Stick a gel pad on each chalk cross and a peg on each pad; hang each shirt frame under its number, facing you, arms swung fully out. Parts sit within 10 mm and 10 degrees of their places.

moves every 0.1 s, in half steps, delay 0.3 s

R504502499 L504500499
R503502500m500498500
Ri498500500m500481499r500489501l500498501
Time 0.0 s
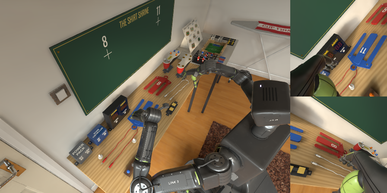C547 R579687455501600500440501580096t515488623i521606624m504606625r487607622l472604602e665671444 L494686369500600501561501421096t515512623i521394624m504394625r487393622l472396602e497678285

Ri496500500m500456485r500458494l502476507
Ri495500500m502445462r502437467l506446496 L504500499
Rm502460457r503450448l507440468
Ri498500500m502483470l505462455
Rl501489465
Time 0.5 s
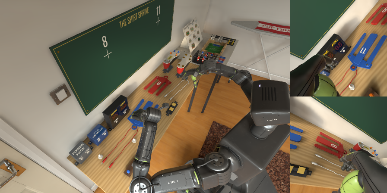C547 R578687455501600500440501580086t515488623i518605624m504571617r487576620l473588608e665671444 L494686370500600501561501420096t515512623i521394624m504394625r487393622l472396602e497678286

Rm500499494l500500486
Rm500500495r500501495l500501494
Lt507496501i500497499m500499500
Lt537473501i501491496m500491499r500496499
Lt557443487i503475486m500478495r498487495l497496497
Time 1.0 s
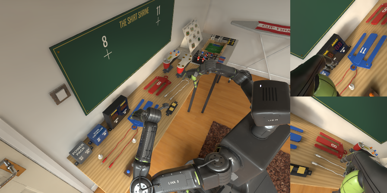C547 R578687455501600500440501580072t515488623i515605624m506543577r490539570l478538562e665671444 L494686369500600501561501421096t515512623i521394624m504394625r487393622l472396602e497678285

Lt549419467i505470479m500461483r496472485l494491493
Lt509414453i505473478m500465479r496470480l490484486
Lt485440464l491484485
Li501495495m500492492l494492492
Lt489490495i500497497m501500500
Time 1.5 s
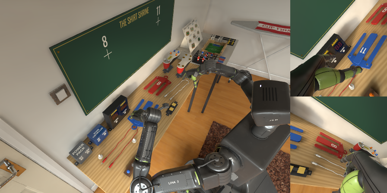C547 R578687455501600500440501580072t515488623i515606624m506543574r490540566l479539560e665671444 L494686369500600501561501421064t579443603i525368609m504360615r485371612l468391600e497678285

Lt496503506i501506505m500525518r500511509l499502501
Lt491511513i502516512m501582518r503557521l503526514
Lt483517516i502525517m501606477r506597494l512567505
Lt475517511i502519511m501577440r506586451l516577471
Lt483511505r504543440l511550452
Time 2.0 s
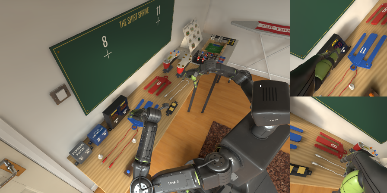C547 R578687455501600500440501580072t515488623i515606624m506543574r490540566l479539560e665671444 L494686369500600501561501421022t558401580i527364606m504365617r483366607l461384593e497678285

Lt491506502i500506503
Lt499503500l502499484
Lt500502501r500500497l501498494
R504498499 L504496499t500502500l500498497
R504486499e478482502 L504486499t500501500l500499498e500486500
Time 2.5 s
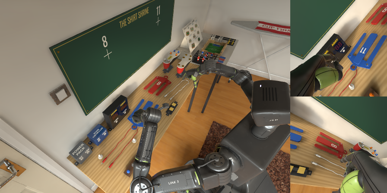C547 R578687455501600500440501580072t515488623i515606624m506543574r490540566l479539560e665671444 L494686369500600501561501421000t533420594i529388620m505460565r490462561l478464559e497678285

R503472500e477468500 L503470500l500500499e500474500
R503460500e477454500 L503458500e501462502
R504452499e476448501 L504450499e500456503
R504452499e476450501 L504452499e500456503
R504456499e476452501 L504456499e500460503
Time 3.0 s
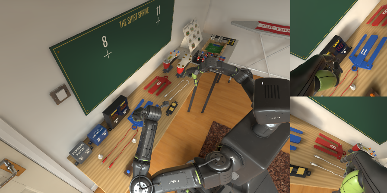C547 R578681455501600500440501580072t515488623i515606624m506543574r490540566l479539560e665665444 L494680369500600501561501421000t533422594i529390621m505460564r490463559l478462554e497672286

R504462499e477458500 L504462499e500464500
R504464499e477458500 L504462499e501464502
R503462498e476454501 L506458501e500460500
R504462499e476456501 L506460501e500460500
R504462499e476458501 L504462499e500464500
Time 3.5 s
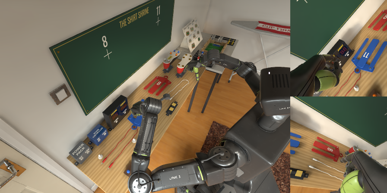C547 R579670455501600500440501580072t515488623i515606624m506543574r490540566l479539560e665655444 L494669369500600501561501421000t533422594i529390621m505460564r490463559l478462554e497662286

R504466499e476460501 L504466499e500468500
R504472499e476466501 L504470499e502470499
R504484499e477472500 L504480499e502474493
hold
R503502500
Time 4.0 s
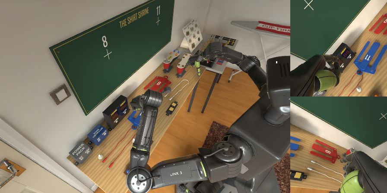C547 R578659455501600500440501580072t515488623i515606624m506543574r490540566l479539560e665644444 L494658369500600501561501421000t533422594i529390621m505460564r490463559l478462554e497651286

hold
hold
hold
B502500503
B508499514
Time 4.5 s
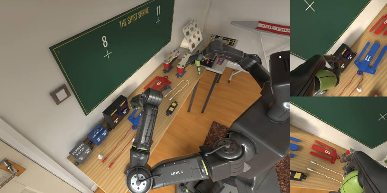C547 R578658455501600500440501580072t515488623i515606624m506543574r490540566l479539560e665641444 L494656369500600501561501421000t533422594i529390621m505460564r490463559l478462554e497648285

B519499530
B530500546
B538500556
B542500562
B543500563
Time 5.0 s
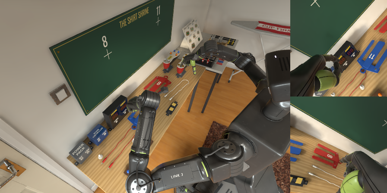C547 R567658456501600500435500576072t515488623i515606624m506543574r490540566l479539560e658642448 L489656365500600501566501425000t533422594i529390621m505460564r490463559l478462554e497648283

B538499557
B531499547
B521500533
B509500516
hold
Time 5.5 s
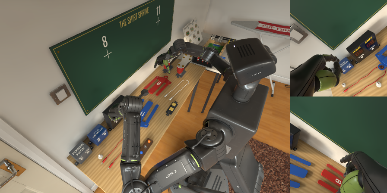C547 R524660460501600499420502560072t515488623i515606624m506543574r490540566l479539560e616641469 L468657354500600499581500441000t533422594i529390621m505460564r490463559l478462554e497647269

hold
R505504506
hold
hold
hold
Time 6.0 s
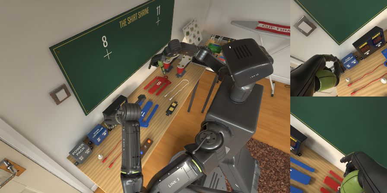C547 R518657455501600500417500556072t515488623i515606624m506543574r490540566l479539560e603640473 L467656346499600500583501445000t533422594i529390621m505460564r490463559l478462554e499646263

hold
hold
hold
R506502501500500500500 L504502499500500500500
R504506499 L504504499
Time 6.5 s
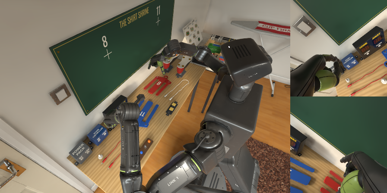C547 R517658455501600500417501556072t515488623i515606624m506543574r490540566l479539560e603640473 L466656346500600500583501445000t533422594i529390621m505460564r490463559l478462554e499647263

R503510490496498501500
R502518483490498500500
R503528475486496501500e485520494
R503540465478494502500e492520496
R504548456470494501500e495524497
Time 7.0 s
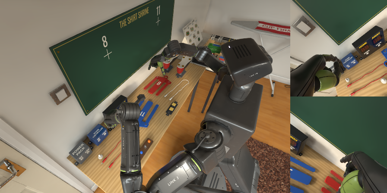C547 R517660454501600497417502555072t515488623i515606624m506543574r490540566l479539560e604642473 L466657347500600500583500445000t533422594i529390621m505460564r490463559l478462554e499647263

R506554447464496500500e493534495
R510558436457498501500e499536496
R516562426452498500500e501540494
R521560420445502498500e506540495
R527554412437506494500e511544494
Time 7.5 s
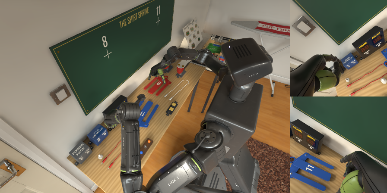C547 R518672442501596473414515550072t515488623i515606624m506543574r490540566l479539560e607646473 L466657347500600500583500445000t533422594i529390621m505460564r490463559l478462554e499647263

R532548408430510492500e511546491
R535540409423516490500e515546490
R534528414419524485500e520546489
R532516424414532479500e521544488
R523500436410540474500e521540488
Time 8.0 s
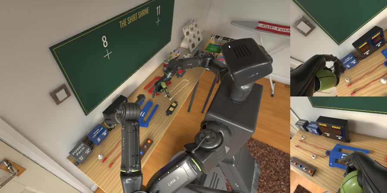C547 R524686417502565424419545536072t515488623i515606624m506543574r490540566l479539560e616655473 L466657347500600500583500445000t533422594i529390621m505460564r490463559l478462554e499647263

R508482455407548469500e518538488
R491464482403556465500e510534487
R471448508398560461500e501530489
R459438532394560459500e493530488
R455436553391558459500e486530488
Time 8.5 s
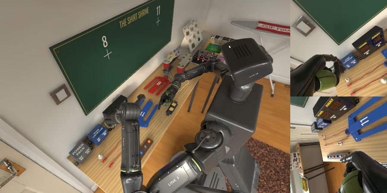C547 R528682399473489404444582506072t515488623i515606624m506543574r490540566l479539560e629663471 L466657347500600500583500445000t533422594i529390621m505460564r490463559l478462554e499647263

R459446568389554460500e484530490
R467462574388550461500e483532488
R478482579386548463500e481530489
R488502578386546465500e480526491
R498520575387544467500e481526489
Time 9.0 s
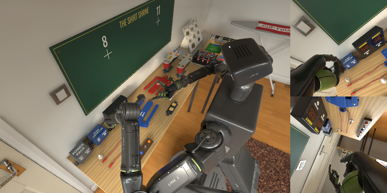C547 R514665416420445477465575443072t515488623i515606624m506543574r490540566l479539560e634667470 L466657347500600500583500445000t533422594i529390621m505460564r490463559l478462554e499647263

R508536568387544470500e483524491
R520552558389544473500e482518494
R529560546395546474500e481516495
R536566535400546477500e481514495
R541568523406546478500e479512496
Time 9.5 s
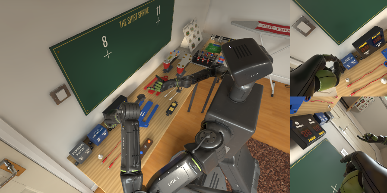C547 R512671439416495554446505416072t515488623i515606624m506543574r490540566l479539560e635671467 L466657347500600500583500445000t533422594i529390621m505460564r490463559l478462554e499647263

R546568517411548478500e480512498
R551564506420548479500e479512496
R553560499428546480500e481514495
R554556491435546483500e479514496
R554550488442546482500e478512497
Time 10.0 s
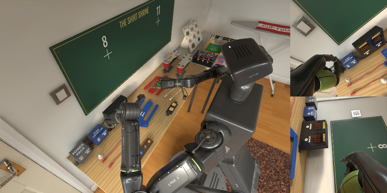C547 R524691447450566556413463467072t515488623i515606624m506543574r490540566l479539560e637674466 L466657347500600500583500445000t533422594i529390621m505460564r490463559l478462554e499647263

R553544486451542483500e479512496
R550538486458538482500e479512496
R546532487465534485500e478512497
R540526486472532487500e476512499
R538522487476528486500
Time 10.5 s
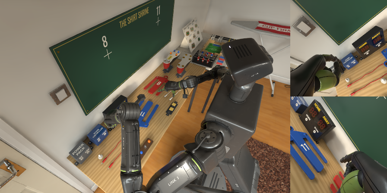C547 R539705444482595524406476524072t515488623i515606624m506543574r490540566l479539560e639675465 L466657347500600500583500445000t533422594i529390621m505460564r490463559l478462554e499647264

R531516488481522489500 L503498498
R525514490485516491500
R521510494492512493500
R513506497496508495500
hold
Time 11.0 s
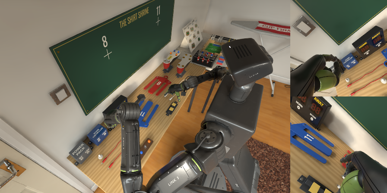C547 R549711440497600503415496552072t515488623i515606624m506543574r490540566l479539560e640677464 L466657347500600500583500445000t533422594i529390621m505460564r490463559l478462554e499647264

R503504498
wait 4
R504504499
R507504499
R507504499
hold
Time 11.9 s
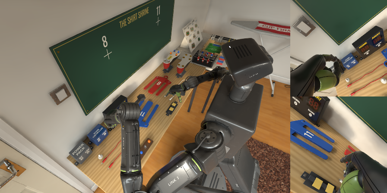C547 R551712439500600500417500556072t515488623i515606624m506543574r490540566l479539560e639677464 L466657347500600500583500445000t533422594i529390621m505460564r490463559l478462554e499647264

hold
R503536498t500506502i500494502 L498486527511508507500
R503566498t500512501i500489501 L495474555520518512500
R504578499t500511501i500488501 L494468566523522513500
R503572500t500510499i500489496 L494468566524520514500
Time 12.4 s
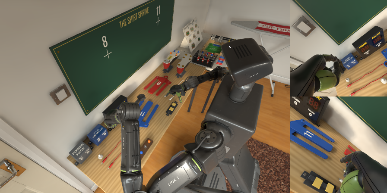C547 R551713439500600500417500556072t515488623i515605624m506543574r490540566l479539560e640677464 L466657347499600501583501444000t533422594i529390621m505460564r490463559l478462554e499647264

R504546499t500509494i500488488 L494468566524520514500
R506518498t500511488i501487483 L494470566524522514500
Rt501511484i501490487 L493470565526522513500
Rt501510488i500497494 L494472563526520513500
Rt500505493i500497498 L491470563524520514500
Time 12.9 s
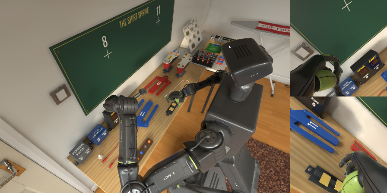C547 R551729439500600500417500556042t515506621i516583617m506543574r490540566l479539560e644682460 L462648367488597522569524431000t533422594i529390621m505460564r490463559l478462554e495650272

Rt500503498 L493470565524520514500
L493470565526520513500
Rt500503499i501496499m500500499r500500499l500501499 L493472565526520513500
Rt500501499i500499500m501500500r500500499l500501500 L493472565524522514500
R503502498t500503499i500498500m500500499l500500499 L494474561524520514500
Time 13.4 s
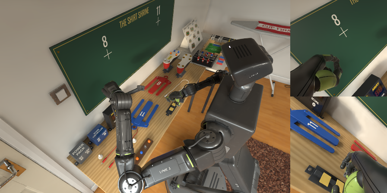C547 R551729439500600500417500556026t516518607i516575607m506543574r490540566l479539560e644682460 L459638388483586548548550427000t533422594i529390621m505460564r490463559l478462554e491656284

Rt500500501i500502501m500500501r500500501l501500500 L497482535515510509500
Rt500500501 L502494509
Rt500499500 L505498496503500500500
hold
hold
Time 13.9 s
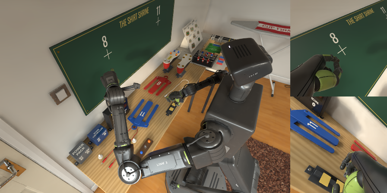C547 R551729439500600500417500556023t516520607i517573607m506543574r490540566l479539559e644682460 L456633401483577562533564430000t533422594i529390621m505460564r490463559l478462554e490659293

hold
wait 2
L506498495
hold
L505500496
hold
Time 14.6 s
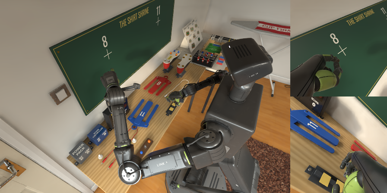C547 R551728439500600500417500556025t516520606i517575608m506543575r490540566l479539559e644682460 L456633401483576563533564431000t533422594i529390621m505460564r490463559l478462554e490659293

hold
R502540496501498502500e479514496
R501574494502498503500e483526485
R503566495e482526484
R505542496501500502500
R503530498
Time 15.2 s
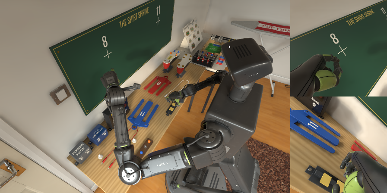C547 R551734439500600500417499555025t516520606i517575608m506543575r490540566l479539559e644684458 L457633401483576563533564431000t533422594i529390621m505460564r490463559l478462554e490659293

R503526498
R503518498
hold
hold
hold
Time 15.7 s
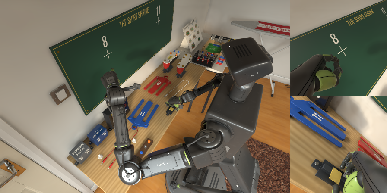C547 R551743438499600501417498555025t516520606i517575608m506543575r490540566l479539559e645686456 L457633401483576563533564431000t533422594i529390621m505460564r490463559l478462554e490659293

Rt501504500i500495500
hold
Ri500495500
Ri501495500
Rt500502500i501495500
Rt500503500i501495500
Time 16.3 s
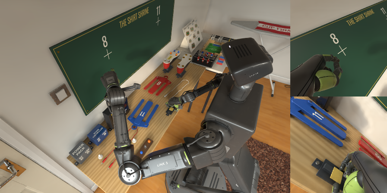C547 R551744438498600501417498555019t517523606i517570608m506543575r490540566l479539559e645686456 L457633401483576563533564431000t533422594i529390621m505460564r490463559l478462554e490659293

Rt500501500i500499500
Ri500498499m500500498r500500498l500500499
Rm500500497r500500497l500500498
Rt500502499i500497499m500500497
Rm500500497r500500498l500500498
hold
Rm500500498r500501498
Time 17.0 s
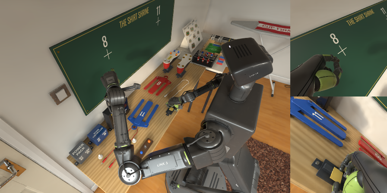C547 R551744438498600501417498555016t517525606i517566608m506544572r490540564l479539558e645686456 L457633401483576563533564431000t533422594i529390621m505460564r490463559l478462554e490659293

hold
R504500499
R504498499
R503496498
R503496498
R503496498
R503498498
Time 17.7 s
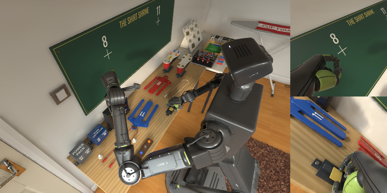C547 R551743438499600501417498555015t517525606i517566608m506544569r490541562l479539556e645686456 L457633401483576563533564431000t533422594i529390621m505460564r490463559l478462554e490659293

hold
hold
R502500496511500494500t500503499i501495498
R502498496522500485500t500506498i501492497l500501499
R501500494525500483500m500500499r500500499
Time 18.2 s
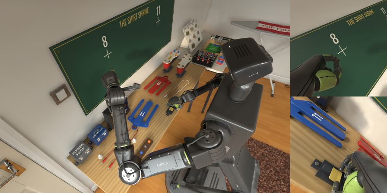C547 R551743438498600501417498555015t517525606i517566608m506544569r490541562l479539556e645686456 L457633401483576563533564431000t533422594i529390621m505460564r490463559l478462554e490659293

R501500494525500483500t500508497i502490495m500500498r500501498l500501498
R499500493525500483500t500509497i502490495
R499500493525500483500t500509496i502489494
R499500493526500485500t500510496i502488494m500501499r499500499
R499500493524500486500
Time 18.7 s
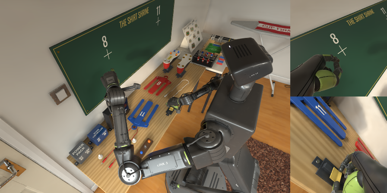C547 R551742439511597520416498555014t517526607i517566609m506544568r490541560l478541555e637691453 L457633401483576562533564431000t533422594i529390621m505460564r490463559l478462554e490659293

R501500494515500490500t501511495i503487493m500500498r500500498l500500499
hold
hold
hold
R501500494
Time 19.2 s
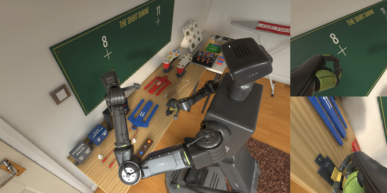C547 R551742439523590537417498555014t517526607i518566609m506544566r490542559l478541554e627696449 L457633401483576563533564431000t533422594i529390621m505460564r490463559l478462554e490659293

R501498494t500512495i502486493m500501499r500501499l500501499e475496507
hold
hold
hold
R501496494
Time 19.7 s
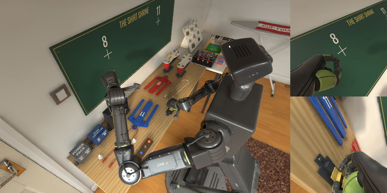C547 R551742439523590537417498555014t517526608i518565609m506545564r490542557l478541552e627696450 L457633401483576562533564431000t533422594i529390621m505460564r490463559l478462554e490659293

hold
hold
R502494496491498507500
R502494496480498513500
R503494498477498516500
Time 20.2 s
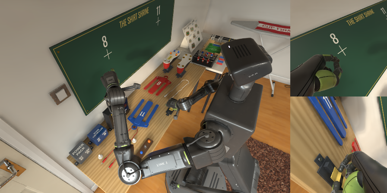C547 R551741439523590537417498555014t517526608i518565610m506545564r490543557l478542552e627696450 L457633401483576562533564431000t533422594i529390621m505460564r490463559l478462554e490659293

R504502499478498515500
R504504502487500510500
hold
hold
Rt502513494i502486492
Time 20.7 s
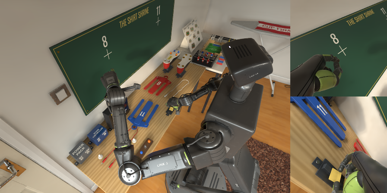C547 R551741438512597522416498555014t516526608i518565609m506545564r490543557l478542552e634693453 L457633401483576563533564431000t533422594i529390621m505460564r490463559l478462554e490659293

R503498498
R502472499
R497440500502498503500
R483424498506498511500t502514493i502486492e460488517
R470422498508496519500e456488515
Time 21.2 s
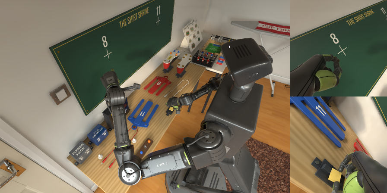C547 R551740438512597521416498555014t517526608i518565609m506545564r490543557l478542552e635692453 L457633401483576563533564431000t533422594i529390621m505460564r490463559l478462554e490659293

R456420499513494526500t502516492i502485491m500500499r499500499l501500499
R449420500515494529500
R448420498515494532500
R449420500513492533500
R449422500515492532500e453488509
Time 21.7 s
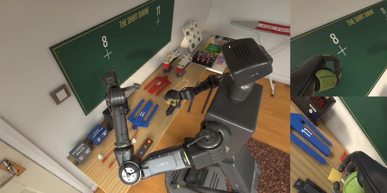C547 R540716439492595529417477551015t517526608i517565608m506545564r490542557l478542551e628690456 L457633401483576563533564431000t533422594i529390621m505460564r490463559l478462554e490659293

R446422499515494532500e448488508
R446422499515494532500e450488504
R446422499515494532500e453488504
R446420499513492533500
R447422501513492533500
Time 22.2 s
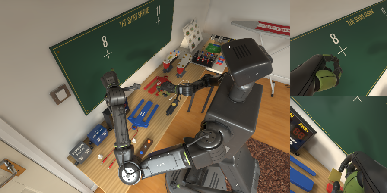C547 R524695440465585538424450542015t517526608i517565608m506545563r490542556l478542551e621688457 L457633401483576563533564431000t533422594i529390621m505460564r490463559l478462554e490659293

R447422501515494532500
R448422498515494532500
R446422499513494533500e452482500
R447422501513492533500e452480500
R447422501515492532500e452482497
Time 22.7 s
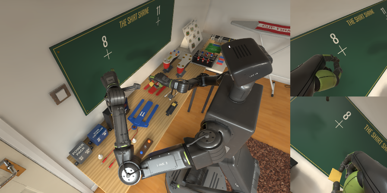C547 R508672441439565545441425530015t517526608i517565608m506545563r490542556l478542551e611686457 L457633401483576563533564431000t533422594i529390621m505460564r490463559l478462554e490659293

R447424501515494532500e448482493
R444422501515494534500e444482488
R444422501515492534500e444482483
R444422501513492533500e441482480
R447422501513494533500e436478477
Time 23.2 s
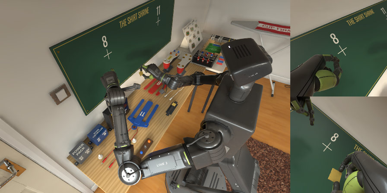C547 R491650442421538548465408516015t517526608i517565608m506545563r490542556l478542551e600682456 L457633401483576563533564431000t533422594i529390621m505460564r490463559l478462554e490659293

R447422501513494533500i503485493m500500499r500501499e432474475
R452426500514494530500
R472454500509496518500
R496484498503498508500
hold
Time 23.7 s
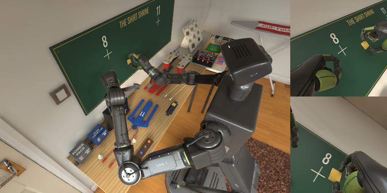C547 R474627443411506545494400502015t517526608i517565608m506545563r490543556l478542551e586677452 L456633401483576563533564431000t533422594i529390621m505460564r490463559l478462554e490659293

hold
R476498511498496501500 L498498530
R444500519498494501500 L490496561
R431502526498492501500e442458475 L486498575
R435504524500492500500e442450475 L487498574
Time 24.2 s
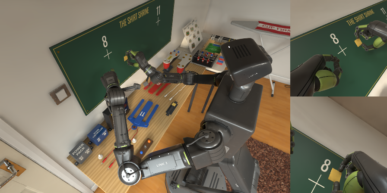C547 R470623443410500543500400500014t517526608i518565609m506545562r490543556l478542551e582676450 L456633401483576563533564431000t533422594i529390621m505460564r490463559l478462554e490659293

R445500521500492500500e440446473 L490494571500502500500
R456496512500492503500 L492492567
R469494506 L492494567
R483492498501498502500 L495494565501500502500
R498488488 L501496540
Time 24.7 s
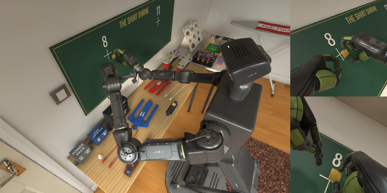C547 R449624451407499536501400500014t517526608i518565609m506545562r490543556l478542551e571666446 L450632423484577562533564430000t533422594i529390621m505460564r490463559l478462554e488654314

R509486480501496502500 L509496511
L513494497
L518492496
Rt502515492i502487494
R512484470t502512493i502489495
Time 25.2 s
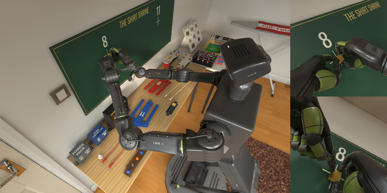C547 R445625454407500536500400501014t517526608i518565609m506545562r490543556l478542551e568663444 L447632433484577562534563430000t533422594i529390621m505460564r490463559l478462554e489652323

R511482469t501510494i501491496
R509482470t501509495i501492497
R510482471t501507496i501492497
R510484471i501493497 L520492499501504504500
R510484471t500506496
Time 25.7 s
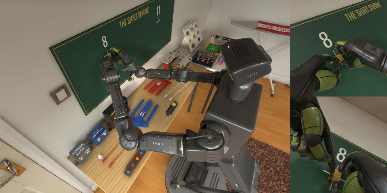C547 R444624454407500536500400501014t518526607i517566609m506545562r490543556l478542551e568663444 L447632433484577562534563430000t533422594i529390621m505460564r490463559l478462554e489652323

Rt500506497
R512482470505496503500t500505497i501494497
R511482469
R512482467i501494498m500500501
R519486469r500500501 L516494498501502502500
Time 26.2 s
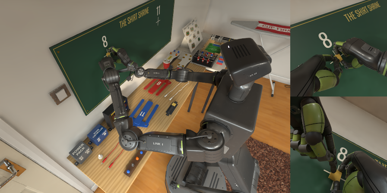C547 R443624455407500536501400501014t518526607i517566609m506545562r490543556l478542551e567662443 L448632433483577562533564430000t533422594i529390621m505460564r490463559l478462554e489652323

hold
Rt499504497
R516484469501498502500
hold
hold
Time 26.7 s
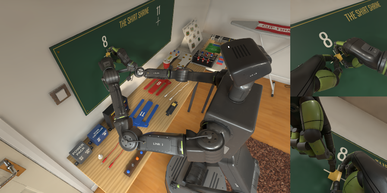C547 R443624455407499536501400500014t518526607i517566609m506545563r490543557l478542551e567661443 L447632432483577562533564430000t533422594i529390621m505460564r490463559l478462554e489652323

L520492502
Rl500500501 L521492507
Rm500500501 L522492508
L521490511
L523490513
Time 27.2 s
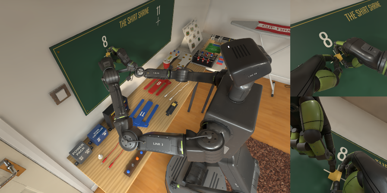C547 R443624455407500536501400501014t518526607i517566609m506545563r490543557l478542551e567662443 L447632432483577562533564430000t533422594i529390621m505460564r490463559l478462554e489652323

L524490511
L523492510
L520490509
L517490509501504504500
L519490508
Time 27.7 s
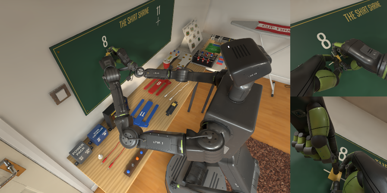C547 R443624455407500536501400501014t518526607i517566609m506545564r490543557l478542552e567662443 L448632435484577562534563430000t533422594i529390621m505460564r490463559l478462554e490651325

L521488507
L519486505
L518488506
L519488508
R518484471 L526488500
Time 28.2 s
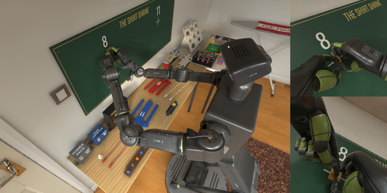C547 R443624455407500537501400501014t518526607i517566609m506545564r490543557l478542552e567662443 L447631437483577562533563430000t533422594i529390621m505460564r490463559l478462554e490650327

L528490500
hold
hold
hold
Li499499499
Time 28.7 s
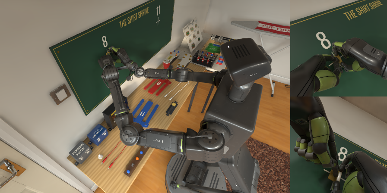C547 R443624455407500536501400500015t518526607i517566609m506545564r490543557l478542552e567662443 L446632437483577562533563430000t533422594i529391622m505460564r490463559l478462554e490650327

hold
L528486503
Li498499500
Li499500500
L525488503
Li499499500
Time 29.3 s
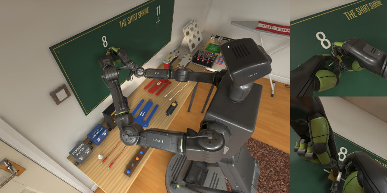C547 R443624455407500536501400501015t518526607i517566609m506545564r490543557l478542552e567662443 L446632437483577562534563430000t533422594i529390621m505460564r490463559l478462554e490650328

Li499499500
hold
hold
Rt499503498i501495498 Li498498499
Rt499501500i500499500
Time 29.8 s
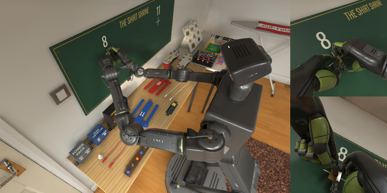C547 R443624455407500536501400500015t518526607i517566609m506545564r490543557l478542552e567662443 L446632437483577562533563430000t533422594i529391622m505460564r490463559l478462554e490650328

Rt500499500i500501500
Rt500496501i500504500
R516486469t499494500i499507500 Li498498500
Rt499494500i499507499m500499505r500498504l500498504
Rt499498499m500499507r500499504l500499503
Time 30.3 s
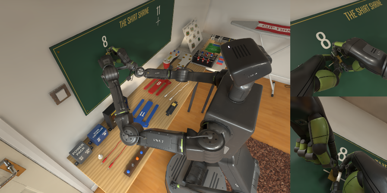C547 R443624455407500536501400501015t518525608i517566609m506545564r490543557l478542552e567662443 L446632437483577562533564430000t533422594i529391621m505460564r490463559l478462554e490650328

Rm500499507r500498506l501498505 L525488503
R516486469m500500505r500499505l501499504 L526488500i499497499
R524488469r500498503l501499503 L526488495
R535492464501498502500r500500502l500500502 L526490482
R554492455500500503500m500500501 L529494462i500497499
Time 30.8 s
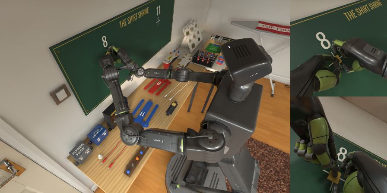C547 R443624455407500536501400501024t517520607i516574608m506544571r490541561l478540556e567662443 L446632437483577562533564430000t533422594i528391622m505460564r490463559l478462554e490650328

R571494448501502502500r500500501 L531498442501502502500i501501500
R581494441502500499500e522526508 L532498434i501502500
R582498445499500498500 L532498434
R583516463494500492500 L532500434
R582540481491502482500 L527504435
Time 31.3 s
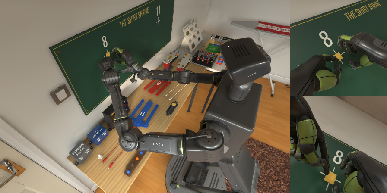C547 R454625449407501537499400501024t517520607i516574608m506544574r490540566l478539559e575671447 L448633428483577562534564431000t533422594i528389621m505460564r490463559l478462554e489655317

R580554495487504474500e547516524 L523506436
R577562503485504471500e547506527 L522506434
R575564507485504471500e547504524 L521504433
R573568506484504470500e545504521 L520506438
R573568506484504470500e545500521 L514504463502500499500
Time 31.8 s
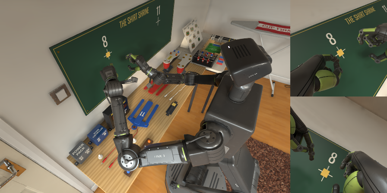C547 R475635442409519538483402509024t517520607i516574608m506544574r490540566l478539559e591678454 L454634410483576562532564430000t533422594i528390621m505460564r490463559l478462554e489659300

R572568504484504470500e543496519 L507502489
R572570507485504468500e542494518
R570570508485504468500e541494516
R571568505484504470500e540492515 L504500499
R571568503482504468500
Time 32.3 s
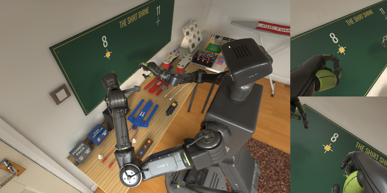C547 R493653443419546536460412523024t517520607i516574608m506544574r490540566l478539559e605679460 L457634400483576563532565431000t533422594i528390621m505460564r490463559l478462554e491661292

R571570503484504467500
R571570505485504468500
R569570507485504468500
R571572505485504468500e536480510
R571572505485504468500
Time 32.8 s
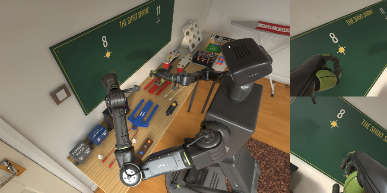C547 R513673445438573529437432538024t517520607i516574608m506544574r490540566l478539559e621678465 L457635400483576563532565431000t533422594i528390621m505460564r490463559l478462554e491661292

R571572505482504468500
R569574507482504468500
R569574507485502468500
R571574505485502468500
R571574505484504470500
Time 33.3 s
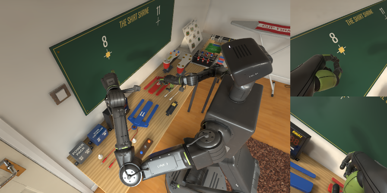C547 R533692447464591518423459548024t517520607i516574608m506544574r490540566l478539559e637672467 L457635400483576563532564431000t533422594i528390621m505460564r490463559l478462554e491661292

R566578506485504471500
R559582507487504474500
R541592503491502482500e489518496
R523590500497500490500
R510556500499500496500
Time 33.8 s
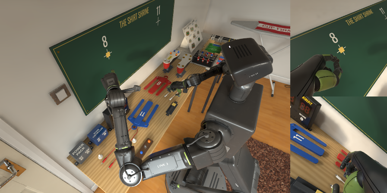C547 R553713449492600505417491555024t517520607i516574608m506544574r490540566l478539559e650665467 L457635400483576563532564431000t533422594i528390621m505460564r490463559l478462554e491661292

L503500498500500500500
hold
hold
R500536500502500503500 L503498495
R497566502504500505500
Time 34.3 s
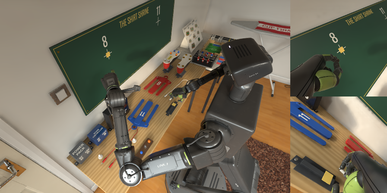C547 R559729449501600500417501555024t517520607i516574608m506544574r490540566l478539559e652667466 L457635400483576563532564431000t533422594i528390621m505460564r490463559l478462554e491661292

R500560500502498503500
R503538500
R504528499501500502500
R505526496 L505500496
R505518496
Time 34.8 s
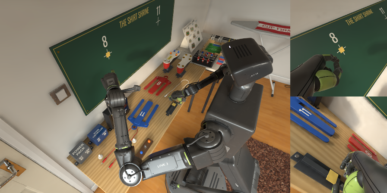C547 R558738450499600501416499555024t517520607i516574608m506544574r490540566l478539559e652671463 L457634400483576563532564431000t533422594i528390621m505460564r490463559l478462554e491661292

hold
hold
hold
R503504500
R502506503
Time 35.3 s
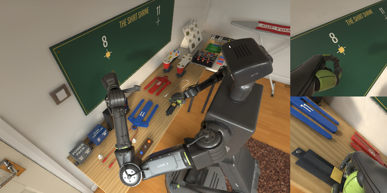C547 R558743450498600501416498555024t517520607i516574608m506544574r490540566l478539559e651674462 L457635400483576563532564431000t533422594i528390621m505460564r490463559l478462554e491661292

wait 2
Rt500505500i500495500
hold
Ri501495500
Ri501495500
Rt500497500i501495500
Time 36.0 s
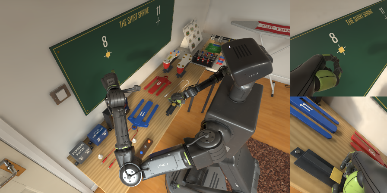C547 R557744450498600501416498555022t517521607i516573608m506544574r490540566l478539559e651674462 L457635400483576563532564431000t533422594i528390621m505460564r490463559l478462554e491661292

Ri501495500
Rt500500499i500498499m500500499
Rt500502499m500500497r500501498l501500498
Rr500500497
Rt500502500i500498499m500500497r500500497l501500497
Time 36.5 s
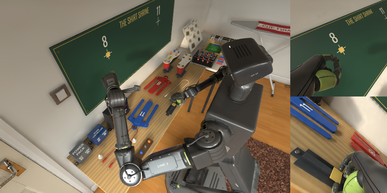C547 R557744450498600501416498555018t517522607i518566609m506544574r490540566l478539559e651674462 L457635400483576563532564431000t533422594i528390621m505460564r490463559l478462554e491661292

Rr500500498l500501498
hold
Rm500500499r500501499
hold
hold
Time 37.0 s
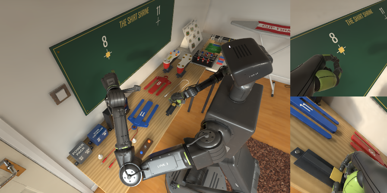C547 R557744450498600501416498555015t517525607i517566608m506544569r490541562l479540556e651674462 L457635400483576563532564431000t533422594i528390621m505460564r490463559l478462554e491661292

R503500498t501502499i501496499m500500499r500500499l500500499
R503498498m500500498r500500498l500500498
R503498498t500503499i501495498m500500497
R503498498r500501498l500501498
R504498499t500503499
R504498499m500501499r500501499
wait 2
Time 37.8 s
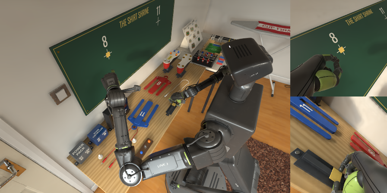C547 R557743450498600501416498555014t517526607i518565608m506544566r490541559l478541553e651673463 L457635400483576563532564431000t533422594i528390621m505460564r490463559l478462554e491661292

hold
R505502496512502493500i501494498m500499501l501499501
R503502495522502485500m500499502r500499501
R499502493525500483500m500499503r500499502l501499502
R499502493525500483500t499503498r500499502
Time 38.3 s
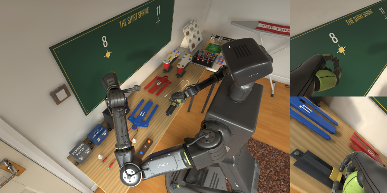C547 R557742451499600502416498555014t517526607i518565608m506545566r490542559l478541553e651673463 L457635400483576563532564431000t533422594i528390621m505460564r490463559l478462554e491661292

R501502494526502485500m500500502
R502502493528500483500r500500501l500500501
R501502494526500482500e433532489
R501504494523502484500
R502502496515500490500
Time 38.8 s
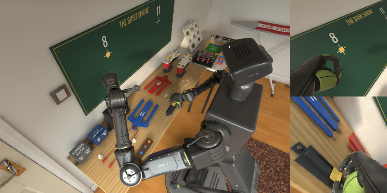C547 R557742450514596525417497555013t517527607i518565608m506543569r490541561l479540555e643682460 L457635400483576563532564431000t533422594i528390621m505460564r490463559l478462554e491661292

R503502498505500496500
R504502499
hold
hold
hold
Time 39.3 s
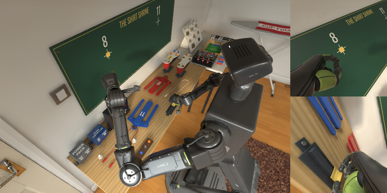C547 R557741450522590538417498555013t517527607i518565608m506543569r490541562l479540556e635687458 L457635400483576563532564431000t533422594i528390621m505460564r490463559l478462554e491661292

R502500499
hold
hold
R503502498
hold
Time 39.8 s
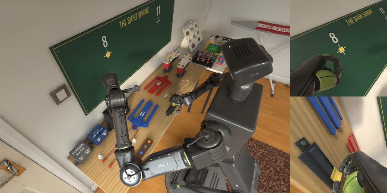C547 R557741450522590538417498555013t517527607i518565608m506543569r490541562l479540556e635687458 L457635400483576563532564431000t533422594i528390621m505460564r490463559l478462554e491661292

hold
R502500496
hold
hold
hold
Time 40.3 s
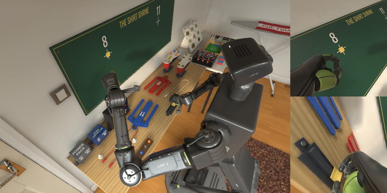C547 R557741450522590538417498555013t517527607i518565608m506544569r490541562l479540556e635687458 L457635400483576563532564431000t533422594i528390621m505460564r490463559l478462554e491661292

R503500498
R503498498
hold
hold
hold
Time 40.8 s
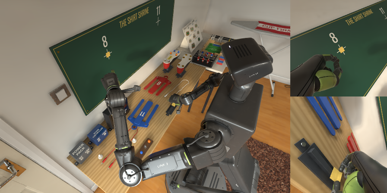C547 R557740450522590538417498555013t517527607i518565608m506543569r490541562l479540556e635687458 L457635400483576563532564431000t533422594i528390621m505460564r490463559l478462554e491661292

R503500498
hold
R502500499
hold
R503502498
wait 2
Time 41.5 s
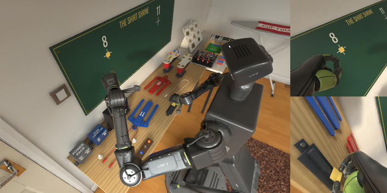C547 R557740450522590538417498555013t517527607i518565608m506544569r490541562l479540556e634687458 L457635400483576563532564431000t533422594i528390621m505460564r490463559l478462554e491661292

hold
R503500498
hold
R500500497
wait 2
R504502499
R504496499
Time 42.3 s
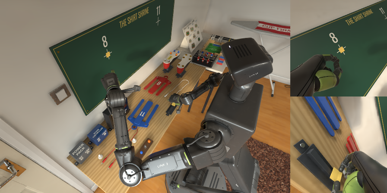C547 R557739450522590538417498555013t517527607i518565608m506543569r490541562l479540556e634687458 L457635400483576563532564431000t533422594i528390621m505460564r490463559l478462554e491661292

R503470498
R498442497502498503500
R481426495504496512500
R464420493506494521500e458488515
R451420490510490528500
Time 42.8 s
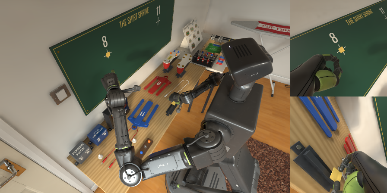C547 R556734450522590538417497555013t517527607i518565608m506544569r490541562l479540556e634686458 L457635400483576563532564431000t533422594i528390621m505460564r490463559l478462554e491661292

R447422491512490531500
R444424491512490531500
R443422489510490533500
R443424489510490533500e454490506
R444424491512490534500
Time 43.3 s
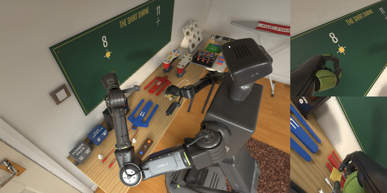C547 R543712448498589545416474548013t517527607i518565608m506543569r490541562l479540556e629684461 L457635400483576563532564431000t533422594i528390621m505460564r490463559l478462554e491661292

R441424490512488534500
R441424490510488533500
R444424491510490533500
R444424491512490534500e453488502
R441426490512490534500e453486502
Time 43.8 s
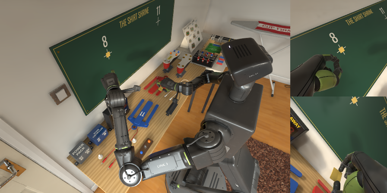C547 R525690447466579551425444536013t517527607i518565608m506544569r490541562l479540556e620682461 L457635400483576563532564431000t533422594i528390621m505460564r490463559l478462554e491661292

R441426490510490533500e452488497
R443424492510490533500e452490494
R443424492512488534500e455490495
R441426490512488534500e450490491
R443426492510490535500e447488488
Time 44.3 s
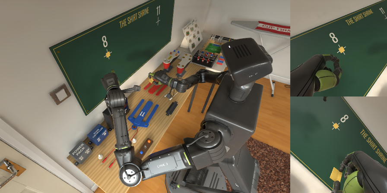C547 R505666445437557554446419522013t517527607i518565608m506544569r490541562l479540556e607680461 L457635400483576563532564431000t533422594i528390621m505460564r490463559l478462554e491661292

R443424492510490535500
R441424490512488534500
R441426490510488533500
R441424493510490533500e433480477
R441424493510490535500e429474472
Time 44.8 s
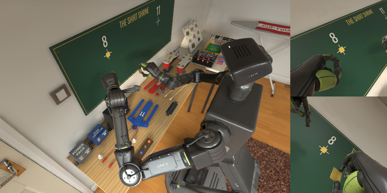C547 R489646443420531551470405510013t517527607i518565608m506544569r490541562l479540556e598678459 L457635400483576563532564431000t533422594i528390621m505460564r490463559l478462554e491661292

R445430492510490533500e432474469
R469458494505494519500
hold
R509496498
R509498498501500502500
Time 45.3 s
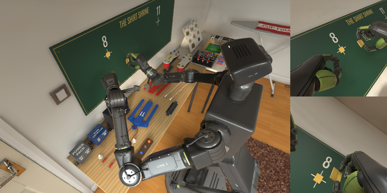C547 R471626442410501544498400500013t517527607i518566608m506544569r490541562l479540556e584673453 L457635400483576563532564431000t533422594i528390621m505460564r490463559l478462554e491660292

hold
R504500499
hold
hold
R507496499
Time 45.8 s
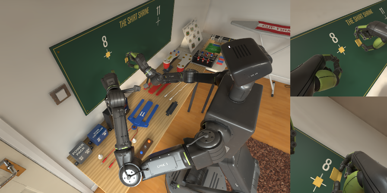C547 R471625441410500544500400500013t517527607i518566608m506544569r490541562l479540556e583673453 L457635400483576563532564431000t533422594i528390621m505460564r490463559l478462554e491661292

R507494499
hold
hold
hold
B500498500
B500494500
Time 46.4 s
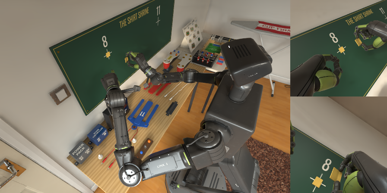C547 R471625442410500544500400500013t517527607i518566608m506544569r490541562l479540556e583672453 L457635400483576563532564431000t533422594i528390621m505460564r490463559l478462554e491661292

B500487500
B500480500
B500473500
B500467500
B500461500
B499455500
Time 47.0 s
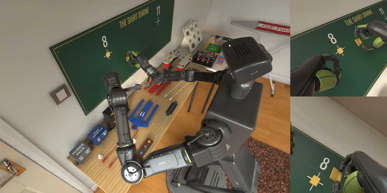C547 R474625445410500544500400500013t517527607i518566608m506544569r490541562l479540556e586672457 L459635404483576563532564431000t533422594i528390621m505460564r490463559l478462554e494661296

B499450500
B500445500
B500442499
B500438499
B500435500
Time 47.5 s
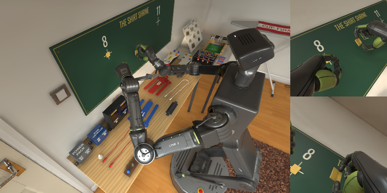C547 R487625464410500544500400500013t517527607i518566608m506544569r490541562l479540556e599673476 L472635423483576563532564431000t533422594i528390621m505460564r490463559l478462554e506661315

B500433500
B499432500
B499431500
B499432500
B500432499
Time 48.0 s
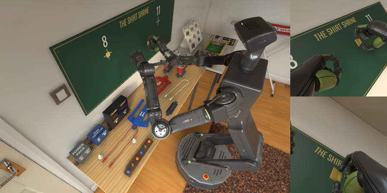C547 R508625497410500544500400500013t517527607i518566608m506544569r490541562l479540556e622672511 L493635455483576563532564431000t533422594i528390621m505460564r490463559l478462554e530661350

B500433499
B500436500
B500439500
B499442500
B499446500
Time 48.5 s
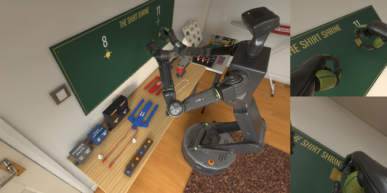C547 R527625525410500544500400500013t517527607i518566608m506544569r490541562l479540556e639672536 L513635483483576563532564430000t533422594i528390621m505460564r490463559l478462554e546661375

B500450500
B500455500
B500462500
B500468500
B500473500
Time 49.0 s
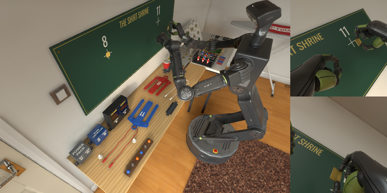C547 R545625551410500544500400500013t517527607i518566608m506544569r490541562l479540556e656672562 L531634509483576563532564430000t533422594i528390621m505460564r490463559l478462554e564661401

B500480500
B500487500
B500494500
hold
hold
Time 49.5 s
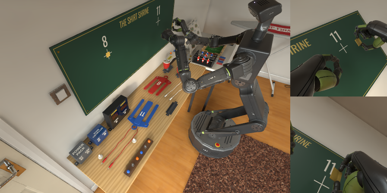C547 R555625566410500544500400500013t517527607i518566608m506544569r490541562l479540556e666672577 L540634524483576562532564430000t533422594i528390621m505460564r490463559l478462554e574661416

hold
hold
hold
hold
hold
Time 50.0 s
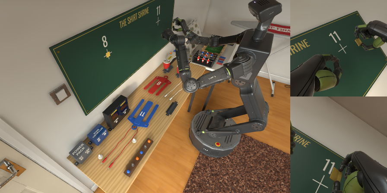C547 R555625566410500544500400500013t517527607i518566608m506544569r490541562l479540556e667672577 L540635524483576563532564431000t533422594i528390621m505460564r490463559l478462554e574661416

hold
R476498514500502500500 L499498534
R445496531500504500500 L492494567
R433496538498506501500 L489494583
R435498537498506501500e432456459 L489494583
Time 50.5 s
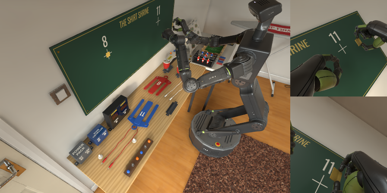C547 R554625566410500544500400500013t517527607i518566608m506544569r490541562l479540556e665672576 L540635525483576563532564431000t533422594i528390621m505460564r490463559l478462554e574660419

R443494525e433448461 L492492580
R456486515501502504500 L492490577
R468488508 L497488577
R481486495500496503500 L502488573
R496486485 L505492545500500503500
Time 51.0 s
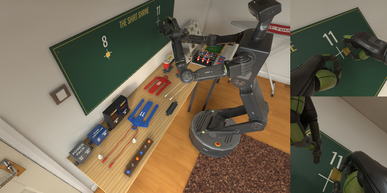C547 R536624575412500548500400500013t517527607i518566608m506544569r490541562l479540556e655665571 L536633545484576563532564430000t533422594i528390621m505460564r490463559l478462554e572657436

L508496514
hold
R514482463501492504500
R514480463
Ri500495499 L521490501
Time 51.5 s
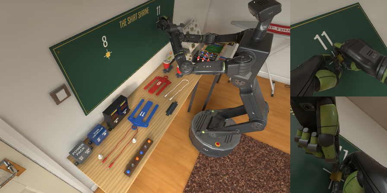C547 R529625581414500550500400500013t517527607i518566608m506544569r490541562l479540556e650661567 L532632560483577562533563430000t533422594i528390621m505460564r490463559l478462554e574652450

R511480466
R507478464i501495498
R507478464m500500499
R508480465m500500498r500500498l500501499
R510480467t500501499i501496498l500501498
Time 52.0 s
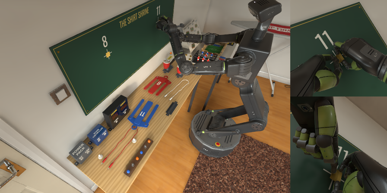C547 R529624581413500550500400500013t517527607i517566609m506544569r490541562l479540556e650661567 L532632560483577562533564430000t533422594i528390621m505460564r490463559l478462554e574652450

R511480466502492506500
R511480466l501500500
R510478464i500496498
R510478461
R517480461 L519492498
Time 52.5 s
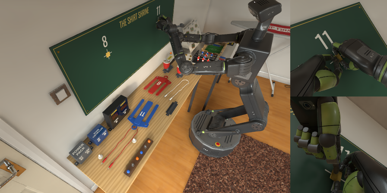C547 R527624581413500550500400500013t517527607i518566609m506544568r490541560l478541554e648659566 L532632560483577562533564430000t533422594i528390621m505460564r490463559l478462554e574652450

hold
R513480459
L517494499501502502500
L519492498
hold
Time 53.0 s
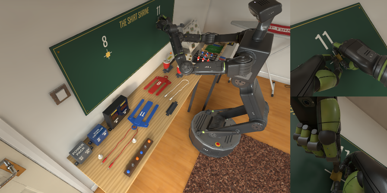C547 R527624581413500549500400500013t517527607i517566608m506544568r490541560l479541555e648659566 L532632560483577562533564430000t533422594i528390621m505460564r490463559l478462554e574652450

hold
R513478459 L522490505
L523490510
R515478458 L523490510
L521490511
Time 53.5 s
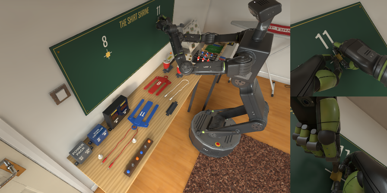C547 R527624582413500550500400500013t517527607i517566608m506544568r490541560l479541555e648659566 L532632560483577562534564431000t533422594i528390621m505460564r490463559l478462554e574652450

L521490511
L522490508
L522488508501504504500
L522486508
L521486507
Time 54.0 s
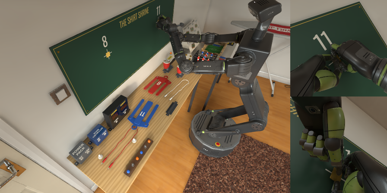C547 R526624582413500550500400500013t517527607i517566608m506544568r490541560l479541555e648659566 L532632562483577562534563430000t533422594i528390621m505460564r490463559l478462554e574651452

L519488505
L519488505
L522486505504506505500
R516480462 L526488500502504503500
L530488499i499499500
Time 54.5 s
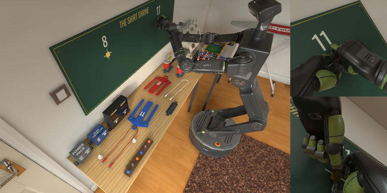C547 R527624582413500550500400500013t517527607i517566608m506544568r490541560l479541555e648659566 L531631564483577561534563430000t533422594i528390621m505460564r490463559l478462554e574650454

Li498499500
hold
Li498500500
hold
hold
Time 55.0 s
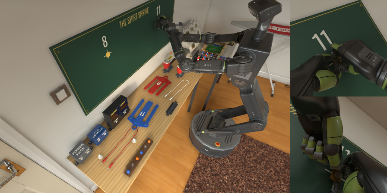C547 R527624582413500550500400500013t517526607i517565608m506544568r490541560l479541555e648659566 L531632564483577562534563430000t533422594i530390621m505460564r490463559l478462554e575650454

hold
L526486500504506505500
L524486501
hold
hold
Li499499500
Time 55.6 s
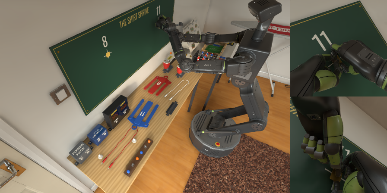C547 R527624582413500550500400500013t517526607i517565608m506544568r490541560l479541555e648659566 L531631565483576562533564431000t533422594i529391621m505460564r490463559l478462554e575650454

L527488502
hold
Rt500502498i501496498m500501499l500500499
Rt500503498i501495498r499501499 L528486503i498498500
Rm500501498
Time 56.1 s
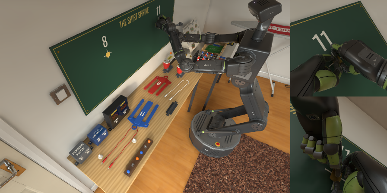C547 R527624582413500550500400500013t517526607i517565608m506544568r490541560l479541555e648659566 L530631565483576563533564431000t533422594i530391622m505460564r490463559l478462554e575650454

Rr500501498l500500499 Li497498499
Li497499499
Rm500500499l500501499 Li496498499
Li496497499
Rt500502499i500497499
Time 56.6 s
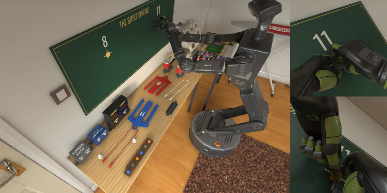C547 R527624582413499550500400500014t516526607i517565609m506545565r490542558l478541553e648659566 L530631565483576563533564431000t533422594i530391622m505460564r490463559l478462554e575650454

Rt500501500i500499500l500499500
Rt500498500i500502500m500500501 Li496496499
Rt500496500i500505500
R514482463t499492499i499511499m500500502r500500502l500500502 Li496496498
Rt500491500i499512498m500499505r500499504l500500503 Li497496498
Rt501494499i499509499m500500505l500500503
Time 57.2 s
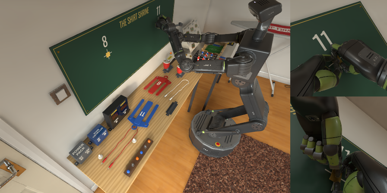C547 R527624581413499550501400500015t515525607i517565609m506545565r490542558l478541553e648659566 L530631565483576563533564431000t533422594i529391622m505460564r490463559l478462554e575650454

Rt501500500i499501500m500500505r499500503l500500503
R516484462t501503499i500498500m500500504r499500503 L527486499
R525484460500494503500i500498500m500499503r500500502 L528488490500502503500
R539486456r500500502l501500501 L529490475i499498499
R557488450500496503500r500500502 L528494455501502502500i501501500
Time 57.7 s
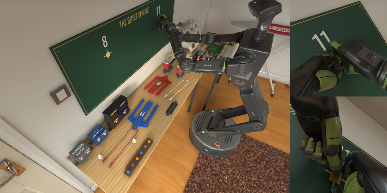C547 R527624581413499549501400500026t516519607i516575608m506544572r490541563l478540557e648659566 L531632565483576562533564431000t533422594i527389621m505460564r490463559l478462554e575650454

R569492445500498503500 L530498441501502502500i502503501
R572492443500500503500r500499501l500499501 L532500434500502500500
R574492442r500499501 L532500434
R573492444e514516504 L530500435
R570498453l501500501e515512506 L527504435
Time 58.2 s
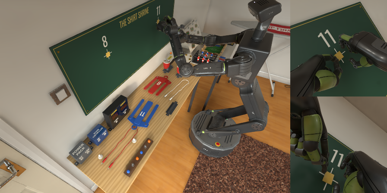C547 R538625575414501550499400501024t516520606i516574607m506543574r490541565l478540558e654666569 L533633554482577562534563431000t533422594i528389621m505460564r490463559l478462554e573654446

R569500455l501500501 L523506433
R557500462 L521506433
R531500481 L521506433500500500500
L517504448
L510502474
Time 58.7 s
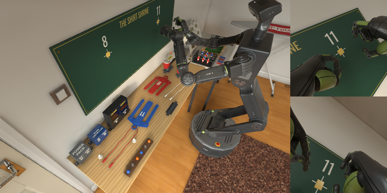C547 R557624561413501550500400501024t516520606i516574607m506543574r490540566l479539559e664675573 L539634534483577562533564431000t533422594i528390621m505460564r490463559l478462554e573660426

hold
hold
hold
hold
R505498496
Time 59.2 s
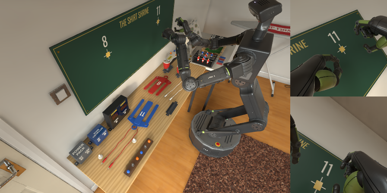C547 R558624561413500550500400501024t516520606i516574607m506543574r490540566l479539560e664676573 L541635527482577562533564431000t533422594i528390621m505460564r490463559l478462554e574661420

R503498495 L506498498
hold
hold
R506498498
hold
hold
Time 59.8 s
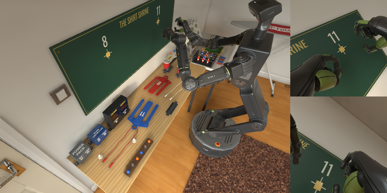C547 R558624561413500550500400501024t516520606i516574607m506543574r490540566l479539560e664676573 L541634527482577562533564430000t533422594i528390621m505460564r490463559l478462554e574661420

B500502500
B500505500
B500510500
B501514500
B501519500
B501523500
B500526500
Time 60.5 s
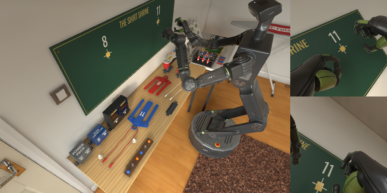C547 R557624559413500550500400501024t516520606i516574607m506543574r490540566l479539560e663676571 L540634525482577562533564430000t533422594i528390621m505460564r490463559l478462554e573661418

L505498496500500500500 B501530500
B501534500
B501538500
L502502496 B501541500
B501544500
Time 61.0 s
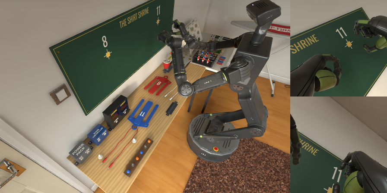C547 R548624547413500550500400501024t516520606i516574607m506543574r490540566l479539560e655676560 L531634513482577562533564430000t533422594i528390621m505460564r490463559l478462554e565661407

B501547500
B502550500
B502553500
B502555500
B502558499
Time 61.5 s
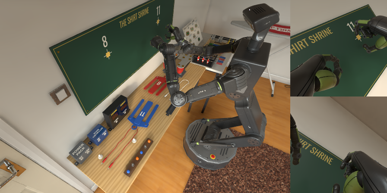C547 R534624527413500550500400501024t516520606i516574607m506543574r490540566l479539560e642676541 L517634494482577561533564430000t533422594i528390621m505460564r490463559l478462554e551661388

B502560499
B502561500
B502562500
B502564500
B502564500
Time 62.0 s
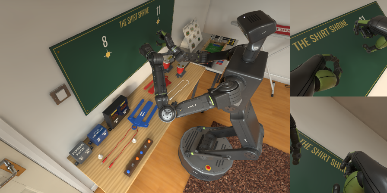C547 R516624502413500550500400501024t516520606i516574607m506543574r490540566l479539560e624676516 L499635468482577562533564430000t533422594i528390621m505460564r490463559l478462554e533661363

B502565500
B502565500
B501565500
B501566500
B502565500
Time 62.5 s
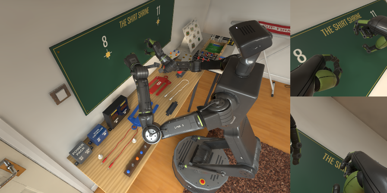C547 R493624470413500550500400501024t516520606i516574607m506543574r490540566l479539560e599676482 L476635436482577562533564430000t533422594i528390621m505460564r490463559l478462554e508661329

B502564500
B502563500
B502562499
B502560500
B502558500
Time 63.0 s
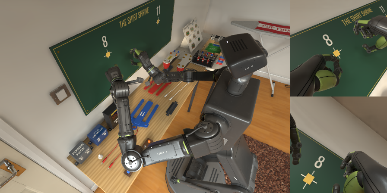C547 R472624440413500550500400501024t516520606i516574607m506543574r490540566l479539560e578676452 L455635407482577562533564430000t533422594i528390621m505460564r490463559l478462554e488661300

B502556500
B502554500
B502551500
B501548500
B501545500
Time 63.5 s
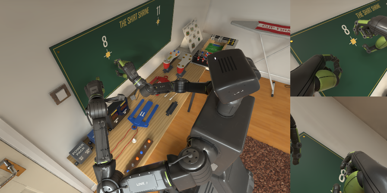C547 R454624415414500550500400501024t516520606i516574607m506543574r490540566l479539560e560676427 L437635381482577562533564430000t533422594i528390621m505460564r490463559l478462554e469661274

B501542500
B501539500
B501535500
B501532499
B501528499
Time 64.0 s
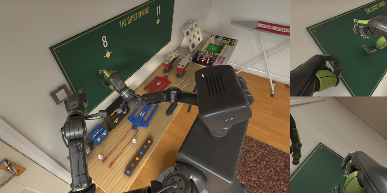C547 R440624395414500550500400501024t516520606i516574607m506543574r490540566l479539560e546676407 L423634361482577562533564430000t533422594i528390621m505460564r490463559l478462554e455661254

B501524500
B501520500
B500515500
B500511500
B500507500
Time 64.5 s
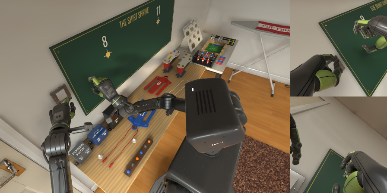C547 R431624383414500550500400501024t516520606i516574607m506543574r490540566l479539560e537676395 L414635350483577562533564430000t533422594i528390621m505460564r490463559l478462554e446661243

hold
hold
hold
R507522487499494486500i500499500 L506502498
R506546475498488471500t500502500i500497499m500500499r500500499l500500499 L505502496
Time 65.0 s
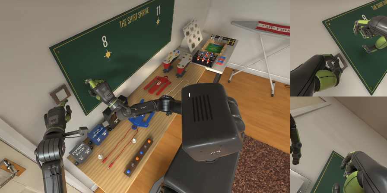C547 R429624380414500550500400501024t516520606i516574607m506543574r490540566l479539560e536676392 L412634347483577562533564430000t533422594i528390621m505460564r490463559l478462554e444661240

R505554471498486468500t500499500i500499500m500500501r501500500l500499500
R505552471498486466500t500503500i500497500m500500499r500500499l500500499e504484515
R506552472498486466500t500501500i500499500m500500501r500500501l500500501e502478516
R505552473497488467500t500503500i500497500m500500499r500500499l500500499e500480513
R503552472498486466500t501500500i500499500m500500501r500500501l500500501e496478511
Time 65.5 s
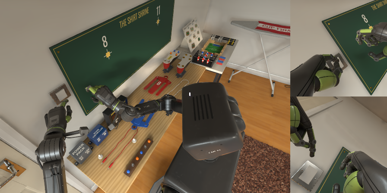C547 R430634375412519543480402502022t516521606i517572607m506543574r490540566l479539559e539676394 L413635347483577562533564430000t533422594i528390621m505460564r490463559l478462554e445661239

R502552470498486466500t500502500i500497500m500500499r500500499l500500499e493474511
R502554470498486466500t500501500i500499500m500500501r500500501l500500501e492474509
R502552470497486467500i500501500e488472507
R502554470497486467500
R500554472498486466500
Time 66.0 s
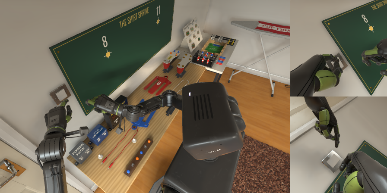C547 R430650368418548531449414499018t517524606i517569607m506543574r490540566l478539559e541671399 L412635347483577562533564430000t533422594i528390621m505460564r490463559l478462554e445661240

R500554472498486466500
R501556469498486466500
R501556469498486466500
R501556469498486466500
R501556469497486467500e469468489
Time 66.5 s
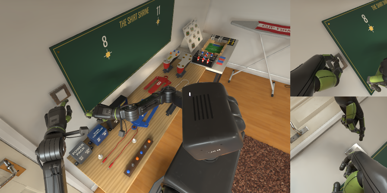C547 R430666360434573520425434492018t517524606i517570607m506543575r490540567l478539560e539664401 L412635347483577562533564430000t533422594i528390621m505460564r490463559l478462554e445661240

R499556470497486467500e465468485
R500556472498486466500e463474479
R501558469497484464500e459484471
R502560468497484464500e457490465
R501564469498486466500e454496458
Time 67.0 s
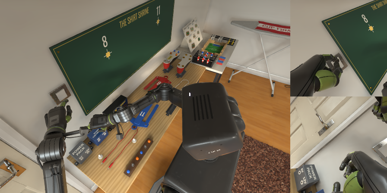C547 R430682352459590512410461483018t517524606i517570607m506543575r490540567l478539560e533657400 L412635347482577562533564430000t533422594i528390621m505460564r490463559l478462554e445661240

R499576473498486466500e453506450
R499588476498488468500
R496596485497490477500
R495600497499494486500
R495602507
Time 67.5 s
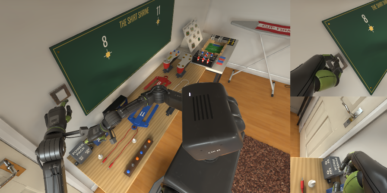C547 R429701345490599506405492470018t517524606i517570607m506543575r490540567l478539560e524654393 L412635347482577562533564430000t533422594i528390621m505460564r490463559l478462554e445661240

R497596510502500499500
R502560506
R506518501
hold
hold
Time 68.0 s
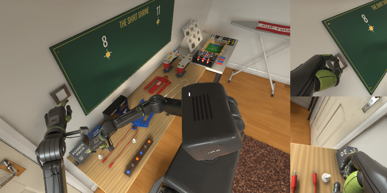C547 R427728345499600505406501467018t517524606i517570607m506543575r490540567l478539560e521665384 L412635347483577562533564430000t533422594i528390621m505460564r490463559l478462554e445661240

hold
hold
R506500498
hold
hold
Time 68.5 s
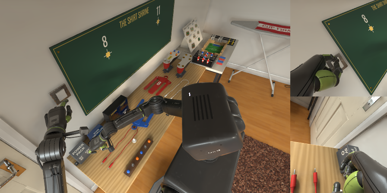C547 R427728345499600505406500467018t517524606i517570607m506543575r490540567l478539560e521666383 L412635347483577562533564430000t533422594i528390621m505460564r490463559l478462554e445661240

R509498498
hold
R510498503
R512492518500498500500
R513482536
R515478544
R516478543e494488499
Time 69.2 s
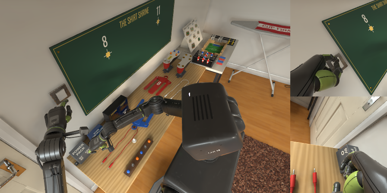C547 R426728346499600505406500467018t517524606i517570607m506543575r490540567l478539560e521666383 L412635347483577562533564430000t533422594i528390621m505460564r490463559l478462554e445661240

R515478542
R514478537
R514486517
R512492498
hold
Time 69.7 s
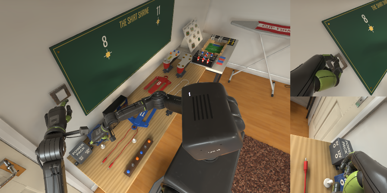C547 R428723360499600505406500467018t517524606i517570607m506543575r490540567l478539560e526662391 L413635347483577562533564430000t533422594i528390621m505460564r490463559l478462554e445661240

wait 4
R510498490
hold
hold
hold
R509496493
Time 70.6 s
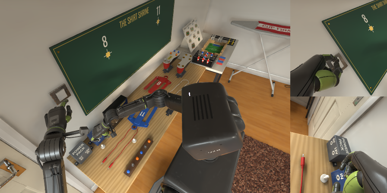C547 R428722362499600505406501467018t517524606i517570607m506543575r490540567l478539560e526662392 L412635347483577562533564430000t533422594i528390621m505460564r490463559l478462554e445661239

R511496494 B500502500
R513496497 B500503500
R513498497 B500504500
R514498499 B500505500
R517498502 B501507500
R519498505 B501508500
R519498508 B501509500
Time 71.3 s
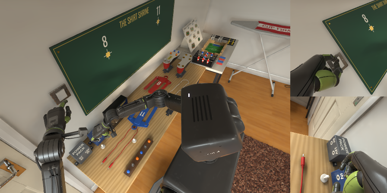C547 R428722362499600505406500467018t517524606i517570607m506543575r490540567l478539560e527662392 L412635346483577562533564430000t533422594i528390621m505460564r490463559l478462554e444661238

R520498509 B501511500
R521498511 B501512500
R523498513 B501512501
R524498514 B501513501
R525498516 B501514500
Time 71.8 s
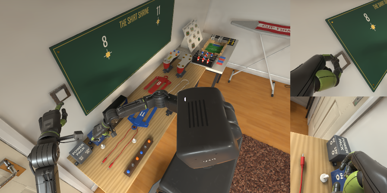C547 R428722362499600505406500467018t517524606i517570607m506543575r490540567l478539560e527663391 L408635342483577562533564430000t533422594i528390621m505460564r490463559l478462554e440661234

R525500519 B501515500
R525500519 B501515500
R525498519e491502492 B501516500
R526498520e492500493 B501516500
R525498521e491504492 B501516500
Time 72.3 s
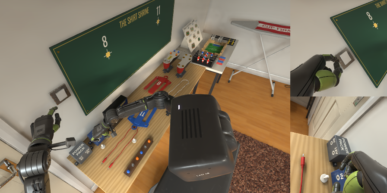C547 R428722362499600505406500466018t517524606i517570607m506543575r490540567l478539560e527663389 L403635335482577562533564430000t533422594i528390621m505460564r490463559l478462554e435661228

R526500523e491506492 B501516501
R527500522 B501517501
R526500523 B501517500
R526500523 B501516500
R526500523 B501516500
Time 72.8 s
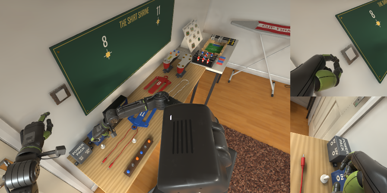C547 R428722361498600505406500466018t517524606i517570607m506543575r490540567l478539560e528662387 L398635329482577562533564430000t533422594i528390621m505460564r490463559l478462554e431661222

R526502523 B502516500
R523502520 B502515500
R521502519 B501514501
R522500518500502500500 B501513501
R524498517 B501512500
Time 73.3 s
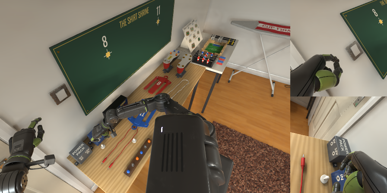C547 R428722361498600505406500466018t517524606i517570607m506543575r490540567l478539560e528662383 L393635322482577562533564430000t533422594i528390621m505460564r490463559l478462554e425661215

R520500515 B501512500
R518502516 B500511500
R514500512 B500509500
R515500509 B501508500
R515500509 B501507500
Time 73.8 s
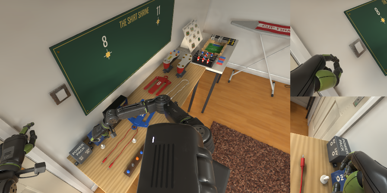C547 R428722361498600504406500466018t517524606i517570607m506543575r490540567l478539560e529662379 L388635315482577562533564430000t533422594i528390621m505460564r490463559l478462554e420661208

R512500508 B500506500
R511500504 B500504500
R508500501 B500503500
hold
hold
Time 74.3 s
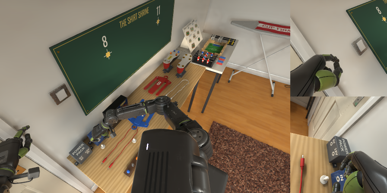C547 R428722361499600504406500466018t517524606i517570607m506543575r490540567l478539560e529661377 L386635313482577562533564430000t533422594i528390621m505460564r490463559l478462554e418661205

R506500498
hold
hold
hold
R505502493500524500500 L506502498
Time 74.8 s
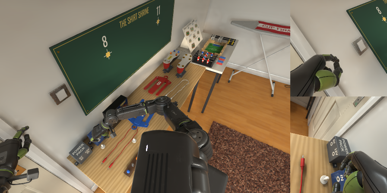C547 R428722361498600504406500466018t517524606i517570607m506543575r490540567l478539560e529661377 L386635312482577561533564430000t533422594i528390621m505460564r490463559l478462554e418661205

R505506491498548501500
R505508491498556501500
R505508491498556501500
R505506491498556501500
R505508491498556501500
R503506490498556501500
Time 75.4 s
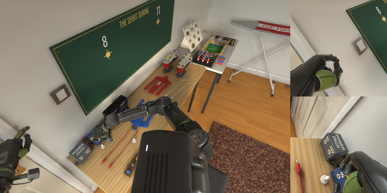C547 R428723360499600504400499494018t517524606i517570607m506543575r490540567l478539560e530663377 L386635312482577561533564430000t533422594i528390621m505460564r490463559l478462554e418661205

R504508492498556501500
R505508491498556501500
R505508491498556501500
R504506492498556501500e439516459
R504506492498554501500e436512458
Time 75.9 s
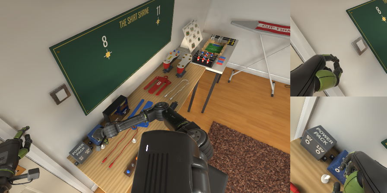C547 R428724359499600503414497551018t517524606i517570607m506543575r490540567l478539560e525671371 L386635312482577561533563430000t533422594i528390621m505460564r490463559l478462554e418661205

R504506492498554501500e438514454
R505508493498556501500e437514450
R504506492497556500500
R505506491497556500500
R507506492498556501500
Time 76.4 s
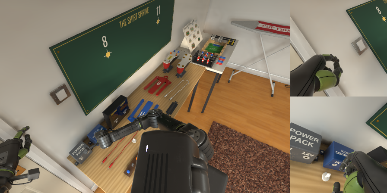C547 R428726357498600502447497585018t517524606i517570607m506543575r490540567l478539560e517675365 L386635312482577561533563430000t533422594i528390621m505460564r490463559l478462554e418661205

R507508492498556501500
R507506492498554501500
R505506491498554501500
R504504489497554502500
R503500485497548502500
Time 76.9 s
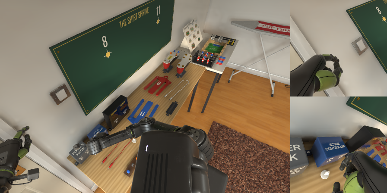C547 R429727355498600501504499600018t517524606i517570607m506543575r490540567l478539560e505680351 L386635312482577562533564430000t533422594i528390621m505460564r490463559l478462554e418661205

R502496486498528504500e452474459
Re466474476
R501492492500498503500
hold
hold
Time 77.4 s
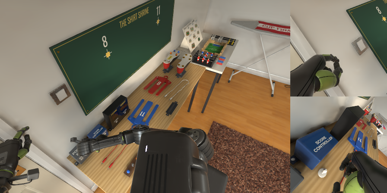C547 R429729354498600501543500590018t517524606i517570607m506543575r490540567l478539560e498679343 L386635312482577562533564430000t533422594i528390621m505460564r490463559l478462554e418661205

hold
hold
R498494488
R497492490
hold
hold
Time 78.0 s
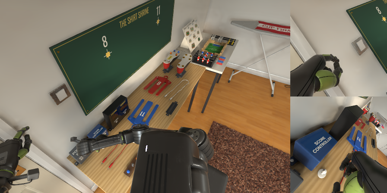C547 R429729354498600502544499590018t517524606i517570607m506543575r490540567l478539560e498679343 L386635312482577562533564430000t533422594i528390621m505460564r490463559l478462554e418661205

hold
R495516494498494504500
R487538500498494507500t501504500i501496500
R487540500t500502500i500498500m500500499r500500499l501500499e463480466
R486532496499494506500t501503500i500497500l501500500e458470467
R485520491498492507500t500501500i500499500e456468464
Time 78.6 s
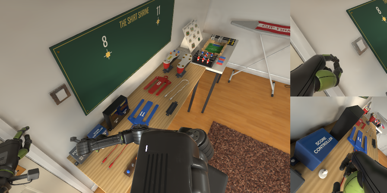C547 R428732355498600501543500590018t517524606i517570607m506543575r490540567l478539560e497679342 L386635312482577562533564430000t533422594i528390621m505460564r490463559l478462554e418661205

R485512484t500501500i500498500e456468458
R484510477495490507500i500498500e456468454
R482506474495488507500t500499500i500500501m500500501e455470449
R484496470t500502500i500498500m500501500l500500499
Rt500501500i500500501m500500501l499500500
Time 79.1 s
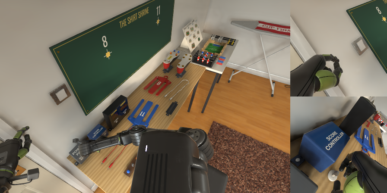C547 R426742359498600502543500590013t517528606i517567607m506543574r490540566l479539560e495677341 L386635312482577562533564430000t533422594i528390621m505460564r490463559l478462554e418661205

Ri500500499l499500500
Rt500499500i500501500l500500501
Rl501500500
hold
R490482455
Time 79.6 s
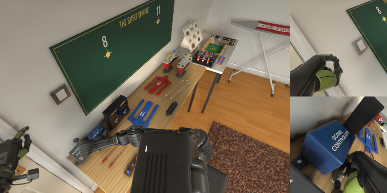C547 R425745361499600502544499590011t517529606i517566608m506543574r490540566l478539559e493675339 L386635312482577562533564430000t533422594i528390621m505460564r490463559l478462554e418661205

hold
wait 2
Rt500505500i500495500
hold
Ri501495500
Ri501495500
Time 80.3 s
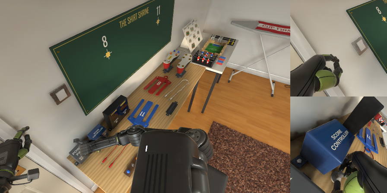C547 R425745361498600502544499590011t517529606i517565608m506543575r490540566l479539560e493675340 L386635312482577562533564430000t533422594i528390621m505460564r490463559l478462554e418661205

Ri501495500
Rt500502500i500495500
Rt500503500i500495500
Rt500504500i500495500
Rt500502500i500499500
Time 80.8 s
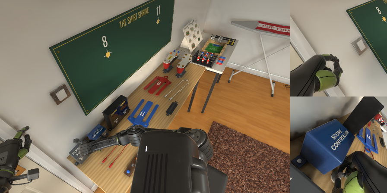C547 R425745361498600502544499590003t517533606i519558608m506543575r490540566l479539560e493675340 L386635312482577562533564430000t533422594i528390621m505460564r490463559l478462554e418661205

Rt501501499i501498498m500500499
Rt501503498i501496497m500500497r500500498l500500498
Rt501505497i501494496r500500497
Rm500500497r500500497l501500497
Rt501506497i501494497m500500497r500500497
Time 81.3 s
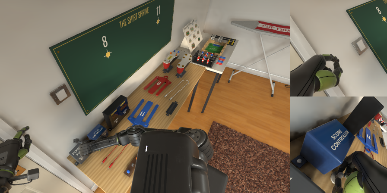C547 R425745361498600502544499590000t517535606i519555608m506543573r490540565l479539559e493675339 L386635312482577562533564430000t533422594i528390621m505460564r490463559l478462554e418661205

Rm500500497r500500497l501501497
Rm500500497r500500497
Rm500500497r500500497l500500498
Rm500500497r500501497l500500498
hold
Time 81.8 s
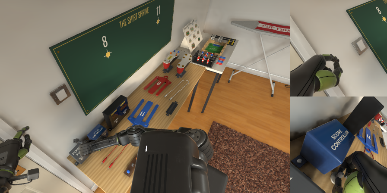C547 R425745361498600502544499590000t518536606i519554608m507543569r490540561l479540555e493675339 L386635312482577562533564430000t533422594i528390621m505460564r490463559l478462554e418661205

R489482460m500500497l500501498
Rr499501499
hold
Rm500501499r499501499l500501499
hold
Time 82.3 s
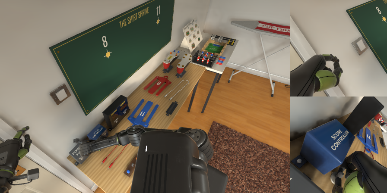C547 R425745361499600502544499590000t518536606i519554608m507544565r491541557l479540552e493675340 L386635312482577562533564430000t533422594i528390621m505460564r490463559l478462554e418661205

R489480457
R493466459m500501499r500501499
R501452463498488507500e481472495
R511438469501486507500e491468515
R517430476502482509500
R525426480503476508500
R532414482506472508500
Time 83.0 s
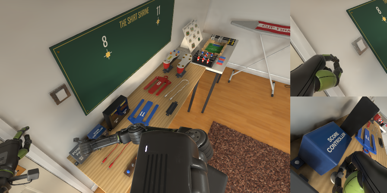C547 R426741361498600502543499590000t518536606i519554608m507545562r490542556l478541551e494674343 L386635312482577562533564430000t533422594i528390621m505460564r490463559l478462554e418661205

R534402485510468510500
R538398493513466510500e526458546
R541402506516468510500e529452546
R541404523521472511500e533452545
R539410540528474513500e538454541
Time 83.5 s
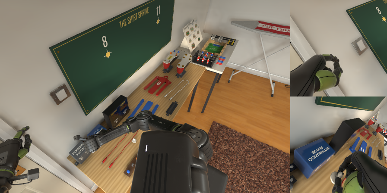C547 R432719359489599508524495597000t518536606i519554608m507545562r490543556l478541551e505668360 L386635312482577562533564430000t533422594i528390621m505460564r490463559l478462554e418661205

R538418554534476514500e547456540 L504498499
R537424565537480514500e551456536
R536430571538480513500
R534432572538480513500
R535432570537482514500
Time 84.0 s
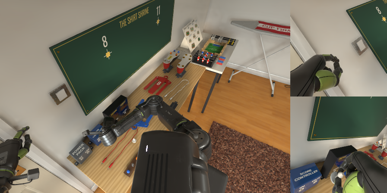C547 R442691370471592528498470595000t518536606i519554608m507545562r490543556l478541551e523652377 L386635312482577562533564430000t533422594i528390621m505460564r490463559l478462554e418661205

R536432571538482516500
R534432572538480516500
R534432572538480516500
R534432572538482516500
R534434572538482516500
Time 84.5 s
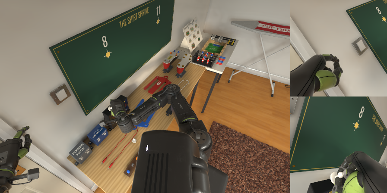C547 R449672389454574549489441580000t518536606i519554608m507545562r490543556l478541551e543645384 L386635312482577562533564430000t533422594i528390621m505460564r490463559l478462554e418661205

R534434575539480517500
R534434575539480517500
R534432575538480516500
R533432574538480516500
R534434575538480516500e488498504
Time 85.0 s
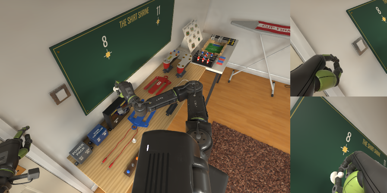C547 R458650413433542561488413547000t518536606i519554608m507545562r490543556l478541551e575641382 L386635313482577561533564430000t533422594i528390621m505460564r490463559l478462554e418661205

R534434575538480516500e467500510
R534430575538480516500e450502517
R527444560531482514500
R514470527518490506500
hold
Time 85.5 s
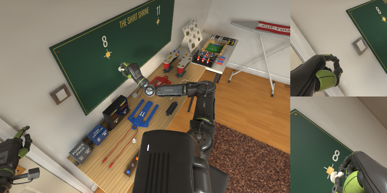C547 R466630435418510557496401511000t518536606i519554608m507545562r490543556l478541551e582639380 L386635313482577561533564430000t533422594i528390621m505460564r490463559l478462554e418661205

R502498493
hold
hold
R495502497489502512500
R488502497476502521500
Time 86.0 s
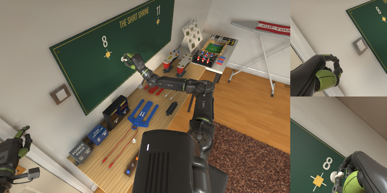C547 R468624441415500552499400499000t518536606i519554608m507545562r490543556l478541551e581639380 L386635313482577561533563430000t533422594i528390621m505460564r490463559l478462554e418661205

R483502495471502525500
R486500496471502525500
R486500496473502524500
R486502498473502524500
R483502501473502524500t499505498
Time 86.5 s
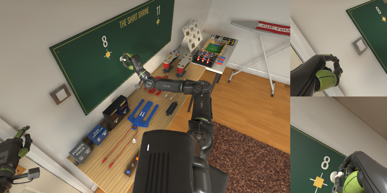C547 R465625442416497554515402517000t518536606i519554608m507545562r490543556l478541551e576641382 L386635313482577561533563430000t533422594i528390621m505460564r490463559l478462554e418661205

R474502505473502524500
R456500519472502522500
R442498530475502520500e365514510
R445498531483502514500
R458496521492500506500
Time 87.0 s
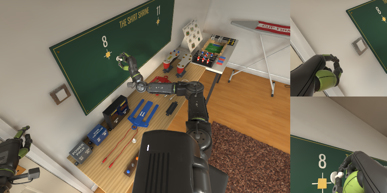C547 R460625443418492556534414538000t517536606i519554608m507545562r490543556l478541551e568643384 L386635313482577561533563430000t533422594i528390621m505460564r490463559l478462554e418661205

R479498509
hold
R505498493500500500500
hold
hold
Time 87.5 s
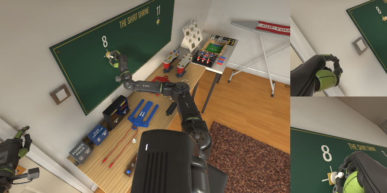C547 R446625451419492558543424549000t516536606i519554608m507545562r490543556l478541551e552644385 L386635313482577561533563430000t533422594i528390621m505460564r490463559l478462554e418661205

R491498492
R485496494500498500500
R485496494
R487498493
R485498491501496502500
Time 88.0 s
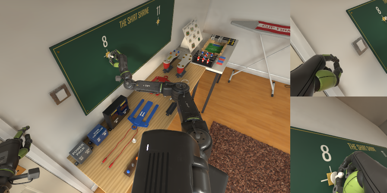C547 R446625451419492558543424549000t516536606i519554608m507545562r490543556l478541551e551644385 L386635313482577561533563430000t533422594i528390621m505460564r490463559l478462554e418661205

R486498488
R486498486t502506497i501495498
R489496483498494501500
R488496482
hold
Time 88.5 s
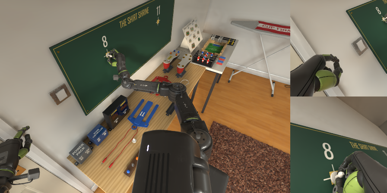C547 R444625453419492559543424548000t516535606i519553607m507545562r490543556l478541551e547645384 L386635312482577562533564430000t533422594i528390621m505460564r490463559l478462554e418661205

hold
R488494482
hold
hold
hold
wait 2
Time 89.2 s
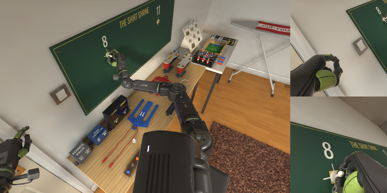C547 R444625454419493559542424549000t518535605i519553607m507545562r490543556l478541551e547645384 L386635312482577562533564430000t533422594i528390621m505460564r490463559l478462554e418661205

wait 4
R496502488500496500500
hold
hold
hold
R497500487500498500500
hold
R497500487
R496498485
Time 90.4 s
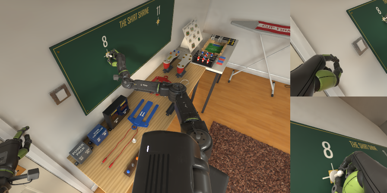C547 R444625454419493559542423549000t519536605i519553607m507545562r490543556l478541551e547645384 L386635312482577562533564430000t533422594i528390621m505460564r490463559l478462554e418661205

Rt500504500i500496499
hold
Ri501496498
Rt501505498i501495497
R498498484t501505498
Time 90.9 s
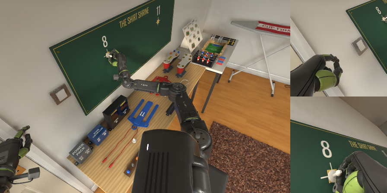C547 R444626455420493560542423548000t518539605i519550607m507545562r490543556l478541551e547645384 L386635313482577561533564430000t533422594i528390621m505460564r490463559l478462554e418661205

hold
Ri501496498
R496498482500498500500
hold
Rt500501499i500500499m500499502r500500501l500500501
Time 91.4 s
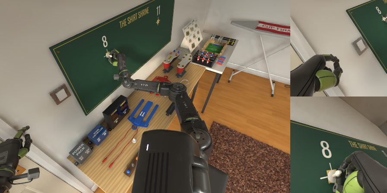C547 R445626455420494560542423548000t518539605i520550606m507545562r490543556l478541551e548645384 L386635313482577561533563430000t533422594i528390621m505460564r490463559l478462554e418661205

Rt500493502i499510501m500499506r500500503l500500503
Rt499487500i498519501m500497508r500498508l501498507
Rt499484501i497519501m500499508r500499505l500498504
Rm499500506l500499502
Rt500493501i499504500r500500502l500500502
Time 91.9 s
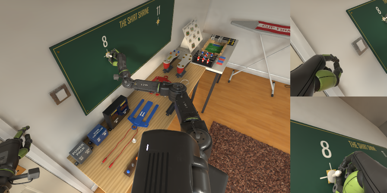C547 R445626455420494560542423548000t518537605i520556607m507544566r490542558l478541553e548645384 L386635313482577561533563430000t533422594i528390621m505460564r490463559l478462554e418661205

Rt500497501
Rt500499501i500499500r500500502
R505496473501494504500t500501500r500500502l501500501
R516492462t500502500
R534492455r500499501
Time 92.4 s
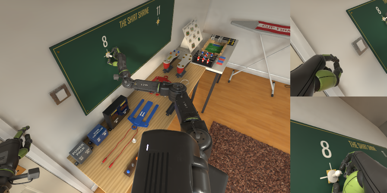C547 R445626455420494560542423548020t517522607i517571608m506543574r490541564l478540558e548645384 L386635313482577561533563430000t533422594i528390621m505460564r490463559l478462554e418661205

R549496449r500499501
R566504442500496497500
R577514436499494493500e547500496
R567528437496492482500e546490494
R546542438496488472500
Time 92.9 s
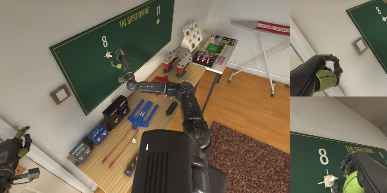C547 R455625444419494558541423549018t517524607i517570608m506543574r490540566l479540559e562645384 L386635313482577561533563430000t533422594i528390621m505460564r490463559l478462554e418661205

R528550442495486468500
R520554448495484465500
R519552449494484464500
R519552449494486464500
R519552447495484465500
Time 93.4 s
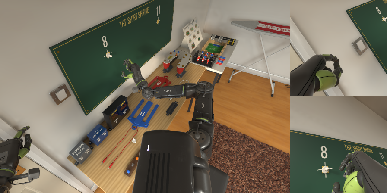C547 R466635430414513550520419555018t517524607i517570608m506543574r490540566l479540559e580641380 L386635313482577561533563430000t533422594i528390621m505460564r490463559l478462554e418661205

R517552448494484467500
R516552449494486467500
R516552449494486467500
R517554448494484464500
R519554449495484465500
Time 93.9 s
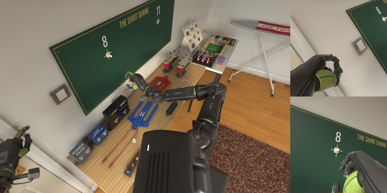C547 R471651416418544536485422560018t517524607i517570608m506543574r490540566l479540559e593638375 L386635313482577561533564430000t533422594i528390621m505460564r490463559l478462554e418661205

R517552451494486467500
R516554449493486465500
R516554449495486465500
R514556450495486465500
R514558450493486465500
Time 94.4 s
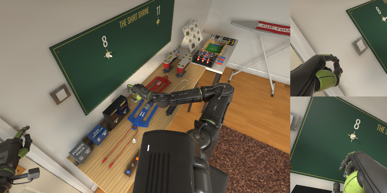C547 R475668400435573521450438560018t517524607i517570608m506543574r490540566l479540559e600636370 L386635313482577561533563430000t533422594i528390621m505460564r490463559l478462554e418661205

R515556448493484465500
R515556448495484465500
R514556450495486465500
R514558450495486465500
R513560449493486465500
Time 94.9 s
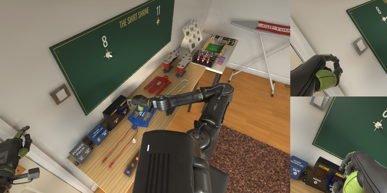C547 R479682388457590510427459554018t517524607i517570608m506543574r490540566l479540559e599636371 L386635313482577561533563430000t533422594i528390621m505460564r490463559l478462554e418661205

R511568450493486465500
R510580451494486467500
R504594463496488472500e411532540
R500604477498492481500e412534534
R494606492
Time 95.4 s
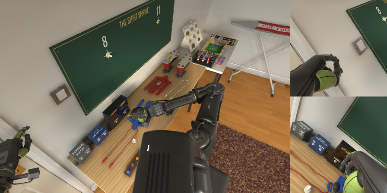C547 R483699374488599501411489545018t517524607i517570608m506543574r490540566l479540559e591639376 L386635313482577561533563430000t533422594i528390621m505460564r490463559l478462554e418661205

R493608501500500497500
R497576502
R500532500
hold
hold
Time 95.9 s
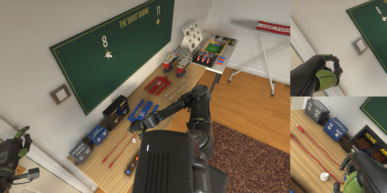C547 R482726371500600499408501540018t517524607i517570608m506543574r490540566l479540559e578647381 L386635313482577561533563430000t533422594i528390621m505460564r490463559l478462554e418661205

hold
hold
R503504498
R505506496
hold
hold
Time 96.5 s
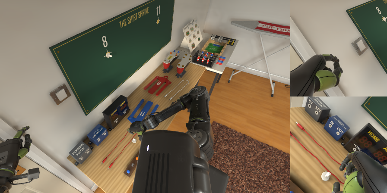C547 R482728371500600499409500540018t517524607i517570608m506543574r490540566l479540559e577649381 L386635313482577561533563430000t533422594i528390621m505460564r490463559l478462554e418661205

R500528500
R495554504t500504500i500496500
R494558502t500502499i500498499r500500499
R493548498t500503500i500497500r500501500
R495538494t500500499i500498499
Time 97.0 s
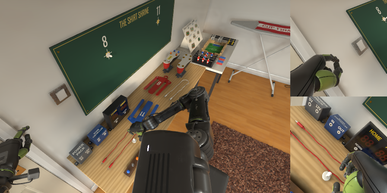C547 R482732372500600499409500540018t517524607i517570608m506543574r490540566l479540559e576650381 L386635312482577561533564430000t533422594i528390621m505460564r490463559l478462554e418661205

R494530489t500501500i500498500
R493528488
R494526489l500499501
R499518493t500501500i500498500r500500499l500499500
Rt500499500i500500501r500499500
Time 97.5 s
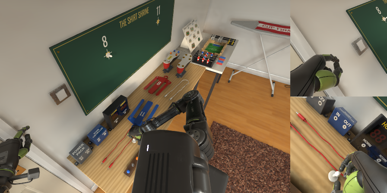C547 R479742371500600499408500540013t517527606i517566607m506543574r490541566l479540559e570656381 L386635313482577561533563430000t533422594i528390621m505460564r490463559l478462554e418661205

Rt501500500
hold
Ri500500499
hold
R505504493
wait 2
R505504496
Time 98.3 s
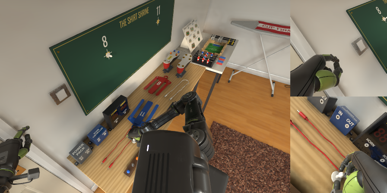C547 R478745370500600499408500540012t518528606i517566608m506543574r490540566l479539559e568659381 L386635313482577561533563430000t533422594i528390621m505460564r490463559l478462554e418661205

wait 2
Rt500505500i501495500
hold
Ri500495500
Ri500495500
Rt500501500i500495500
Rt500502500i501495500
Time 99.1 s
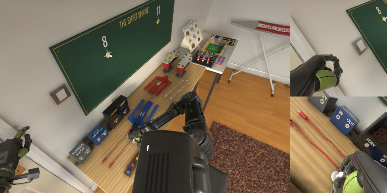C547 R478745370500600499408500540006t518532606i518562608m506543574r490540566l479539559e568659381 L386635313482577561533563430000t533422594i528390621m505460564r490463559l478462554e418661205

Rt500503500i501495500
Rt500503500i501495500
Rt500503500i500495500
Rt500500499i500499499
Rt500503498i500497497m500500498r500501498l500501498
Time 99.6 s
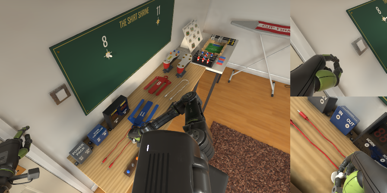C547 R478745370500600499408500540000t518535607i519555609m506543574r490540566l479539559e568659381 L386635313482577561533563430000t533422594i528390621m505460564r490463559l478462554e418661205

Rt501505497i501495496m501500497r500500497l501500497
Rr500500497l501501497
Rt501506497i501494497m500500497r500500497l501501497
Rm500500497r500500497
Rt500506498m500500497r500500497l500500498
Rm500500497r500500497l500500498
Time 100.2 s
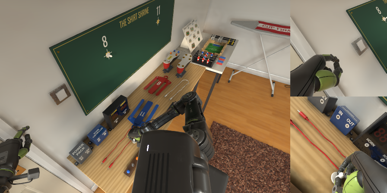C547 R478745370500600499409500540000t518536606i519554607m507543571r490540563l479539556e568659381 L386635313482577561533563430000t533422594i528390621m505460564r490463559l478462554e418661205

R506494495
R508476494m500500497r500501497l500501498
R512452493
R517430492
R520416489m500501498r499501499l500501499e499462508
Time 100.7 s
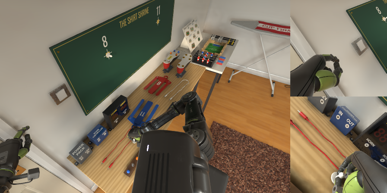C547 R478744370500600499408500540000t517536606i519554608m507543567r490540559l479540553e569658381 L386635313482577561533563430000t533422594i528390621m505460564r490463559l478462554e418661205

R521406488
R518400491501500502500
R512398493502500503500m500501499r500502499
R500398497506500511500
R485402504511502520500
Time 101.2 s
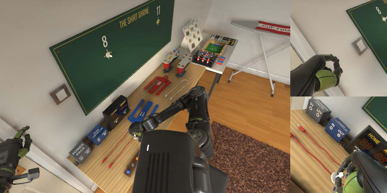C547 R481724369499600499409500541000t517536606i519554608m507544563r490541557l478542551e577648381 L386635313482577561533564430000t533422594i528390621m505460564r490463559l478462554e418661205

R475412510515504526500
R464424513518502529500
R461434515518502532500
R458438515518504532500
R458438515518504532500
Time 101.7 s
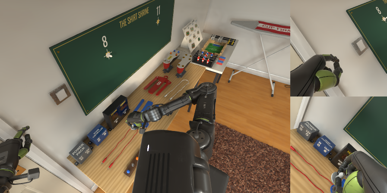C547 R478696369485599507410483541000t517536606i519554608m507545562r490543556l478542551e584641379 L386635313482577561533564430000t533422594i528390621m505460564r490463559l478462554e418661205

R458440515518502532500e445512518
R460440517519502534500e445510518
R460440517519504534500
R458440515519504534500
R457440516519504534500
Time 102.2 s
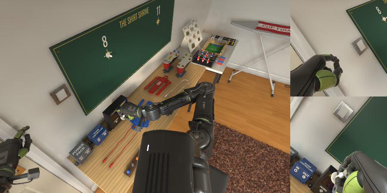C547 R465677375457587524421451538000t517536606i519554608m507545562r490543556l478542551e581641380 L386635313482577561533563430000t533422594i528390621m505460564r490463559l478462554e418661205

R457440516518504532500
R457442516516504533500
R457442516517502535500
R458442515519502534500e423524510
R457440516519504534500
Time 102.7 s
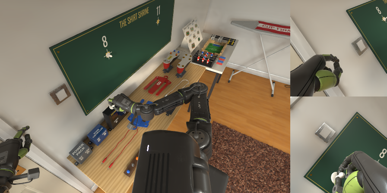C547 R450658382432562540445422528000t517536606i519554608m507545562r490543556l478542551e571645383 L386635313482577561533563430000t533422594i528390621m505460564r490463559l478462554e418661205

R457438516519504534500
R457442516518504532500
R455440518518504532500
R455440518519504534500e403524493
R455440518519504534500
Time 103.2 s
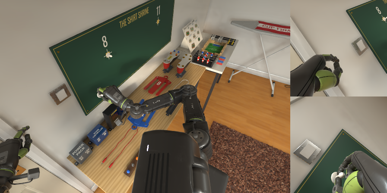C547 R436640387419531550473405514000t517536606i519554608m507545562r490543556l478542551e557650384 L386635313482577561533563430000t533422594i528390621m505460564r490463559l478462554e418661205

R467452510515502526500
R487478503
R502496499501500504500
hold
hold
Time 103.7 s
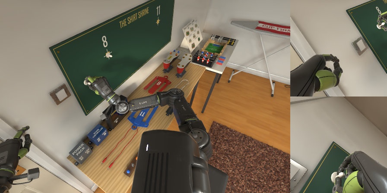C547 R424625392416501554499400500000t517536606i519554608m507545562r490543556l478542551e544654383 L386635313482577561533563430000t533422594i528390621m505460564r490463559l478462554e418661205

B500499500
B500496500
B500491500
R507498499 B499486500
B499481500
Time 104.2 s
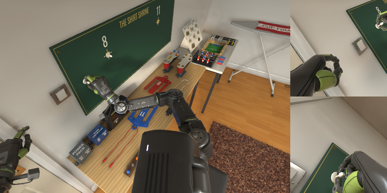C547 R425625392416500554500400500000t517536606i519554608m507545562r490543556l478542551e544654383 L386635312482577561533564430000t533422594i528390621m505460564r490463559l478462554e418661205

B499476500
B498472500
B498468500
B498464500
B498460500
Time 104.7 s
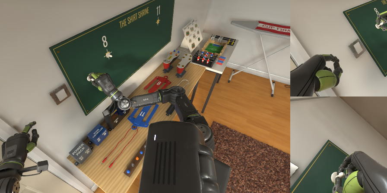C547 R430624399416500554500400500000t517536606i519554608m507545562r490543556l478542551e549654390 L391635319482577562533564430000t533422594i528390621m505460564r490463559l478462554e423661212

B498456500
B498453500
B498449500
B497446499
B497444499
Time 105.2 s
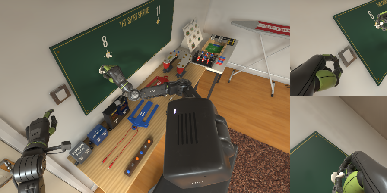C547 R442624415416500554500400500000t517536606i519554608m507545562r490543556l478542551e561654406 L403635336482577562533564430000t533422594i528390621m505460564r490463559l478462554e436661228

B497441500
B497439500
B497437500
B497435500
B497433500
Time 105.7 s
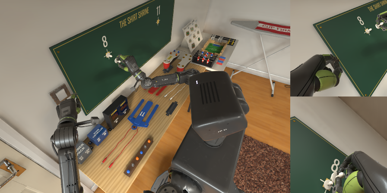C547 R460624440416500555500400500000t517536606i519554608m507545562r490543556l478542551e580654430 L421635360482577562533564430000t533422594i528390621m505460564r490463559l478462554e454661253

B497433500
B496433500
B496433500
B496432500
B497432500
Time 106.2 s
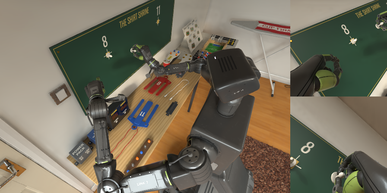C547 R482625469416500555500400500000t517536606i519554608m507545562r490543556l478542551e601654460 L443635389482577562533564430000t533422594i528390621m505460564r490463559l478462554e475661282

B497433499
B497435499
B497436500
B497438500
B497440500
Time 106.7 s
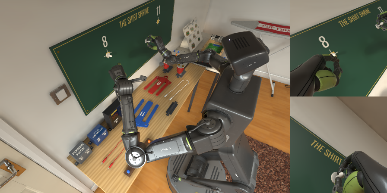C547 R507625502416500555500400500000t517536606i519554608m507545562r490543556l478542551e628654495 L467635423482577561533563430000t533422594i528390621m505460564r490463559l478462554e502661318

B497442500
B497445500
B497448500
B498451500
B498455500
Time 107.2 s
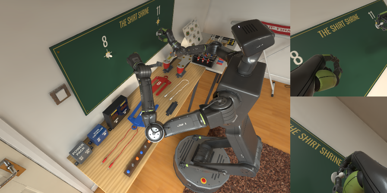C547 R525625527416500555500400500000t517536606i519554608m507545562r490543556l478542551e644654517 L486635447482577561533563430000t533422594i528390621m505460564r490463559l478462554e518661339

B498458500
Rt502505498 B498462500
B498466500
B498470500
B499475500
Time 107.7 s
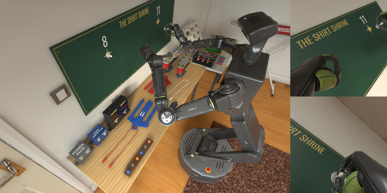C547 R542625550416500555500400500000t517536606i519554608m507545562r490543556l478542551e662654541 L503635470482577561533563430000t533422594i528390621m505460564r490463559l478462554e536661363

B499479500
B499484500
B499489500
B500494500
hold
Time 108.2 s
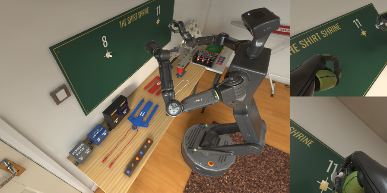C547 R550625561416500555500400500000t518536606i519554608m507545562r490543556l478542551e670654552 L511635482482577561533563430000t533422594i528390621m505460564r490463559l478462554e544661374

hold
hold
hold
hold
R475498523501500502500 L506502498
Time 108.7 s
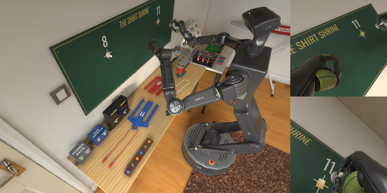C547 R551625563416500555500400500000t518536606i519554608m507545562r490543556l478542551e671654553 L512635483482577561533563430000t533422594i528390621m505460564r490463559l478462554e545661375

R442496546504502505500 L506502498
R429496552503502508500e389500473
R431498545502500506500
R447494529502498503500
R464494513501498502500
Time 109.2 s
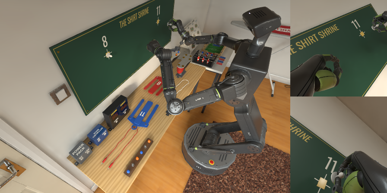C547 R543624570417497555502400499000t518536606i519554608m507545562r490543556l478542551e661654551 L513635483482577562533564430000t533422594i528390621m505460564r490463559l478462554e545662375

R486494501500498503500
hold
R504496482
hold
hold
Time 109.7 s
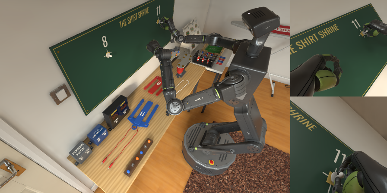C547 R531624578417495555504400497000t518536606i519554608m507545562r490543556l478542551e651653548 L513635483482577562533564430000t533422594i528390621m505460564r490463559l478462554e545661375

R497494477
R493494478
R492494481
R494494479
R495494478500494503500
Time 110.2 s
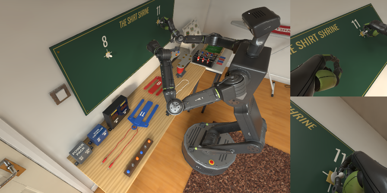C547 R531624579417495556504400497000t518536606i519554608m507545562r490543556l478542551e651653548 L513635483482577562533563430000t533422594i528390621m505460564r490463559l478462554e545662375

R497494477
R499494473
hold
hold
hold
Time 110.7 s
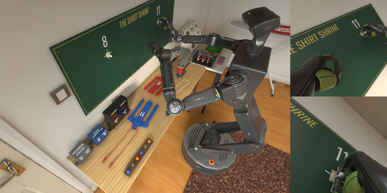C547 R528624580417495556504400497000t519536606i519554607m507545562r490543556l478542551e648652547 L513635483482577562533564430000t533422594i528390621m505460564r490463559l478462554e545662375

R499492470
R498492471t499505498
hold
R499494470
hold
hold
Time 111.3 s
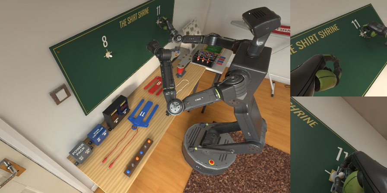C547 R528624580417495556504400497000t519535606i519554607m507545562r490543556l478542551e648652546 L513635483482577562533564430000t533422594i528390621m505460564r490463559l478462554e545662375

hold
R498494471
hold
R499494470
hold
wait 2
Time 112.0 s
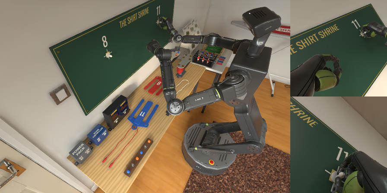C547 R528624580418495556504400497000t518535606i519554607m507545562r490543556l478542551e647652546 L513635483482577562533564430000t533422594i528390621m505460564r490463559l478462554e545662375

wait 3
R498494471
hold
R499494470
hold
hold
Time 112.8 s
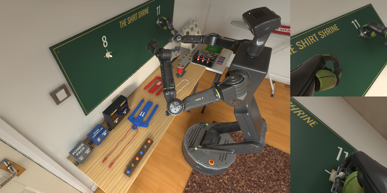C547 R528624580418495556504400497000t518535606i519554607m507545562r490543556l478542551e647652546 L513635483482577562533564430000t533422594i528390621m505460564r490463559l478462554e545662375

R498494471
hold
R499494470
hold
hold
hold
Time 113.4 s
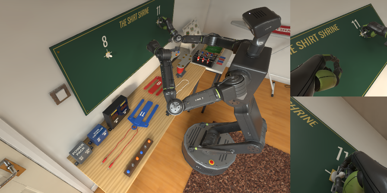C547 R528624581417495556504400497000t518535606i519554607m507545562r490543556l478542551e647652546 L513635483482577562533564430000t533422594i528390621m505460564r490463559l478462554e545662375

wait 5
R496494470
hold
R499494470
hold
hold
hold
R496494470
hold
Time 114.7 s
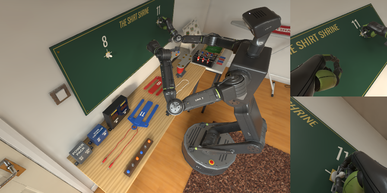C547 R528624581417495556504400497000t518535605i519554607m507545562r490543556l478542551e647652546 L513635483482577562533564430000t533422594i528390621m505460564r490463559l478462554e545662375

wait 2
R501496476498494501500 L503500500
hold
R500496474500494503500
hold
Ri501496499
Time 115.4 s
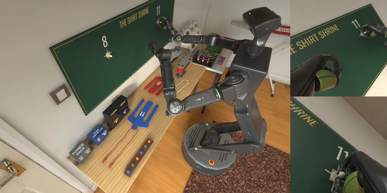C547 R528624581418495557504400497000t518536605i519554607m507545562r490543556l478542551e647652546 L513635483482577562533564430000t533422594i528390621m505460564r490463559l478462554e545662375

Rt500502499i500498499
Rt500499500i500501500
Rt500497501i500503500
Rt500494502i499505501
Rt499485502i498516501m500499504r500498504l500499503
Rt498484502i497518501m500498507r500499503
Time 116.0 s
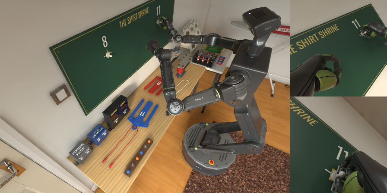C547 R528624581418495557504400497000t518535604i519555606m507545562r490543556l478542551e647653546 L513635483482577562533564430000t533422594i528390621m505460564r490463559l478462554e545661375

Rt498485502i498516501m500499508r500498507l501498506
R500494467t499495501i499506501m500500506r500500504
R515494465t500503500i500498500m500500505r500500504l500500503
R534492455501494502500t502506499i501496500r500500502l500500502
R550492450501494502500t501505500i501496500r500500502l500500502
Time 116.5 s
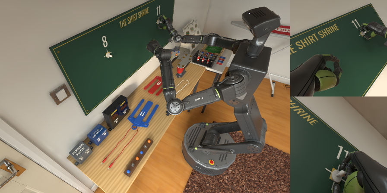C547 R527624581418495557504400498026t516518606i516574607m507543570r490541562l479540556e647652546 L512636483482577561533563430000t533422594i528390621m505460564r490463559l478462554e545661375

R561494449500496503500t500502500i500498500
R571496438r500499501
R580498434r500499501e533510507
R561498454500500500500
hold
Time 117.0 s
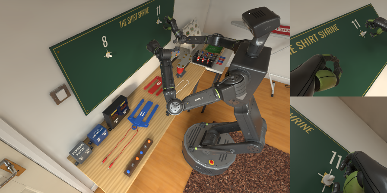C547 R541624572417495556504400497018t517524606i517570608m507543574r490541565l478540559e660656550 L513635483482577562533564430000t533422594i528390621m505460564r490463559l478462554e545661375

R505500496
hold
hold
hold
R508496497
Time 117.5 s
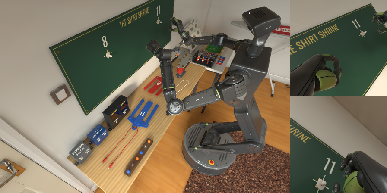C547 R548624567417496556504400498018t517524606i517570608m507543574r490540566l478540559e667655552 L513635483482577561533563430000t533422594i528390621m505460564r490463559l478462554e545661375

R506494498
hold
hold
hold
hold
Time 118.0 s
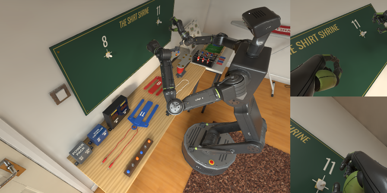C547 R548623567417495556504400498018t517524606i517570608m507543574r490540566l478540559e667655552 L513635483482577562533564430000t533422594i528390621m505460564r490463559l478462554e545661375

Rt501501501i500501501
Rt518510503i499514506m499500510r500499503
Rt540528499i500534510m498516538r499501521l501498508
Rt547546486i503555499m497564550r496532550l495512535
Rt530557472i509552487m499598523r493585541l485551543
Rt501555466i509536481m500590488r493601506l479579517
Rt489535477i507516487l486565494
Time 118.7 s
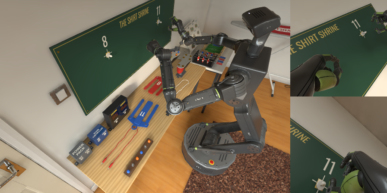C547 R548623567417495556504400498017t547540609i516596617m505549602r490539580l479538565e667655552 L513635483482577562533563430000t533422594i528390621m505460564r490463559l478462554e545661375

Rt492515488i503502497m500511492r500517490l494525489
Rt497500502i502493506m500484511r501497502l499506495
Rt496491512i502486513m500433520r503461519l501488507
Rt487484518i502476518m501399486r505415501l510449509
Rt477480516i502481513m501415450r506407458l518424481
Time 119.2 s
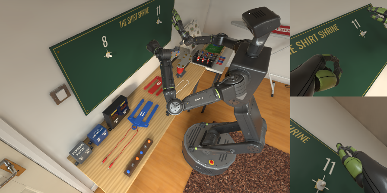C547 R548623567417495556504400498028t561602573i526640600m504649607r483638604l459614593e667655552 L513635483482577562533564430000t533422594i528390621m505460564r490463559l478462554e545661375

Rt478488508i501488507m501460442r505442442l515441457
Rt486492504i500492504r502486456l511477456
Rt495497500
Rt499497501m500501496r500501494l501501493
Rt500498500r500501497l500501497 Lt500501501
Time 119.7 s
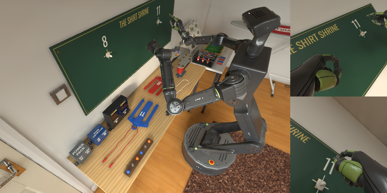C547 R548623567417496556504400498000t538582594i529616619m505539576r490536576l475539577e667655552 L513635483482577562533563430000t533422594i528390621m505460564r490463559l478462554e545661375

Rt500499500 Lt499510511i499501501m500501506r500501502
Rl500500499 Lt496531525i496502502m500496530r500503517l501505507
Lt490567530i494504503m499473553r498484551l501500533
Lt486575518i494504502m499441551r497445559l497472552
Lt487552505m499446529r497430540l491434539
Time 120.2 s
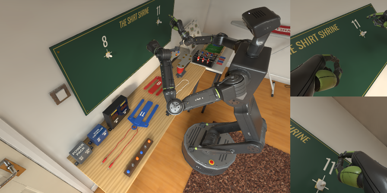C547 R548623567417495556504400498000t533578595i529610622m505540564r490538559l478538555e667655552 L513635483482577562533563430000t533424597i528390621m505460566r490463559l478462554e545661375

Lt491529496m500467507r499447511
Lt496513496m500483499r500479499l499465497
Lt498507498m500490499r500493498l501488495
Lr500497499l501494497
Lt500499501i500501501m500501500r500500499l500498499
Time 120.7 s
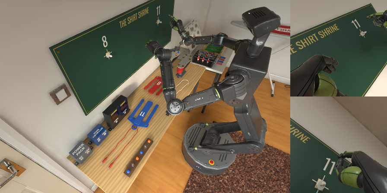C547 R548623567417495556504400498000t533578594i529610622m505540564r490538558l478538554e667655552 L513635483482577561533563430090t517505625i521395624m504404626r487400623l472410608e545661375

R514514492504500489500 L512526511495494497500t500484501i500516501m500512500r500512500l500511504
R529536482512502470500 L523566533485486491500t500489501m500512500r500513500l500510505
R541552478515504458500 L536592548477484487500t500488500i500512500m500512500r500513500
R544554478515504455500 L537600553476482486500i500504500m500505500r500505500l500503501
R542554479515502455500e525474506 L534600552477480487500i500503500m500505500r500505500
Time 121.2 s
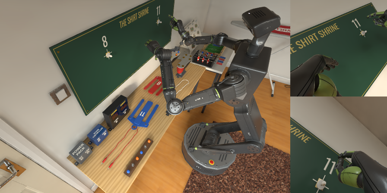C547 R549625566417498556500400496000t533578594i529610622m505540564r490538558l478538554e669655552 L513638484482578560535562430094t515508624i521399625m504399625r487398621l473402605e545662376

R538554477514502453500 L534600550477480487500t500497498m500504500
R537554476514502453500 L533598548477482487500t500498500i500504500m500505500r500503500
R536554474517502454500 L531600549477482487500t500489501i500508500m500506500
R537554476517504454500 L531600549477482487500t500499500i500499500m500501500
R537556476514504453500 L533598548476482489500i500497500m500499500
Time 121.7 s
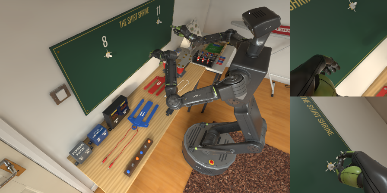C547 R560641562424524560459410483000t533578594i529610622m505540564r490538558l478538554e685647554 L521665498484591539555541427068t515495624i521413625m504412625r487412621l473411609e548670391

R537556476514502453500 L530598548476480489500
R537556476517502454500 L530598548477480487500
R528544480513502464500 L530600545480482488500m500499500e546492594
R511520488 L531598539481484489500
L525588529487490493500e541486575
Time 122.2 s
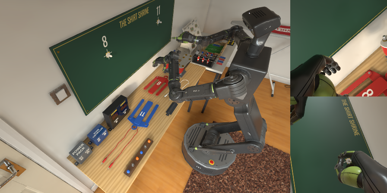C547 R571658556443546568422444473000t533578594i529610622m505540564r490538558l478538554e694639554 L530695513493599513573514433063t515493624i521414625m504414625r487413621l473411609e558676416

L520582515495496497500e526484549
L508556501e513482533
L505520496
hold
hold
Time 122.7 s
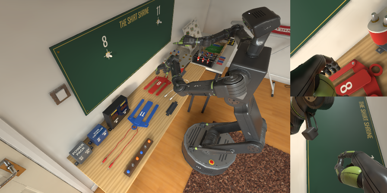C547 R574662554449550570416454471000t533578594i529610622m505540564r490538558l478538554e694638554 L535721522500600499580500440064t515493624i521414625m504413625r487413621l473411609e564676426

L511496501502504499500
L510514503502506499500e512480534
L509534505e513476536
L507542505504506499500e515478539
L512538506504508499500e521482539
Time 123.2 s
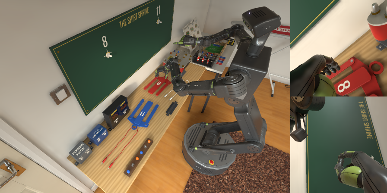C547 R574662554449550570416454471000t533578594i529610622m505540564r490538558l478538554e694638554 L534723521500600499580500440064t515493624i521414625m504413625r487413621l473411609e564676426

L517528505e525486541
L524520504e526488543
L525518503503508498500e528488542
L528514503e532494541
L532502505
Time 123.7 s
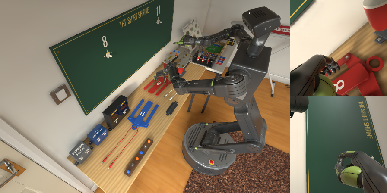C547 R574662554449550570416454471000t533578594i529610622m505540564r490538558l478538554e694639554 L533735522500600499579500439064t515493624i521414625m504413625r487413621l473411609e563673427

L535494505
hold
Lt500493500i500506500m500506500r500506500l500507500
Lt500487500i500512500m500512500r500512500l500513500
Lt500488500i500512500m500512500r500512500
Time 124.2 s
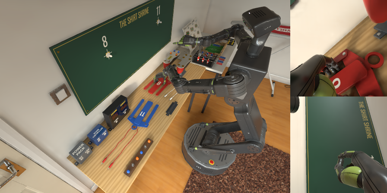C547 R574662554449550570416454471000t533578594i529610622m505540564r490538558l478538554e694638554 L532740522500600499579499439064t515493624i521414625m504414625r487413621l473411609e564672429

Lt500496500i500502500m500501500r500505500l500503500
Lt501486498i500506499m500501499l499500500
Lt502472493i500512497m500504498r500503500
Lt503465490i500517497m500508498r500505499
Lt502468491l501500500
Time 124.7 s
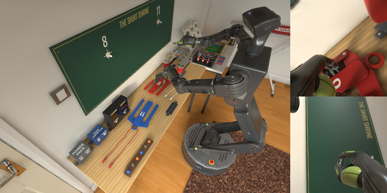C547 R574662554449550570416454471000t533578594i529610622m505540564r490538558l478538554e694638554 L532740522500600499579499439048t515485624i521422625m504422625r487423622l473423609e564673429

Lt502467490i500521496m500511498r501506499l501503500
Lt502469491i499520496r501505499
Lt501471492i499518497m500510498
L533484507t501474493i499516497m500508498r500504499
L532466505504506499500t500476495i500515498m500507499
L530440502506504501500t500477495i500514498
R503500495 L527406499504498502500t500478495r500503500e491458517
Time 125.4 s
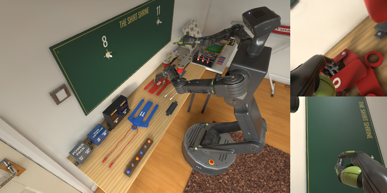C547 R574662554449550570416454471000t533578594i529610622m505540564r490538558l478538554e694638554 L532740522500600499579499439044t516482624i521422625m504422625r488423621l473426609e564673428

L526384495504492505500t500479495i500512498e486446521
L528372493505490506500t500480496m500506499e489448519
L530372489507490505500e492454519
L521376481509486508500t500479495e490454510
L509380470516480513500e487460500
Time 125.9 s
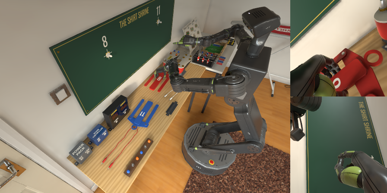C547 R574662554449550570416454471000t533578594i529610622m505540564r490538558l478538554e694639554 L532721520497600502584504445044t516482624i521423625m504423625r487423622l473426609e557665425

L494388451524474517500e482472484
L479400435529470520500e478482466
L472410426533468525500t499477495i500513498m501507498r501504499e478490456
L468416421534466527500e482494458
L466420422535466525500e486496463
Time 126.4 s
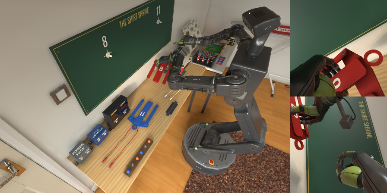C547 R574662554449550570416454471000t533578594i529610622m505540564r490538558l478538554e694638554 L532686511480596518591525468045t516482624i521423625m504423626r487423622l473426609e548653416

L467422426535466525500e487500462
L467434432540470522500e491506463
L467446439546474517500e495514465
L467462449550478511500e498524466
L471474460553482506500e502530470
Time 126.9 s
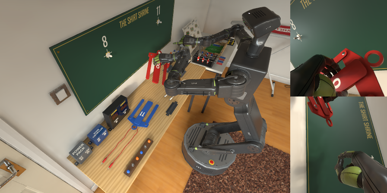C547 R574662554449550570416454471000t533578594i529610622m505540564r490538558l478538554e694639554 L523666493453580537587549505044t515483624i521423625m505423625r488423621l473426609e544652404

L471482467554486503500e506534475
L472488471554490501500e508536478
L474494477554492501500e509538483
L475498479556492499500e511538488
L474500480556492499500e513538494
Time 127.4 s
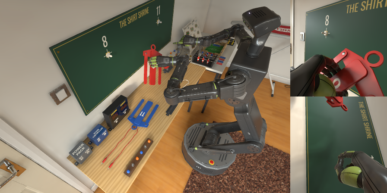C547 R574662554449550570416454471000t533578594i529610622m505540564r490538558l478538554e694638554 L513656483439552560580542543044t515483624i521423625m505423625r488423621l473426609e543657392

L475500481556494499500e520550502
L476500483556494499500e531570511
L478500485551494500500e539576523
L487502490531496501500t502477495r500503500e527548524
hold
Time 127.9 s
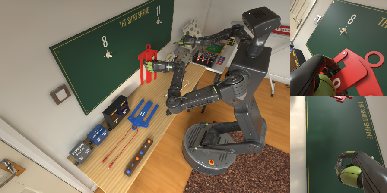C547 R574662554449550570416454471000t533578594i529610622m505540564r490538558l478538554e694639554 L505654478435515575576513564044t514483624i521423625m505423625r488423621l473426609e547668384

hold
hold
hold
B501506500
B503517501
B504530501
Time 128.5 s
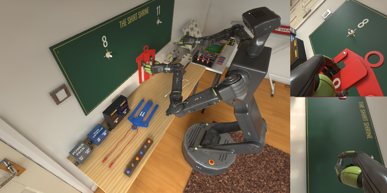C547 R574662554449550570416454471000t533578594i529610622m505540564r490538558l478538554e694639554 L502654477433501575575500567044t515483624i521423625m505423625r488423622l473426609e552679384

B506541501
B507549502
B508556502
B509559502
B509560502
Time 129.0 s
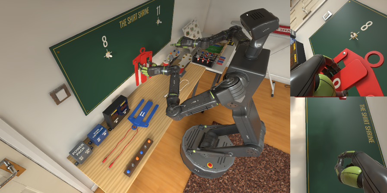C547 R566662546448550570416454471000t533578594i529610622m505540564r490538558l478538554e685639546 L494653468433501574574501567044t515483624i521423625m505423625r488423622l473426609e544678375

B509558502
B508555502
B507549502
B506540501
B505529501
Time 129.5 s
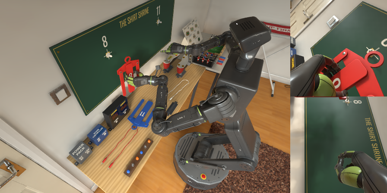C547 R543662520448550569416454470000t533578594i529610622m505540564r490538558l478538554e663639522 L471654442433501574574500567044t515483624i521423625m505423625r488423622l473426609e523678351

B503517501
hold
hold
hold
Lt503477495
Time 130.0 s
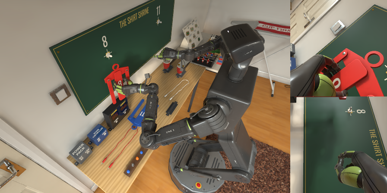C547 R528662504448550569416454470000t533578594i529610622m505540564r490538558l478538554e650639507 L457654426432501574574500568044t515483624i521423625m505423625r488423622l473426609e510678335

hold
hold
hold
hold
L506498498
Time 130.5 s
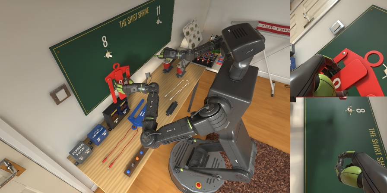C547 R529662505448550569417454470000t533578594i529610622m505540564r490538558l478538554e649639507 L458654427432501574574500568044t516483624i521423625m505423625r488423622l473426609e510678335

hold
R503500495 L502498503500496500500
L500490526499486498500e512510583
L501480550496478498500e517504622
R503502500 L504478563494474499500
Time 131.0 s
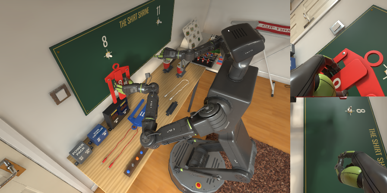C547 R529662505448550569417454470000t533578594i529610622m505540564r490538558l478538554e649639507 L458653427432501574574501568044t516483624i521423625m505423625r488423622l473426609e510678335

L502476560496476501500
L496482544497484500500
L488488527499490498500
L483494514
L480498511
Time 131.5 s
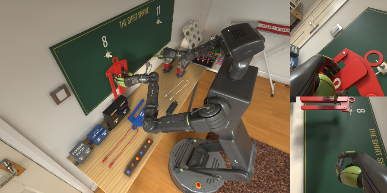C547 R529662506448550569417454470000t533578594i529610622m505540564r490538558l478538554e649639507 L457649441419504558558502581044t516483624i521423625m505423625r488423622l473426609e513676362

L480498511t500476495r500504499
L480498511
L483498511
L486498508
L494498502e502476529
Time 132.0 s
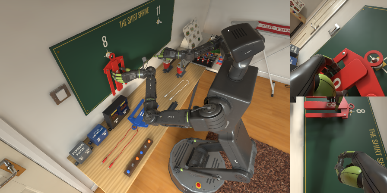C547 R529662505448550569417454470000t533578594i529610622m505540564r490538558l478538554e649638507 L451648446417505556556502583044t516483624i521423625m505423625r488423621l473426609e514673368

hold
hold
hold
hold
L502500496
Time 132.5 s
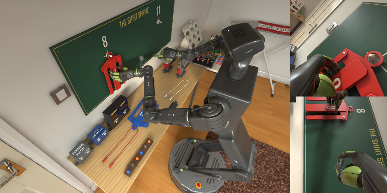C547 R529662505448550569417454470000t533578594i529610622m505540564r490538558l478538554e649638507 L448648448417505556556502583044t515483624i521423625m505423625r488423621l473426609e514671369

L499500496
hold
L501498494
hold
L503498495
hold
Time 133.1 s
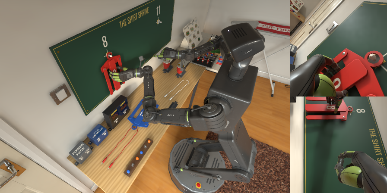C547 R529662505448550569417454470000t533578594i529610622m505540564r490538558l478538554e649638507 L447648448417505556556502583044t515483624i521423625m505423625r488423621l473426609e514672369

L503502495
L503504495
L503506498
L503508498
L505508496
L503506495
L503506495
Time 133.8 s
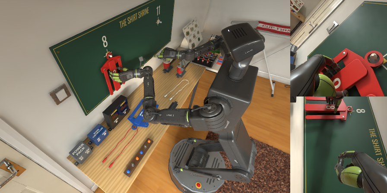C547 R529662505448550569417454470000t533578594i529610622m505540564r490538558l478538554e649638507 L447649448417505556556502583044t515483624i521423625m505423625r488423621l473426609e514672368

L505508496
R503500495 L503498495
hold
L501498494
hold
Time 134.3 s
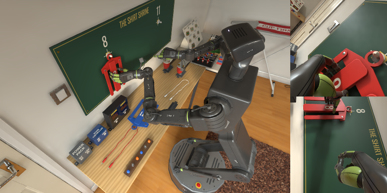C547 R529662505448550569417454470000t533578594i529610622m505540564r490538558l478538554e649638507 L448651448417505556556502583044t516483624i521423625m505423625r488424621l473426609e514673368

R502500496
hold
Lt500484497i500509499m500505499r500502500
Lt500495500i500502500m500501500r500501500
Lt500501500i500499500m500499500r500499500l500499500
Lt500503500i500497500m500497500r500497500l500496500
Lt500506500i500495500m500494500r500494500l500493500
Lt500510500i500490500m500490500r500490500l501489501
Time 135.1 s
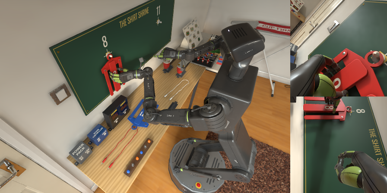C547 R529662505448550569417454470000t533578594i529610622m505540564r490538558l478538554e649638507 L447651448417505556556502583046t515483624i521423625m505423625r488423621l473426609e514673368

Lt500507500i500494500m500494500r500493500
hold
L506500495l499497499
L519500485l499498499
L534500475l499497499
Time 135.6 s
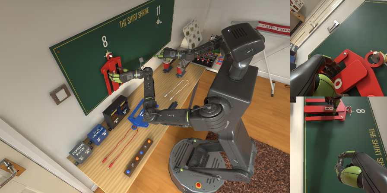C547 R529662505448550569417454470000t533578594i529610622m505540564r490538558l478538554e649638507 L447650448417505556556502583064t515493625i521413626m505413626r487414622l473413610e514673368

L547500466t500499500l499498499
L550500457495500504500
L537504453479506509500e488504466
L520508451463510514500l500497499e477496445
L504510451455514518500l500497499e475490436
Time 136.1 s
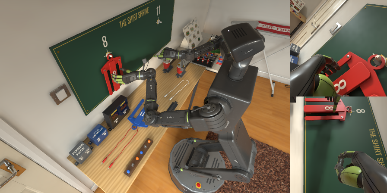C547 R529662505448550569417454470000t533578594i529610622m505540564r490538558l478538554e649638507 L454651443417505556556502583065t515494625i521414625m504413625r487413621l473413610e515676365

L494512454451514519500e477484432
L492510455451514519500e478478433
L495510458451516519500e481474434
L495510458451516519500e485470436
L494510457451516519500e489468437
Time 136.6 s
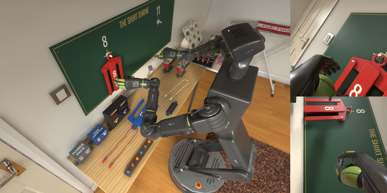C547 R529662505447550569417454470000t533578594i529610622m505540564r490538558l478538554e649638507 L458653432422515560561535571064t515493625i521414625m504413625r487413621l473415610e509677345

L495512458451516519500e491466441
R498502494 L495512458451514519500e493464447
R484504482500498500500 L493510459451514519500e497462451
R468510469500494500500 L495512461452516517500e501464456
R452514456500490500500 L494514464452516517500e501464463
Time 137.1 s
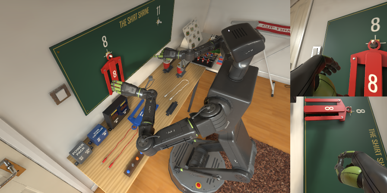C547 R529662505448550569417454470000t533578594i529610622m505540564r490538558l478538554e649639507 L456657420427533560559574531064t515493625i521414625m504413625r487413621l474415610e506666317

R443518448500490500500 L495514468451514519500e500468474
R440518443500490500500 L495516474451514519500e499472486
R440518443500490500500 L494518479452514520500e496476495
R438516444500488500500 L496520485452514520500
R441516445500488500500 L497522492452512520500
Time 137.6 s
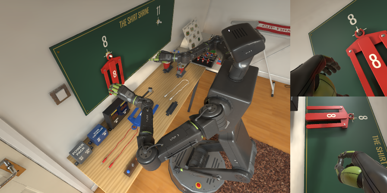C547 R517665495443550565419454464000t533578594i529610622m505540564r490538558l478538554e632641508 L454661410427547550546587485064t515493625i521414625m505413625r487413621l474415610e509654300

R441516445500490500500 L496522498451512521500
R441516445500490500500e409514472 L496524501451512521500
R439516446501488502500e414514469 L497526505452512520500
R441516448501488502500e420516467 L498526507452512520500
R442518446500488500500e421520461 L498526507451512521500
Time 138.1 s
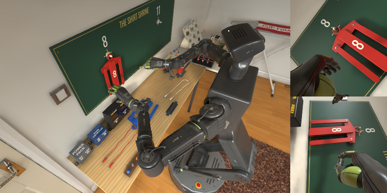C547 R501669481437550560422454457000t533578594i529610622m505540564r490538558l478538554e616644505 L452666407423553537527579445064t515493625i521414625m505413625r487413621l474415610e510649296

R449514451500490500500e428518460 L497524505455510520500
R472508468 L501514504474506513500
hold
R504498499
R506498501
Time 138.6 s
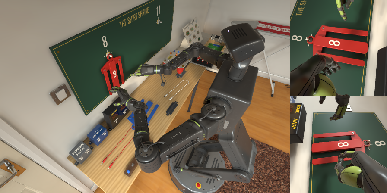C547 R483674467432550553427454449000t533578594i529610622m505540564r490538558l478538554e598646497 L449673408416551521507549413064t515493625i521414625m505413625r487413621l474415610e508643299

Li500499500l500499500
Lt518490501i501489499m499495501r500499500
Lt545466492i502471492m499479500r499487500l498495498
Lt554443475i504459484m500456493r498470496l495486495
Lt533429459i504459476m500449484r496455484l490474487
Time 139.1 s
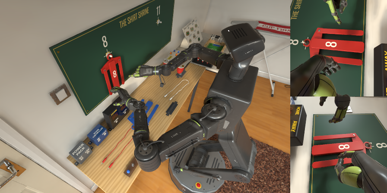C547 R482674465431550553427454449000t533578594i529610622m505540564r490538558l478538554e597646497 L449674409416550520506546411064t515493625i521414625m505413625r487413621l474415610e508642299

Lt494433457i503476484m501462481r496463482l489470480
Lt482458471i501490491m500483488l492475479
Lt485483488i501496496m500494494r499493494l495485484
Lt495499501i501502502m500509507r500501500
Lt497509511i502511510m500553520r502527515l500506506
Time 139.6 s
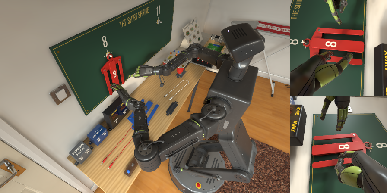C547 R482674465431550553427454449000t533578594i529610622m505540564r490538558l478538554e597646497 L449674409416550520506546411039t573414585i526363603m504357612r484368609l464390599e508643299

Lt490516517i502523517m501597496r505580508l507549519
Lt480520516i502521514m501590453r507596466l516581496
Lt479516510m501550441r505565441l516572459
Lt487509504i500509504r502520450l516532452
Lt495503500i500507503l504503472
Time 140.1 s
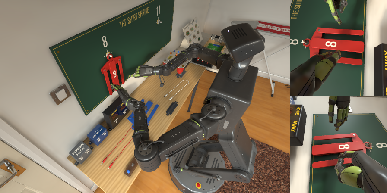C547 R482674465431550553427454449000t533578594i529610622m505540564r490538558l478538554e597646497 L449674409416550520506546411000t554406585i528372611m505411626r485398620l462392599e508643299

Lt499502501m500499494l499499492
R497504500 L502504506t500501500i500502501l499499497
R472518500 L495512532l500500498
R446532499 L486522557r500499499l501500499
R440534502 L481524566t499500500
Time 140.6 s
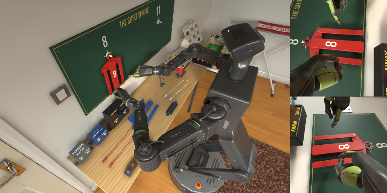C547 R482674466431550553427454449000t533578594i529610622m505540564r490538558l478538554e597647497 L449674409416550520506546411000t533421595i529390621m506460565r490463559l478463556e507643300

R445526505 L479518557
R460512511 L481508541e477508584
R478502515 L481502521e484504566
R496498524500500503500 L477498500501498502500e490510549
R508498532501504504500 L476502483500496503500e495518535
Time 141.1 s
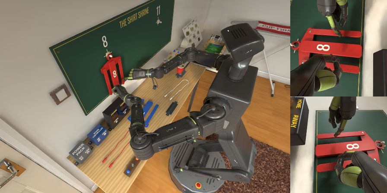C547 R467681467432550553427455449000t533578594i529610622m505540564r490538558l478538554e587652489 L443679423416550520506546411000t532422595i529390621m506459564r490462559l478463555e502646315

R524502540502508503500e496512495 L475502466500492503500e497516525
R536500543504510505500e504510502 L474498454501488504500e498514517
R539494543504512505500 L477494452501488507500e496512518
R539490543504512505500 L479490451501488507500
R538484541505512506500 L477486452501488507500
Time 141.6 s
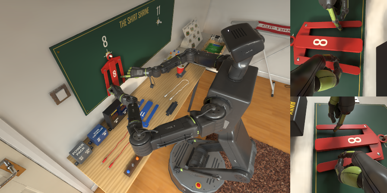C547 R467681474432549555426454451000t533578594i529610621m505540564r490538558l478538554e590652491 L436679421415549517509546412000t532422595i529390621m506459564r490462559l478463555e502646314

R535480538505514503500 L478480453501488507500
R534476537505514503500i500499500 L479474458501486507500
R533468535504512505500 L482468461501486507500
R533466532504512505500 L484462464499488506500
R531460529505512503500 L485460466499488506500
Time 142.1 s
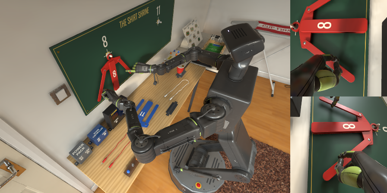C547 R477677488438543566423452458000t533578594i529611621m505540564r490538558l478538554e600652497 L428674406410543507516548414000t532422595i529390621m506459564r490462559l478463555e505646306

R527458524505512503500i499499500e486486496 L489458470501488507500
R521460519504512505500e478486492 L493460475499488506500
R517466515505510503500 L495464481501490504500i499500501
R515470509504508502500 L497470487501492504500
R512474506502506503500 L498476491500494503500
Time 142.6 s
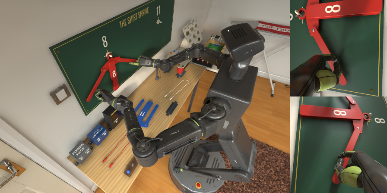C547 R484666496444538574420451465000t533578594i529609621m505540564r490538558l478538554e604647500 L423664396407538496524549416000t532422595i529390621m506459564r490462559l478463555e506642303

R509480505501504502500i499499500 L499482493500496503500i499501500e482496542
R507494502 Li499502500
R503502498i499500500 L504502499500500500500
R502512496i499501500 L507512502500502497500i499499500
R502514493498498501500 L510516503500504497500
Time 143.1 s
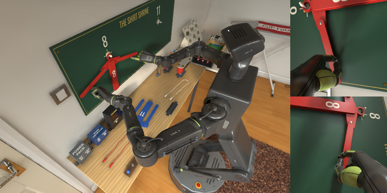C547 R487659499448535578419451468000t533578594i529608621m505540564r490538558l478538554e605644501 L422657393407535491527550418000t532422595i529391622m506459564r490462559l478463555e506639303

R507516489497496500500i500501500 L516516500i500499499
R513514487499496498500i501501500 L521514494500502500500i501500499
R526510482 L530508486500502500500
R539504479500498500500 L539504479500502497500
R553498489496498498500 L550500476501502494500
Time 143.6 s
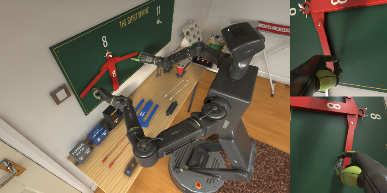C547 R487662498447536577419450468000t533578594i528609621m505540564r490538558l478538554e605646501 L423660394407537492526549417000t532422595i528390622m506459564r490462559l478463555e506640302

R567496503495498497500e527488512 L561496474500502490500
R583490524491498495500e552482517 L579494471501502482500e503486490
R597488538488498492500e573480518 L586492470500504477500
R602484545487498490500 L556492481500502484500
R591488540488498492500 L521500494
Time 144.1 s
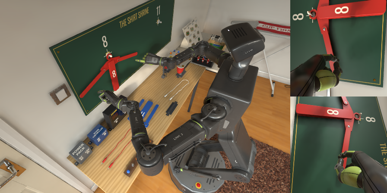C547 R498663495446539575419451467000t533578594i529610621m505540564r490538558l478538554e614645504 L434661389409540494527549417000t532422595i529390621m506459564r490462559l478463555e511640294

R553496525492500493500
R515500509498500497500
hold
hold
hold
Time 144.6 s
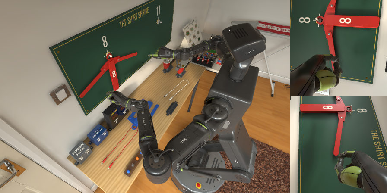C547 R520660505448550570416454470000t533578594i529610621m505540564r490538558l478538554e640639508 L446660385414550496531546417000t532422595i529390621m506459564r490462559l478463555e515637288

Rt500492510i499499501m500499506r500499502
Rt496467527i496498502m500501527r500496513l501497507
R503502498t490438531i494496503m499529554r498512549l501499530
Rt485429519i494496502m499553552r496546560l497524551
Rt486445504m499561530r497573543l492563541
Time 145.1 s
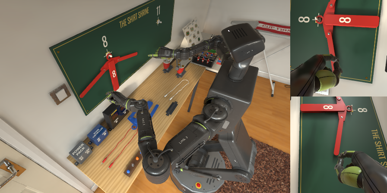C547 R520660505448550569416454470000t533574600i528610622m505539568r490537560l478537555e640639508 L446660385414550496531546417000t532422595i529390621m506459564r490462559l478463555e515637288

Rt491467496m500540507l494563517
Rt496484496m500519500r501524500l498541495
Rr500508498l500514494
Rr500503499l500506497
hold
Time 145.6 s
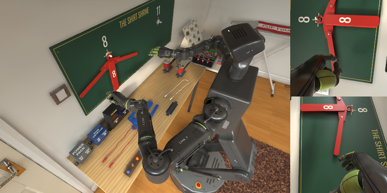C547 R520660505448550569416454470093t516495625i521606624m504600626r487599623l472589609e640639508 L446660385414550496531546417000t532422595i529390621m506459564r490462559l478463555e515637288

R498510484494504499500t500514502i500486502m500491500r500490500l500495503
R483532447482510494500t500517502i500484502m500488500r500487500l500492504
R467550414471514490500t500515501i500486501m500489500r500488500l500491504e374516490
R462556400467516488500t500508500i500498500m500489500r500490500l501492503e365518482
R462558400467518488500i500498500m500495500r500495500l501493503e367524470
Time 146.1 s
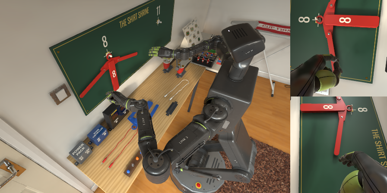C547 R519662502450553569415454474089t515495624i521597626m504601626r487600622l472601604e634640508 L446660385414550496531546417000t532422595i529390621m506459564r490462559l478463555e515637288

R466558402467516488500m500495500r500496500
R467556404467516488500
R467556404467516488500i500498500l500499500
R467556404469516486500t500503500i500501500e401538436
R465558405470516488500t500500499i500501500e410536431
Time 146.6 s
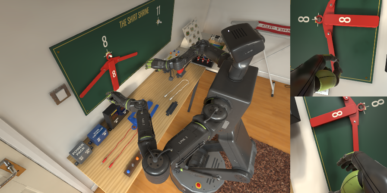C547 R510676479465575557409459498067t515507625i521589626m504589626r487589621l473590609e609645503 L445660385414551496531546417000t532422595i529390621m506459564r490462559l478463555e515637288

R465558405469516489500t500503500i500500499m500498500e422540427
R468558405466516489500t500499500i500501500m500499500e432542424
R468558405466516489500t500499500i500498500l499503499e439542420
R468558408469516489500e446544415
R469560410469516489500e452538413
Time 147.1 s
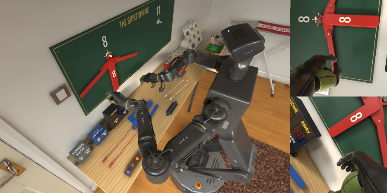C547 R501692452483592536406474524065t515508624i521588626m504587626r487588622l474586610e585654486 L445660385414550496531546417000t532422595i529390621m506459564r490462559l478463555e515637288

R470562414469516489500l499503499e459528415
R476568427475512491500e466514428
R488576456486506496500e482520448
R499568483494502499500l500503499e494524467
R505538496497502500500
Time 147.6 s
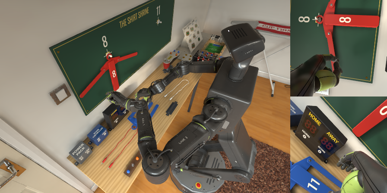C547 R491709426498600507410495544064t515507624i521587626m504586626r487588622l473585610e572664465 L446660385414550496531546417000t532422595i529390621m506459564r490462559l478463555e515637288

R506508501498500501500
Rl499503499
hold
R503510500l499503499
R502534503l499503499
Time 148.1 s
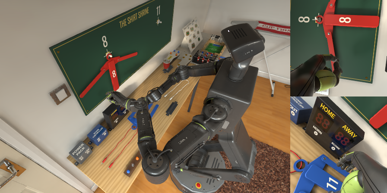C547 R489722419501600500412500547064t515507624i521587626m504586626r487588622l474584610e571668459 L446660385414550496531546417000t532422595i529390621m506459564r490462559l478463555e515637288

R502554506
R502558506
R504552505
R506542501
R506532501
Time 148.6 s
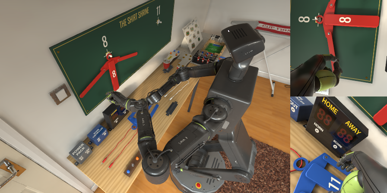C547 R488731420500600500412500547064t515507624i521587626m504586626r487588622l474583611e572672457 L446660385414550496531546417000t532422595i529390621m506459564r490462559l478463555e515637288

R507530499
R507526499
hold
hold
R504500499
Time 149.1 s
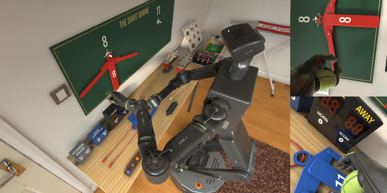C547 R488740421500600500412500547064t515507624i521587626m504586626r487588622l474583611e573676455 L446660385414550496531546417000t532422595i529390621m506459564r490462559l478463555e515637288

Rt500510500i500492500m500490500r500490500l499498498
Rt500512500i500490500m500488500r500488500l499496498
Rt500511500i500490500m500489500r500488500l499495498
Rt500499500m500501500r500495500
Rt500503499i500498499m500498499r500499500l500495500
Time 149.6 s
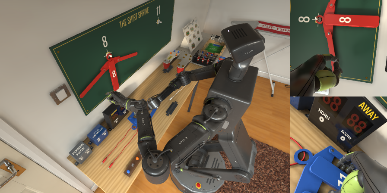C547 R488742421500600500412500547055t515512624i521582626m504581626r487582622l473581611e574677454 L446660385414550496531546417000t532422595i529390621m506459564r490462559l478463555e515637288

Rt501519497i499492498m500495498r500498500
Rt502533492i499486497m500491497r500497499
Rt503536490i499483496m500490497r500495499
Ri500482496m500488497l500498500
Rt502532492i500482497m500489498
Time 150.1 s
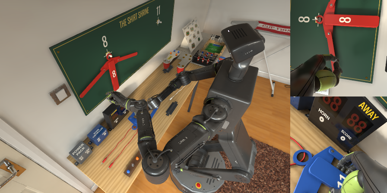C547 R488742421500600500412500547045t515517624i521576625m504576625r487576622l473574609e574677454 L446660385414550496531546417000t532422595i529390621m506459564r490462559l478463555e515637288

Rt501529493i500484497r501496499l500498500
Rt500526494i500486498m500491498
Rt500522495i500488498m500492498r501497500
Rt499519496i500489498m500493498r500498500
Rt499517497i500490499
R506500501i500491499
R504500502i500490499
Rt499519497
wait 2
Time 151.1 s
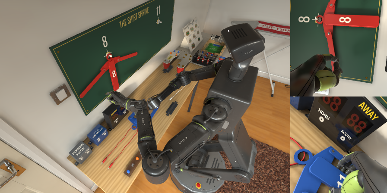C547 R488742421500600500412500547045t516516624i521576626m504576625r487576622l473572609e574677454 L446660385414550496531546417000t532422595i529390621m506459564r490462559l478463555e515637288

R507478499t500523495i500488498r501497499e484482490
R509450498501502502500t500530492i500485497m501491498r501496499e483472498
R511416494502508503500t501531492m501490498e480464501
R518392491504512505500i500483496m501488497r500497500l500499500e480460503
R520380489504514505500e478456502
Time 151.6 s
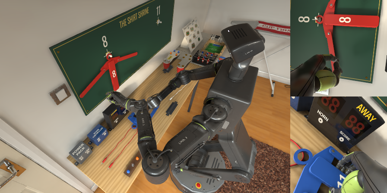C547 R488739421500600500412500547045t515516624i521576626m504576625r488576622l473572609e573676455 L445660385414550496531546417000t532422595i529390621m506459564r490462559l478463555e515637288

R519380492503514508500e474440503
R522382503505516509500t502528493i499484497e479430512
R527386522507520515500e487426523
R532398546507524522500t502527494i499485498m500489497e501436537
R536410568507526528500e518452552
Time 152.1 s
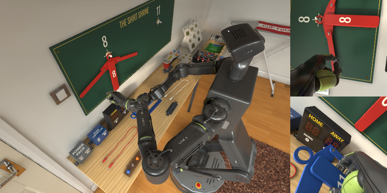C547 R492706420492600504420491559044t514517624i522576625m505577626r488573621l473571609e568660461 L446660385414550496531546417000t532422595i529390621m506459564r490462559l478463555e515637288

R539422584508526532500t502525494i499486497e530472558
R539430591509528534500e536484555
R539434591509528534500t502523495i499487497e539488553
R539434591509528534500t502524495e542484553
R538434593509528534500t502525494i500486497
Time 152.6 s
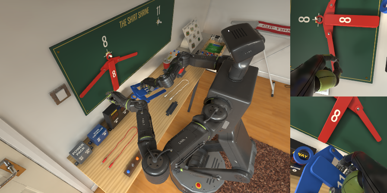C547 R499681440467593515442467574045t514517624i521576626m505576626r488573621l473571609e574648476 L446660385414550496531546417000t532422595i529390621m506459564r490462559l478463555e515637288

R536436591507528535500t502526494
R532442589502526542500m500489497
R529454584496524547500t502527494e554512542
R522468577489520550500i499485498e552530533
R515478567484516551500
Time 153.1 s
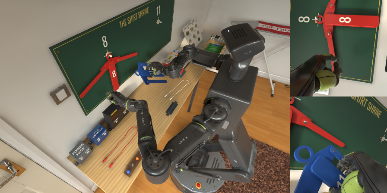C547 R506665463446578530473450582045t515517624i522576625m505576626r488572621l473571609e584644487 L446660385414550496531546417000t532422595i529390621m506459564r490462559l478463555e515637288

R510488561483512549500
R508492555481510551500
R507496551480510552500t501525494e528536506
R506498549480508552500e523538500
R503498549480508552500t501524495i500486497e521562491
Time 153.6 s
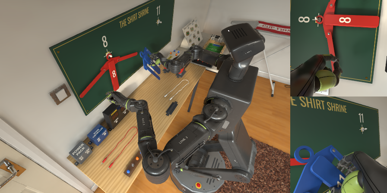C547 R509657484420551532509458590044t516517624i521576626m504576626r488572621l473571609e599651497 L446660385414550496531546417000t532422595i529390621m506459564r490462559l478463555e515637288

R502498547480508552500e513582477
R502500547479508550500e505588465
R504500543479506547500e498580458
R505502526488504530500e491548469
hold
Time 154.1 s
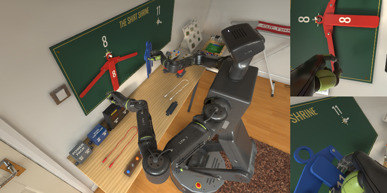C547 R508654498406514532531487594045t515517624i521576626m504576626r488572621l473571609e609665497 L446660385414550496531546417000t532422595i529390621m506459564r490462559l478463555e515637288

R504498499
hold
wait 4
R505498496
hold
hold
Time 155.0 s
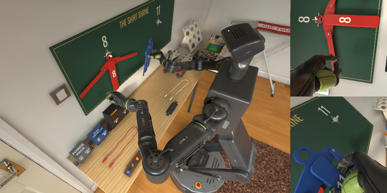C547 R508654503406500534534500594045t515517625i522576626m504576626r488572621l473571609e611676493 L446660385414550496531546417000t532422595i529390621m506459564r490462559l478463555e515637288

hold
B500498500
B500491500
B500480500
B500470500
R510502510 B500461499
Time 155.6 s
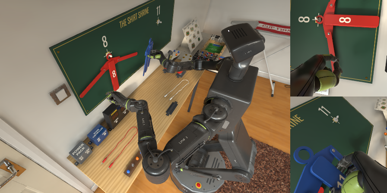C547 R508654503406500534534500594045t515517625i522576626m504576626r488572621l473571609e612676494 L446660386414551496531546417000t532422595i529390621m506459564r490462559l478463555e516637289

B500453499
B501447499
B501442500
Rt502525494m500489496r499501501 B500438499
B500436499
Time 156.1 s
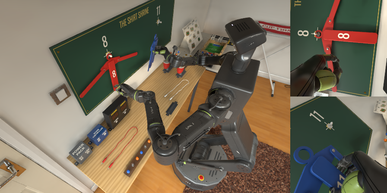C547 R521654523406500534534500594045t515517625i522576626m504576626r488572621l473571609e625676513 L459660406414550496530546417000t532422595i529390621m506459564r490462559l478463555e527637309

B500436499
Rt503526494r500500501 B501437500
B501441499
B500446499
Rt502527493i499485497r500499500 B500452499
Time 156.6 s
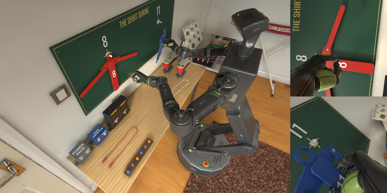C547 R539654550406500535535500594045t515517624i522576626m504576626r487573622l473571609e640676536 L476660433414550496530546416000t532422595i529390621m506459564r490462559l478463555e543637332

B500459500
B500468500
B500478500
B500488500
hold
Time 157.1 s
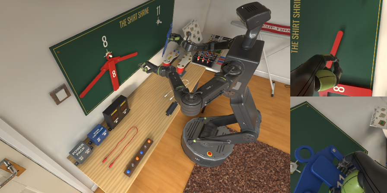C547 R554654573406500535535500594044t516517624i521576626m504576626r487572622l473571609e655676560 L491660456414550496530546416000t532422595i529390621m506459564r490462559l478463555e558637356

hold
hold
Rt501526494r500499500
hold
hold
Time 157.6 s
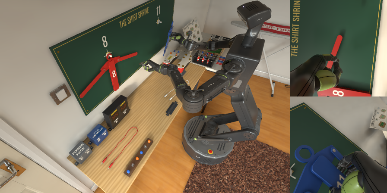C547 R555654576406500535535500594044t516517624i521576626m504576626r487572622l473571609e659676565 L492660459414550496530546417000t532422595i529390621m506459564r490462559l478463555e562637361

hold
hold
hold
R483492488497512492500e436508464 L504500499
R460484478495524484500t500526494i500486497e390514432
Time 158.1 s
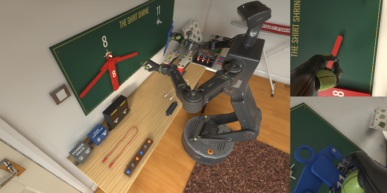C547 R556654576406500535535500594044t516517624i521576626m504576626r487572622l473571609e659676566 L493660459414550497530546416000t532422595i529390621m506459564r490462559l478463555e561637361

R447480468492528481500e373506414 L504502499
R450482469492526481500e383486419
R458486479496520485500
R468490495498512491500
R478494507
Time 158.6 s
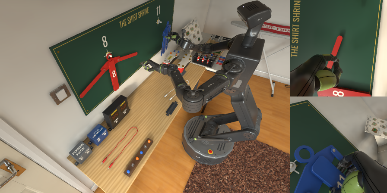C547 R545651571415514551552499586044t515517624i521576625m504576626r487572622l473571609e637677551 L493660459414551497530546416000t532422595i529390621m506459564r490462559l478463555e561637361

R483496514
R484498515
R484498512
R483498511
R484498512
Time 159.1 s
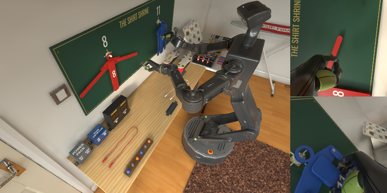C547 R538650573419518556556497583044t515517624i521576625m504576626r487572622l473571609e630674546 L493660459414550497530546416000t532422595i529390621m506459564r490462559l478463555e561637361

R493498508
L504500499
hold
hold
hold
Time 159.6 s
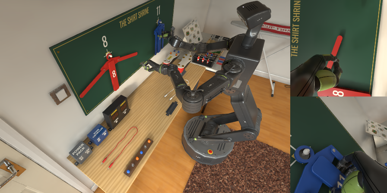C547 R533650576419518556556498583044t515517624i521576625m504576626r487572622l473571609e628671545 L493660459414550497530546416000t532422595i529390621m506459564r490462559l478463555e561637361

hold
R504500499500502500500
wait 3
R506500501
R506502501
R506506501
R504508499
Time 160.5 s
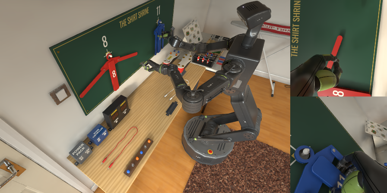C547 R533650576419518556557498582044t515517624i521576625m504576626r487572622l473571609e628671545 L493660459414550497530546416000t532422595i529390621m506459564r490462559l478463555e561637361

R504508499
R506506498
R507506499
R507498499 L506500501
L506500501
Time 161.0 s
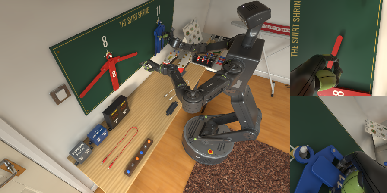C547 R533652576419518556557498582044t515517624i521576625m504576626r487572622l473571609e628672545 L493660459414550497530546416000t532422595i529390621m506459564r490462559l478463555e561637361

hold
R504498499m500488496r501498500
hold
hold
Rt500519497i499490499m500492498
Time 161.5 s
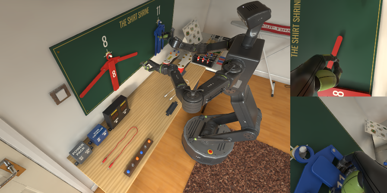C547 R533652576419518556557498582044t515517624i521576625m504576626r487572622l473571609e628673545 L493660459414550497530546416000t532422595i529390621m506459564r490462559l478463555e561637361

Rt500505500i500497500m500498500r500499500
Rt500499500i500501500m500501500r500502500l500501500
Rt500497500i500503500m500503500r500504500l500504500
Rt500495500i500505500m500505500r500508500l500507500
Rt500490499i500512499m500511499r500513500l501515500
Rt500493500i500508500m500508500r500511500
Rt500497500i500504500
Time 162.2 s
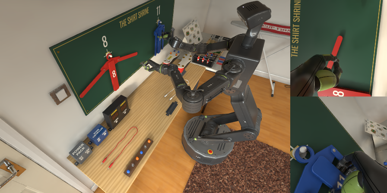C547 R533652576419518556557498582050t515514625i521578626m504578626r487575622l472573609e628672545 L493660459414550497530546416000t532422595i529390621m506459564r490462559l478463555e561637361

R509500498l500501500
R521500488m500499500l499501500
R537500479m500499499
R549500471l500501500
R556502471505498496500l500501500
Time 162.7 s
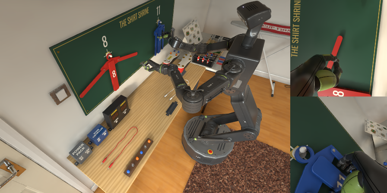C547 R535652575419518556557498582066t515507624i521587626m504587626r487587622l473587609e629673545 L493660459414550497530546416000t532422595i529390621m506459564r490462559l478463555e561637361

R556504484516492485500l500501500e530508525
R554508501527486473500e545502544
R546512517534484468500e554498549
R540512522537482466500e557490549
R537510521537480466500e558484548
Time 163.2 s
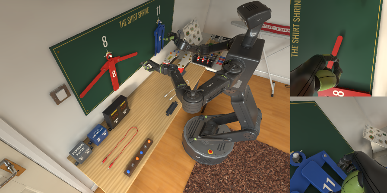C547 R547653570418520554552487584065t515507624i521587626m504586625r487587622l472589609e636678549 L493660459414550497530546416000t532422595i529390621m506459564r490462559l478463555e561637361

R536512523535480464500e559480545
R536514523535482464500e559474542
R537512521537482466500e558470538
R537512521537480466500e557466534
R535512521535480464500e556464529 L507502505500502500500
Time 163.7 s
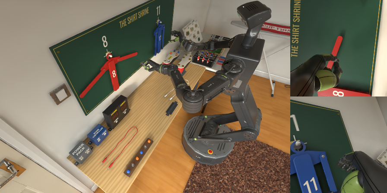C547 R558657576418532547522442578065t515507624i521587626m504586625r487587622l472589609e660674567 L493660459414550497530546416000t532422595i529390621m506459564r490462559l478463555e561637361

R535512521535482464500e550462524 L519506531500506500500
R535512521537482466500 L533514558500512500500
R532514521537480466500 L542518572500514500500
R528516519535482464500 L541518575500516500500
R522516515535484464500 L542516576500516500500
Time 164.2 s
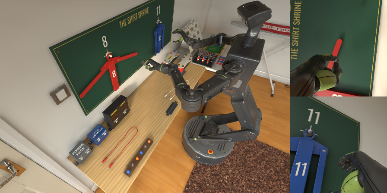C547 R566660582422542546489418557065t515507624i521587626m504586625r487587622l472589609e678665575 L495661464414550500527546416000t532422595i529390621m506459564r490462559l478463555e560637363

R516518510537484463500 L543516573500516500500e461512587
R510520510538484465500 L541518575501516502500e465506584
R506522508538486465500 L541516575501516502500e469512583
R501524504538488465500e472484507 L541518575500516500500e474518587
R497524502538488465500 L541518575500516500500e479520586
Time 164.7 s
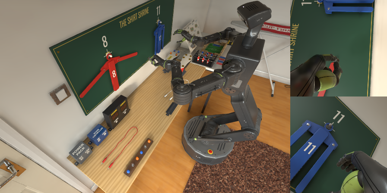C547 R571665587430551550453415522065t515507624i521587626m504586625r487587622l472589609e694655578 L506665486414550512515546412000t532422595i529390621m506459564r490462559l478463555e552640377

R494524502538488465500 L541516575500518500500e483518585
R493528501537490463500 L542520572500518500500e487518584
R491526502538490465500 L542516572500516500500e490514584
R492524499535490467500 L541516575500516500500e494518586
R497516500521494481500 L541516575501516502500e499520585
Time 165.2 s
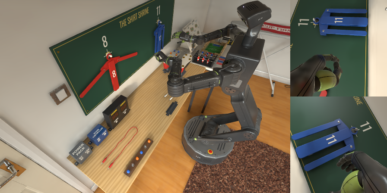C547 R570672589442553562426435486065t515507624i521587626m504586625r487587622l472589609e695648579 L516670508417550525500546411000t532422595i529390621m506459564r490462559l478463555e547643394

L540516573501516502500
L542516572500516500500
R503500495500500500500 L539514566500516500500
L524510537
L509504508
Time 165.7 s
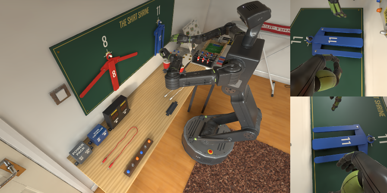C547 R569676590448550569417454470065t515507624i521587626m504586625r487587622l472589609e692644580 L526674529422550537487546412000t532422595i529390621m506459564r490462559l478463555e545646411

hold
hold
Rt501501500
Rt518510501i500510499m500506501r500502500
Rt545534493i502529492m500520502r500512499l499504499
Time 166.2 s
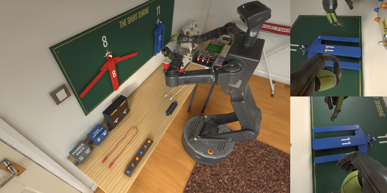C547 R569676590448550569416454470065t515507624i521587626m504586625r487587622l472589609e692644580 L530676537424550542482546413000t532422595i529390621m506459564r490462559l478463555e546648419

Rt554557476i504541484m500541495r498533494l495511495
Rt533572459i505541476m500556478r497541487l491523487
Rt499565457i503523484m501543476r496541479l490528478
Ri501511491r497525483l492522482
Rt486516491i501505496m500505495r498510491l496512488
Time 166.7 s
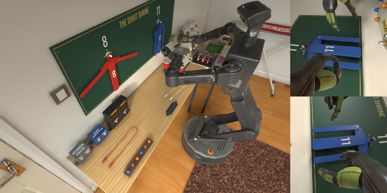C547 R569676590448550569417454470053t575562603i525629610m504630620r485619617l468600605e692644580 L530676537424550542482546413000t532422595i529390621m506459564r490462559l478463555e546648419

Rt493501502i501498502m500491508l499502497
Rt494492511i502487511m500443524r502468518l501489509
Rt488485515i503481514m501399499r505416511l507449517
Rt479481514i502481512m501407455r507401469l515422489
Rt480486508i501486508m498450439r506435441l514434456
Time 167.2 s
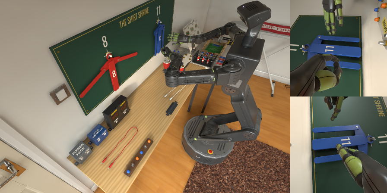C547 R569676590448550569417454470026t559600578i527637604m504644610r482641602l461619590e692644580 L530676537424550542482546413000t532422595i529390621m506459564r490462559l478463555e546648419

Rt488491505i500489505r503479453l513472451
Rt495498499l504498473
Rt498498500m500500496r500501494
R495504497r500501496l500501497 L501502504
R468516495t500499500l500500499 L492508529e510506551
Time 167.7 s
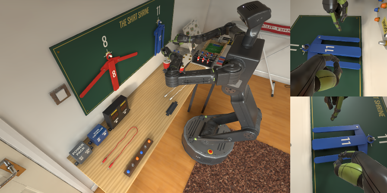C547 R569676590448550569417454470000t534579596i529611621m505540566r490537564l478537559e692644580 L530676537424550542482546413000t532422595i529390621m506459564r490462559l478463555e546648419

R441526493 L484514554e516510572
R436526497 L477514561e520514573
R444520501t499500500 L477510554e522514569
R458508505 L479502535e519512556
R474500513 L480498516e515510539
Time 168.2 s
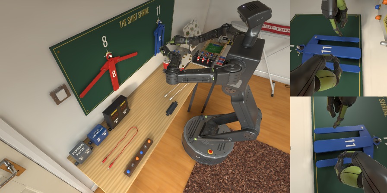C547 R560679590448550569416454470000t533578594i529610621m505540564r491538559l478537554e685646580 L527678545424550541482546413000t532422595i529390621m506459564r490462559l478463555e547649425

R496498524503502500500 L476498496503500500500e511512530
R512500534503506500500 L475500481502498503500
R525502539504510502500 L474502464502494503500
R535500541505512503500 L476500453504490505500i500501501
R537494540505512503500i499500500 L475496449502488506500
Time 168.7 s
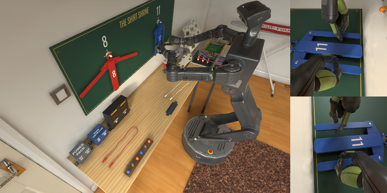C547 R552681595449549570416454471000t532578595i529610621m505540564r491538559l478537554e675648579 L520678552424550542483546413000t532422595i529390621m506459564r490462559l478463555e549649432

R537488540505512503500 L477492449502488506500
R534482540505512503500 L479486451502488506500e500506497
R533478538505514503500 L478482453502488506500e500502500
R533472535505514503500 L480476455502488506500e500500500
R530466532507512502500 L481474456502488506500i499501500e500498503
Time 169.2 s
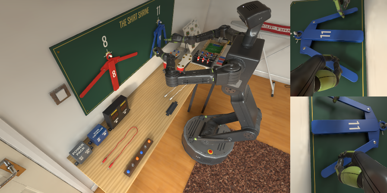C547 R562679608456545578415453479000t532578595i529610621m505540564r491538559l478537554e683649580 L512677538417545534490547413000t532422595i529390621m506459564r490462559l478463555e547651421

R528460529507512502500i500499500 L482468458502488506500e499494506
R524458524505514503500 L485464461502488506500e499490508
R521460519505512503500 L485458466502488506500
R518462514504510502500i499499501 L488460469502488506500
R515466509506508501500 L494464477501490504500i499500500
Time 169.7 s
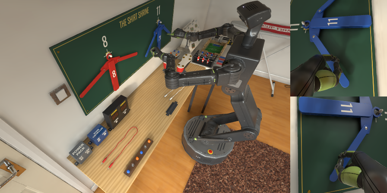C547 R569670618464540584414452486000t532578595i529610621m505540564r491538559l478537554e688646580 L506669528412540526496549413000t532422595i529391621m506459564r490462559l478463555e546648415

R511470507504508502500 L495470481501492504500
R508480504501506502500 L496472485501492504500i500499500
R506488501 L497474487502492503500
R503498498 L501484492501496502500
R501506494i500501500
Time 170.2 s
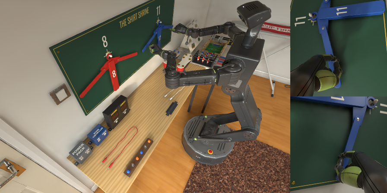C547 R573660622471536589414451492000t532578595i529609622m505540564r491538559l478537554e689643580 L503659521408535518502549413000t532422595i528390621m506459564r490462559l478463555e545644411

R499512493500498500500i500501499 L504508499500502500500
R501514492500496500500e460506501 L506514501i499500500
R510514484499496498500 L507518502500504497500
R522510480 L508516501
R533508477 L520512489499502498500e502506522
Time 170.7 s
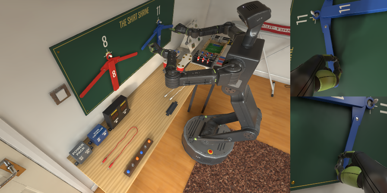C547 R572661622470536588414451491000t532578595i529609622m505540564r491538559l478537554e689644580 L503658520408535517503550413000t532422595i529390621m506459564r490462559l478463555e545643411

R542504472497498500500 L534508481i501500500e501506514
R556500471494498499500 L536502474502502499500e501508504
R572498471493498498500 L538504467500502497500e500506497
R589496470489498496500 L545502454499500496500
R602496471488498494500 L553502438498500491500
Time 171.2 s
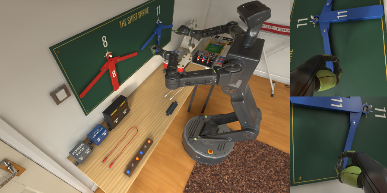C547 R580664616468538587413451490000t532578595i529610621m505540564r491538559l478537554e696643580 L507661519409536519502549413000t532422595i529390621m506459564r490462559l478463555e545644410

R606494470488498494500 L557502424496502488500
R597494471486498496500 L560502414497502487500e507492451
R558498482 L561504413497502487500
R519500495 L555504421497500487500
R500504500499500498500 L532506454
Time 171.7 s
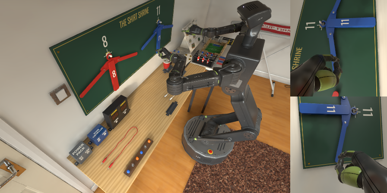C547 R605662608469548582412454493000t532578595i529610621m505540564r491538559l478537554e720638572 L521661504412543520504548412000t532422595i529390621m506459564r490462559l478463555e546644397

L509504485498500497500
hold
hold
hold
L505500496
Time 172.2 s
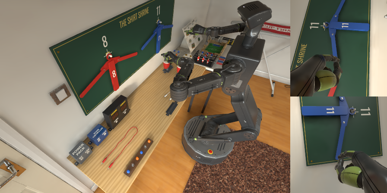C547 R609662607469550580411454494000t532578595i529610621m505540564r491538559l478537554e727637568 L530662491416550520506546412000t532422595i529390621m506459564r490462559l478463555e549642385

hold
hold
hold
hold
hold
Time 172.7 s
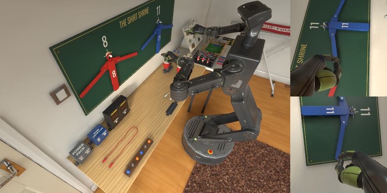C547 R610662607469550581411454494000t532578595i529610621m505540564r491538559l478537554e727637568 L530662491416550520507546411000t532422595i529390621m506459564r490462559l478463555e549642385

hold
hold
hold
hold
hold
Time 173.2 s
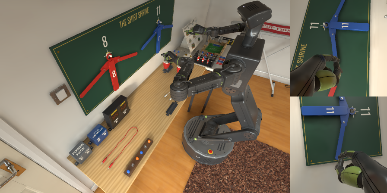C547 R610662607469550581411454494000t532578595i529610621m505540564r491538559l478537554e727637568 L530662491416550520507546411000t532422595i529390621m506459564r490462559l478463555e549642385

done
